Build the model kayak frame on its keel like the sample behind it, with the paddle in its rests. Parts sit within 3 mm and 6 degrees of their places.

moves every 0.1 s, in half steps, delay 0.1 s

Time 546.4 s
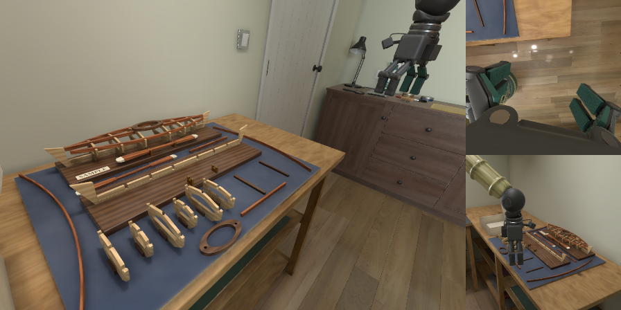C529 R623526408499600500590501544112e613407306

hold
B503500506
B510500520
R494500502 B519501537
R489504505 B526501551
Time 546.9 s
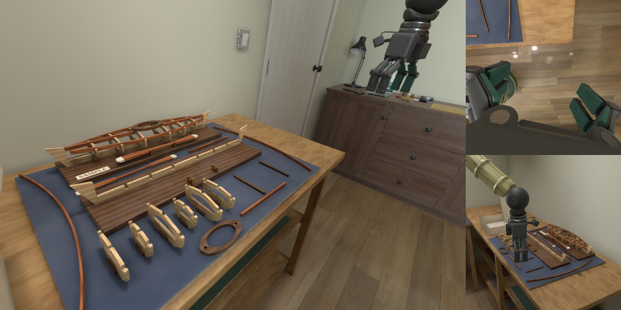C529 R614526412499600500588501547112e609407308

B529502558
R497498499 B529502558
B526501550
B519501535
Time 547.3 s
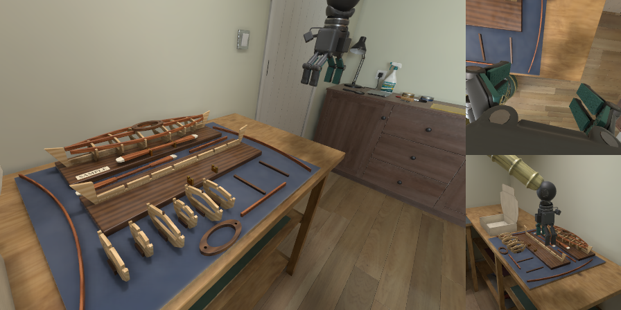C529 R569526426499600499579501562112e583407322

B509500519
R507498497
R511496495
hold
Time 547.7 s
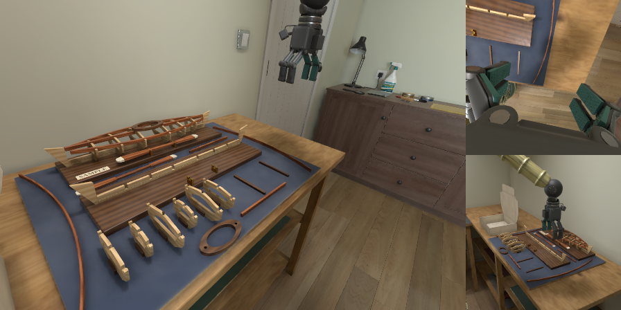C529 R557526428500600499576501565112e572407326

hold
hold
hold
hold
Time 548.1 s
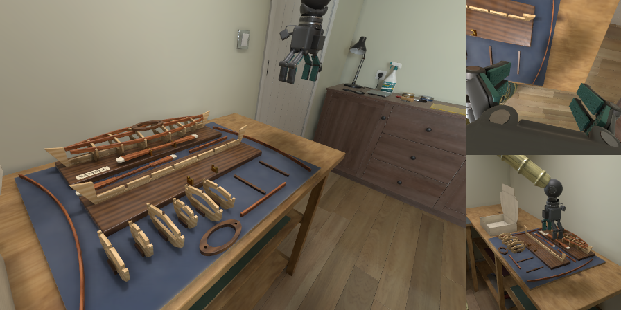C529 R557527428499600499576501565112e572407326

R495500498
R484506492
R466510481499500498500e495500498
R449514469e494500496
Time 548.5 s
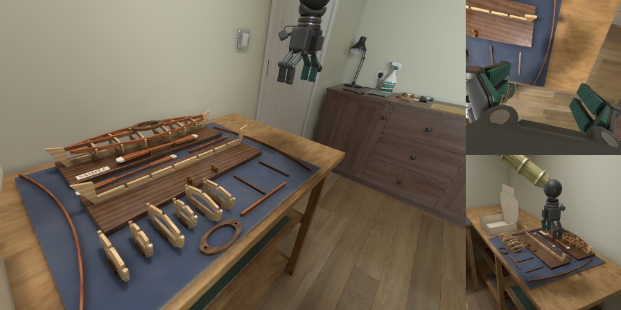C529 R555527427499600499576501565112e572407326

R429520458497500499500e489500494
R413524445497500499500e484500492
R399528433497500497500e481498490
R389530420e480498489
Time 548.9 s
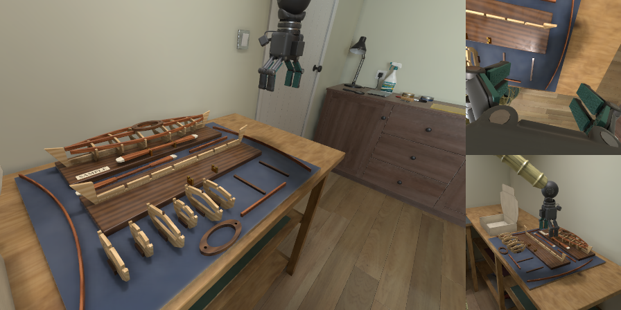C529 R538532417501600498576501565112e569407325

R383532403499498498500e479498485
R378530392499496498500e478498483
R377528379499496498500e478498483
R380528370500496500500e479498485
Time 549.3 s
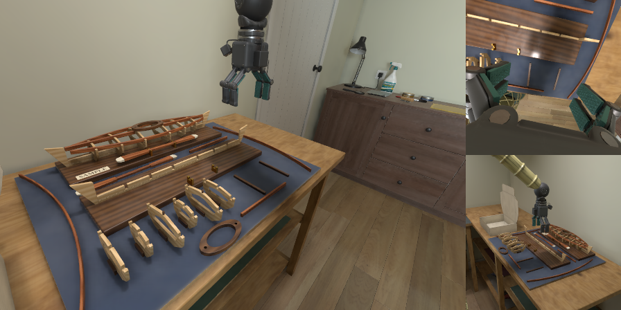C529 R512539397504600497575499566112e563407321

R386526363501496502500e481498484
R395522355501496502500e481498484
R405520351501494502500e481500484
R414516354500494504500e483500485
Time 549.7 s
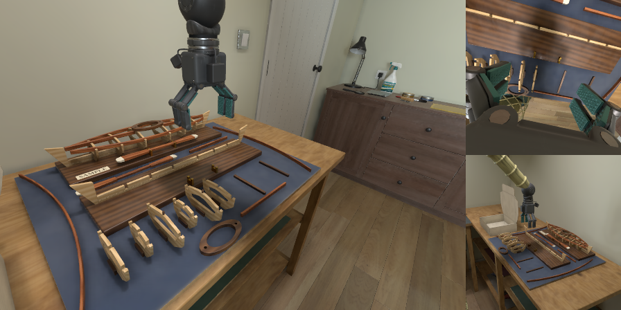C529 R488545367505600499573497568112e557406316

R427512359500494504500e486500486
R442510368500496504500e489500489
R453508379498496505500e490500491
R462506392498496505500e491500493
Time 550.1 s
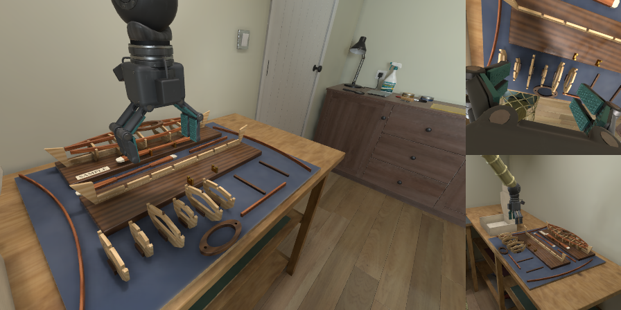C529 R472548338503600501570497571112e552406312

R473504412498496505500e494500496
R480502430498496505500e497500499
R488500451e499500503
R493500473e500502504
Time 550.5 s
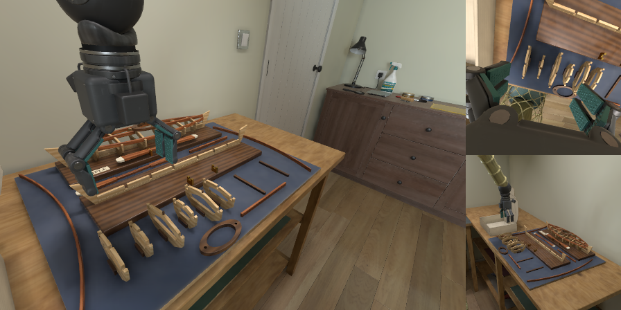C529 R466549320500600501568499573112e550406309

R496500491
hold
hold
hold
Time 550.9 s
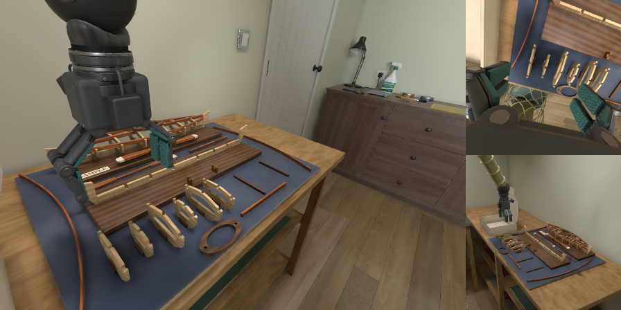C529 R466549318500600500568500573112e550406309

R501514502500500500483
R501532502500500500460
R502554504500498500460
R502570506499498498460
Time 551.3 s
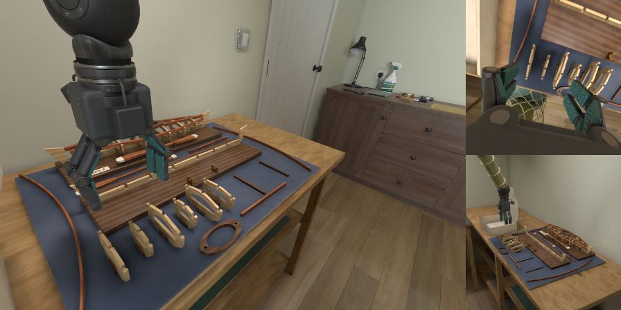C529 R466553318500600500568500573078e548407310

R500576506499500498460
R500572504500500500465
R501554502
R503534501
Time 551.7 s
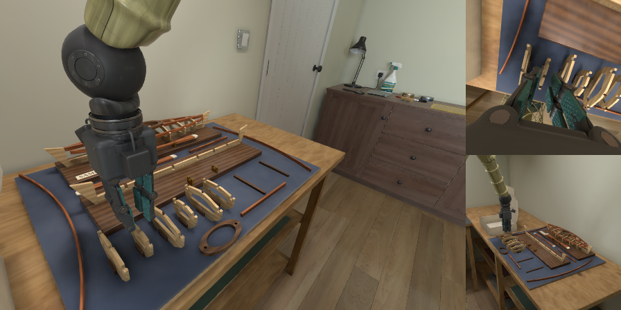C529 R466569320501600500568500574023e537414313

R502518499
R500508500
R499502498
hold
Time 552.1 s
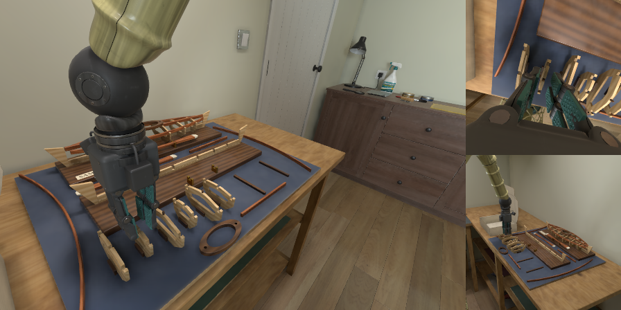C529 R466573320501600500568500574023e534417313

R500500500
hold
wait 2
R502512499
R503524501
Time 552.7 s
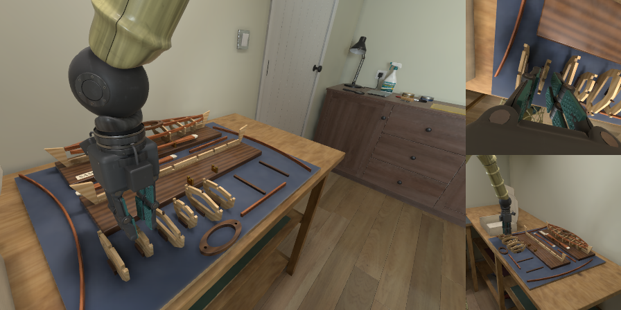C529 R466573320501600500568500574023e533417313

R501534502e482520514
R498536501e480524515
R500532500e479520506
R502526499e483514500
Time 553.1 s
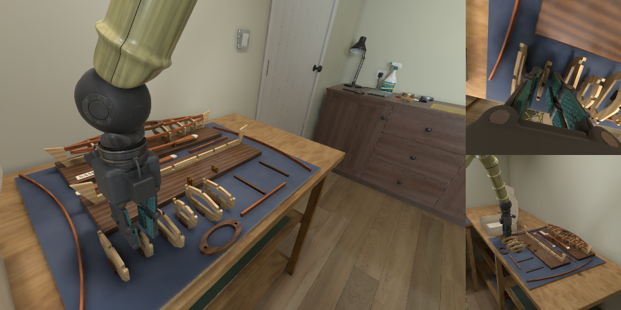C529 R466579320501600500568500574023e530421315

R499514498e488508498
R499506498e495504498
Re498500501
R500500500498500501477
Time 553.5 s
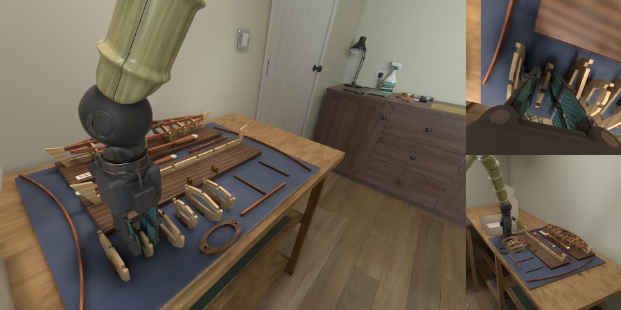C529 R466583320501600500568500574023e527423315

R500500500
hold
hold
hold
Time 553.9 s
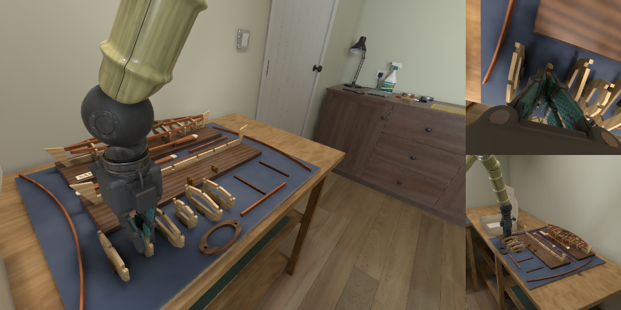C529 R466583320500600499568500574005e528423317

hold
R500486500
R497468503
R491450515
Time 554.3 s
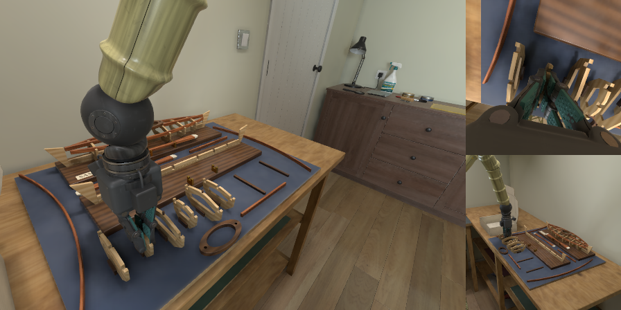C529 R466582320500600499568500574005e528422316

R482442529
R468450550
R458466567
R452482578
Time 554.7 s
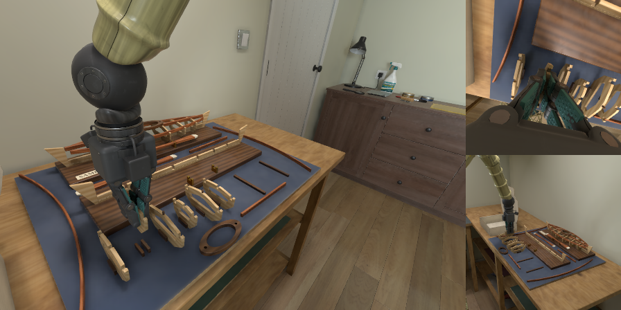C529 R462571326500600499568501574005e535419319

R449494581502502499500
R449498581
R450500579
R453504571e487542538
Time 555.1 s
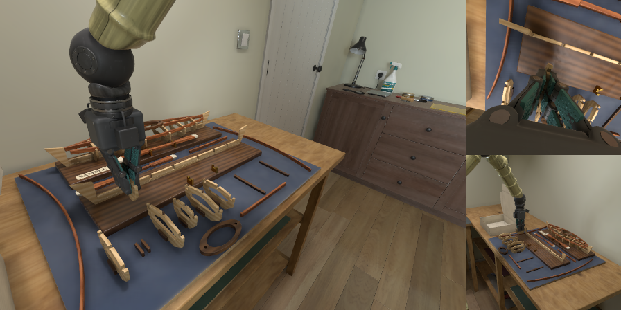C529 R452569344501600499568500573005e534426328

R460510562
R474514541
R487516521
R494512507
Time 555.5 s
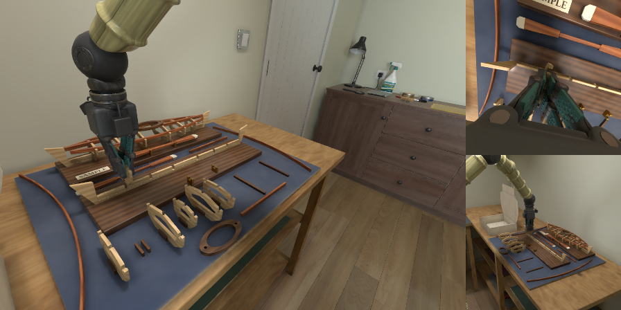C529 R444571357501600499568500573005e531434335

R498508501
hold
hold
R500500500
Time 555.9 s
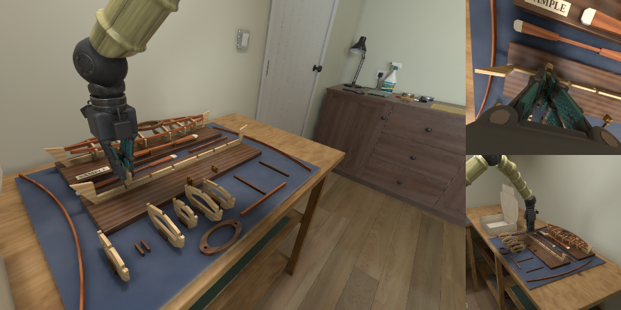C529 R443573358501600499568500573005e530436335

hold
hold
hold
hold
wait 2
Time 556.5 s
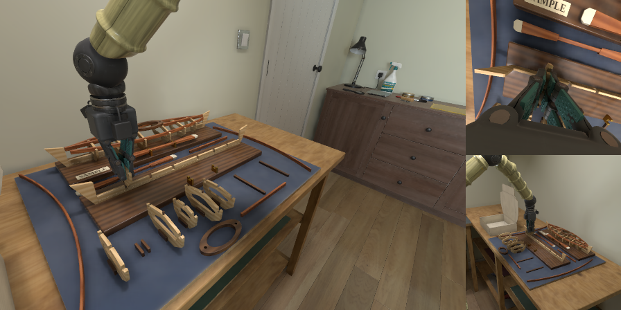C529 R443573358501600499568500573005e530436335

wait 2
R500504500
R502510499
R502514499
R499514498
R497510497
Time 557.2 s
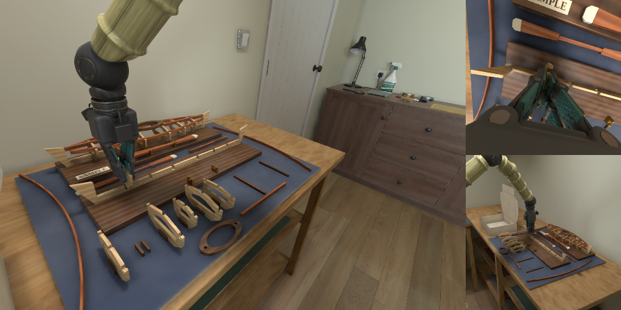C529 R444575358501600499568500573005e529437335

R497506497
R499506498
R500510500
R500510500
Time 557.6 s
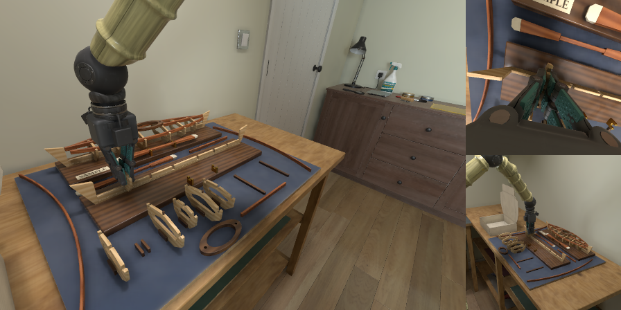C529 R443576358501600500568500573005e528438335

hold
R502504499
hold
R503504497
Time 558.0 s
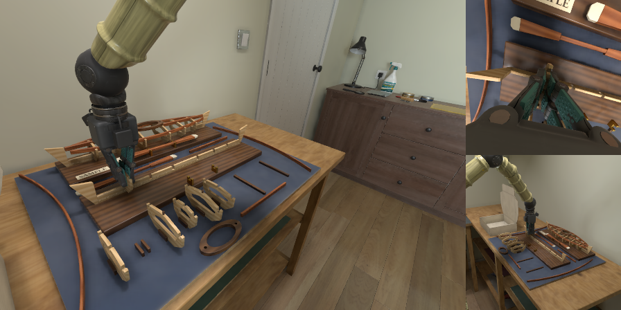C529 R443577358501600499568500573005e528438335

R505506496
R502508499
R500508500
hold
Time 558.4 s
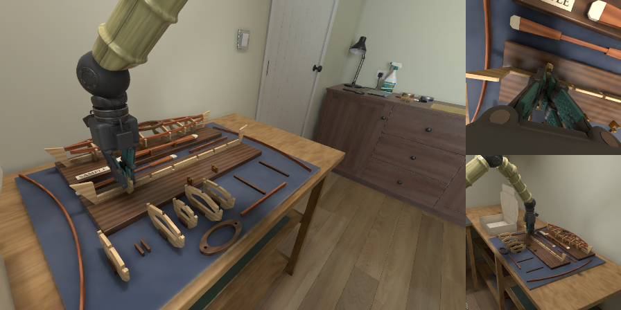C529 R444578358500600500568500573005e528438335

hold
R500502500500498500512
hold
R500502500500500500500
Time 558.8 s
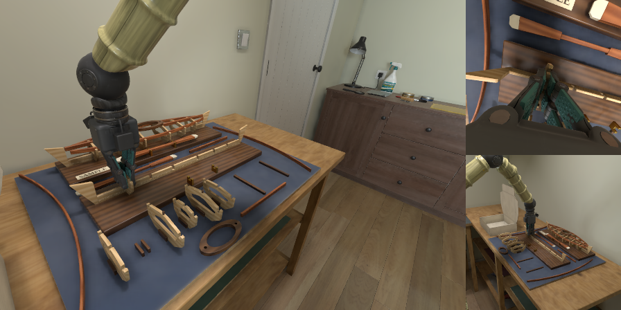C529 R444579358501600499568500574006e527439336

hold
R499496498
R500484500
R500468500
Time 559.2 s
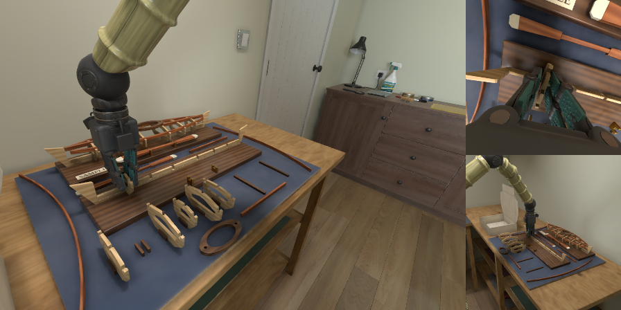C529 R444579358501600499568500574018e527439336

R501448493
R506440483
R514452460e523460478
R521474435500500500503e516462470
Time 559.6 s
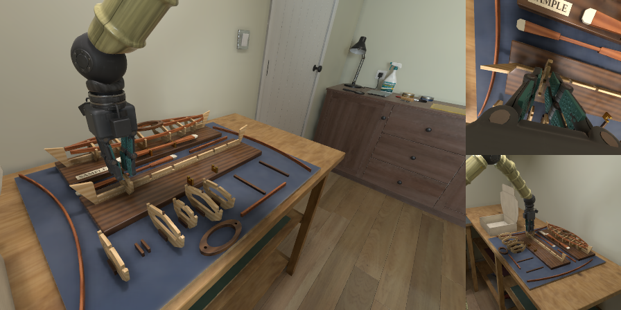C529 R444569356501600500568500574018e531433333

R525492418e506464461
R528502411
R530506405
R530506405
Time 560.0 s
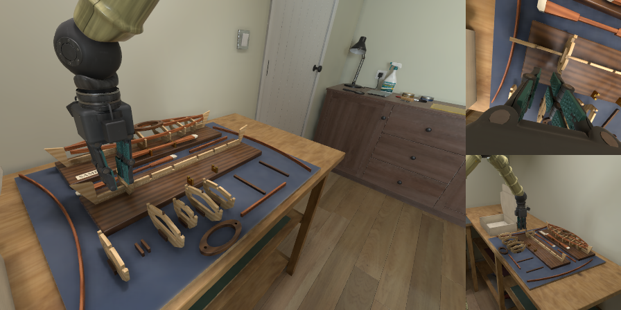C529 R449566340500600500568500574021e533425325

R529504408
R529506413
R525510425e494484464
R520512442499500498503
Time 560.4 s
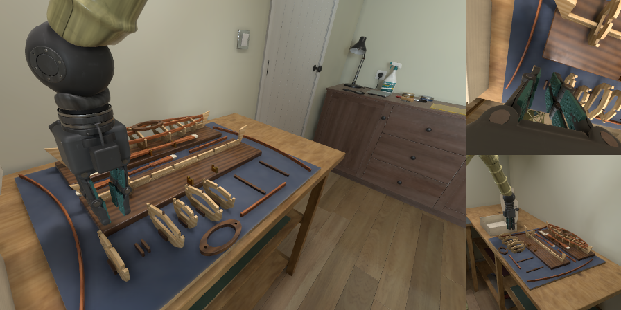C529 R455568320500600500568500573021e531418312

R512518465497500499503
R505520481
R503516490
R501510497500500500500
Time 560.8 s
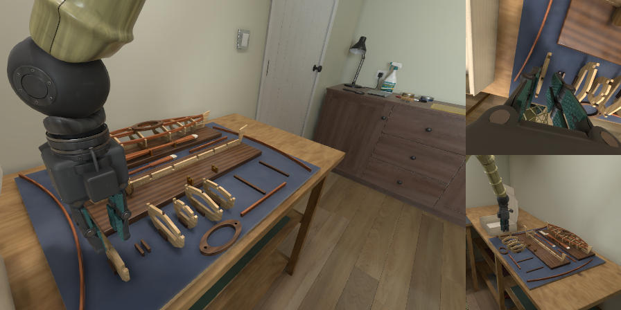C529 R458571311501600500568500573024e529417308

hold
R500502500
hold
hold
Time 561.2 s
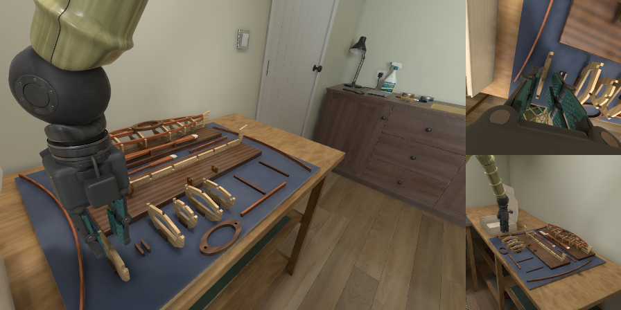C529 R458573311501600500568500573024e528418308

hold
R500510500
R500522500
R500534500
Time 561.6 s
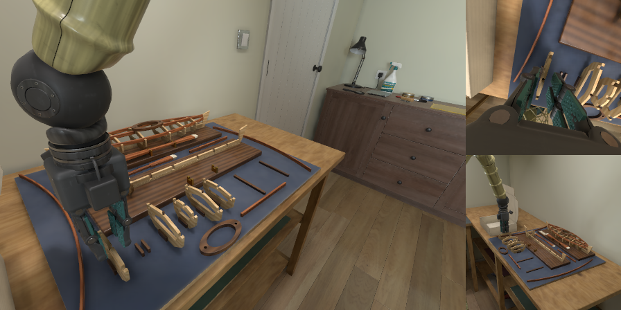C529 R458574311501600500568500573024e527418308

R500538500
R500532500
R500524500
R500514500
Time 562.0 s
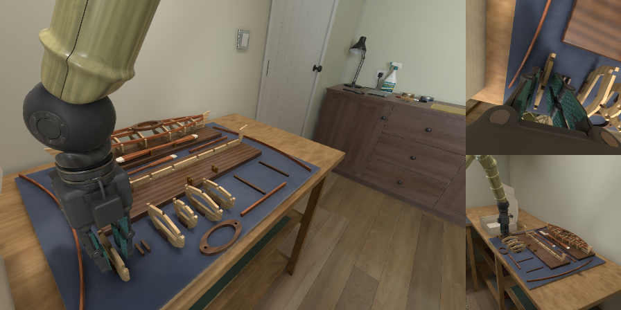C529 R458582311501600500568500573024e522423308

hold
R500502500
R500500500500500500476
hold
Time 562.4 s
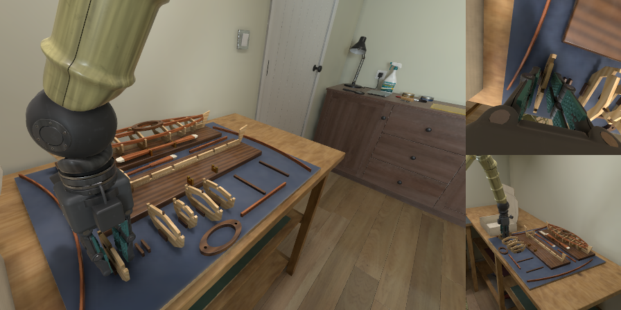C529 R458583311501600500568500573024e521424308

hold
hold
hold
hold
R500484500
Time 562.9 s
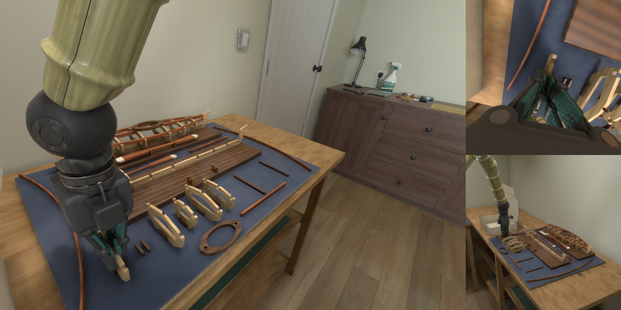C529 R458583311501600500568500573005e521424308

R501466502
R500442511
R497428525e554468517
R494430550e555478534
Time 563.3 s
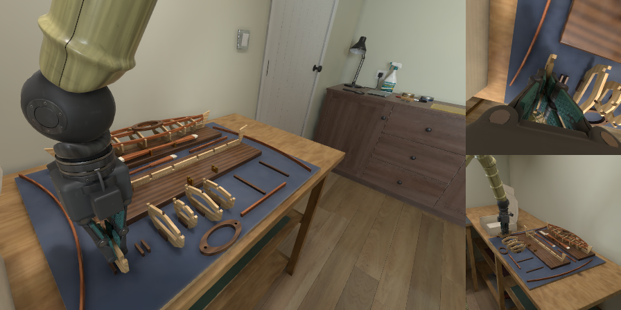C529 R458576312501600500568500573005e525420308

R494446576e547492546
R492468592e535506555
R493484598e525518555
R491490601e519522553
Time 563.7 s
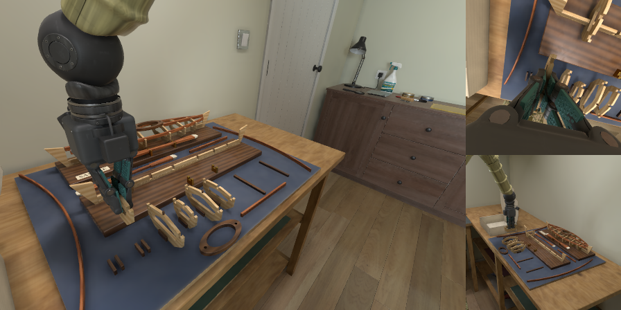C529 R457564326501600499568500573005e536417317

R491492601e519524551
R491492601e516524550
R491492601e515526548
R493500594e509530544
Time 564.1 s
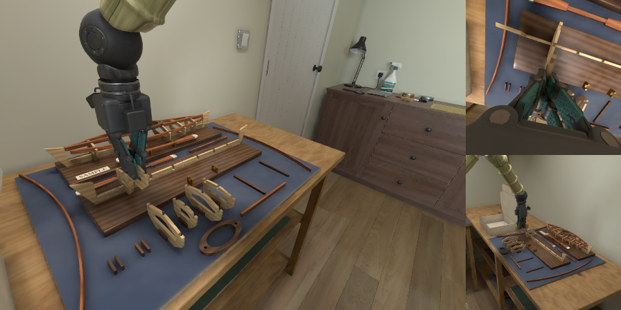C529 R456562348501600499568500574005e541423329

R493512583e503532540
R493528563e494534533
R496538543e486534525
R498540522e485526517
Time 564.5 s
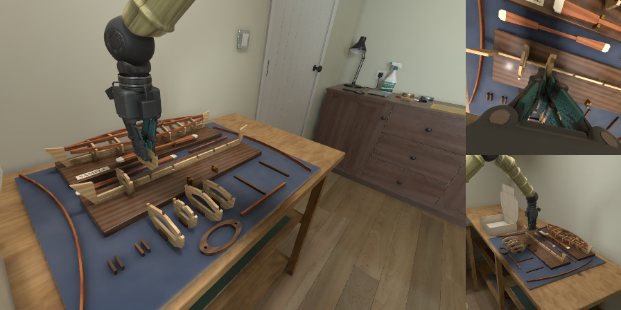C529 R455565367501600499568500573005e542430339

R499532509e487518510
R499520503e491510504
R499510498e496504500
Re499500498
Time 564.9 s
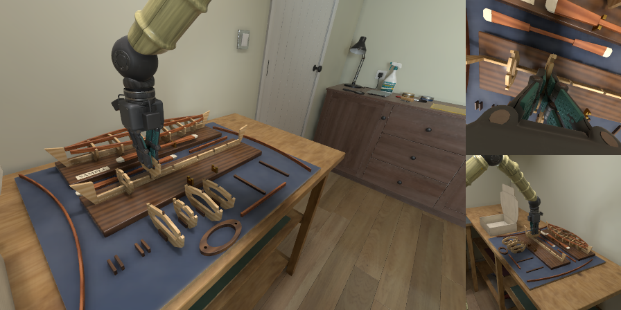C529 R454572370501600499568500573005e539435342

hold
R500500500
hold
hold
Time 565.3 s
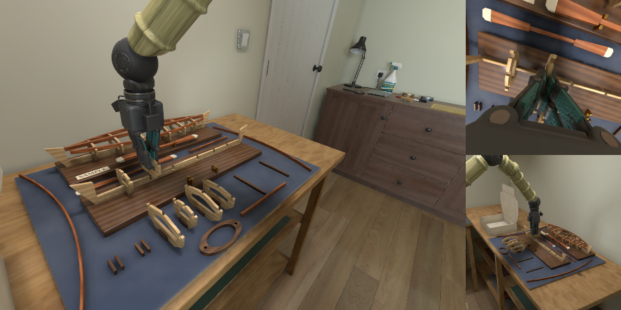C529 R454572370501600499568500573005e539435341

hold
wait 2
R500506500
R500512500502500499500
R500514500
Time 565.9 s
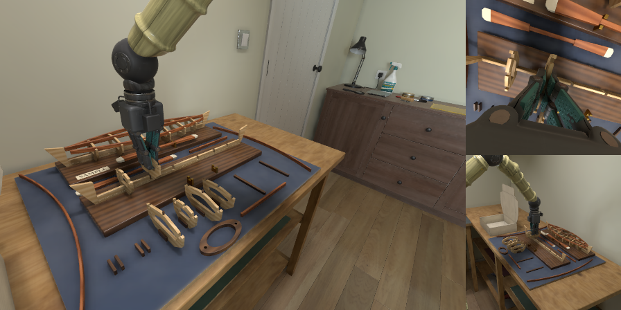C529 R454573370501600499568500573005e539435342

R499512498
R497510499
R497506497
R499506498
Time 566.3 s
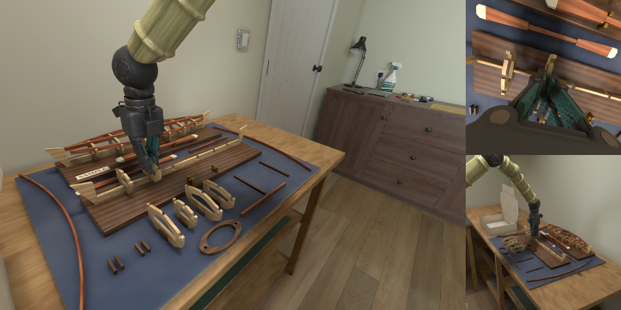C529 R454576370501600500568499573005e537437341

R500508500
R500508500
hold
R502504499
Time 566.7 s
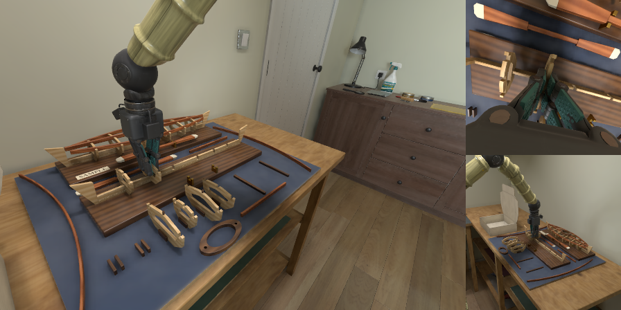C529 R454577370501600500568499573005e536437342

R503504497
hold
R505504496
R502506499
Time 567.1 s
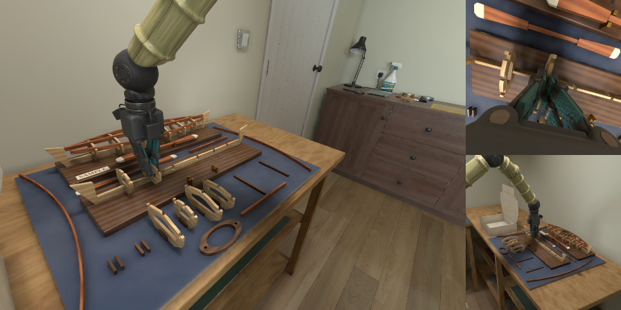C529 R455577370501600500568499574005e536437341

R500508500
hold
hold
hold
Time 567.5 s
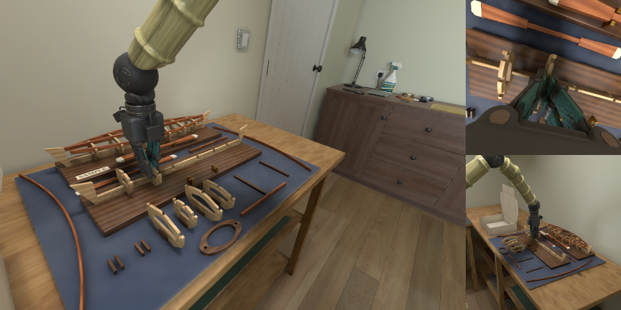C529 R454579370501600500568499574005e536438342

R500500500500500500512
hold
hold
R500500500
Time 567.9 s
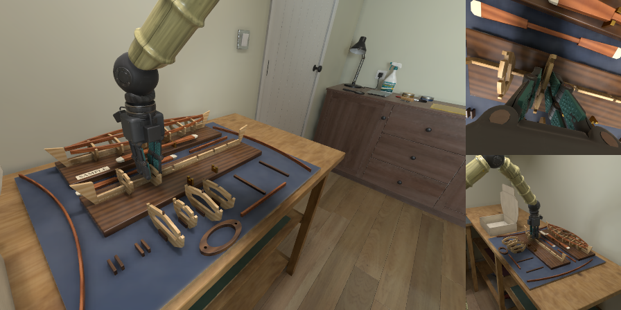C529 R455579370501600500568499573018e536438342

R500492500
R500476500
R504454494
R508434484e533460486
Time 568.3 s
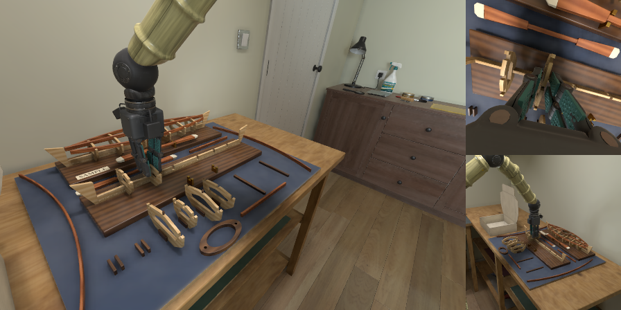C529 R455575370501600500568499573018e537437341

R516432465
R530448442
R540472423500500500503
R544492413
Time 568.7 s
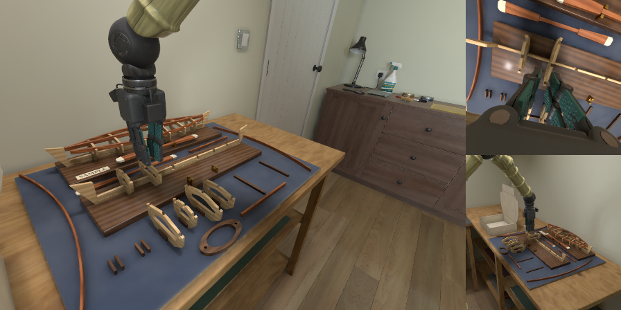C529 R459563360501600500568499573018e543427336

R545504410
R547508409e510466461
R546510412
R541514421
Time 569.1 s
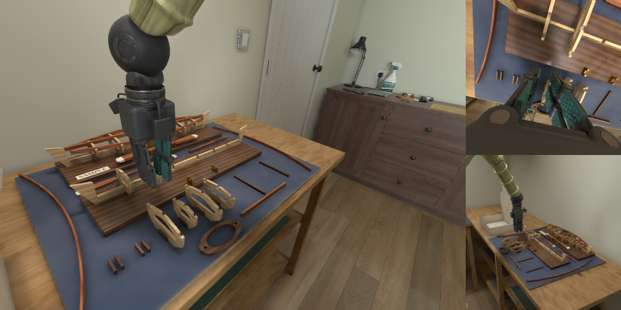C529 R469564341500600501568499573021e546417326

R531518438
R519522462
R508520484
R502512495
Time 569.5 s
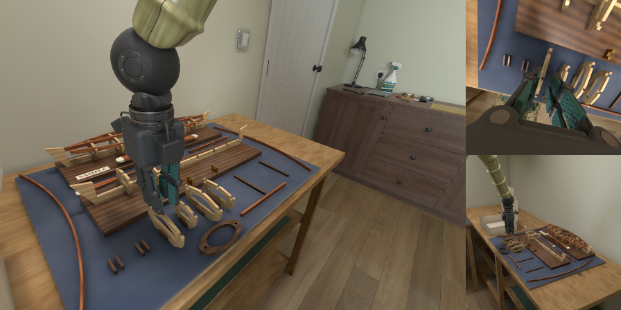C529 R474568329501600501568499573021e544413318

R501506497
hold
hold
hold
R500516500
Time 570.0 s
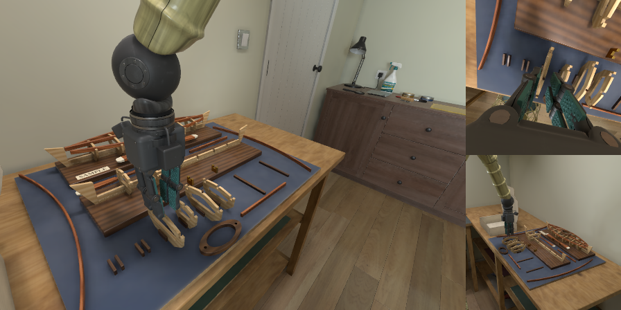C529 R475569329501600500568499573021e543414318

R500532500
R500546500
R500548500
R499544498
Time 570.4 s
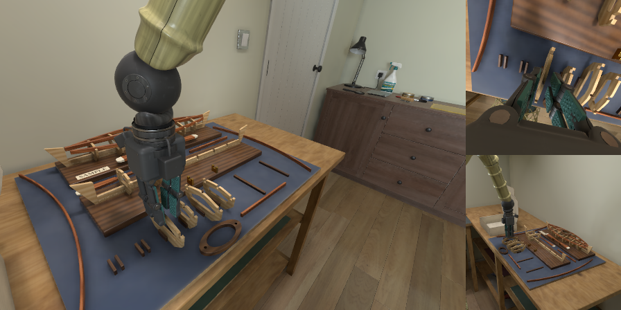C529 R475575329501600500568499573021e539417319

R500534500
R500520500
R500508500
hold
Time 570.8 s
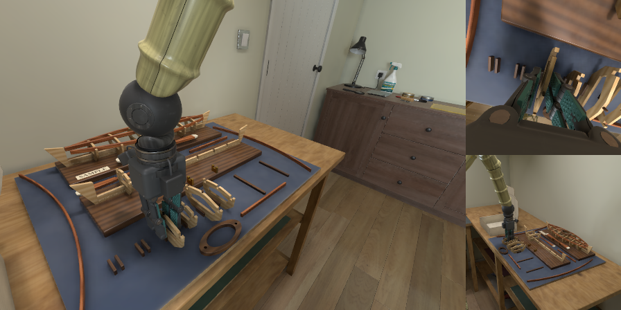C529 R475583329501600500568499573021e533421320

R500498500498500501500
R500498500498500501479
hold
hold
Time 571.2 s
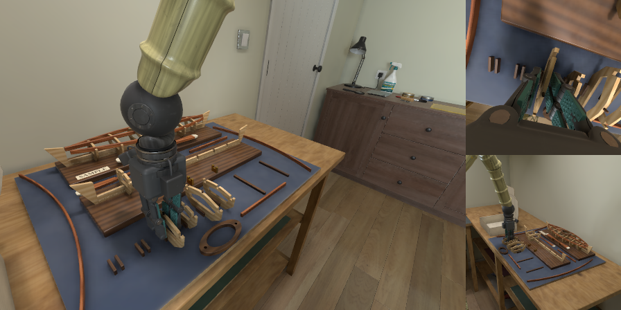C529 R475583329501600499568500573020e533422321

R499500498
hold
hold
R500482500
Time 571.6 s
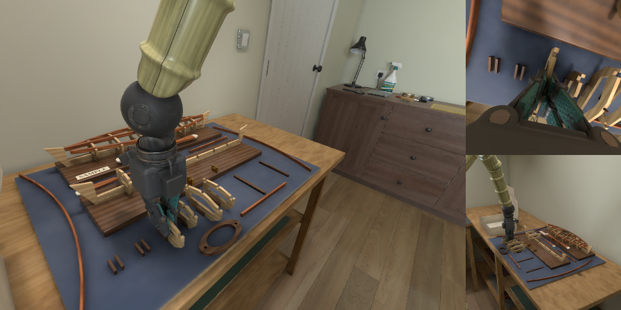C529 R475583329501600500568500573004e533422321

R499460503e530480501
R499436513e550470506
R496424532e561470512
R488432561e559486528
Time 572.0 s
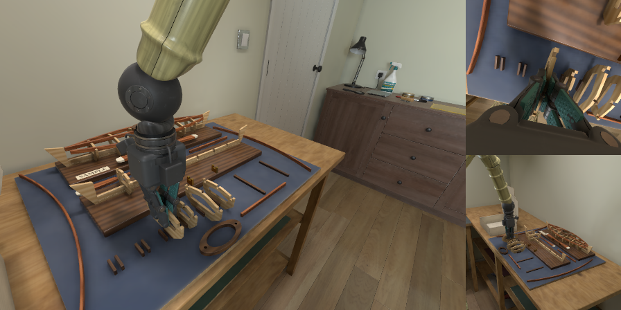C529 R475575330500600500568500573004e539418321

R483450585e546504544
R481472601e530520553
R480486605502500499500e519528553
R480492605
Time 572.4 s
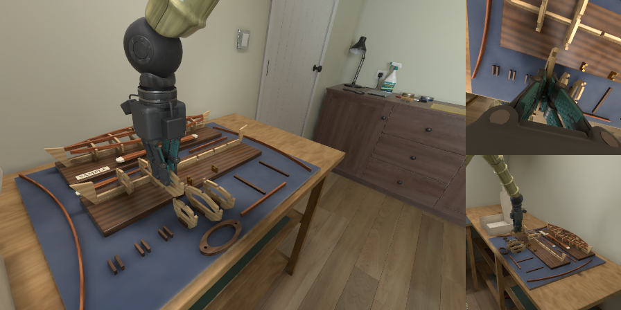C529 R472564347501600499568501574004e550417329

R481490607
R481496603
R483506596
R485526575
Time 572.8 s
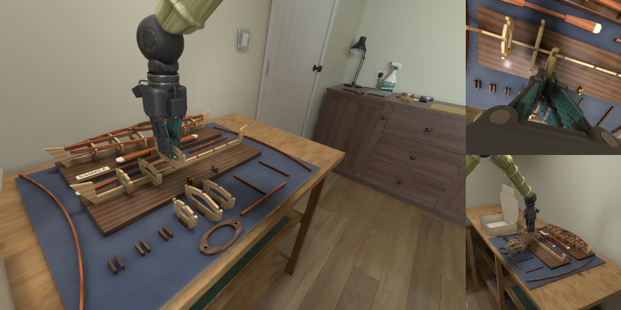C529 R468562370501600499568500574004e553425340

R491540551
R494542526e486532523
R497534508
R500522500
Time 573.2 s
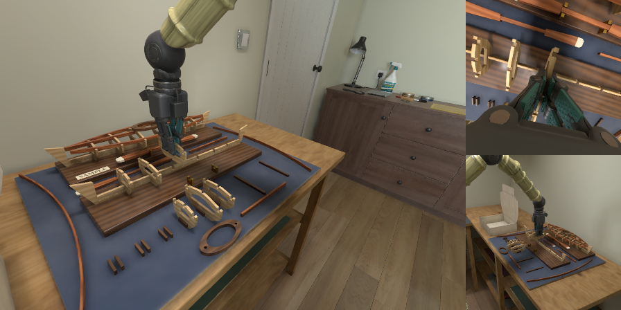C529 R466569382501600499568500574004e550434347

R499510498
R499504498
hold
hold
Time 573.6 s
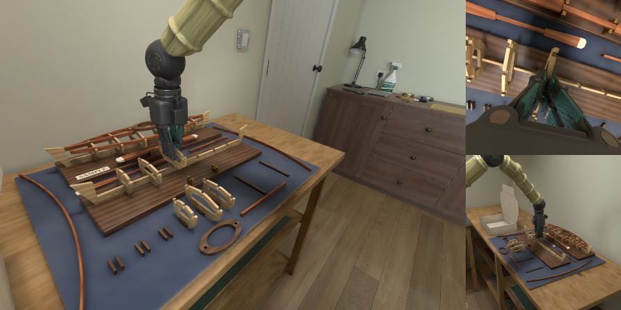C529 R466572383501600500568500574004e549435348

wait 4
R497500499
hold
hold
hold
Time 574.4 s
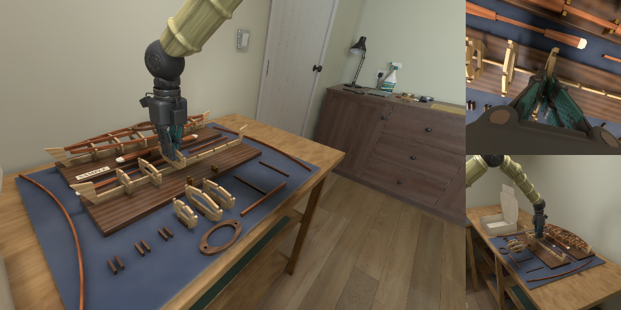C529 R466573382501600500568500574004e548435348

R500504500
R500510500
R500514500
R500514500
R499514498
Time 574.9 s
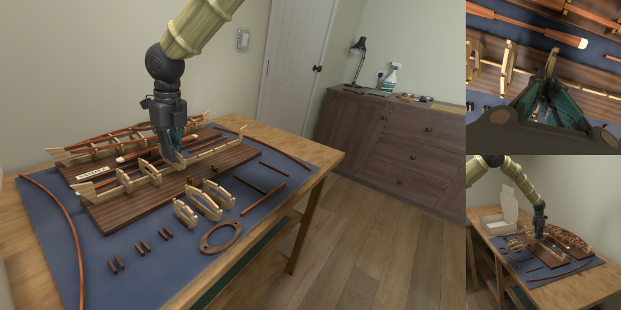C529 R466574382501600500568500574004e548436348

R497510499
R497508499
R497512499
R498514501
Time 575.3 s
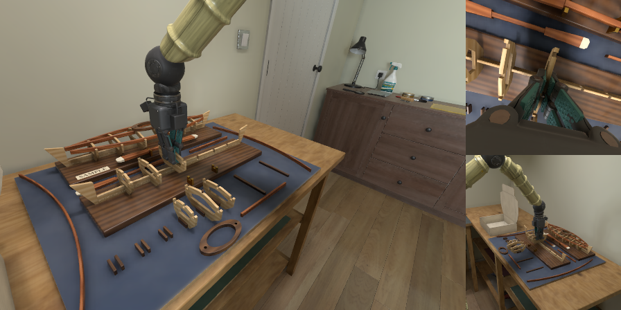C529 R466575382501600500568499574004e547437348

R500516500
hold
R501500497
hold
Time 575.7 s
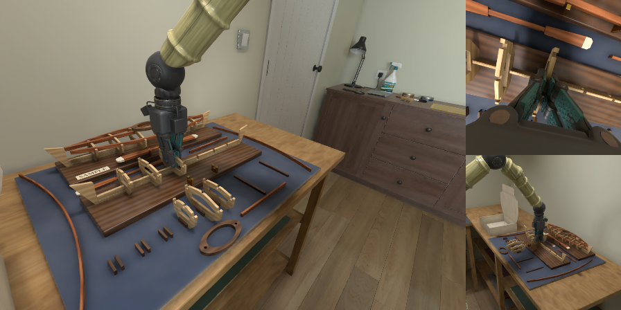C529 R466578383501600499568500574004e546438349

R502498495
R499502498
R497506499
R498506501
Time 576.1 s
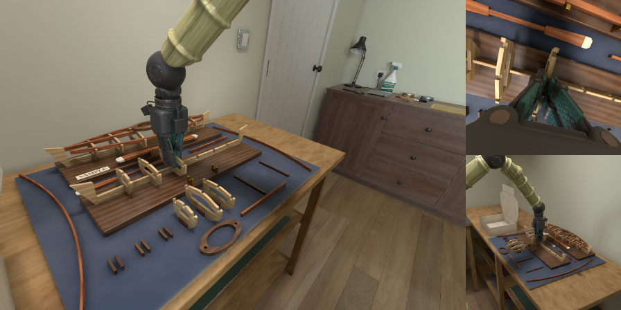C529 R466578382501600500568499574004e546438349

hold
hold
R499500498498500501512
hold
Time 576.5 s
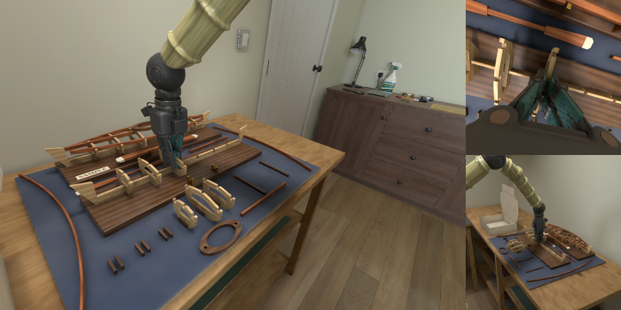C529 R466579382501600500568500574004e546438349

R500500500
hold
R500496500
R500482500
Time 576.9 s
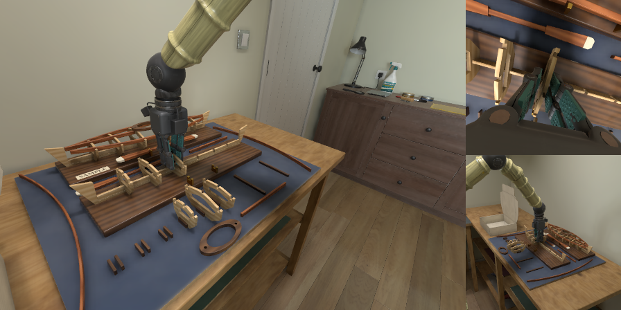C529 R466579382501600499568500574018e546439350

R502464499
R504438494
R507422486502500499500e535454479
R523428467e541448473
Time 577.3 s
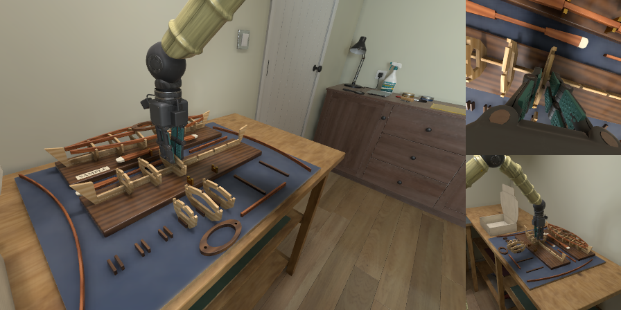C529 R467571382500600499568501574018e549434347

R537450448500500500503
R552478431
R559500422
R563514416
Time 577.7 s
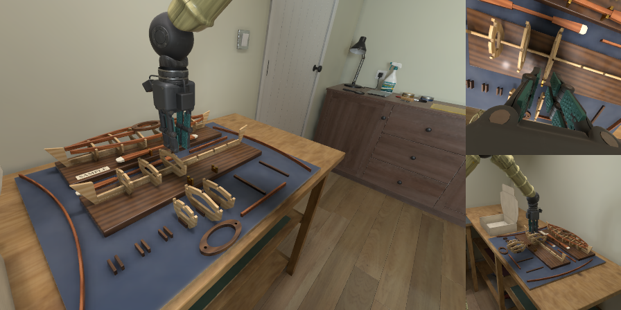C529 R474560372500600500568500573021e558423340

R561518417e516466465
R557522423e509472470
R548524433e502480473
R533526454e493490483
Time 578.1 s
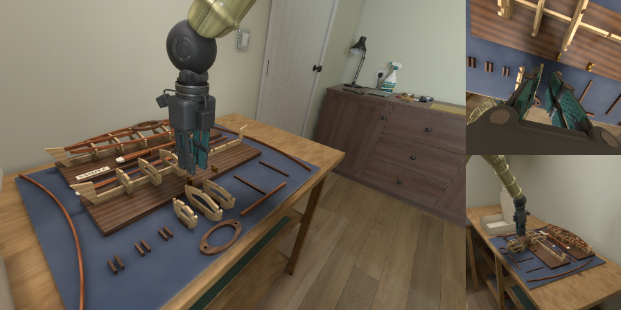C529 R487564354500600500568500574021e561415332

R518522475e491500493
R507516491e492504501
R503510497e495504504
hold
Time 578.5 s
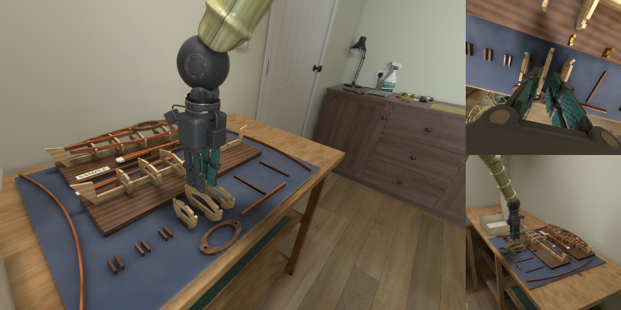C529 R491569347500600500568500573021e559414330

hold
hold
R500516500
R500534500
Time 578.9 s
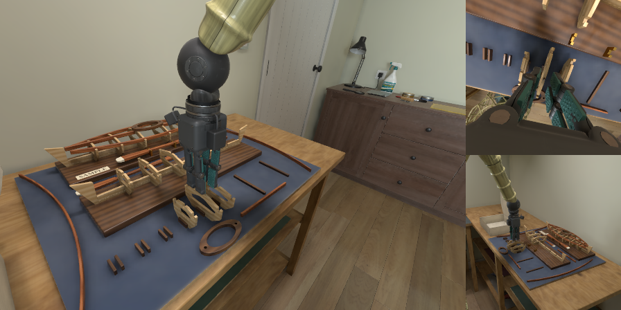C529 R491569347500600500568500573021e559414330

R500546500
R500548500
R499544498
R499536498
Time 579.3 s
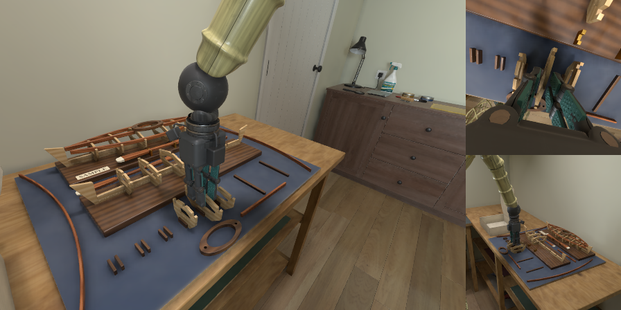C529 R492579347501600500568500573021e552418332

R500520500
R500508500
hold
hold
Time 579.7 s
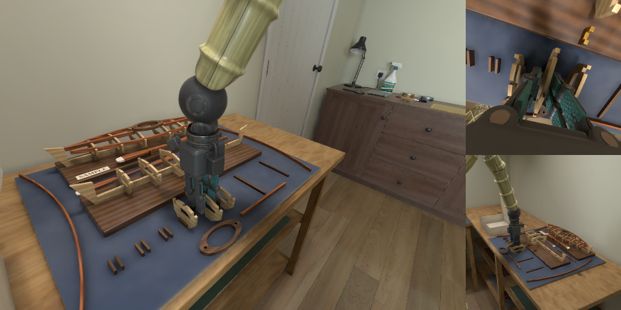C529 R491583347501600500568500573021e548421333

R500500500500500500479
hold
hold
hold
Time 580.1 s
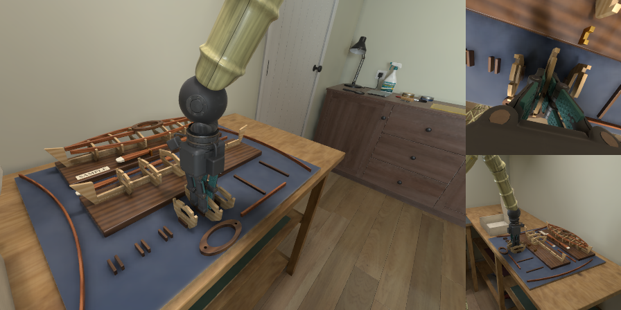C529 R492583347501600500568500573004e548421333

hold
hold
R499482498
R498464501
R497440510e550476501
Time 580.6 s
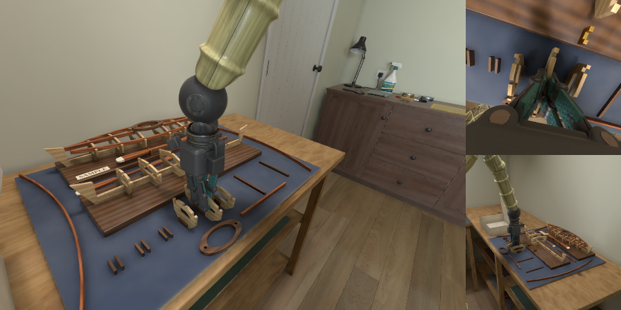C529 R491582347501600500568500573004e549420332

R495428526e563476507
R489436552e557488518
R483452576e543506532
R479476591e526522541
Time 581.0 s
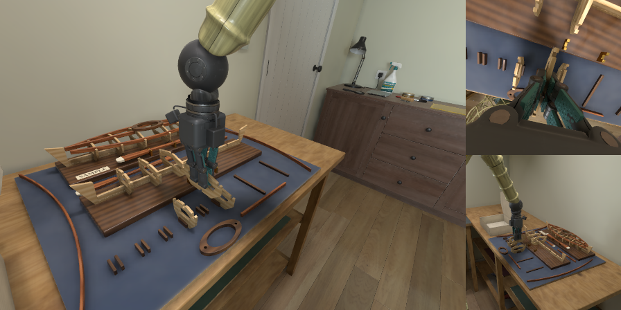C529 R490569353500600500568500573004e560416333

R477490598e512532545
R478498600e506538545
R478498600e505540543
R479500597e500540541
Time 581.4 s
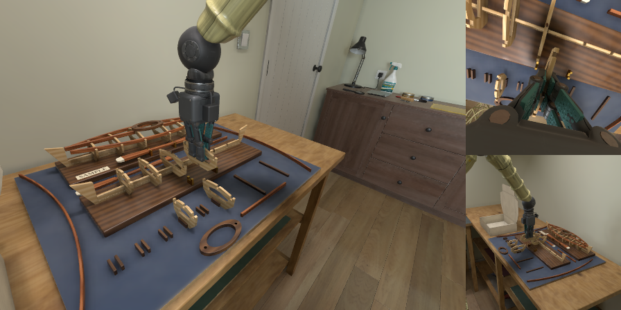C529 R486565374501600499568500574004e565423343

R480504594e494542539
R483516580e488542535
R486526562e486540529
R491530536e486530519
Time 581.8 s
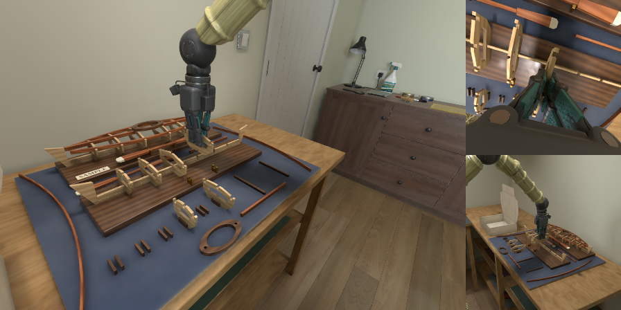C529 R483566394501600498568501574004e564432352

R495528515e487520512
R497518503e492510506
R497508499e496504502
R499504498
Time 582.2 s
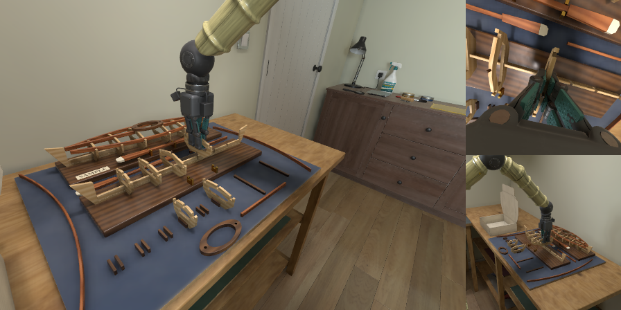C529 R482572399501600499568500574004e562437356

R501502497
hold
hold
hold
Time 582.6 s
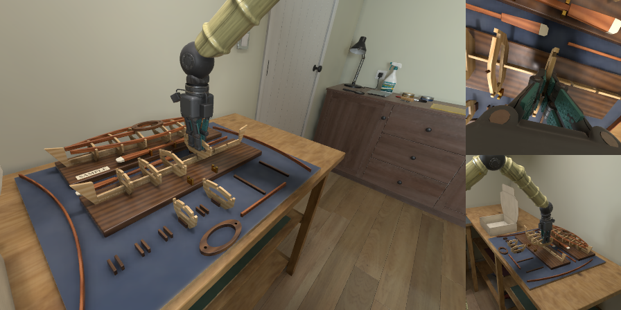C529 R482573399501600499568500574004e562438356

R500506500
R500512500
R500516500
R500514500
R499508498
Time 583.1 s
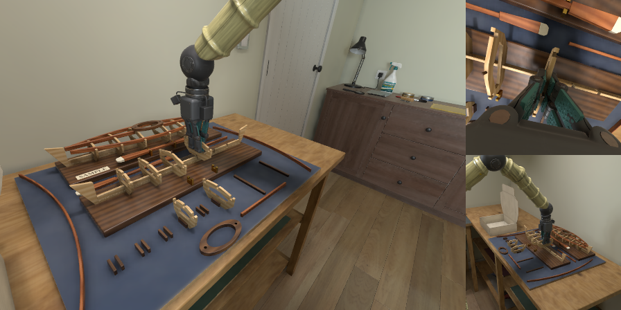C529 R482575399501600499568500574004e561439356

R497504497
R497506497
R500510500
R500508500
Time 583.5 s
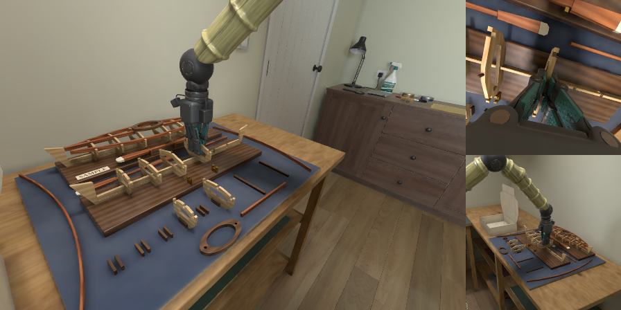C529 R481577399501600500568500573004e560439356

R502504499
R501504497
R503504497
hold
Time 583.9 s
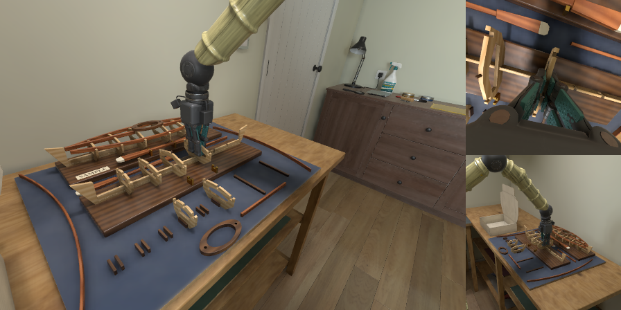C529 R481577399500600500568500574004e560440357

R505506496498500501500
R501506497
R500506500
R498506501
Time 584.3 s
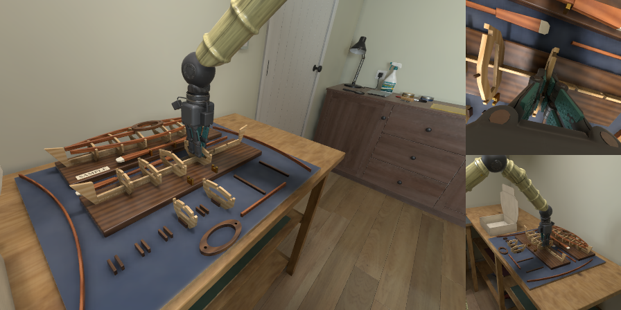C529 R482578399499600499568501573004e560440357

hold
hold
R500502500500500500512
hold
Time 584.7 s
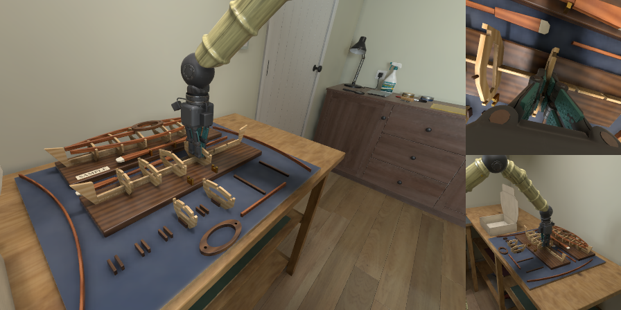C529 R482579399500600499568501574004e560441358

hold
R499498498
R499494498
R500480500
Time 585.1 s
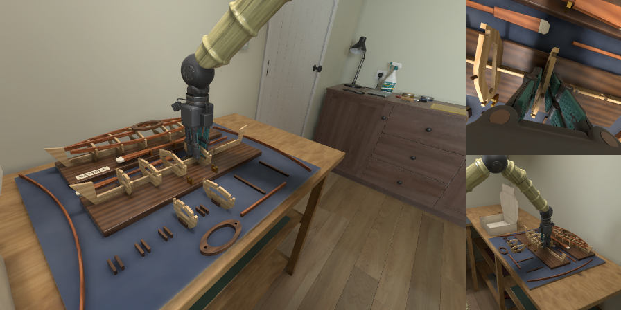C529 R482579399500600499568501574018e560441358

R500462500
R503436492
R508418482e535452475
R518430458e537448470
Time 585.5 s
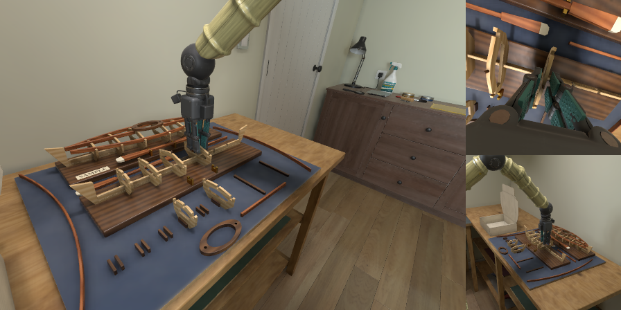C529 R482571399500600499568501573018e562436355

R529458434502500499503e531448464
R539490417
R543510405499500498500
R544522402
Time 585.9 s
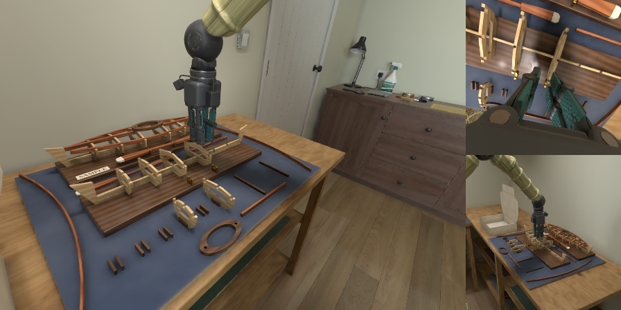C529 R488562386500600500568500574021e569425347

R545526404
R543528409e495474467
R536528418e491480473
R525528444
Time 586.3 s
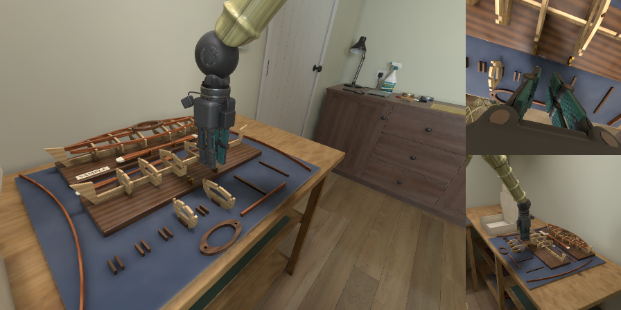C529 R497567365500600500568500573021e568417338

R513526469
R505520487
R501510497
hold
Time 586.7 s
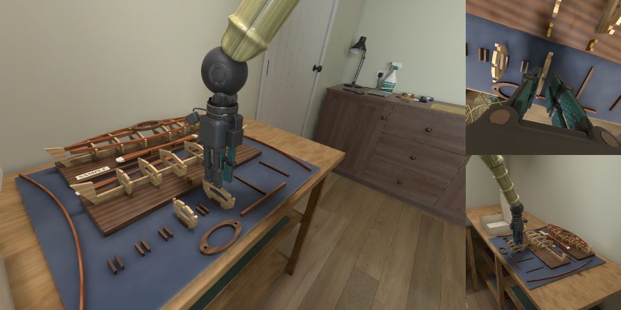C529 R500572357500600500568500573021e565416336

R500502500
hold
hold
hold
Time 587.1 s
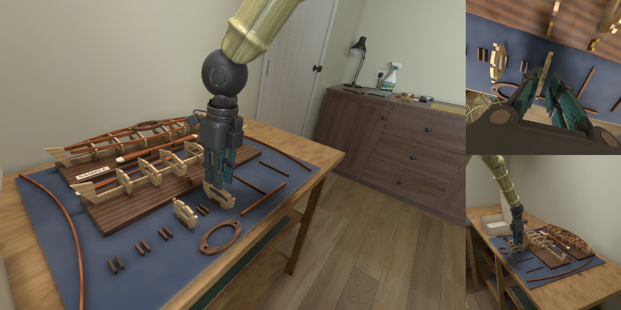C529 R500573357501600500568500573021e565417336

R499510498
R499522498
R500532500
R500536500
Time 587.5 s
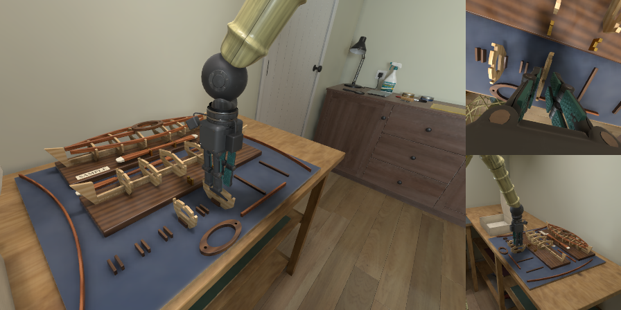C529 R500576357501600500568500573021e563418337

R500532500
R500524500
R500514500
R499508498
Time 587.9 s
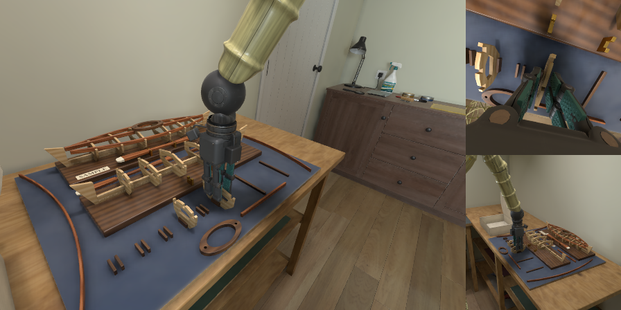C529 R500582357501600500568500573021e558421339

hold
hold
R500498500500500500479
hold
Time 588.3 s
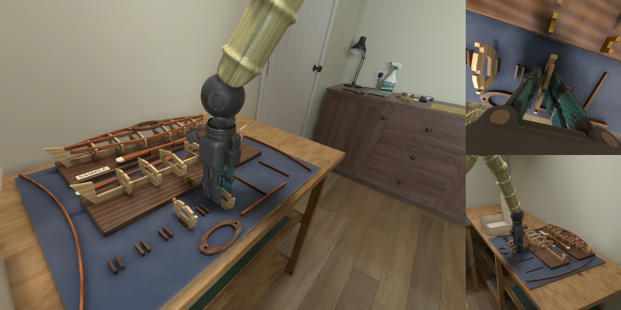C529 R500583357501600500568500573021e557422339

hold
hold
hold
hold
R500484500
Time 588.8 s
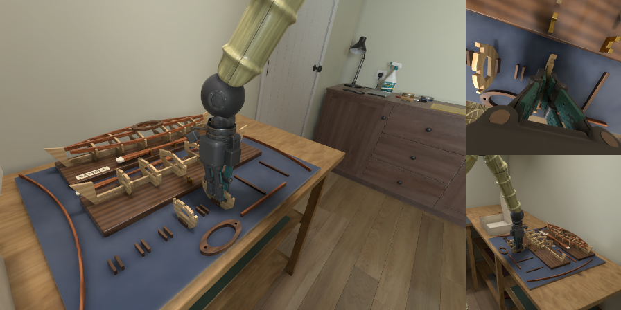C529 R500583357501600500568500573005e557422339

R501466502
R499444509e546478496
R496430521e558476498
R493434546e558486509
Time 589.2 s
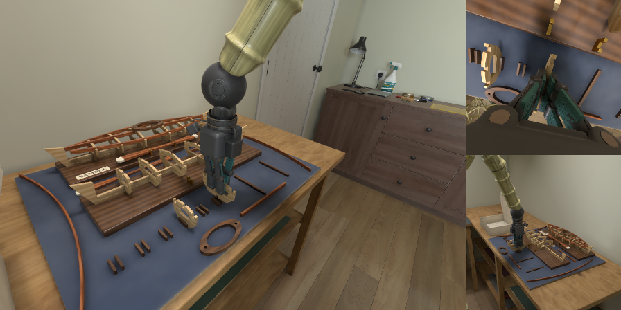C529 R500576358501600500568500573005e562418337

R489444569e550502521
R487466585e535518533
R487482594e520528539
R485490597e510534541
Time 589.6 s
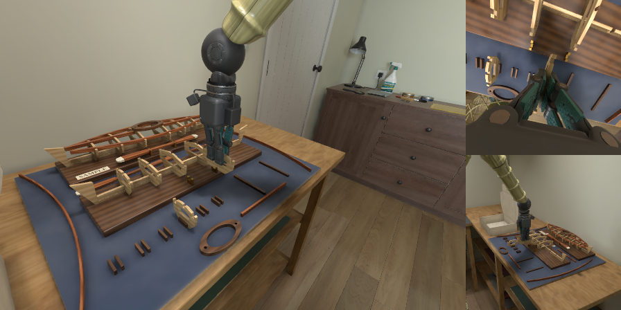C529 R498564371500600499568500573005e573418341

R485490597e507534538
R485492597e504536535
R485494595e499538535
R486502588e495540535
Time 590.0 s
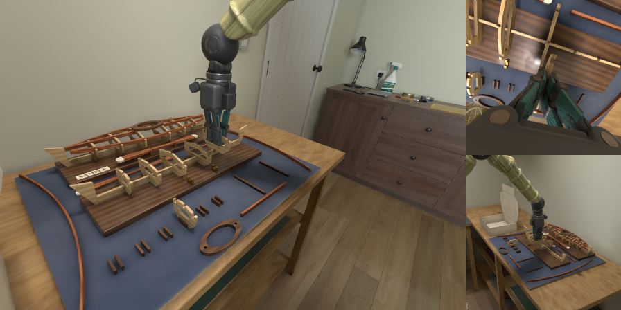C529 R496562392501600499568501573005e576426350

R489512578e489538532
R492528559e485538528
R492540540e482536525
R495540519e485528517
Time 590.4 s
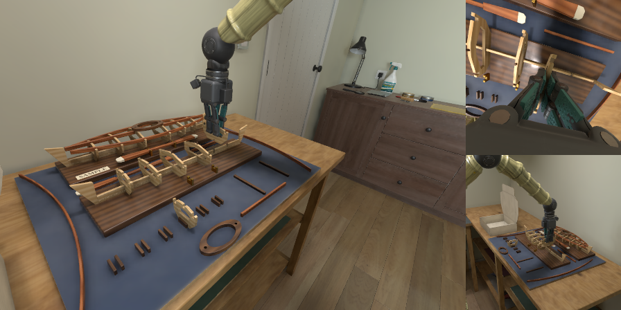C529 R494565409501600498568501573005e574435358

R497530508e489518509
R499518498e493510505
R499506498
R499502498
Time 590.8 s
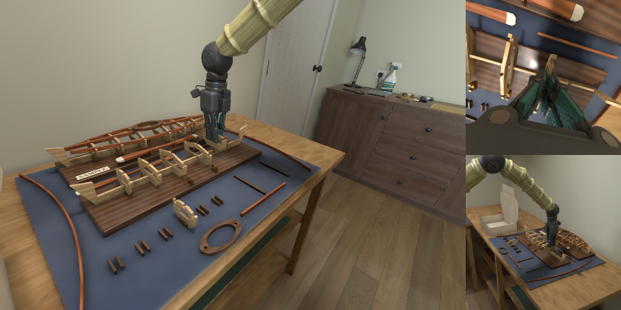C529 R493572412500600499568500573005e572440361

hold
hold
hold
R500506500
R500514500
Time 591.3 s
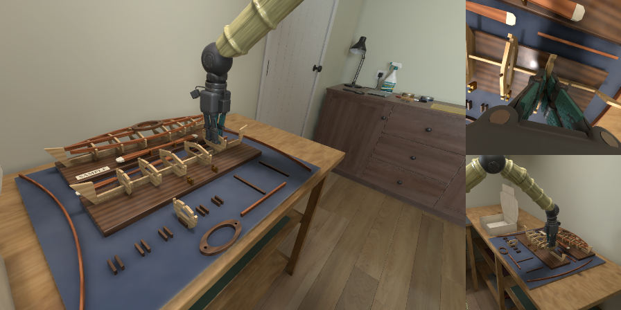C529 R493572412500600499568500573005e572440361

R500516500
R500514500
R497512499
R497506497
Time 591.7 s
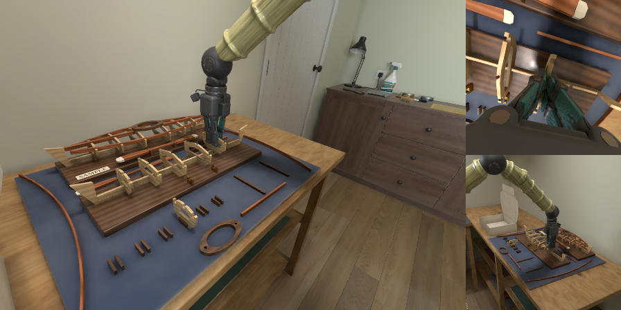C529 R493575412500600499568500574005e570442362

R499506498
R500508500
R500506500
R500504500
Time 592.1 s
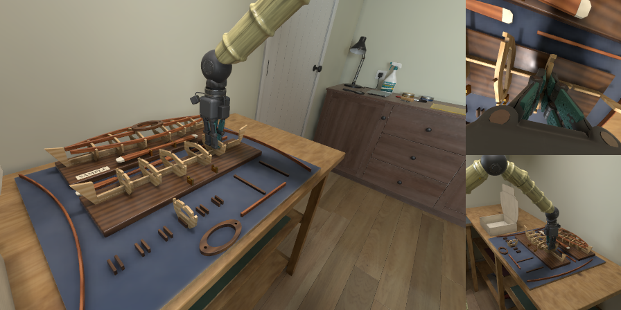C529 R493577412500600499568500574005e570442362

R501504497
R503504497
hold
R503506497
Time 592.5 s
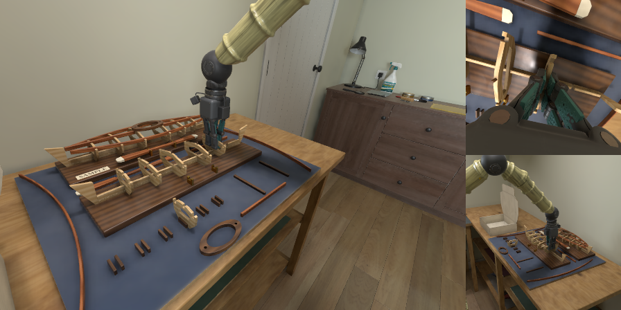C529 R493577412500600500568500574005e570442362

R502506499
R500506500
R498506501
hold
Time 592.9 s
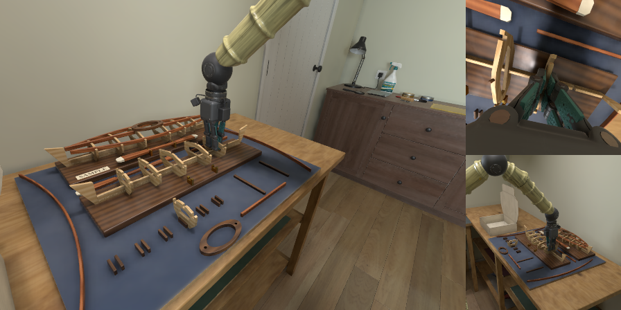C529 R494579412500600499568500573005e569443362

hold
R500502500500500500512
hold
hold
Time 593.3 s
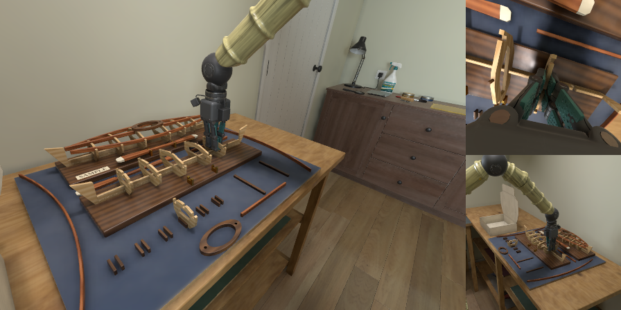C529 R494579412500600499568500573013e569443362

hold
R499488498
R499472498
R499452492
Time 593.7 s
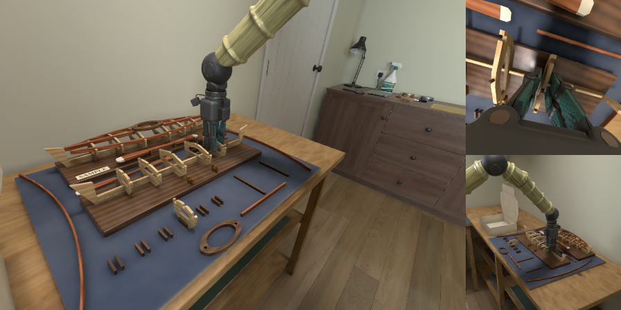C529 R493578412500600499568500573018e569443362

R498430479e523460478
R494428455
R490444428
R487468406
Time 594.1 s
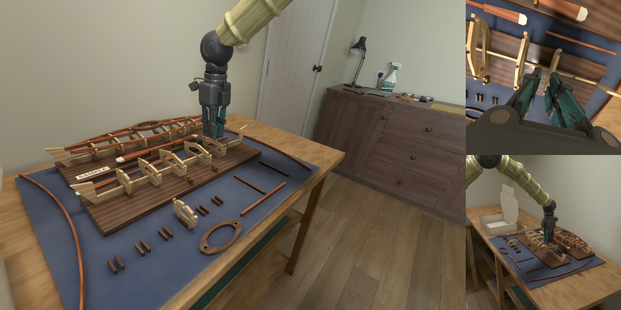C529 R493564405500600499568500573018e573434357

R486484398
R487494395500500500503e485462459
R487500393
R487500393
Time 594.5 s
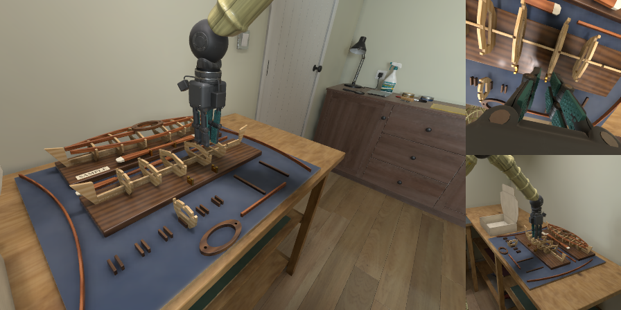C529 R489561383500600500568500573021e571424347

R487498393
R487498393
R489498394
R489504399e474478457
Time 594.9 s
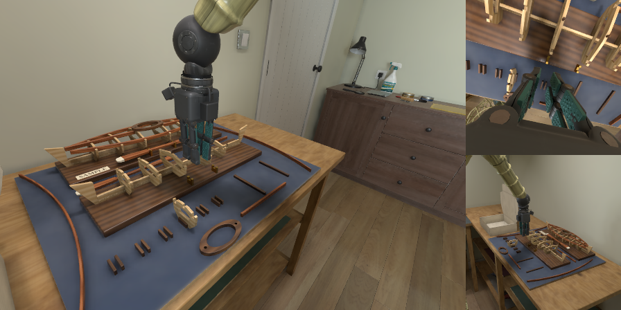C529 R486561360500600501568499573021e564416336

R487510406
R490524422
R494538442
R496544463
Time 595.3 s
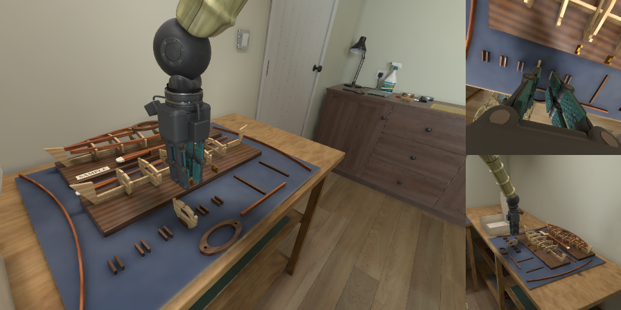C529 R483565342500600501568499573021e556412326

R499540481
R500528494
R500516500
R500506500
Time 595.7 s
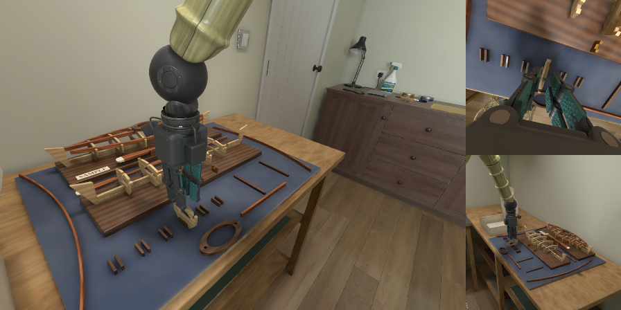C529 R483572338500600500568500573021e549415325

hold
R500500500
hold
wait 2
R499510498
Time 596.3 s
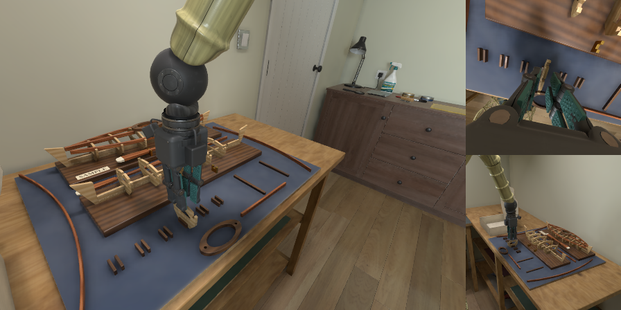C529 R483573338500600500568500573021e548416325

R500522500
R500534500
R500538500
R500532500
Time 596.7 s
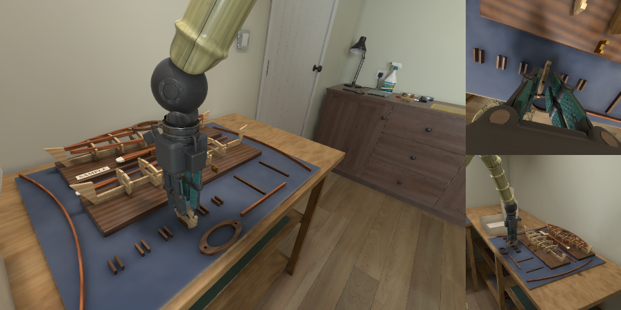C529 R483577338500600500568500573021e545418326

R500522500
R500514500
R499508498
hold
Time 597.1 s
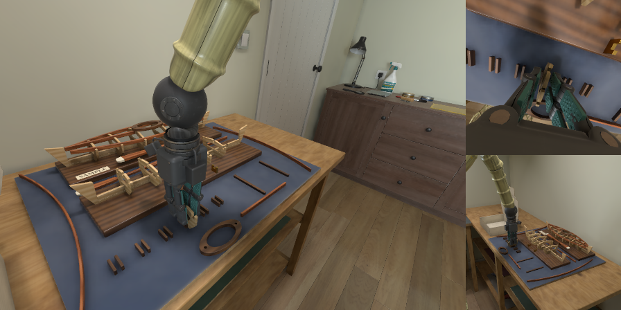C529 R483583338500600500568500573021e541421327

hold
R500498500500500500479
hold
hold
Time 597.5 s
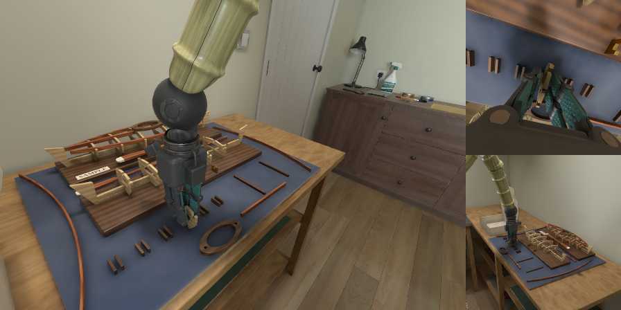C529 R483583338500600500568500573018e540421326

hold
hold
hold
R500482500
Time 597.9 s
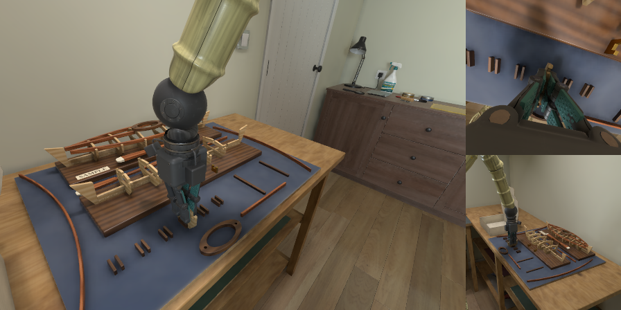C529 R483583338500600500568500573005e540421326

R501460502e536482505
R503436514e557472507
R509424533
R514434561
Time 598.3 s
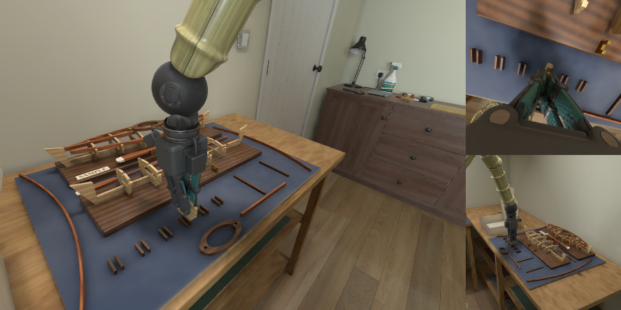C529 R483575339500600500568500573005e547417327

R520456585
R522476601
R522490606
R523494605e543526552
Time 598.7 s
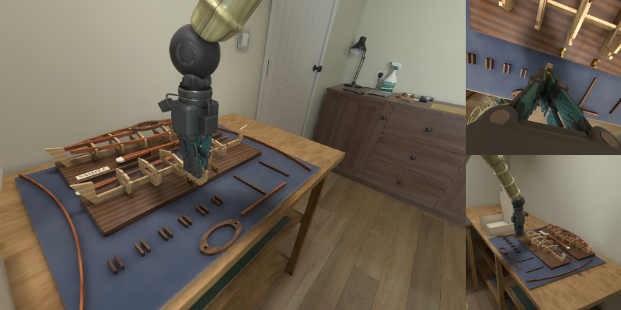C529 R488564356500600499568500573005e562416334

R523494605e542528550
R523494605e538528545
R524494607e534530542
R522494606e532530541
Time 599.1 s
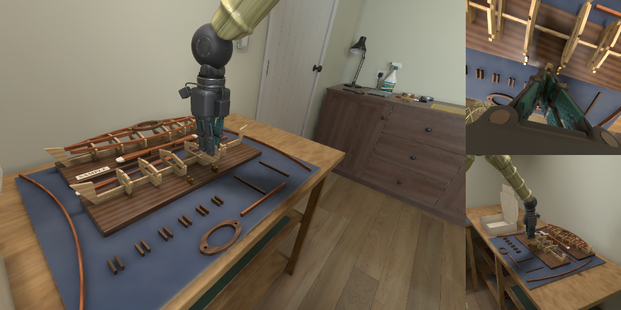C529 R493563379500600499568501573005e572422345

R523494605e529532540
R523494605e527534539
R523494605e523536536
R520502598e516538534
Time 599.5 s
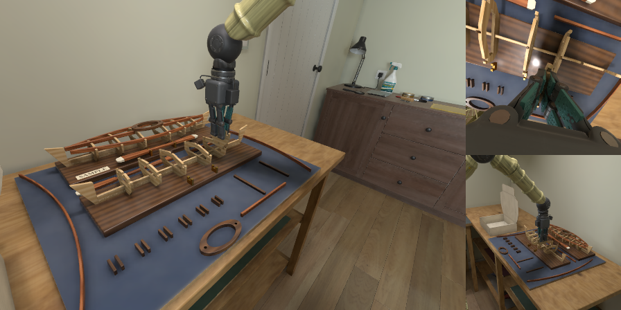C529 R499562402500600499568501574005e579429354

R518512586e509540533
R514526566e501538530
R509538544
R505542522
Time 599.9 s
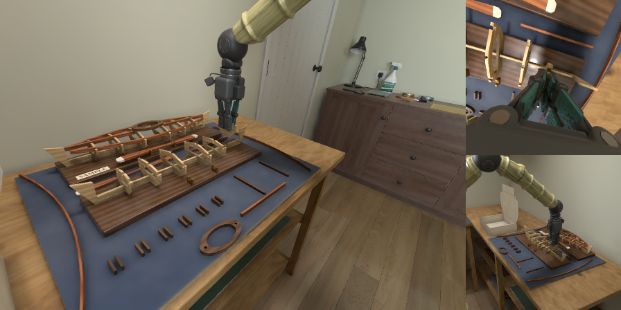C529 R504564421500600499568501574005e582438362

R501534508
R498522501
R499508498
R499502498
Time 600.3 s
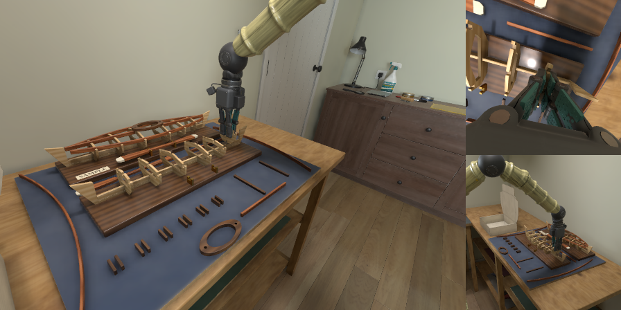C529 R504572424500600499568500573005e580443365

R499502498
hold
hold
hold
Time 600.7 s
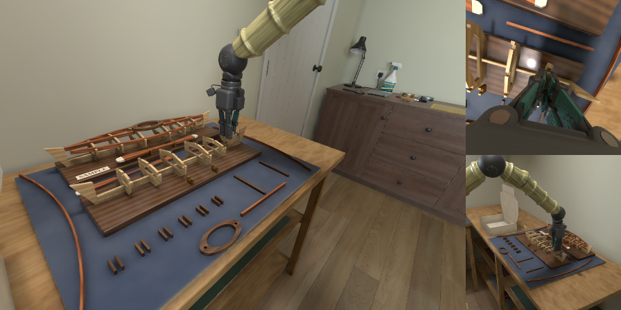C529 R504573424500600499568500573005e580443365

R500504500
R501510502
R500514500
R500514500
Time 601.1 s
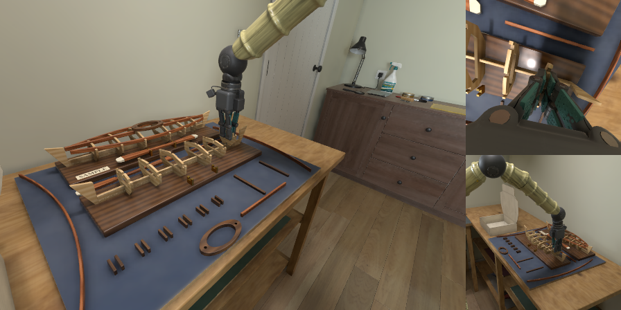C529 R504574424500600499568500574005e579444365

R499512498
R497504497
R498504496
R500508500
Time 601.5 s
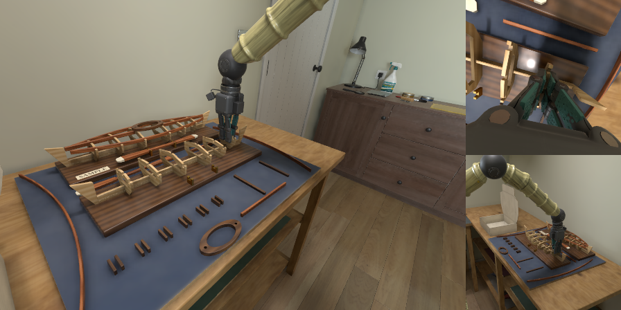C529 R504576424500600499568500573005e578445366

R500508500
R500504500
R502504499
R503504497
hold
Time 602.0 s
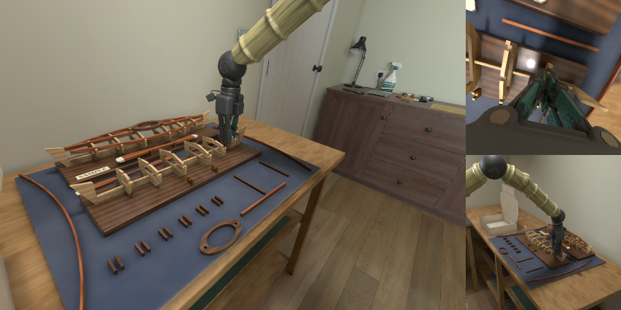C529 R504577424500600500568500574005e578445366

R503506497
R502506499
R500506500
R498506501
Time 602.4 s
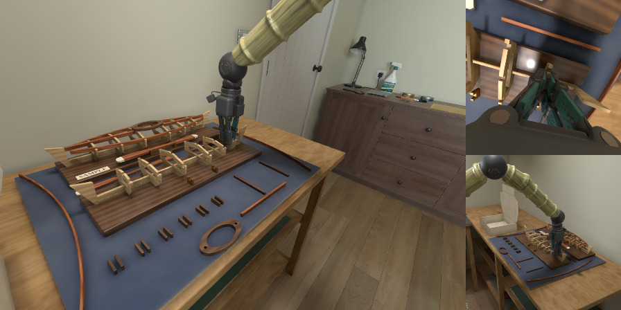C529 R505578424500600500568500574005e578445366

hold
hold
R500502500500500500512
hold
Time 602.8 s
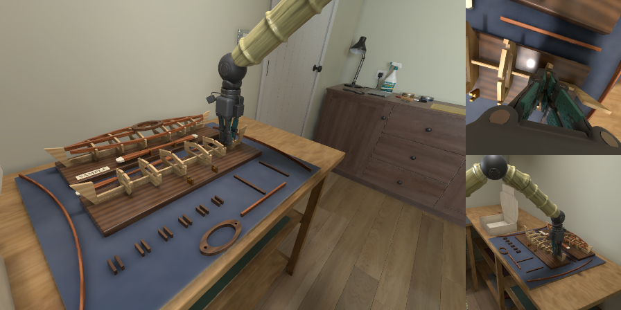C529 R504579424500600499568500573005e578446366

hold
hold
R499490498
R499474498
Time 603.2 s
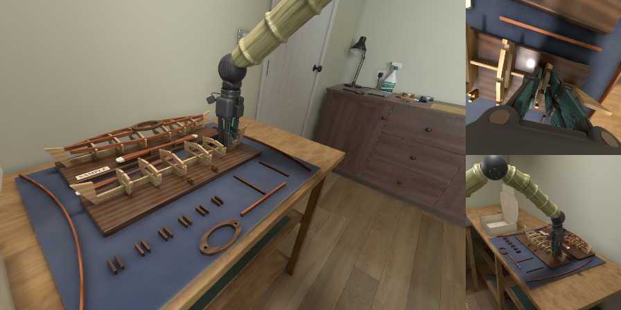C529 R505579424500600499568500573018e578446366

R504456494500496500500e525480492
R510444487500490500500
R518450480500482500500
R522468469500474500500
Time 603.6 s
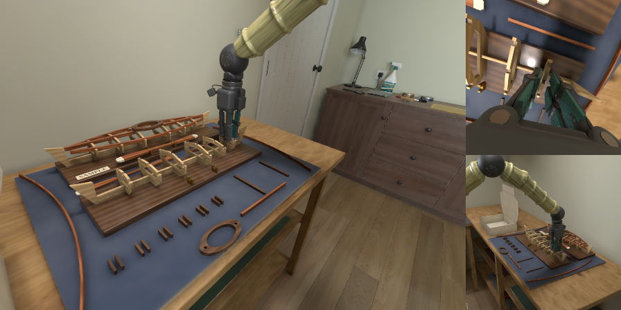C529 R506571423500600499565500576018e582442364

R526488463500468500500
R530500462500464500500
R532508461500464500500
R531510459500464500500
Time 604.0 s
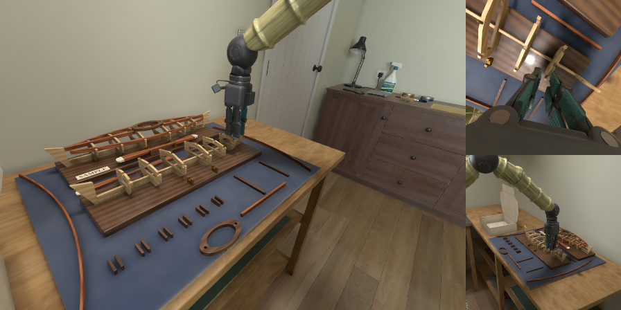C529 R511567416500600500546500589018e591437362

R531508459499464498500e545500503
R531506459499464498500e546502503
R533510460498464501503e544500502
R533510460498464501500e540500499
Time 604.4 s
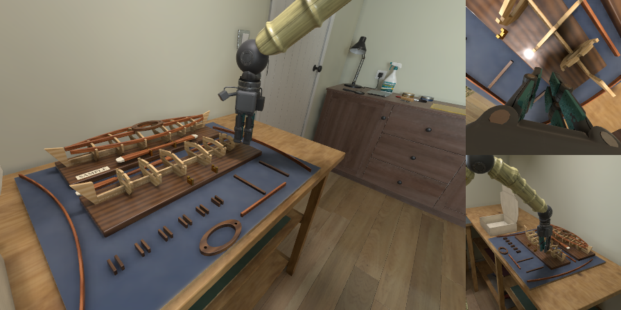C529 R518569407500600500521500598018e600437362

R531508459500464500500e540500499
R531508459500464500500e540502499
R532508461500464500500e540502499
R533510459499464498500e539504499
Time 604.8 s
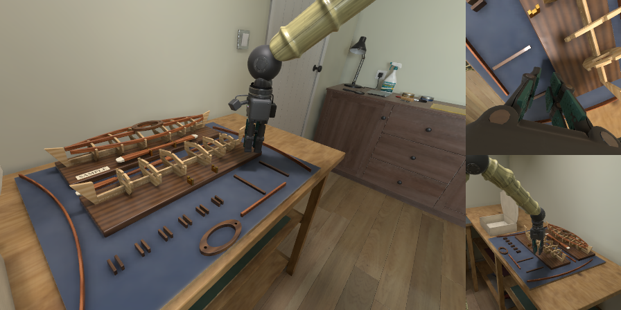C529 R525571398500600500493500600021e609436362

R533510459499464498500
R532508461500464500500
R532508461500464500500
R532508461499464498500
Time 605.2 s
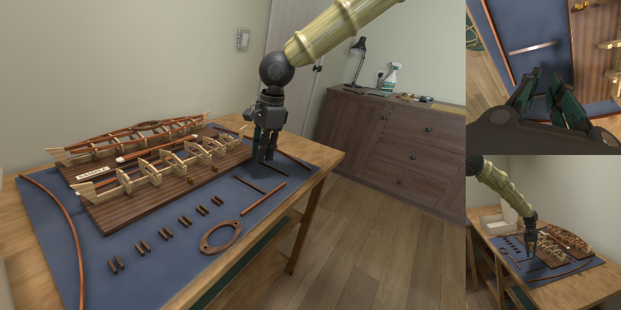C529 R532574389500600500466500594021e618437361

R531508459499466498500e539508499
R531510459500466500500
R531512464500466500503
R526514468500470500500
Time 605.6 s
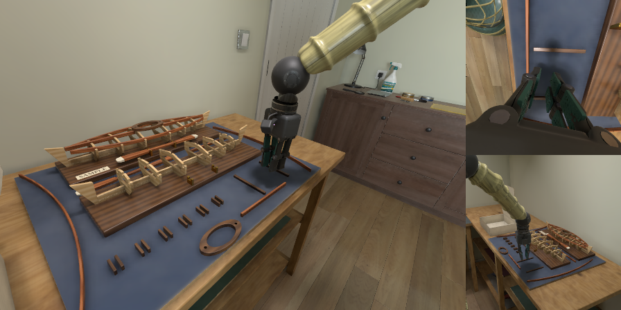C529 R539576381500600500443500582021e626438360

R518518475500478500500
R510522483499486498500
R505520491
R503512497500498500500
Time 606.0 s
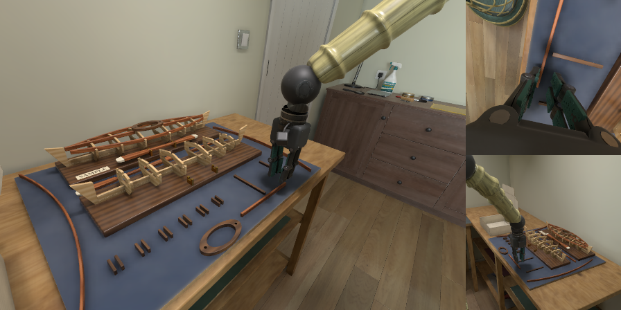C529 R543580375501600500429500571024e628440360

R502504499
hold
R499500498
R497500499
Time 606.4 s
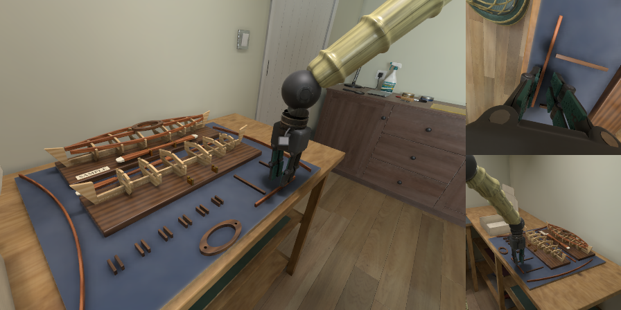C529 R544582375500600500429500570024e628440361

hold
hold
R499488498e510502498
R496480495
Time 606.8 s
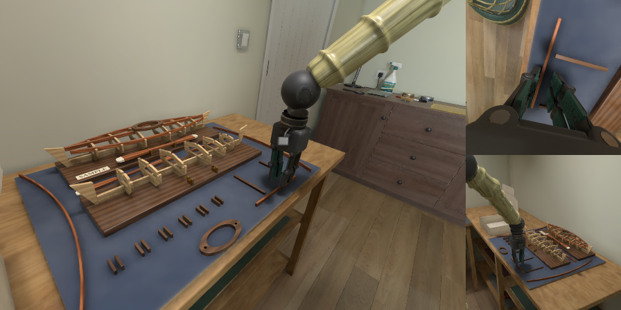C529 R543582375501600500429500570024e628440361

R494484490
R489496485
R491508489
R496516495
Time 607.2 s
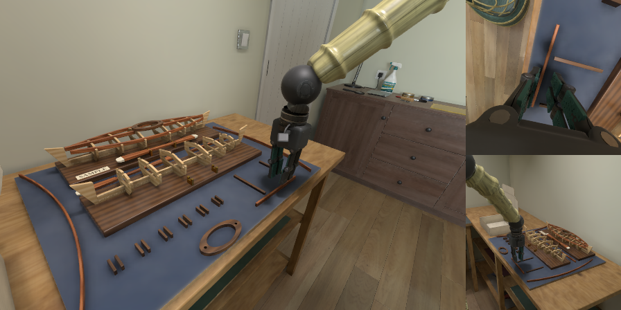C529 R542579373500600500429500570024e628439360

R499514498
R500506500
R499502498
R499502498
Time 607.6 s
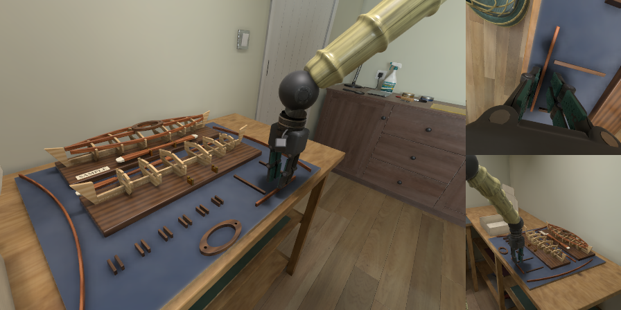C529 R542582373501600500429501570024e626440361

hold
hold
hold
R501514497
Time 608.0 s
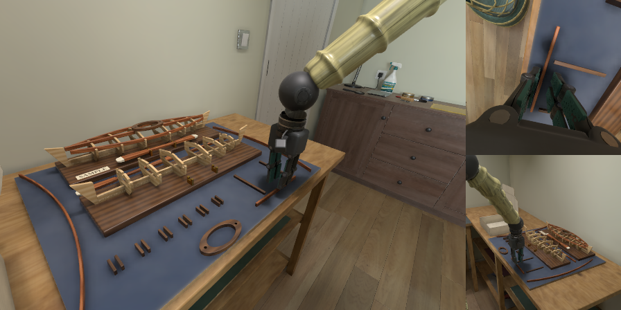C529 R542582373501600500429500570024e626440361

R503528497
R504534498e486518514
R500530500
R499518498
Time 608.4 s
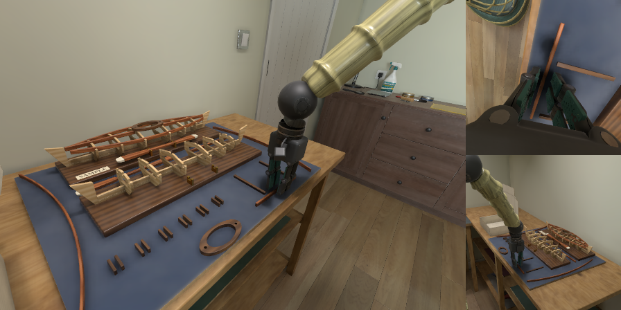C529 R542588372501600500429501570024e623442363

R499506498
hold
hold
R500500500500502500476
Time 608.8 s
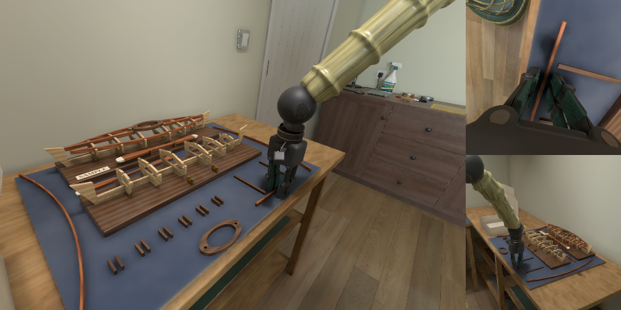C529 R542589372501600500429500570024e622443364

hold
hold
hold
hold
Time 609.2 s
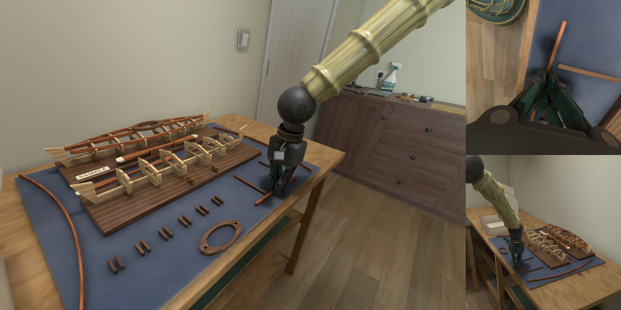C529 R542590372501600500429500571005e622443364

hold
R493484499
R480468498
R452458494500498500500
R425460490e452488498
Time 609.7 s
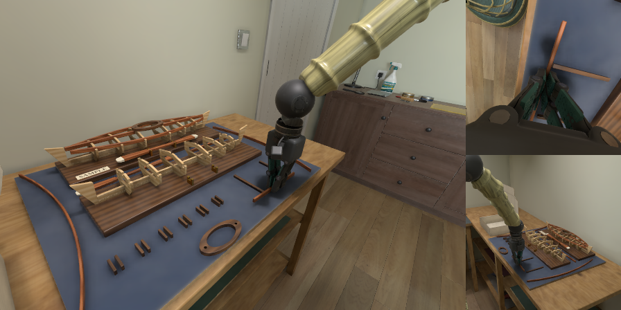C529 R539585372500600500429500571005e622441363

R404468487e430492503
R396474489e417494504
R393476487498498501500e415496502
R393476487e416500500
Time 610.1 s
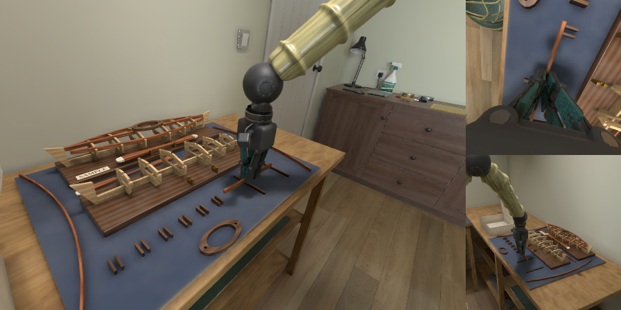C529 R518578370501600500429501570005e607438363

R393478487e419502497
R395478487e419504497
R393478487e420506494
R393478487501498502500e421506491
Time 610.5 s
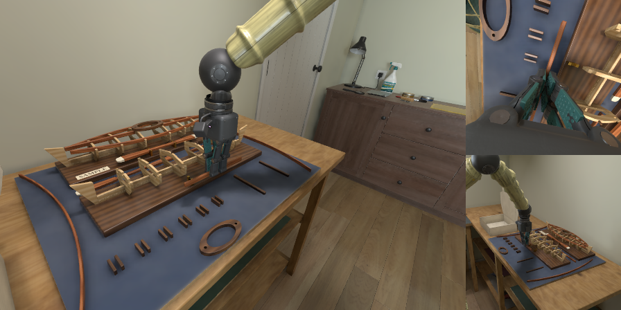C529 R495573368501600499428501569005e588439363

R395478487e420510489
R393476487e421510487
R393478487e421514487
R396480489500498500500e422516484
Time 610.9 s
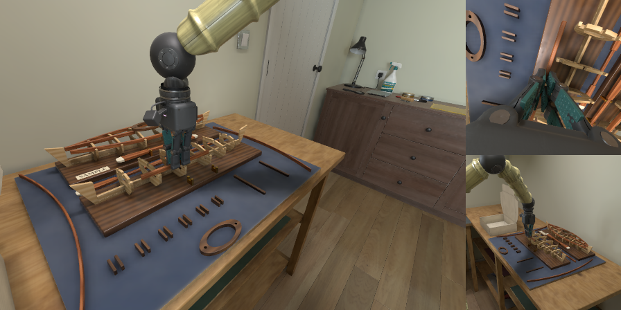C529 R472568366501600499427501569005e571440361

R405484489e429516484
R417492488e436520487
R441504494e453518491
R464512497e470516495
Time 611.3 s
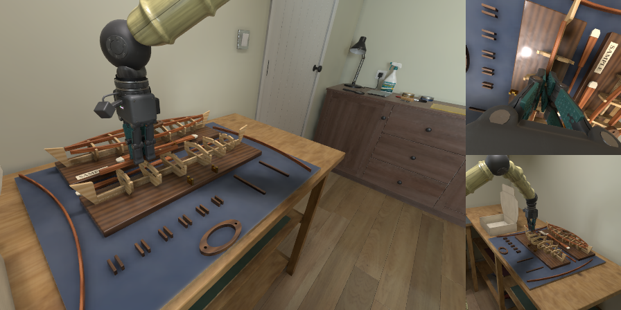C529 R452566364502600499427502568005e555444358

R484512498e485510500
R497506499
R502502499
R502502499
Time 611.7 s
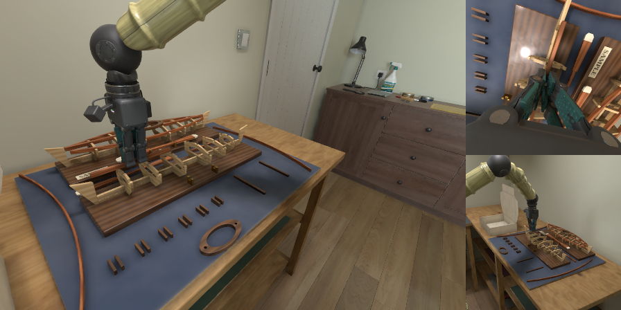C529 R449568364501600499427501568005e550447358

hold
R500500500
hold
hold
R499506498
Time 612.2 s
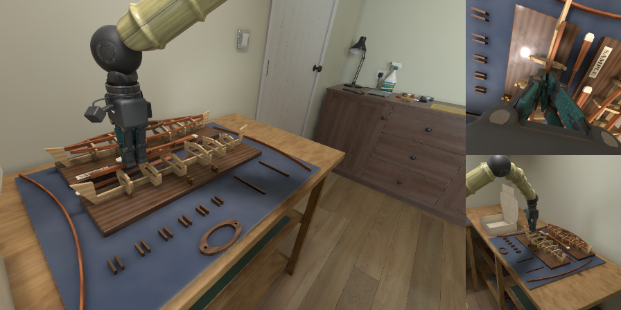C529 R449568364501600499427501568005e550447358

R497510499502500499500
R497510499
R500506500
R503504501
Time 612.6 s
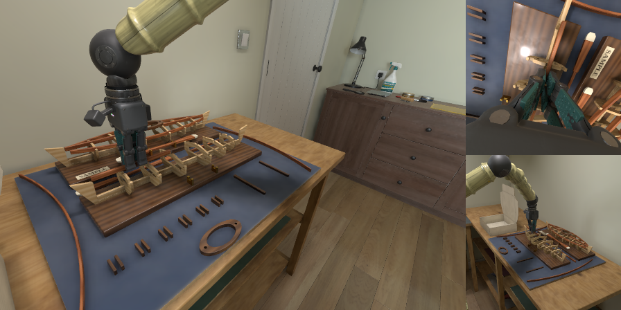C529 R449570364502600500427501568005e549447357

R503502501
R500504500
R499506498
hold
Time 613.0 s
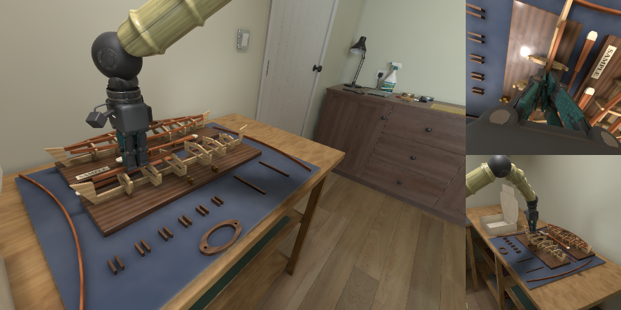C529 R449571364501600500427501568005e549448358

R500502500
hold
R501502497
hold
R501502497
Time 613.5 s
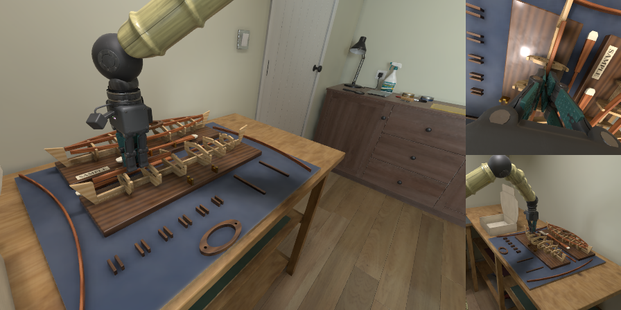C529 R449571364501600500427501568005e549448358

R499504498
R498508501
hold
R500502500
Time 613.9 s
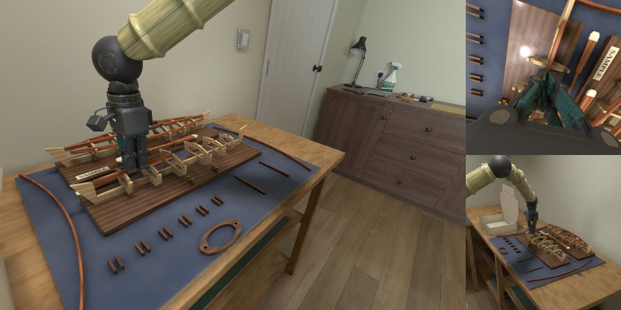C529 R449572364501600500427501568005e548448358

hold
hold
R500500500500500500512
hold
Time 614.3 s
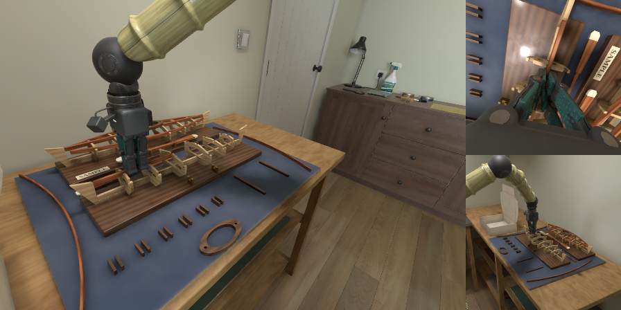C529 R449573364501600500427501568005e548448358

hold
hold
R500498500
R497486503
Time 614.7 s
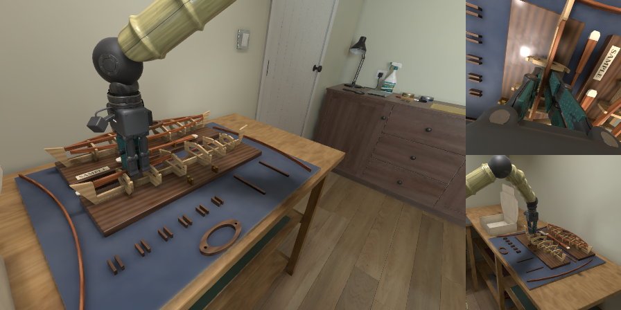C529 R449573364501600500427501568018e548449358

R493472509
R481464527
R470462549500498500500e499516509
R461476563500496500500e491530515
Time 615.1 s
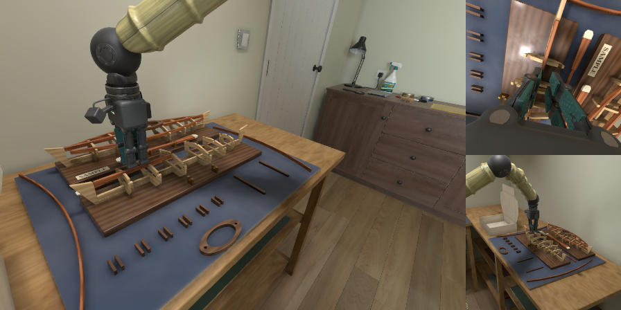C529 R447568367501600500427501568018e548448357

R459496569e479540513
R465522557
R475546540500498500500
R485562521
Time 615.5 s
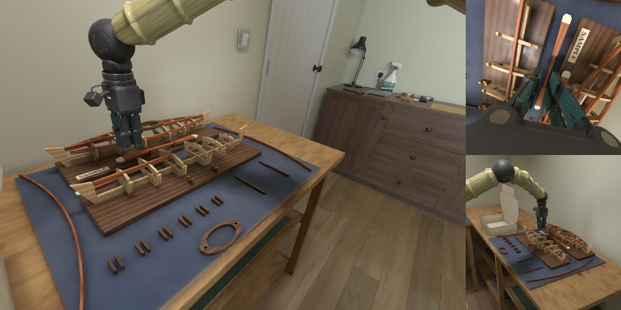C529 R440566380501600499425501567018e545456360

R493568509
R499556503
R500534500
R500518500
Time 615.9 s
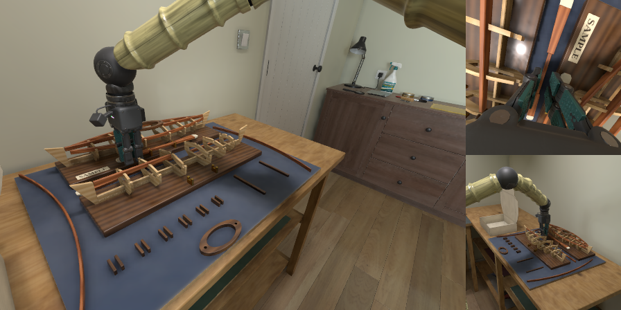C529 R438580383502600499425502566018e540464362

R500508500
hold
R499502498
hold
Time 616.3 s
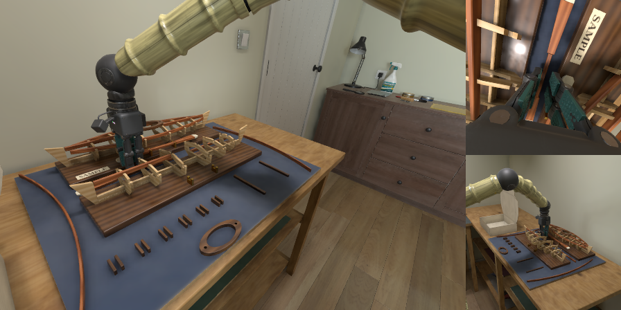C529 R438582384501600499425501566018e539465362

hold
hold
R500512500501500502496
R499524498e499516507
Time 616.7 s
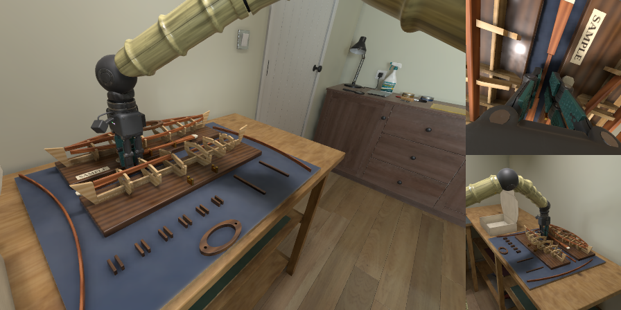C529 R437583384501600500425501566018e539466362

R499530498
R500528500
R500516500
R499506498
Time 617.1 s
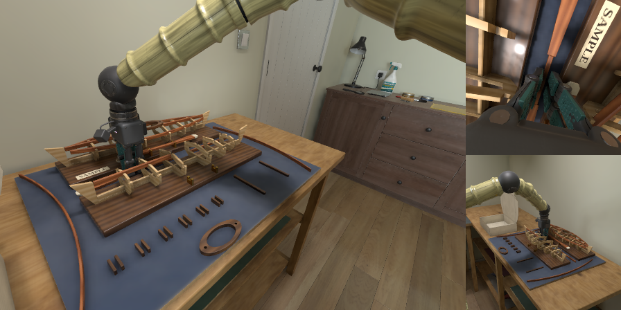C529 R437589384501600500425501566014e538469363

hold
R500500500500500500486
hold
hold
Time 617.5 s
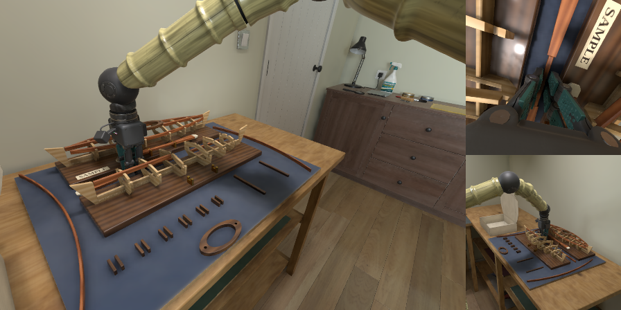C529 R437589384500600500425500566009e538469363

hold
hold
hold
R500484500
R502462499
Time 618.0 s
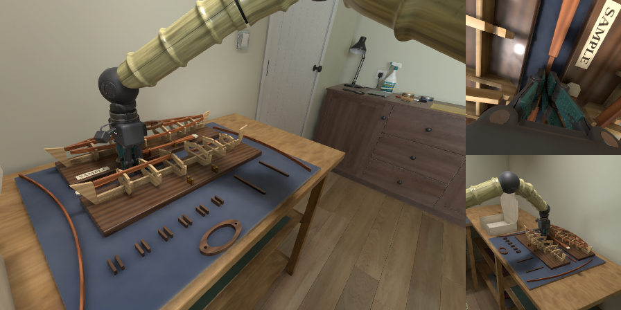C529 R437589383501600500425501566007e538469363

R502436499
R506418498
R524412496e540450499
R546418496e557446503
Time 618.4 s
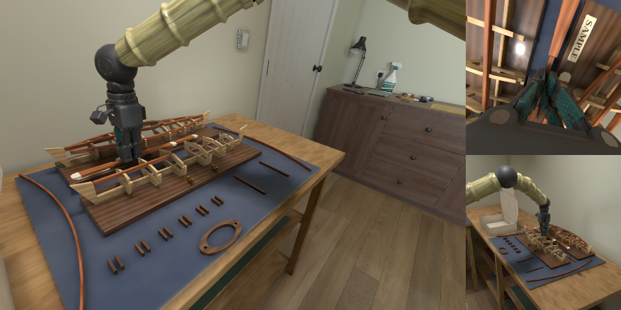C529 R438574383500600500425500566007e541462362

R573442494499502498500e572446507
R591466491
R599486490
R603494488
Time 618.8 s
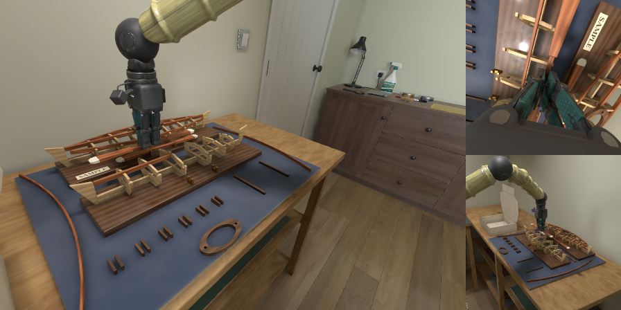C529 R455564381500600500426500567007e556450363

R605496487497502499500
R605500487e590476509
R593512490e577488509
R579530492e558496509
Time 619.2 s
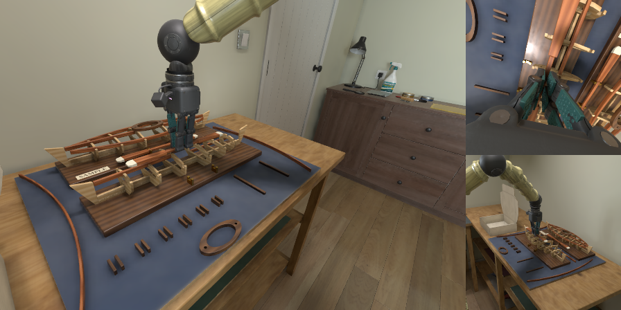C529 R477563378500600500426500567007e575443364

R558548494e530506509
R537558496500502500500e509516511
R518552497e494518511
R506538498e489516509
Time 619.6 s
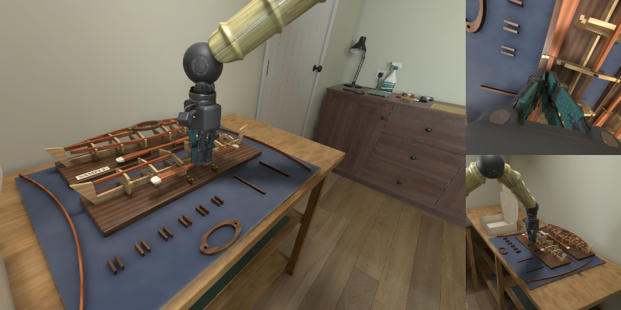C529 R488574377500600499427501568007e583444366

R502522499
R500510500
hold
hold
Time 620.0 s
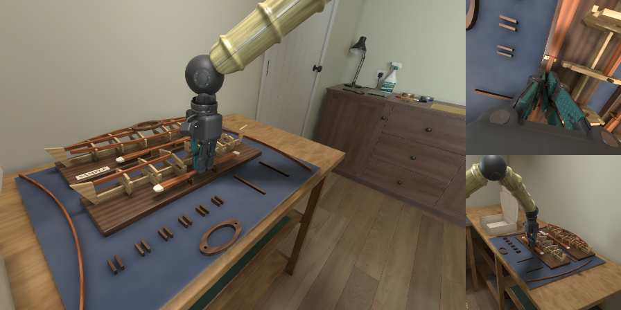C529 R489578377500600499427501568007e582446367

hold
R500506500
R500510500
R500510500
R499506498
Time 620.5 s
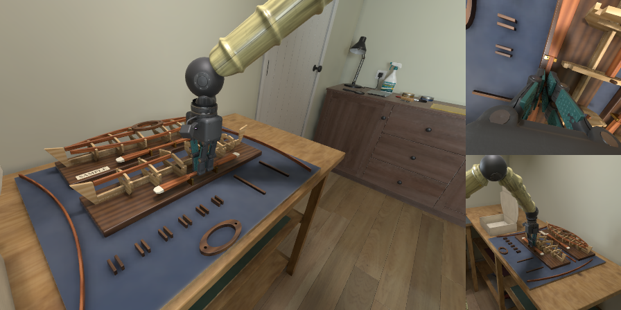C529 R489580377500600499427501568007e581447367

hold
R501502497
R502506499
R500512500
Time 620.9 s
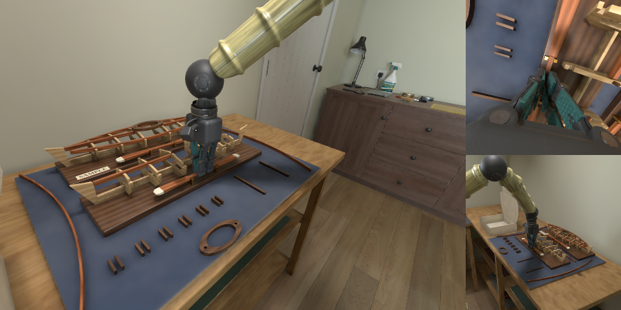C529 R489581377500600499427501568007e581447368

hold
hold
hold
R500498500
R499494498
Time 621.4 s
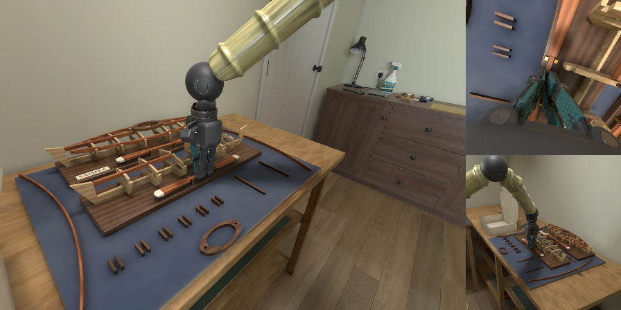C529 R489582377500600500427501568007e580447368

R499494498
hold
hold
hold
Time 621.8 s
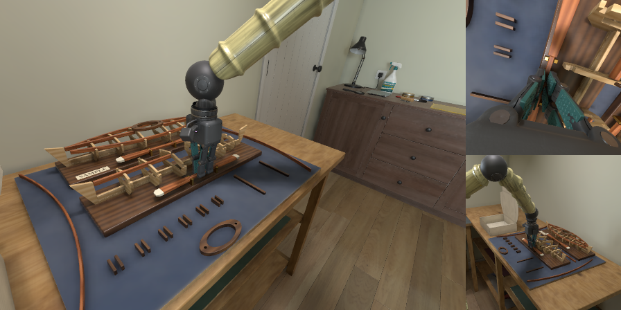C529 R489581377500600499427501568007e580447368

R498498501
R498496501502500499500
R499496498
R501500497
R502508499
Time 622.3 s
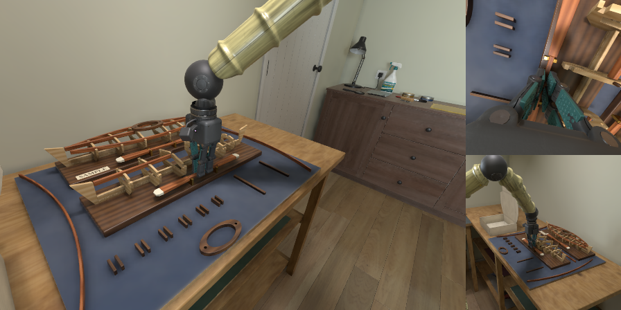C529 R489581377501600500427500568007e580446367

R500512500
R498508501
hold
hold
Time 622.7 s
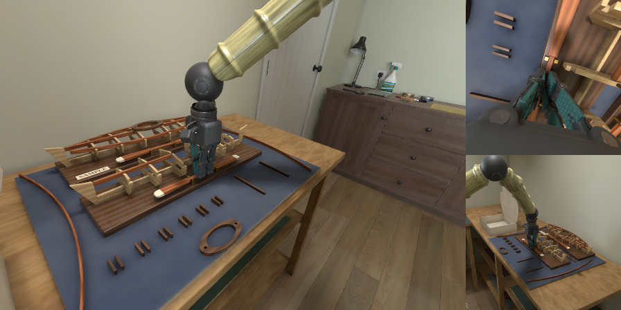C529 R489582377501600500427500568007e579447367

R500504500500500500513
hold
hold
hold
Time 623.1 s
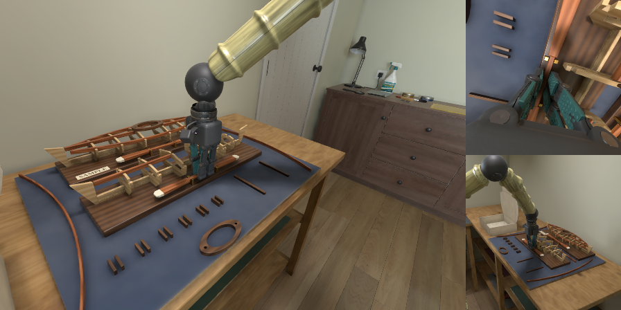C529 R489582377501600500427501568021e579447367

R499490498
R499472498
R499448503e523482493
R499426509e535478490
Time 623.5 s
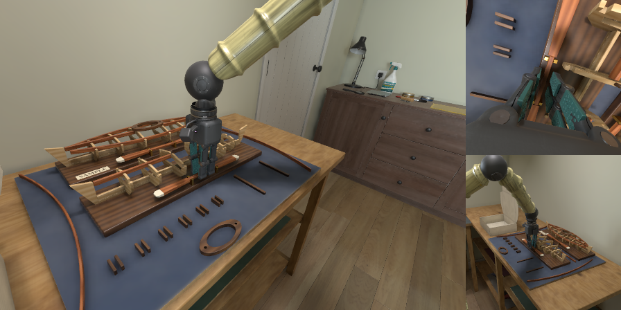C529 R489580377501600500427500568020e580446367

R499424529e536482494
R499438556
R497464581
R494492597499498498500
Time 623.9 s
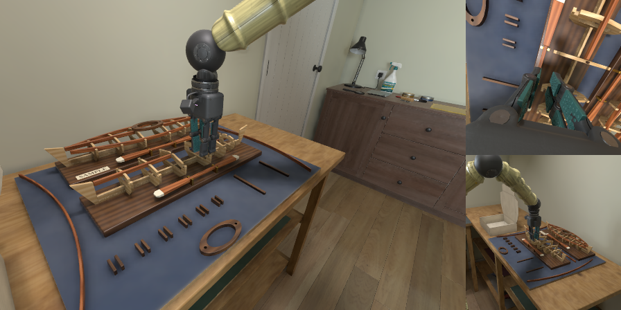C529 R489565383500600500427500568020e588443366

R496510606
R496516607e494548528
R498514607503500501497e494550526
R498516607
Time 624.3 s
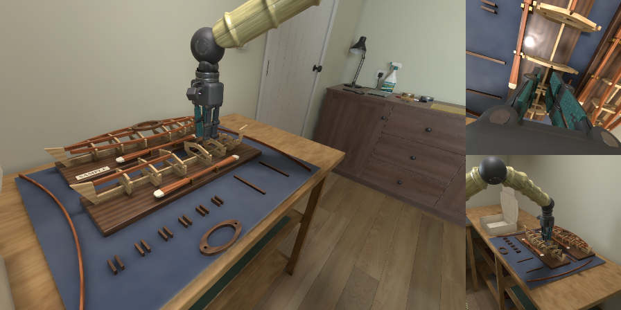C529 R488565405501600499426502567020e587451371

R496520601502498499500
R494526597
R495536582
R497548562
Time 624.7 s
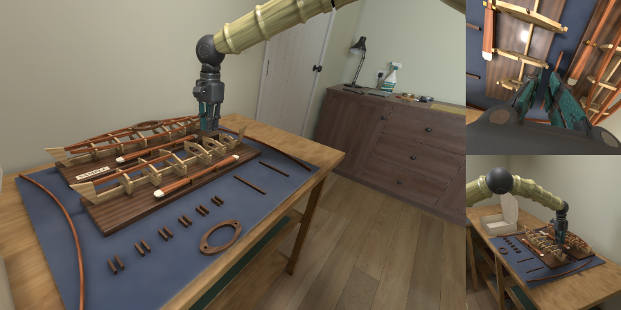C529 R488569428501600499425502567017e583462375

R498552538
R498544516
R499530503e499522509
R500516500e505514507
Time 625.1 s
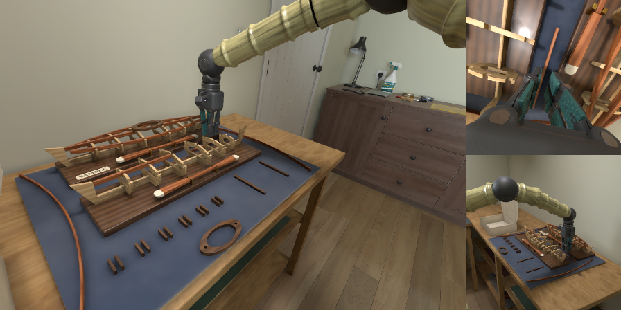C529 R488579437501600499425502567017e578470378

R500506500501500502500e503502501
hold
hold
R499498498
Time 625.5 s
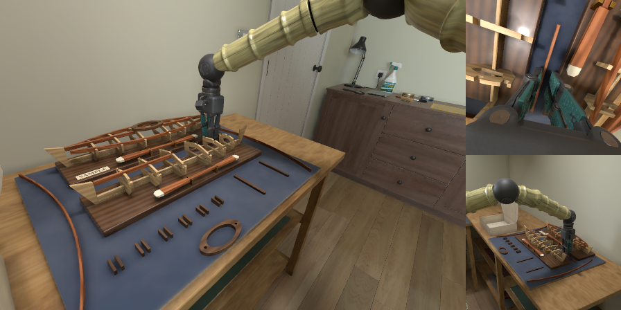C529 R488582438501600499425501567017e578472379

hold
hold
R501514497
R502526495
R503532497
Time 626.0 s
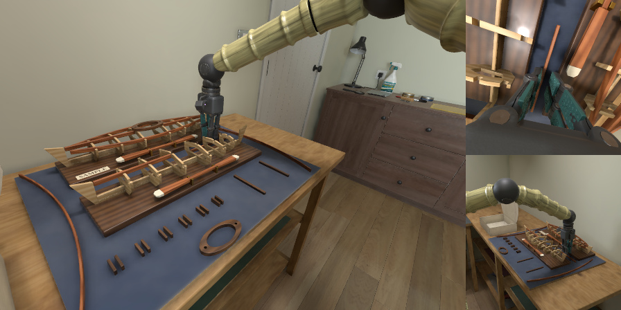C529 R488583437500600500425501567017e578472379

R502528499
R499518498
R499506498
hold
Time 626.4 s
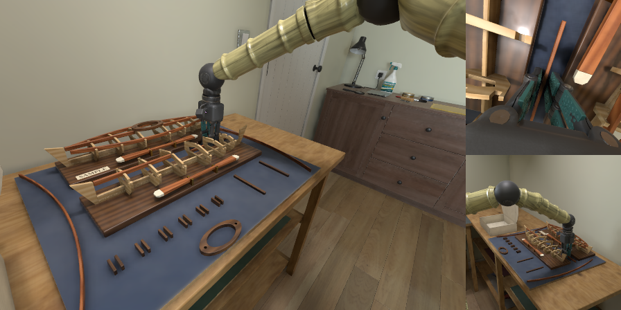C529 R488589437501600499425501567017e577475380

R500500500500500500483
R500500500
hold
hold
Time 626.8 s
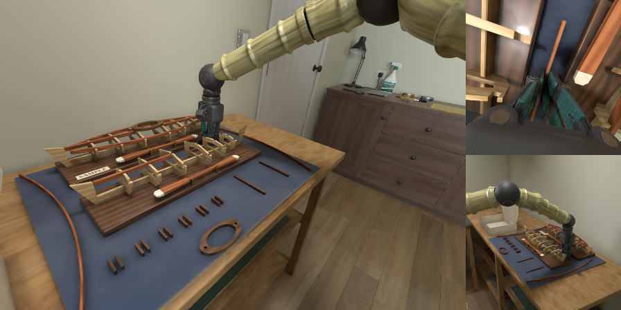C529 R488589437501600499425501567005e577475380

hold
hold
R499484498
R499464498
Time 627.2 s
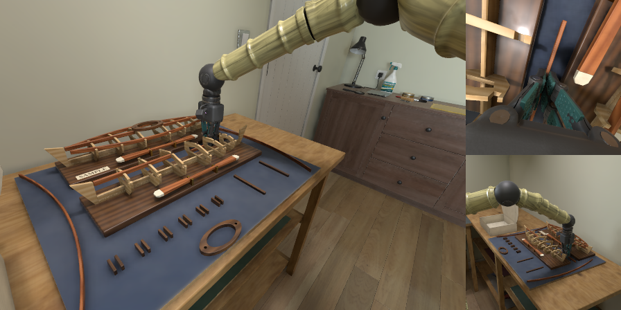C529 R488589437501600499425501567005e577475380

R501440497
R505424491e524462490
R512414476e536452487
R521418461e545444484
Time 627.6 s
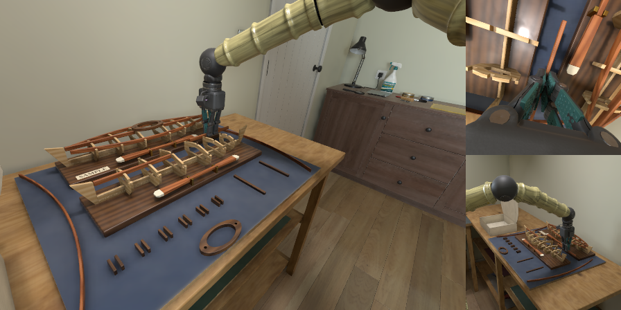C529 R489575436500600500425500567005e580469378

R530434442499502498500e551444481
R538456430
R536484435497502499500
R527506450
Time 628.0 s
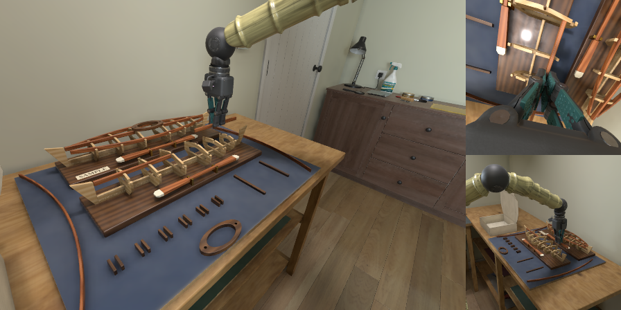C529 R496563423500600500426500567005e591456374

R516524470
R507528484
R502520495500500500500
R501510497
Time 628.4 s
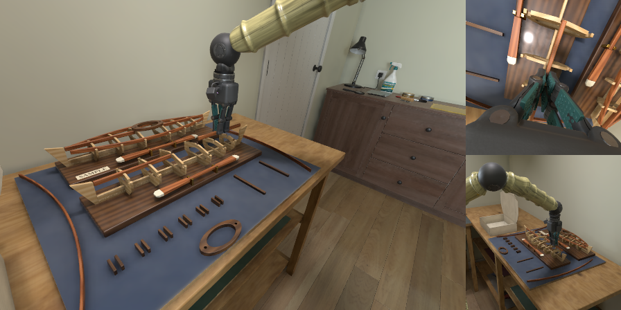C529 R499567418501600499426501568005e595454373

hold
R499502498
hold
hold
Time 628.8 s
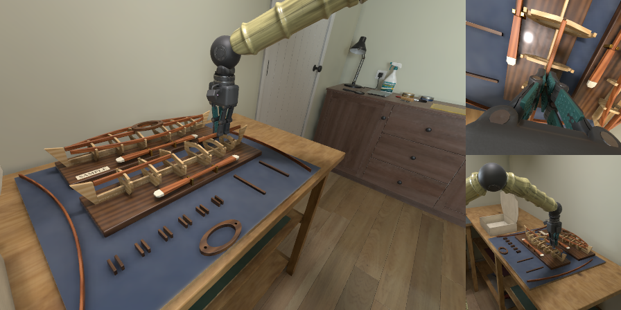C529 R499568417501600499426501568005e595455373

hold
R500504500
R499508503
R499510503
R500506500
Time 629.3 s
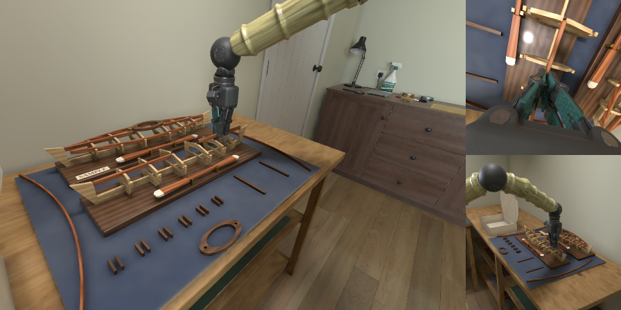C529 R499569418501600499426501568005e595455374

R498502496
R498500494
R498502496
R500506500
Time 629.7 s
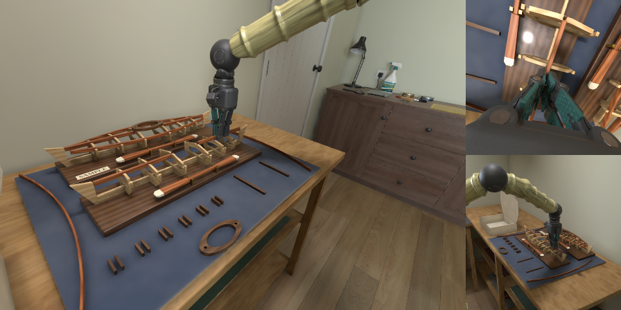C529 R499571418501600499426501568005e594456374

hold
R500502500
R499502498
R501502497
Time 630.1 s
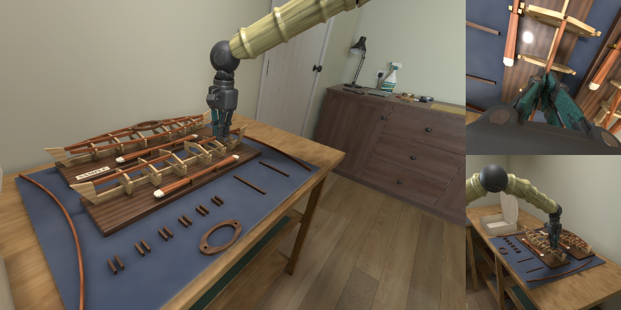C529 R499571418501600499426501568005e594456374

R503502497
hold
R499504498
R496508502
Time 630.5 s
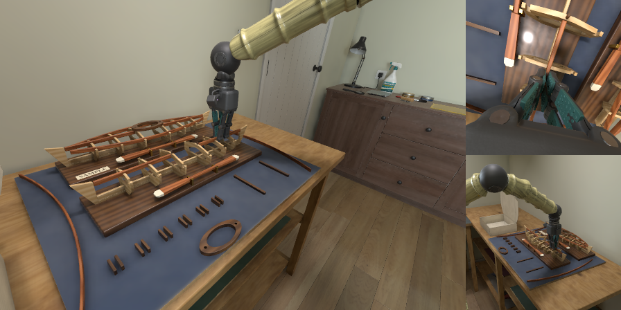C529 R499572417501600499426501568005e594456374

R496508502
hold
hold
R500502500500500500512
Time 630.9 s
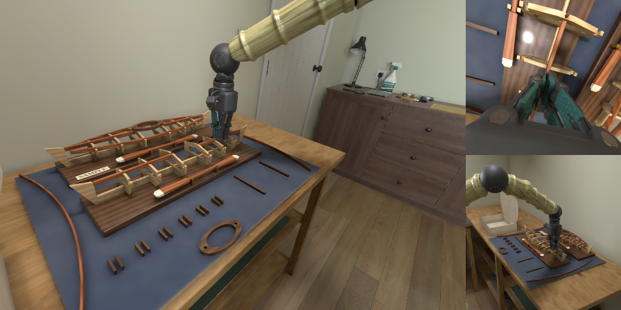C529 R499573418501600499426501568005e594457374

hold
hold
hold
R499496498
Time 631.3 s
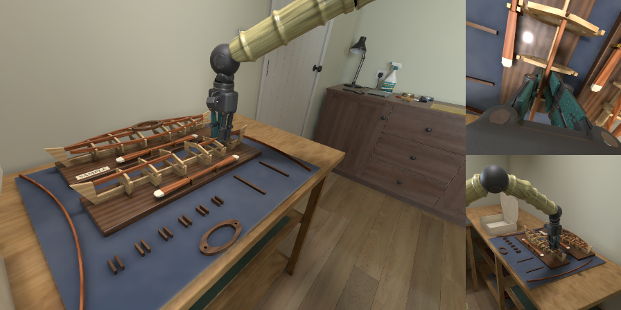C529 R499573418501600499426501568018e594457374

R501482497500502500500e510496498
R503466501500504500500e516490496
R509458507500510500500
R516458513502518499500
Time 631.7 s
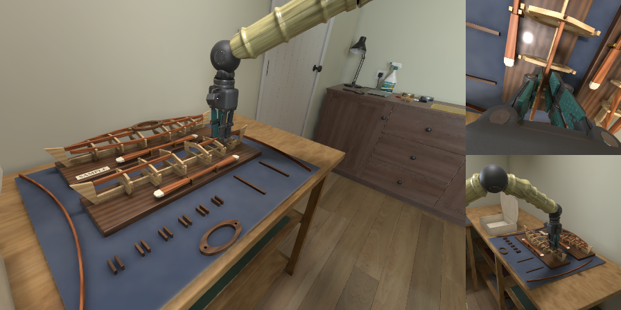C529 R499570418501600499427501569018e595456374

R522472517502526499500
R528486521500532500500
R531498524500536500500
R532502526500536500500
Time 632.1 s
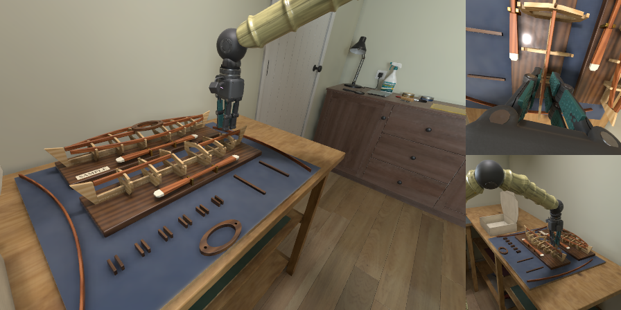C529 R504564421500600500441500581018e599452372

R530500525500536500500e515500500
R530500525500536500500
R531502524500536500500
R531502524499536498503
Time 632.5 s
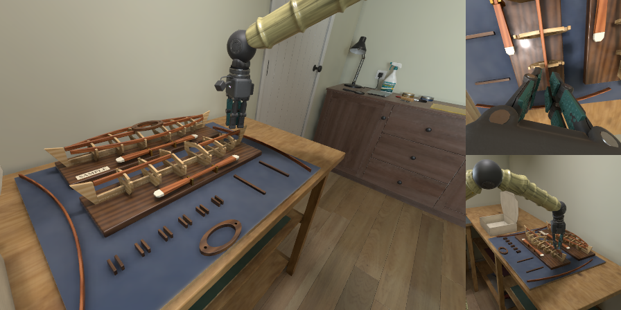C529 R511564427500600499465501594018e602451372

R529500523499534498500
R530500525502534499500
R531500524502536499500
R531500524500536500500
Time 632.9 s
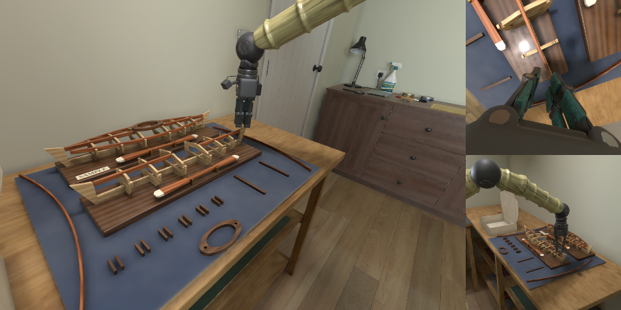C529 R518565432500600499491501600021e603450371

R531502524500536500500e511500500
R531502524500536500500e511502500
R531502524500536500500e506500500
R531502524502536499500e504496498
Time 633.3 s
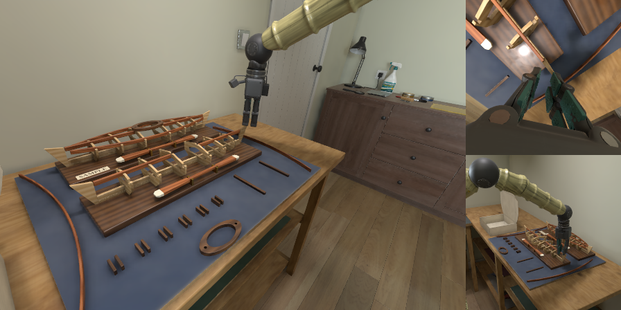C529 R525565437500600499519501598021e606450370

R529500523502534499500e504498500
R530500525499534498500
R531502524500536500500
R531508522500536500500
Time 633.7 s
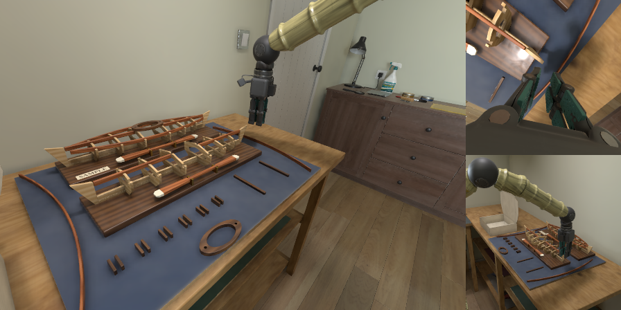C529 R532565443501600499544501590021e607449370

R525518520500530500500
R520532518502524499500
R515548511502518499500
R509558505500510500500
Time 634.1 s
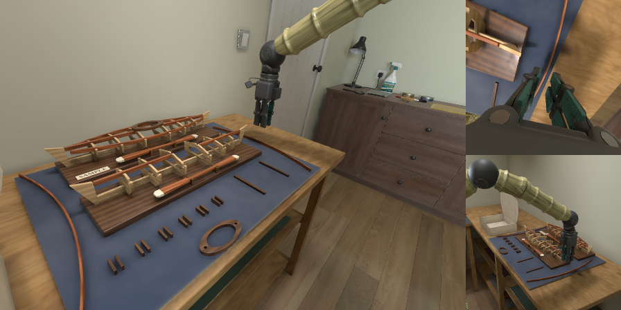C529 R538570447500600499564500577021e606450371

R505552502500506500500
R503536501
R499518498
R499506498e502510506
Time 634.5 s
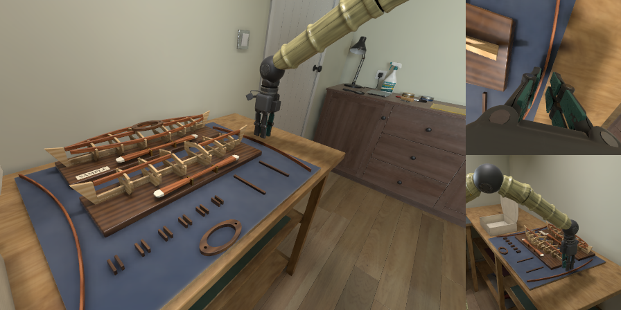C529 R539581448500600499568500573021e604455374

R499502498
hold
hold
hold
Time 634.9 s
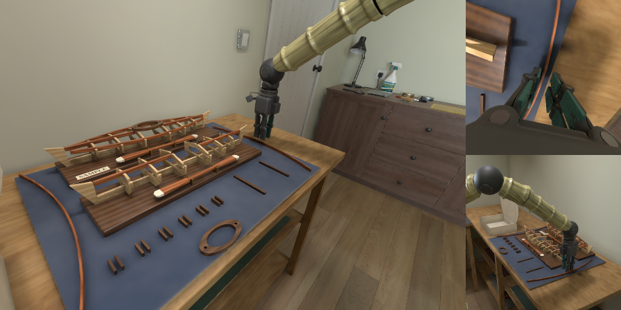C529 R539582448500600499568500574021e604456374

hold
hold
R497514499
R497528499
R499534498
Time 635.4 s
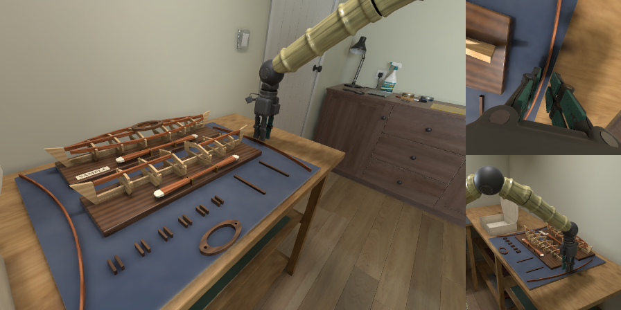C529 R539584448500600499568500574021e604457374

R499528498
R499516498500500500500
R500506500
hold
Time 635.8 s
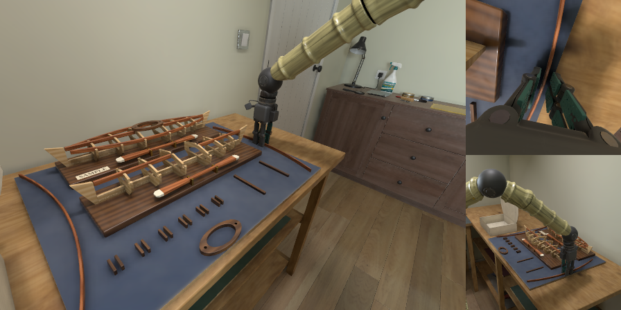C529 R539589448500600499568500574021e602460376

hold
R499498498500500500479
hold
hold
hold
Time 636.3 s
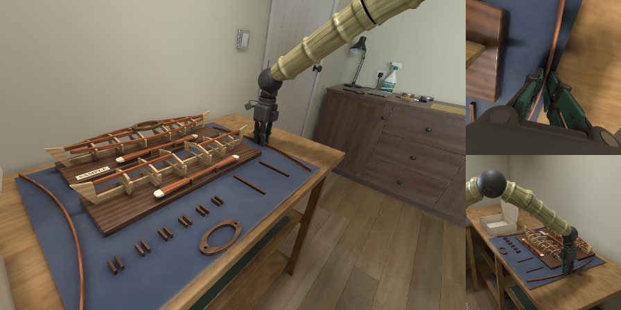C529 R539589448500600499568500574005e602460376

hold
hold
R500482500
R500462500
R499434498
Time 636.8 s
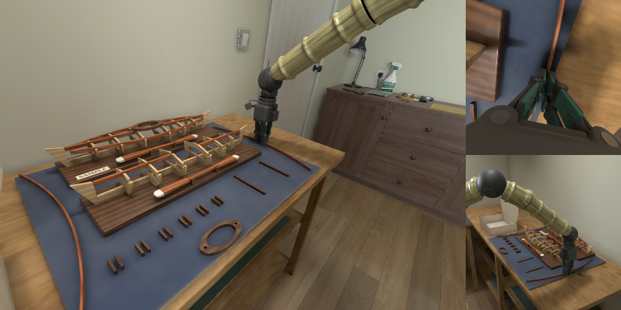C529 R539588448500600499568500574004e602459376

R499416498e520462481
R497402497e523460478
R494404496499498498500e518460475
R482426488499490498500
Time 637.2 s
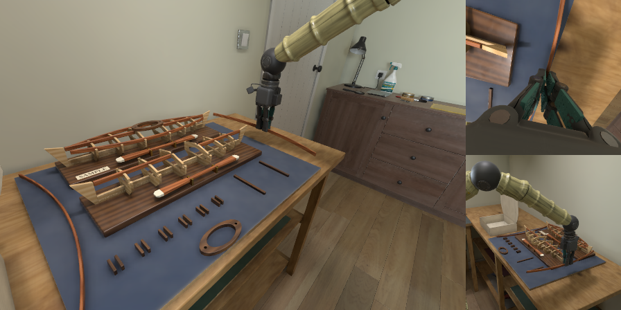C529 R539571448500600499568500574004e606451371

R468452479500480500500
R455480469500472500500
R445496462500466500500
R440504458500464500500
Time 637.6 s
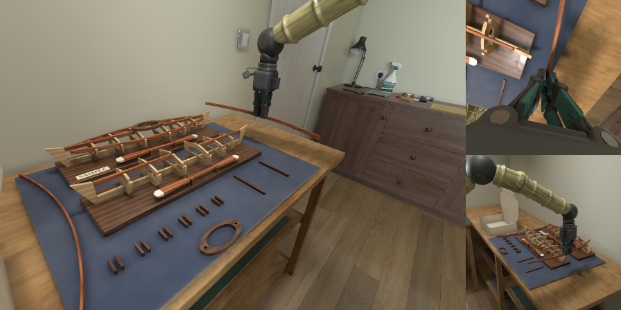C529 R533560444500600499557500582004e606446368

R438504459500464500500
R440504458500464500500e476506505
R440504458498464501500
R440506460498464501500
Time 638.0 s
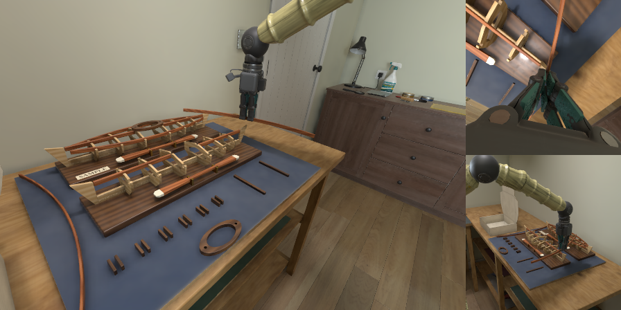C529 R519561436501600500533500594004e600446368

R440506460500464500500
R440504458501464502500
R439502456501464502500e473508502
R440504460500464500500e472512505
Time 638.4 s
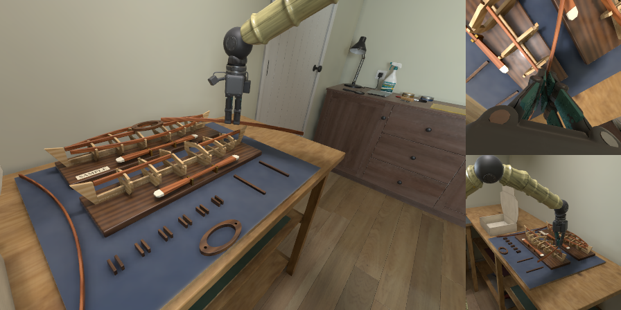C529 R506562427501600500506500600004e593447369

R440506460498464501500
R438506460498464501500
R440506458500464500500
R440504458501464502500
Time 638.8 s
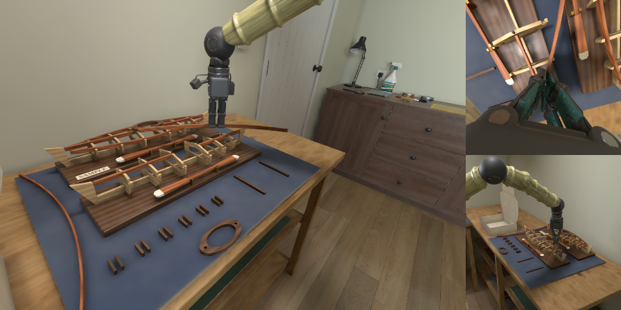C529 R493563419501600499479501598004e586449370

R440504458501464502500
R442506459500462500500e466516501
R440504460500464500500
R440504460498464501500
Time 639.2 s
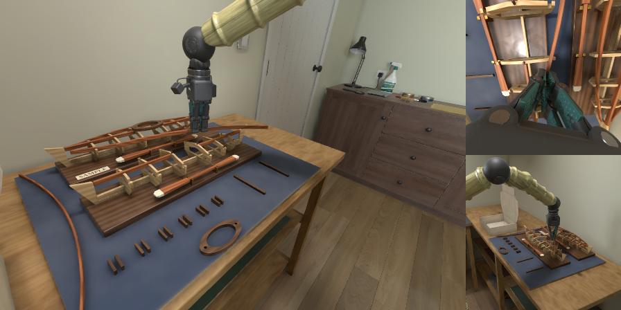C529 R480565410501600500453501588004e577451369

R443506461498466501500
R451508466501470502500
R463512474501478502500
R475516482500486500500
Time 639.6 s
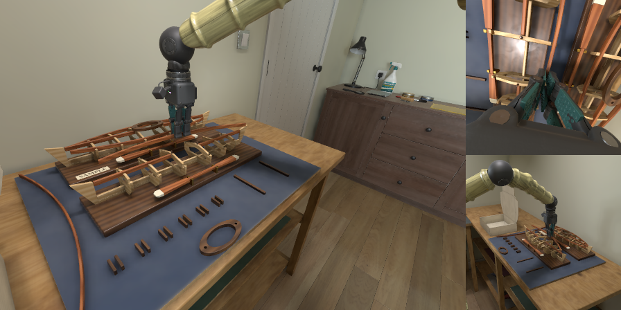C529 R468566403501600499432501573004e569454369

R485520491500492500500
R494518496
R499510498500498500500e502510506
hold
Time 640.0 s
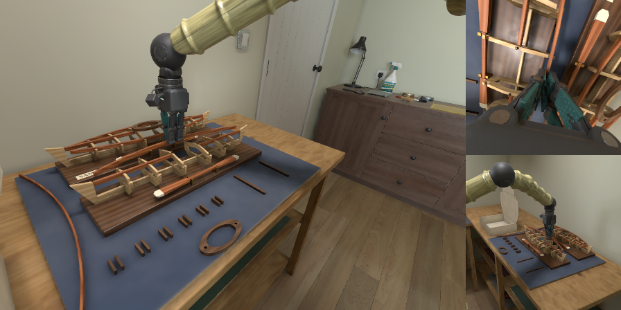C529 R464570400501600500427501568004e565456369

R499500498
hold
hold
hold
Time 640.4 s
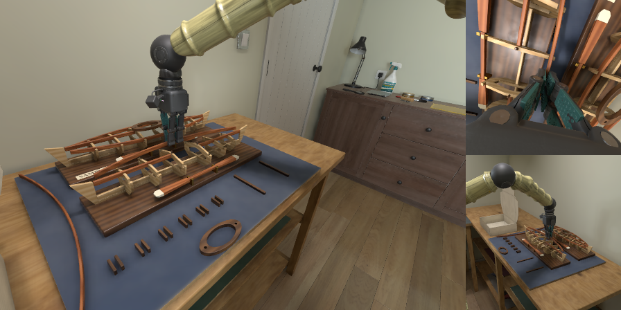C529 R464571400501600500426501568004e565457370

R498504501
R498508501
R498510501
R500508500
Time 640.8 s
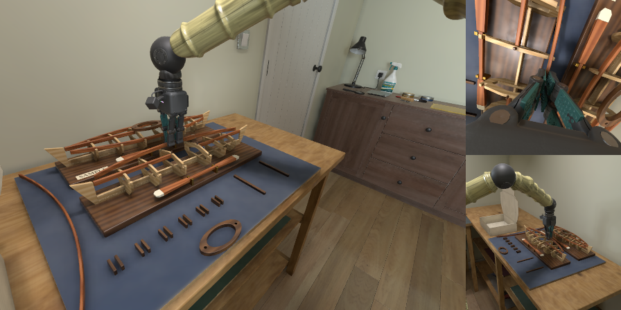C529 R464572400501600500427501568004e565458370

hold
R501502497
R503502497
R503502497
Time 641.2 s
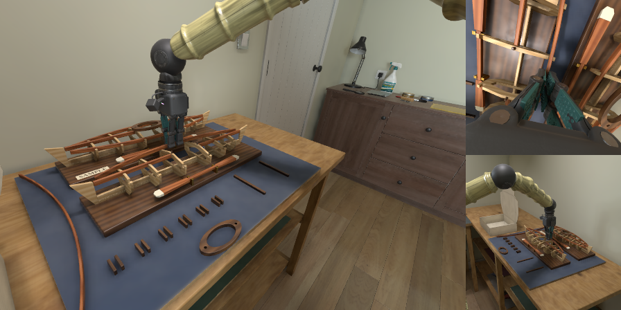C529 R464573400501600500427501568004e564458370

R501502497
R498504501
R498508501
R500508500
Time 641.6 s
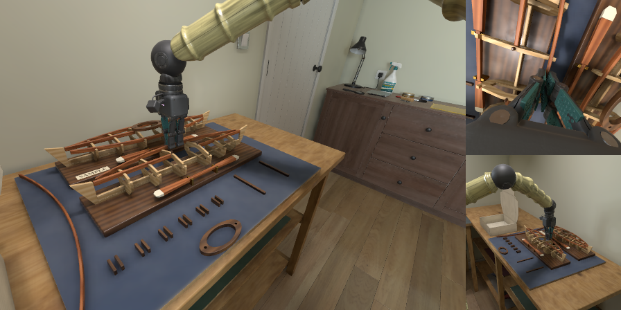C529 R464574400501600500427501568004e564458370

hold
R499500498
hold
hold
R500500500500500500511
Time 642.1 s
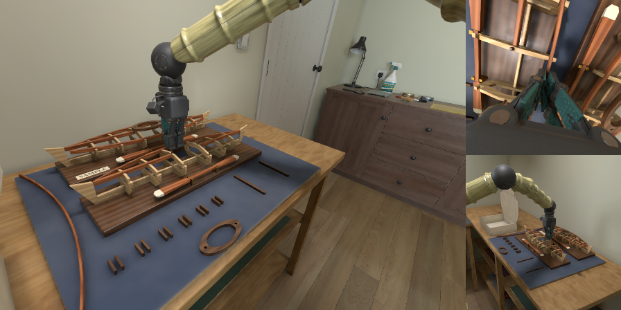C529 R464575400501600500427501568004e564459370

hold
hold
hold
R499496498
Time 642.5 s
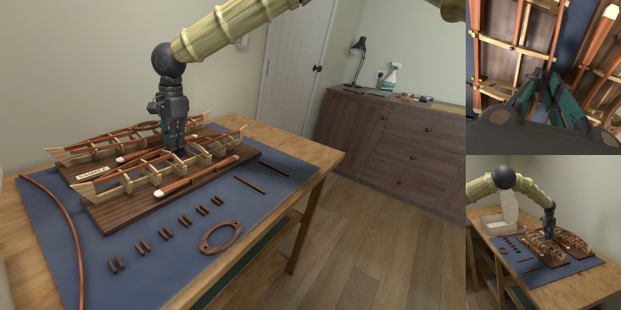C529 R464575400501600500427501568017e564459370

R498482496500498500500
R495466493500496500500
R487454484500488500500
R477454470500478500500
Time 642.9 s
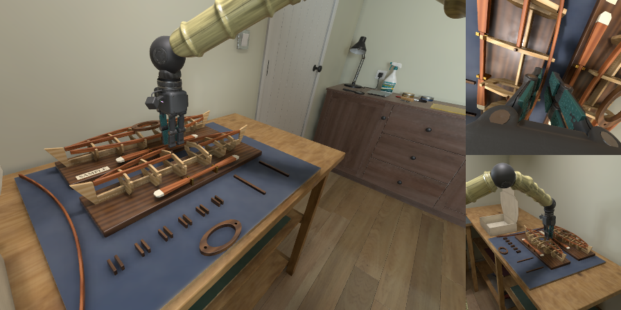C529 R463570399501600499425501566017e564457369

R470468458500470500500e491492493
R466484453500466500500e483502496
R463494452500464500500e479506496
R460496449500462500500
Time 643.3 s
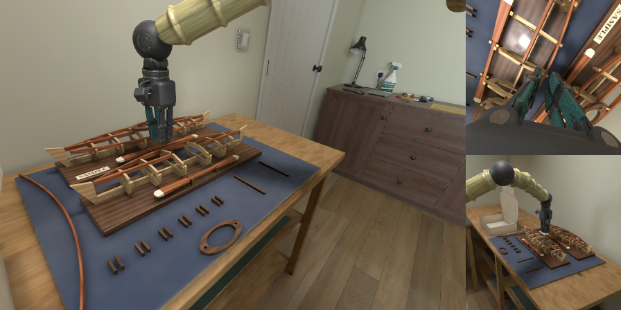C529 R456564390501600500412501547017e562455368

R462496449500464500500
R462496449500464500500
R462496451500462500500
R462496449498462501500
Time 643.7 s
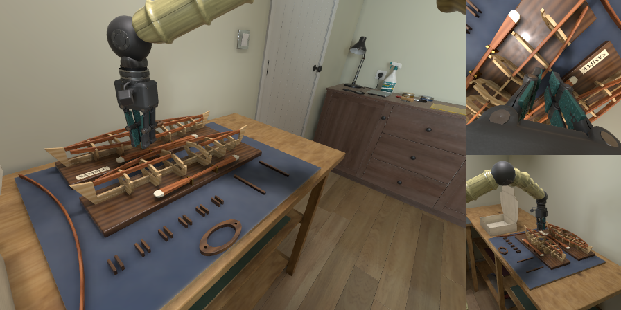C529 R448563380501600500402501521017e556456366

R462498449498464501500e474512495
R462496451500464500500e474514495
R462496451500462500500
R462496449500462500500
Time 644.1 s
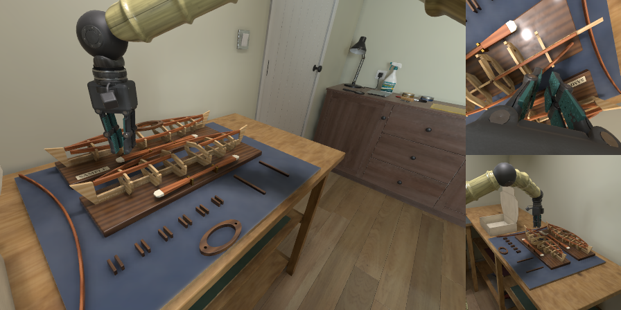C529 R439562369501600500400501493017e550458364

R462496449501462502500
R462496449499462503500
R462496451498464501500
R462496451500464500500e467514488
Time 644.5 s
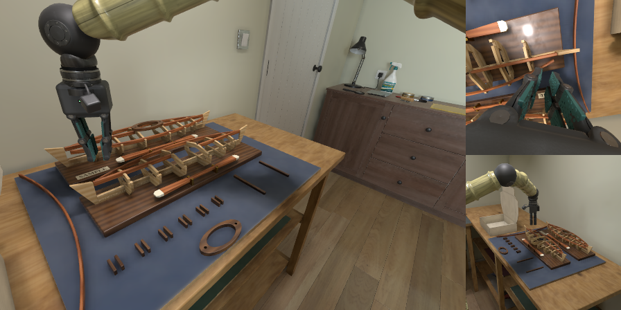C529 R431562358501600500407500465017e543459362

R462496449500464500500e467516488
R464498450500464500500e466514486
R463504452500464500500e466516486
R467510455500466500500
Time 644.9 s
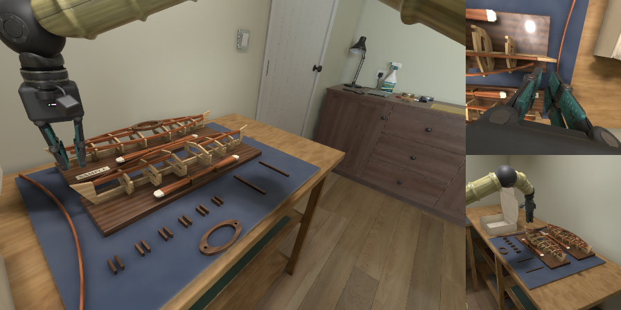C529 R423561348501600500420501441017e535462359

R473528461500472500500
R480544473500480500500
R488562486499488503500
R493572492499494503500e483542507
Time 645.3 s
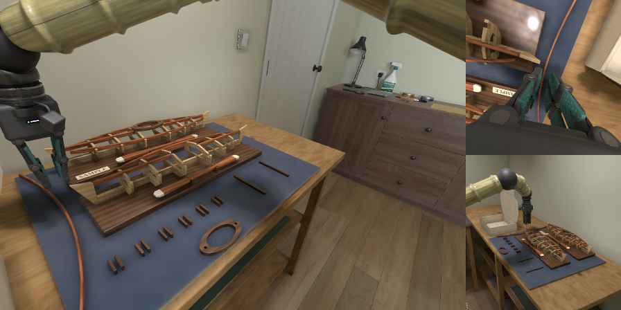C529 R417568341501600500432501426017e528467356

R498562496e485538506
R499542498500500500500
R499522498
R501510497
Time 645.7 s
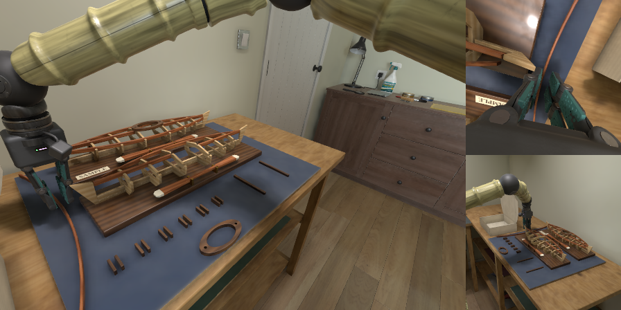C529 R416580340501600500434500425017e525474357

hold
hold
R500500500
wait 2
R502514499500500500505
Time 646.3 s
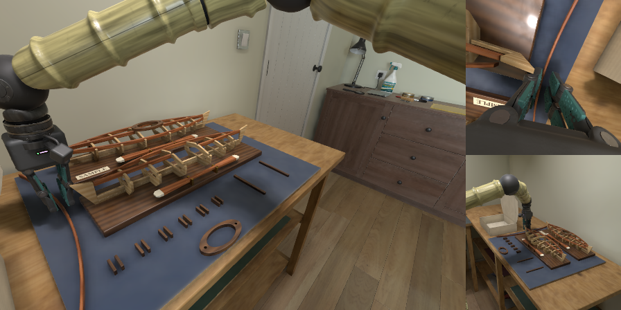C529 R416581340501600500433500425017e524475357

R502528499
R502536499
R501532502
R501518502
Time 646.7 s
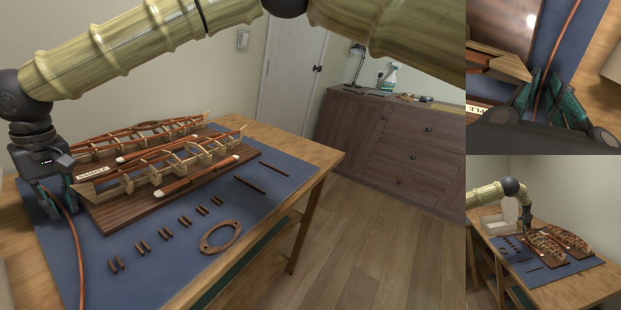C529 R417587340501600500433500425022e523477357

R500506500
hold
R499500498500500500478
hold
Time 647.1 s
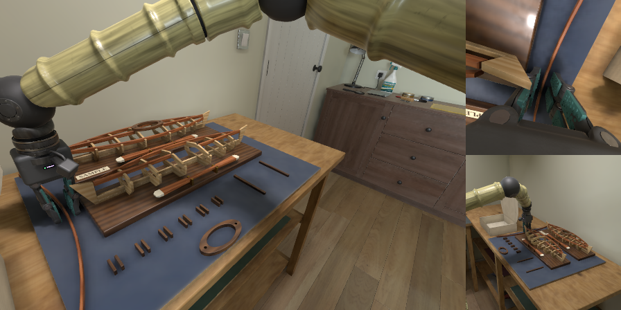C529 R417589340501600500433500425022e523479357

hold
hold
hold
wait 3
R500482500
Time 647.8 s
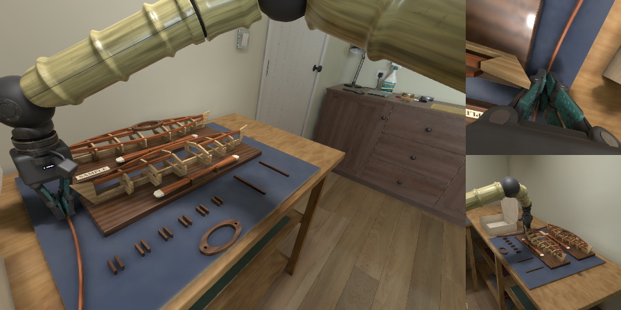C529 R417589340501600500433500425005e523479357

R500460500e509482501
R500432500e515470500
R503414501e521458498
R509404505500504500500e525450498
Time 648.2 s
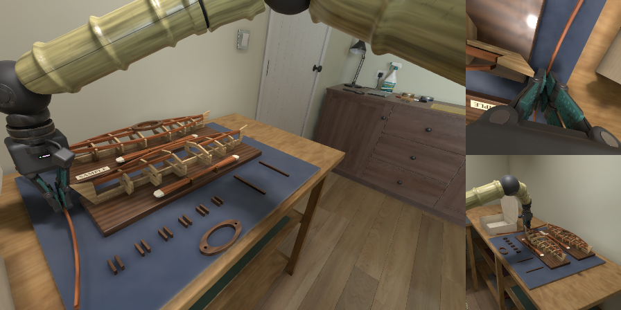C529 R417581340501600500433500425005e525475357

R515404509500510500500e532448500
R530428520499520498500e539454506
R544460528499528498500e544464512
R551484535500534500500e548472517
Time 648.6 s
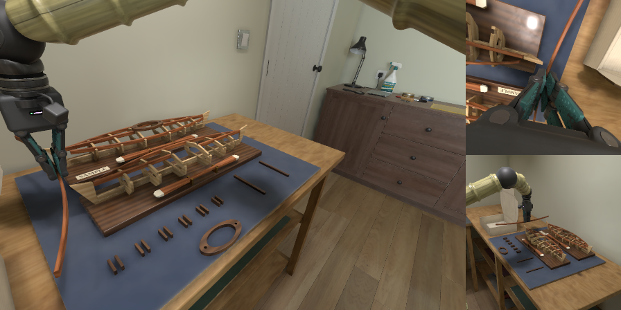C529 R420562342501600500428500431005e532464357

R556500536500538500500e548476517
R558504537499538498500e548480517
R558506537499538498500e548480517
R556506536500536500500e547482515
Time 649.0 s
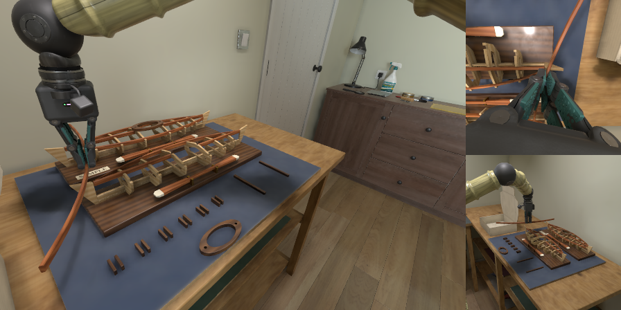C529 R432561350501600500412500453005e543458361

R556506537500536500500e547482513
R556504537501538497500e546482512
R556504537499538498500
R557506535500536500500
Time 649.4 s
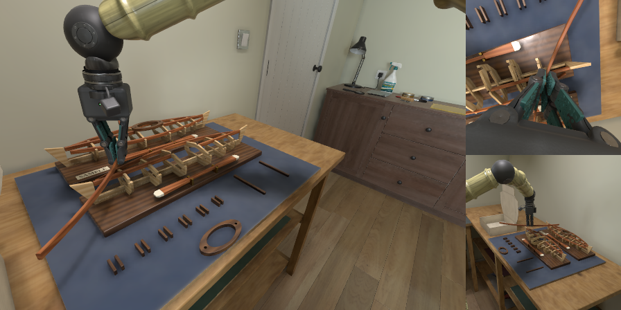C529 R445562358501600500402500480005e553454364

R558504537500536500500
R557504535499536498500
R556504536499538498500e544488508
R556506536502538499500e546488507
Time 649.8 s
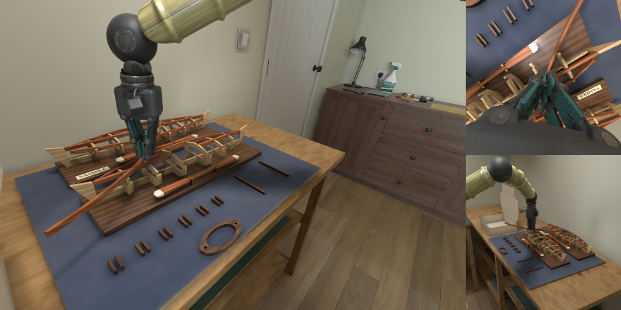C529 R458563366500600499400500507005e564450365

R556504537502536499500
R558504537499536498500
R556506536499538498500
R556506536500538500500
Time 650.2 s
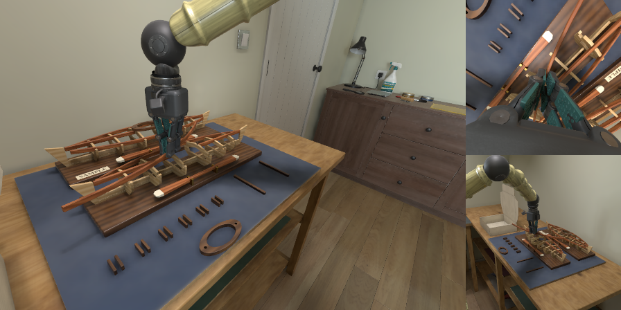C529 R470564373501600499406501535005e574448367

R556506536500536500500e543492504
R550508533502532499500e538496504
R541514526502526499500
R526518517499518498500
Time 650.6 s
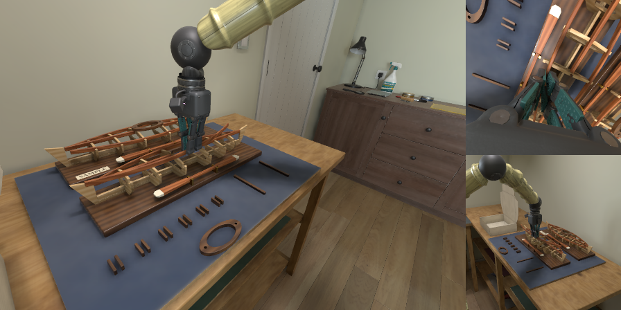C529 R482566381500600500419501559005e583446367

R517518510499512498500
R509516505
R501508502
R497502499
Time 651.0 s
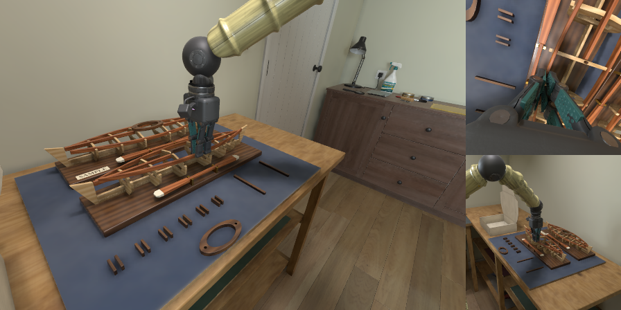C529 R487570384501600499425501566005e585446368

R499502498
hold
hold
hold
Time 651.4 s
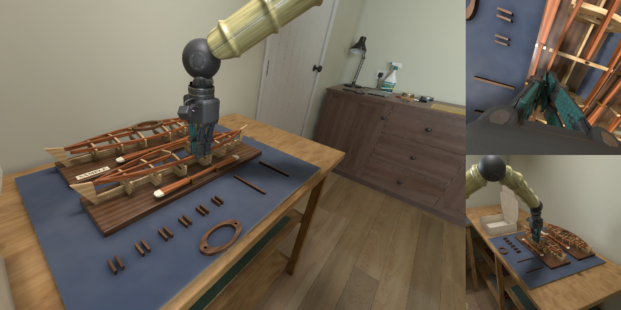C529 R487571384501600499425501566005e584447368

R501504497
R503508497
R501510497
R499508498
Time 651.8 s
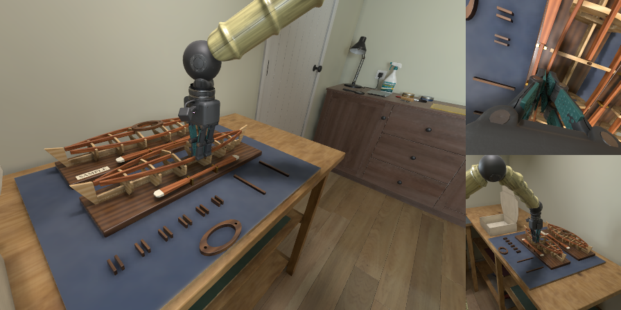C529 R487572383501600499425501566005e584447368

R498504501
R499502503
R498502501502502499500
R498502501
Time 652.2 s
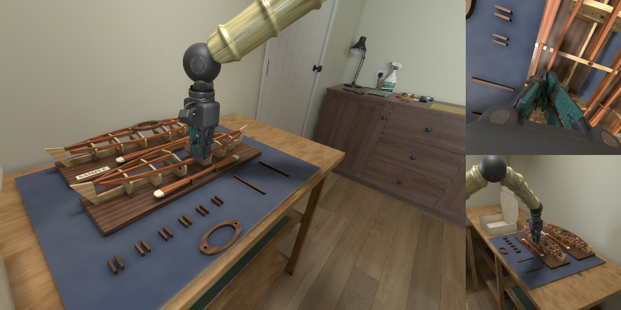C529 R487573384501600499425501566005e584447368

R498504501
R500506500
R501508497
R501506497
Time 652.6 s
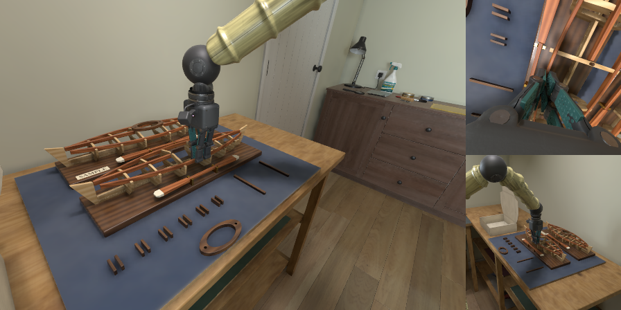C529 R487574384501600500426501567005e583448368

hold
R500502500500500500500
hold
hold
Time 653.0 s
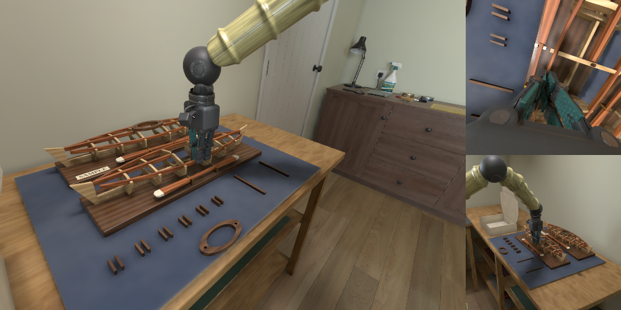C529 R487574384501600500426501567005e583448368

R500502500500500500511
hold
hold
hold
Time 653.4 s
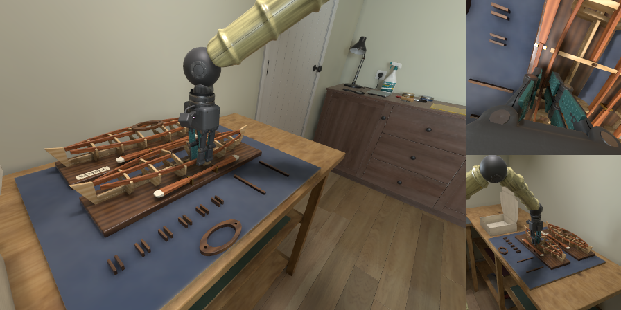C529 R487575384501600500426501567017e583448368

R499496498
R498486496
R501472493500500500507
R509466475
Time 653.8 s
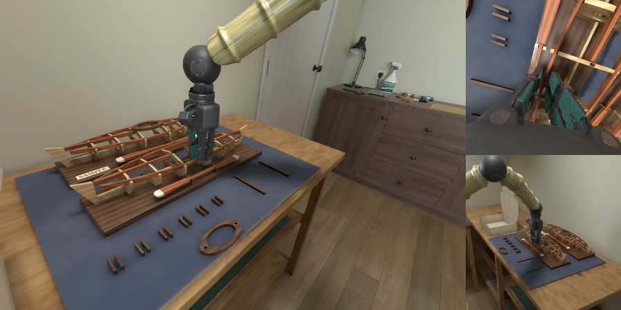C529 R487573383501600500426501567017e583447368

R515468453500500500516e520472485
R522484433e517472484
R529502417500500500510e508472482
R530516410e499472481
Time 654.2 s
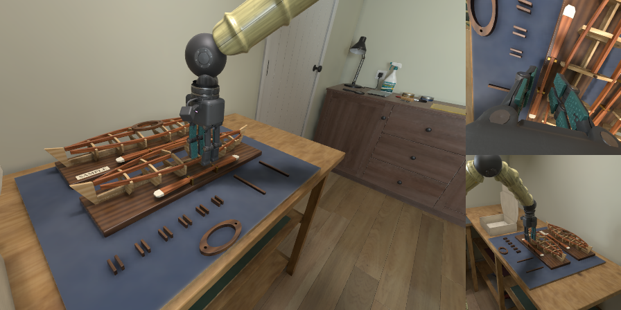C529 R490568372500600500426500567038e587442365

R529520408499502498511e492476481
R532522409
R532524409497500499510
R530522410498500501500
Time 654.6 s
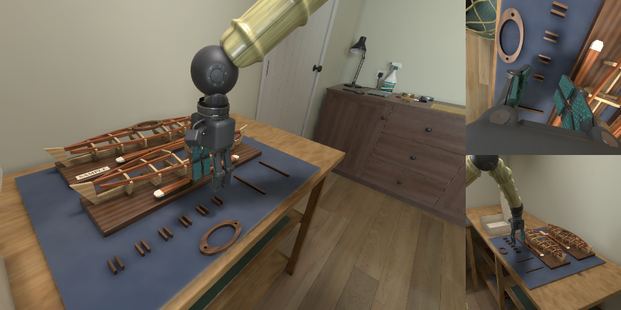C529 R497573352501600500426500568059e585436360

R529524413500502500508e470476475
R526526420
R523528430
R517526452497500499500
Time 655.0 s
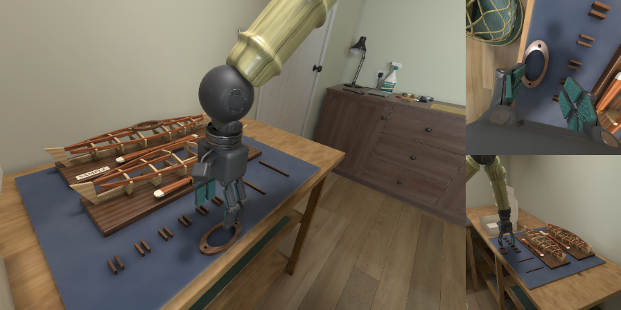C529 R502579334501600501427500568073e578430354

R509522475
R504516490
R501510497
hold
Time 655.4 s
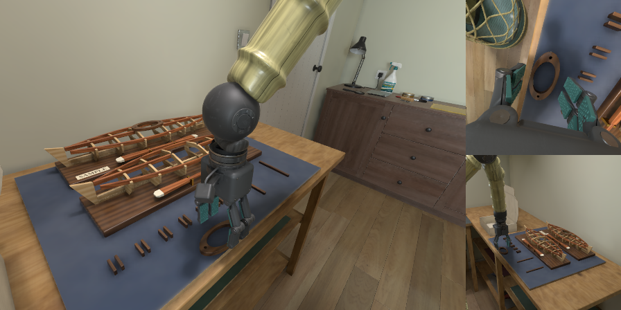C529 R504583329501600500427501568073e572429352

R500502500
hold
hold
hold
R500510500
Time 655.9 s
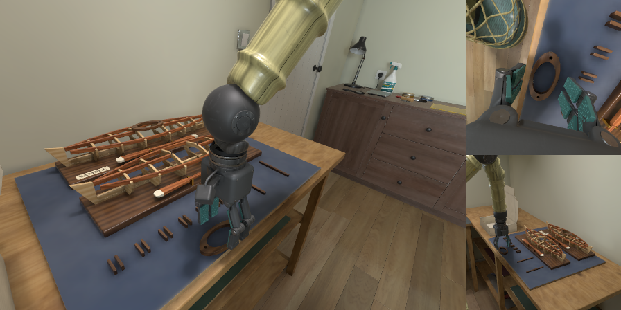C529 R504583329501600500427501568073e572430352

R498524501
R498528501e476514505
R499524498e481512506
R502514499
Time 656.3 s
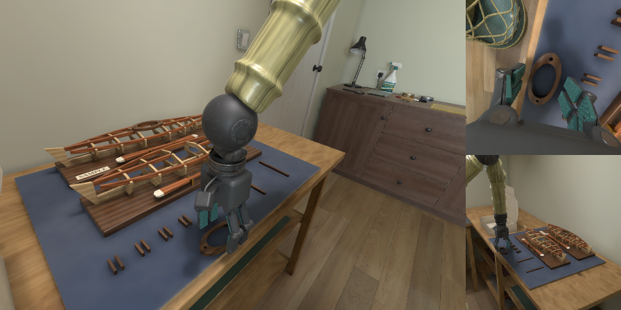C529 R504587330501600500427501568073e568432353

R500508500
hold
hold
R500498500500500500472
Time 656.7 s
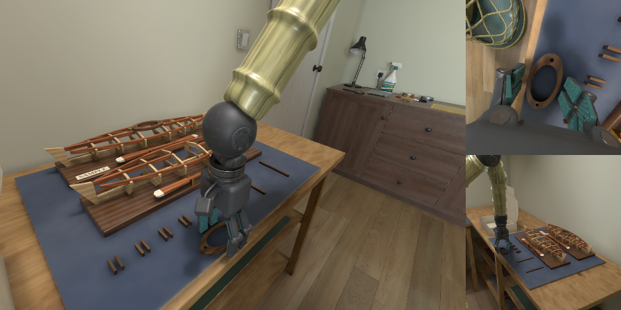C529 R504590330501600500427501568073e566433354

hold
hold
hold
hold
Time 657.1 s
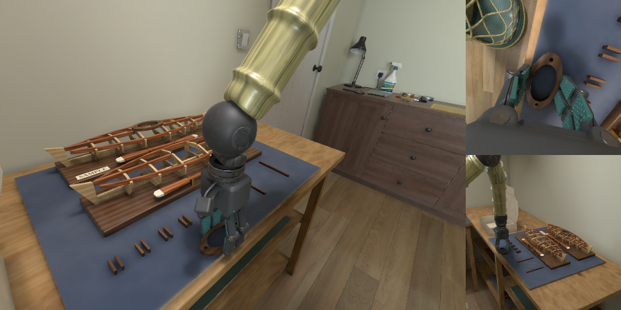C529 R504590330501600500427501568056e566433354

hold
R498486501
R496468506
R489452522
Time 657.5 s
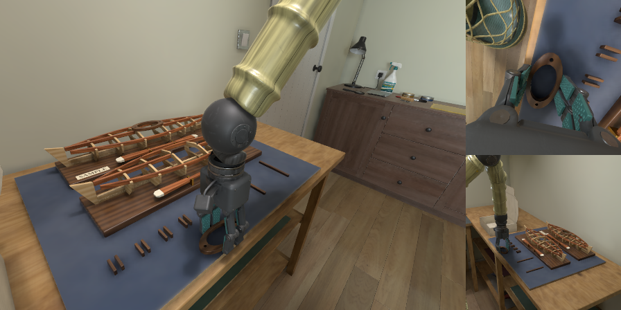C529 R504588330501600500427501568056e567432353

R478444541
R467450563e552508522
R462464576e538520525
R456472583e525524524
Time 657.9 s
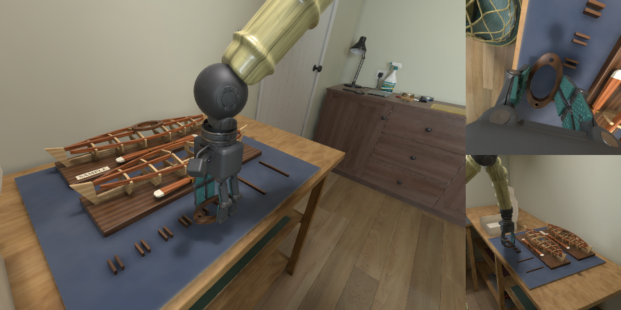C529 R499577340501600499427501568056e578431356

R454474584503500501500e514524523
R455474585e508522520
R457476585e500522517
R457476585e496524517
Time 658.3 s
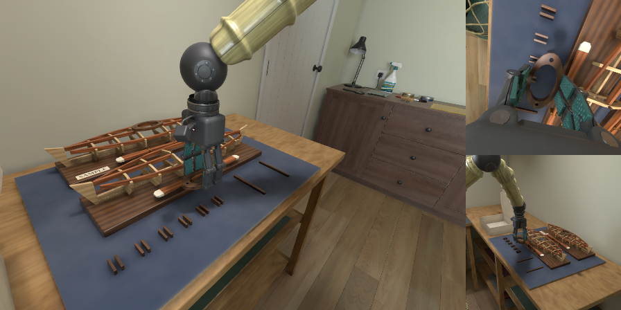C529 R490571359501600499427501568056e582437361

R454476584e492524516
R456476583e486526514
R456478583e484524513
R460484577e481526512
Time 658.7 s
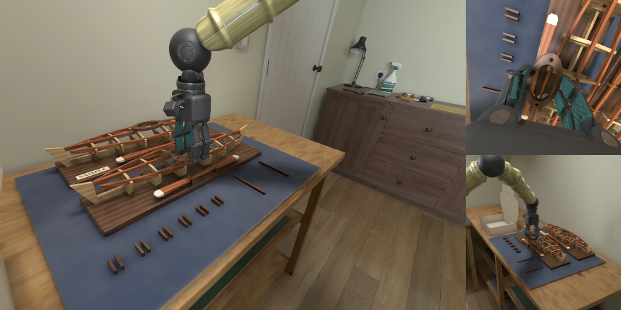C529 R481566377501600499427501568056e581443365

R466490566e479524511
R477502544
R485510526
R493512509
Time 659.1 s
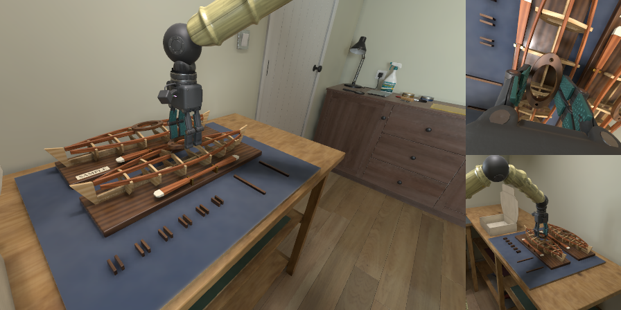C529 R475565390501600499427501568056e577448367

R498508501
hold
hold
R500500500
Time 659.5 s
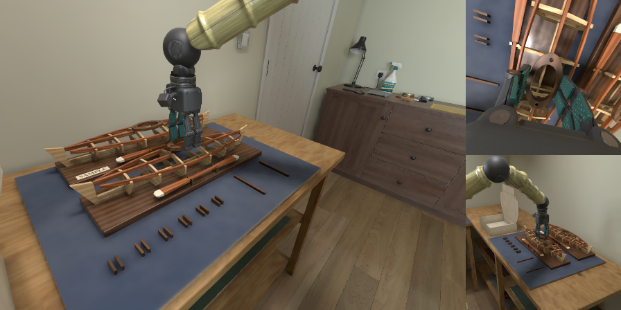C529 R474566391501600500427501568056e575449368

hold
hold
hold
R500502500
R498506501
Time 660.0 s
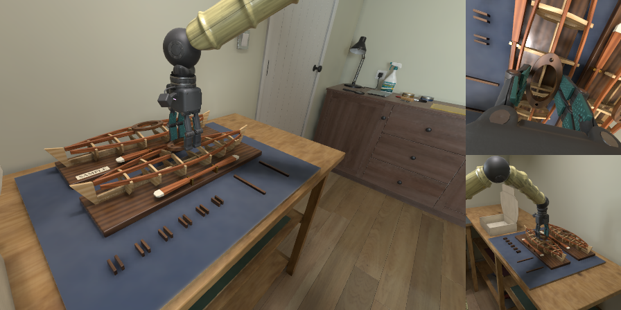C529 R474566391501600500427501568056e575449368

R498508501
R500506500
R499502498
R498500496
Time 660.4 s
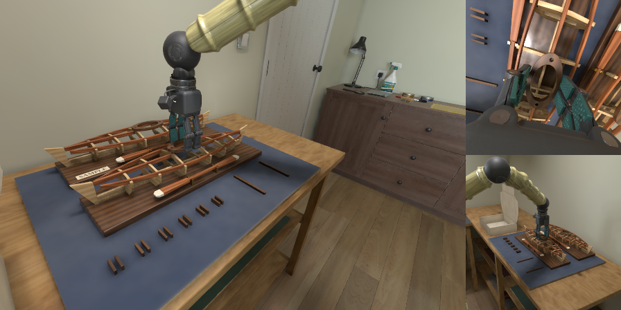C529 R474568391501600500427501568056e575450368

hold
R501500497
R502502499
R500504500
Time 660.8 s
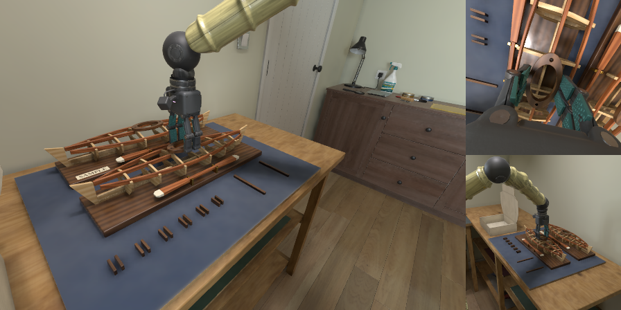C529 R474568391501600500427501568056e575450368

R498508501
R500508500
R499506498
hold
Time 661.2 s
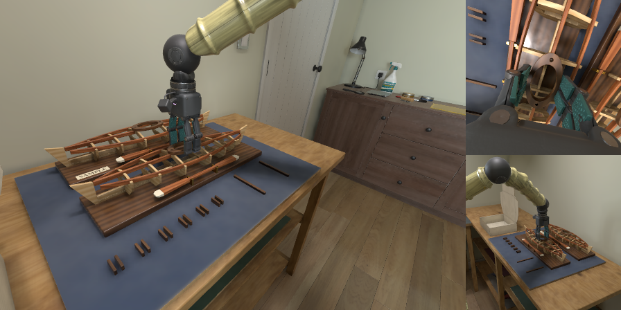C529 R474570391501600500427501568056e574450368

hold
R500500500
R500500500502500499513
hold
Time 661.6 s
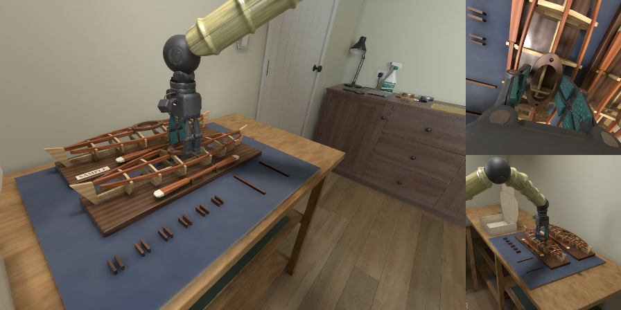C529 R474570391501600500427501568056e574451368

hold
hold
R500496500
R500484500
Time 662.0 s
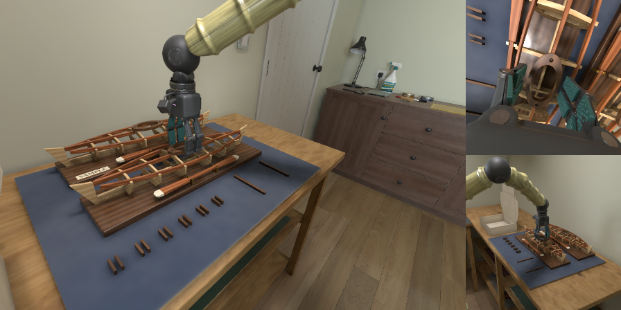C529 R474570391501600500427500568069e574450368

R501466497500500500503
R506442489e527476491
R516426476500500500512
R530428457
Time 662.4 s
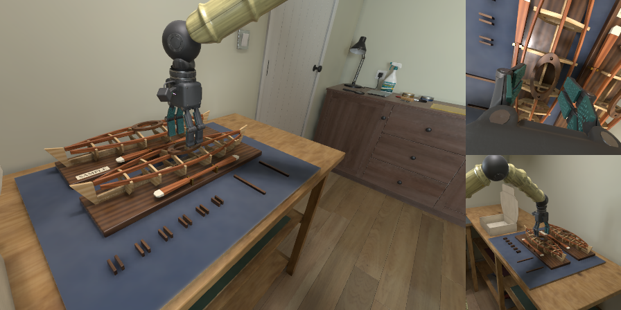C529 R475561389501600500427500568075e577447367

R542436440500500500510
R548444428e559454476
R551450425497500499510
R551452425
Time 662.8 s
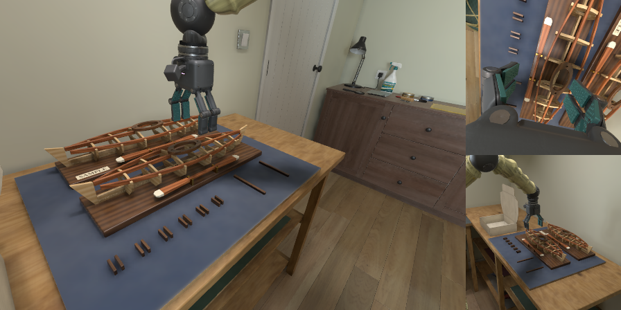C529 R484547376500600501426500568095e588436361

R550452428499500498509
R546454432
R540460440e547476478
R528474458e534488488
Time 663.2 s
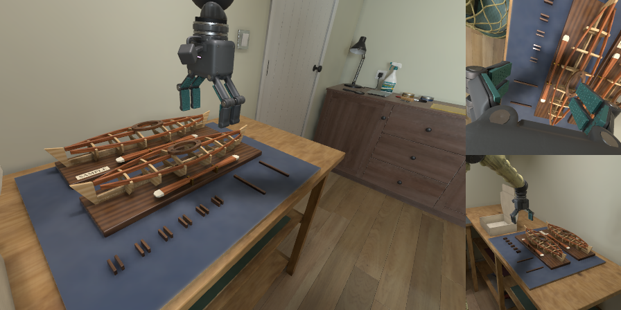C529 R494537361500600501426500568110e599427354

R519486477
R506492489
hold
R499498498
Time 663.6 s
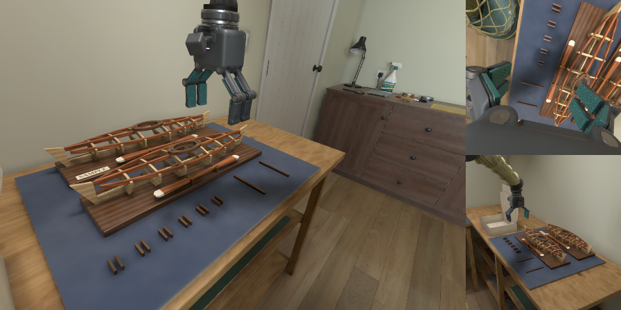C529 R497534356501600500426500568110e605425352

hold
hold
hold
hold
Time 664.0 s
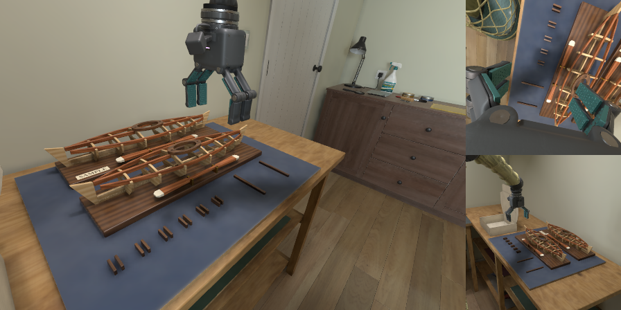C529 R497534356501600500427501568110e605425352

hold
hold
hold
hold
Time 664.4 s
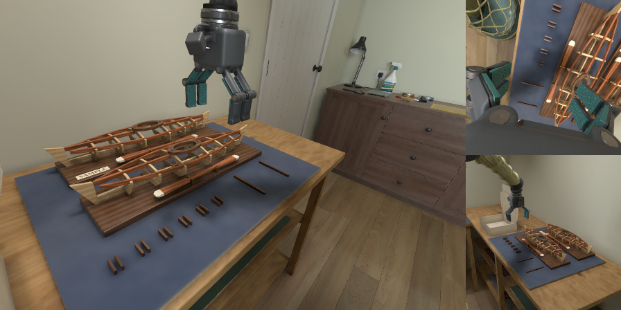C529 R497534356501600500427501568110e605425352

hold
hold
hold
hold
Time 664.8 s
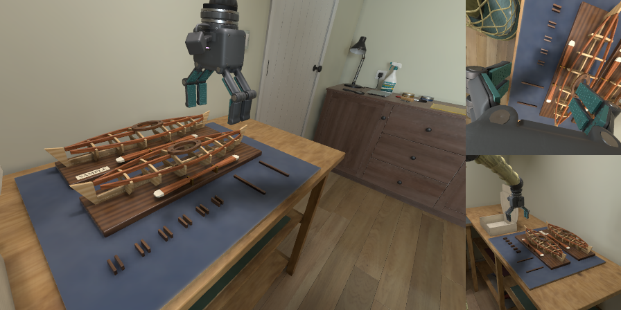C529 R497534356501600500427501568110e605425352

done
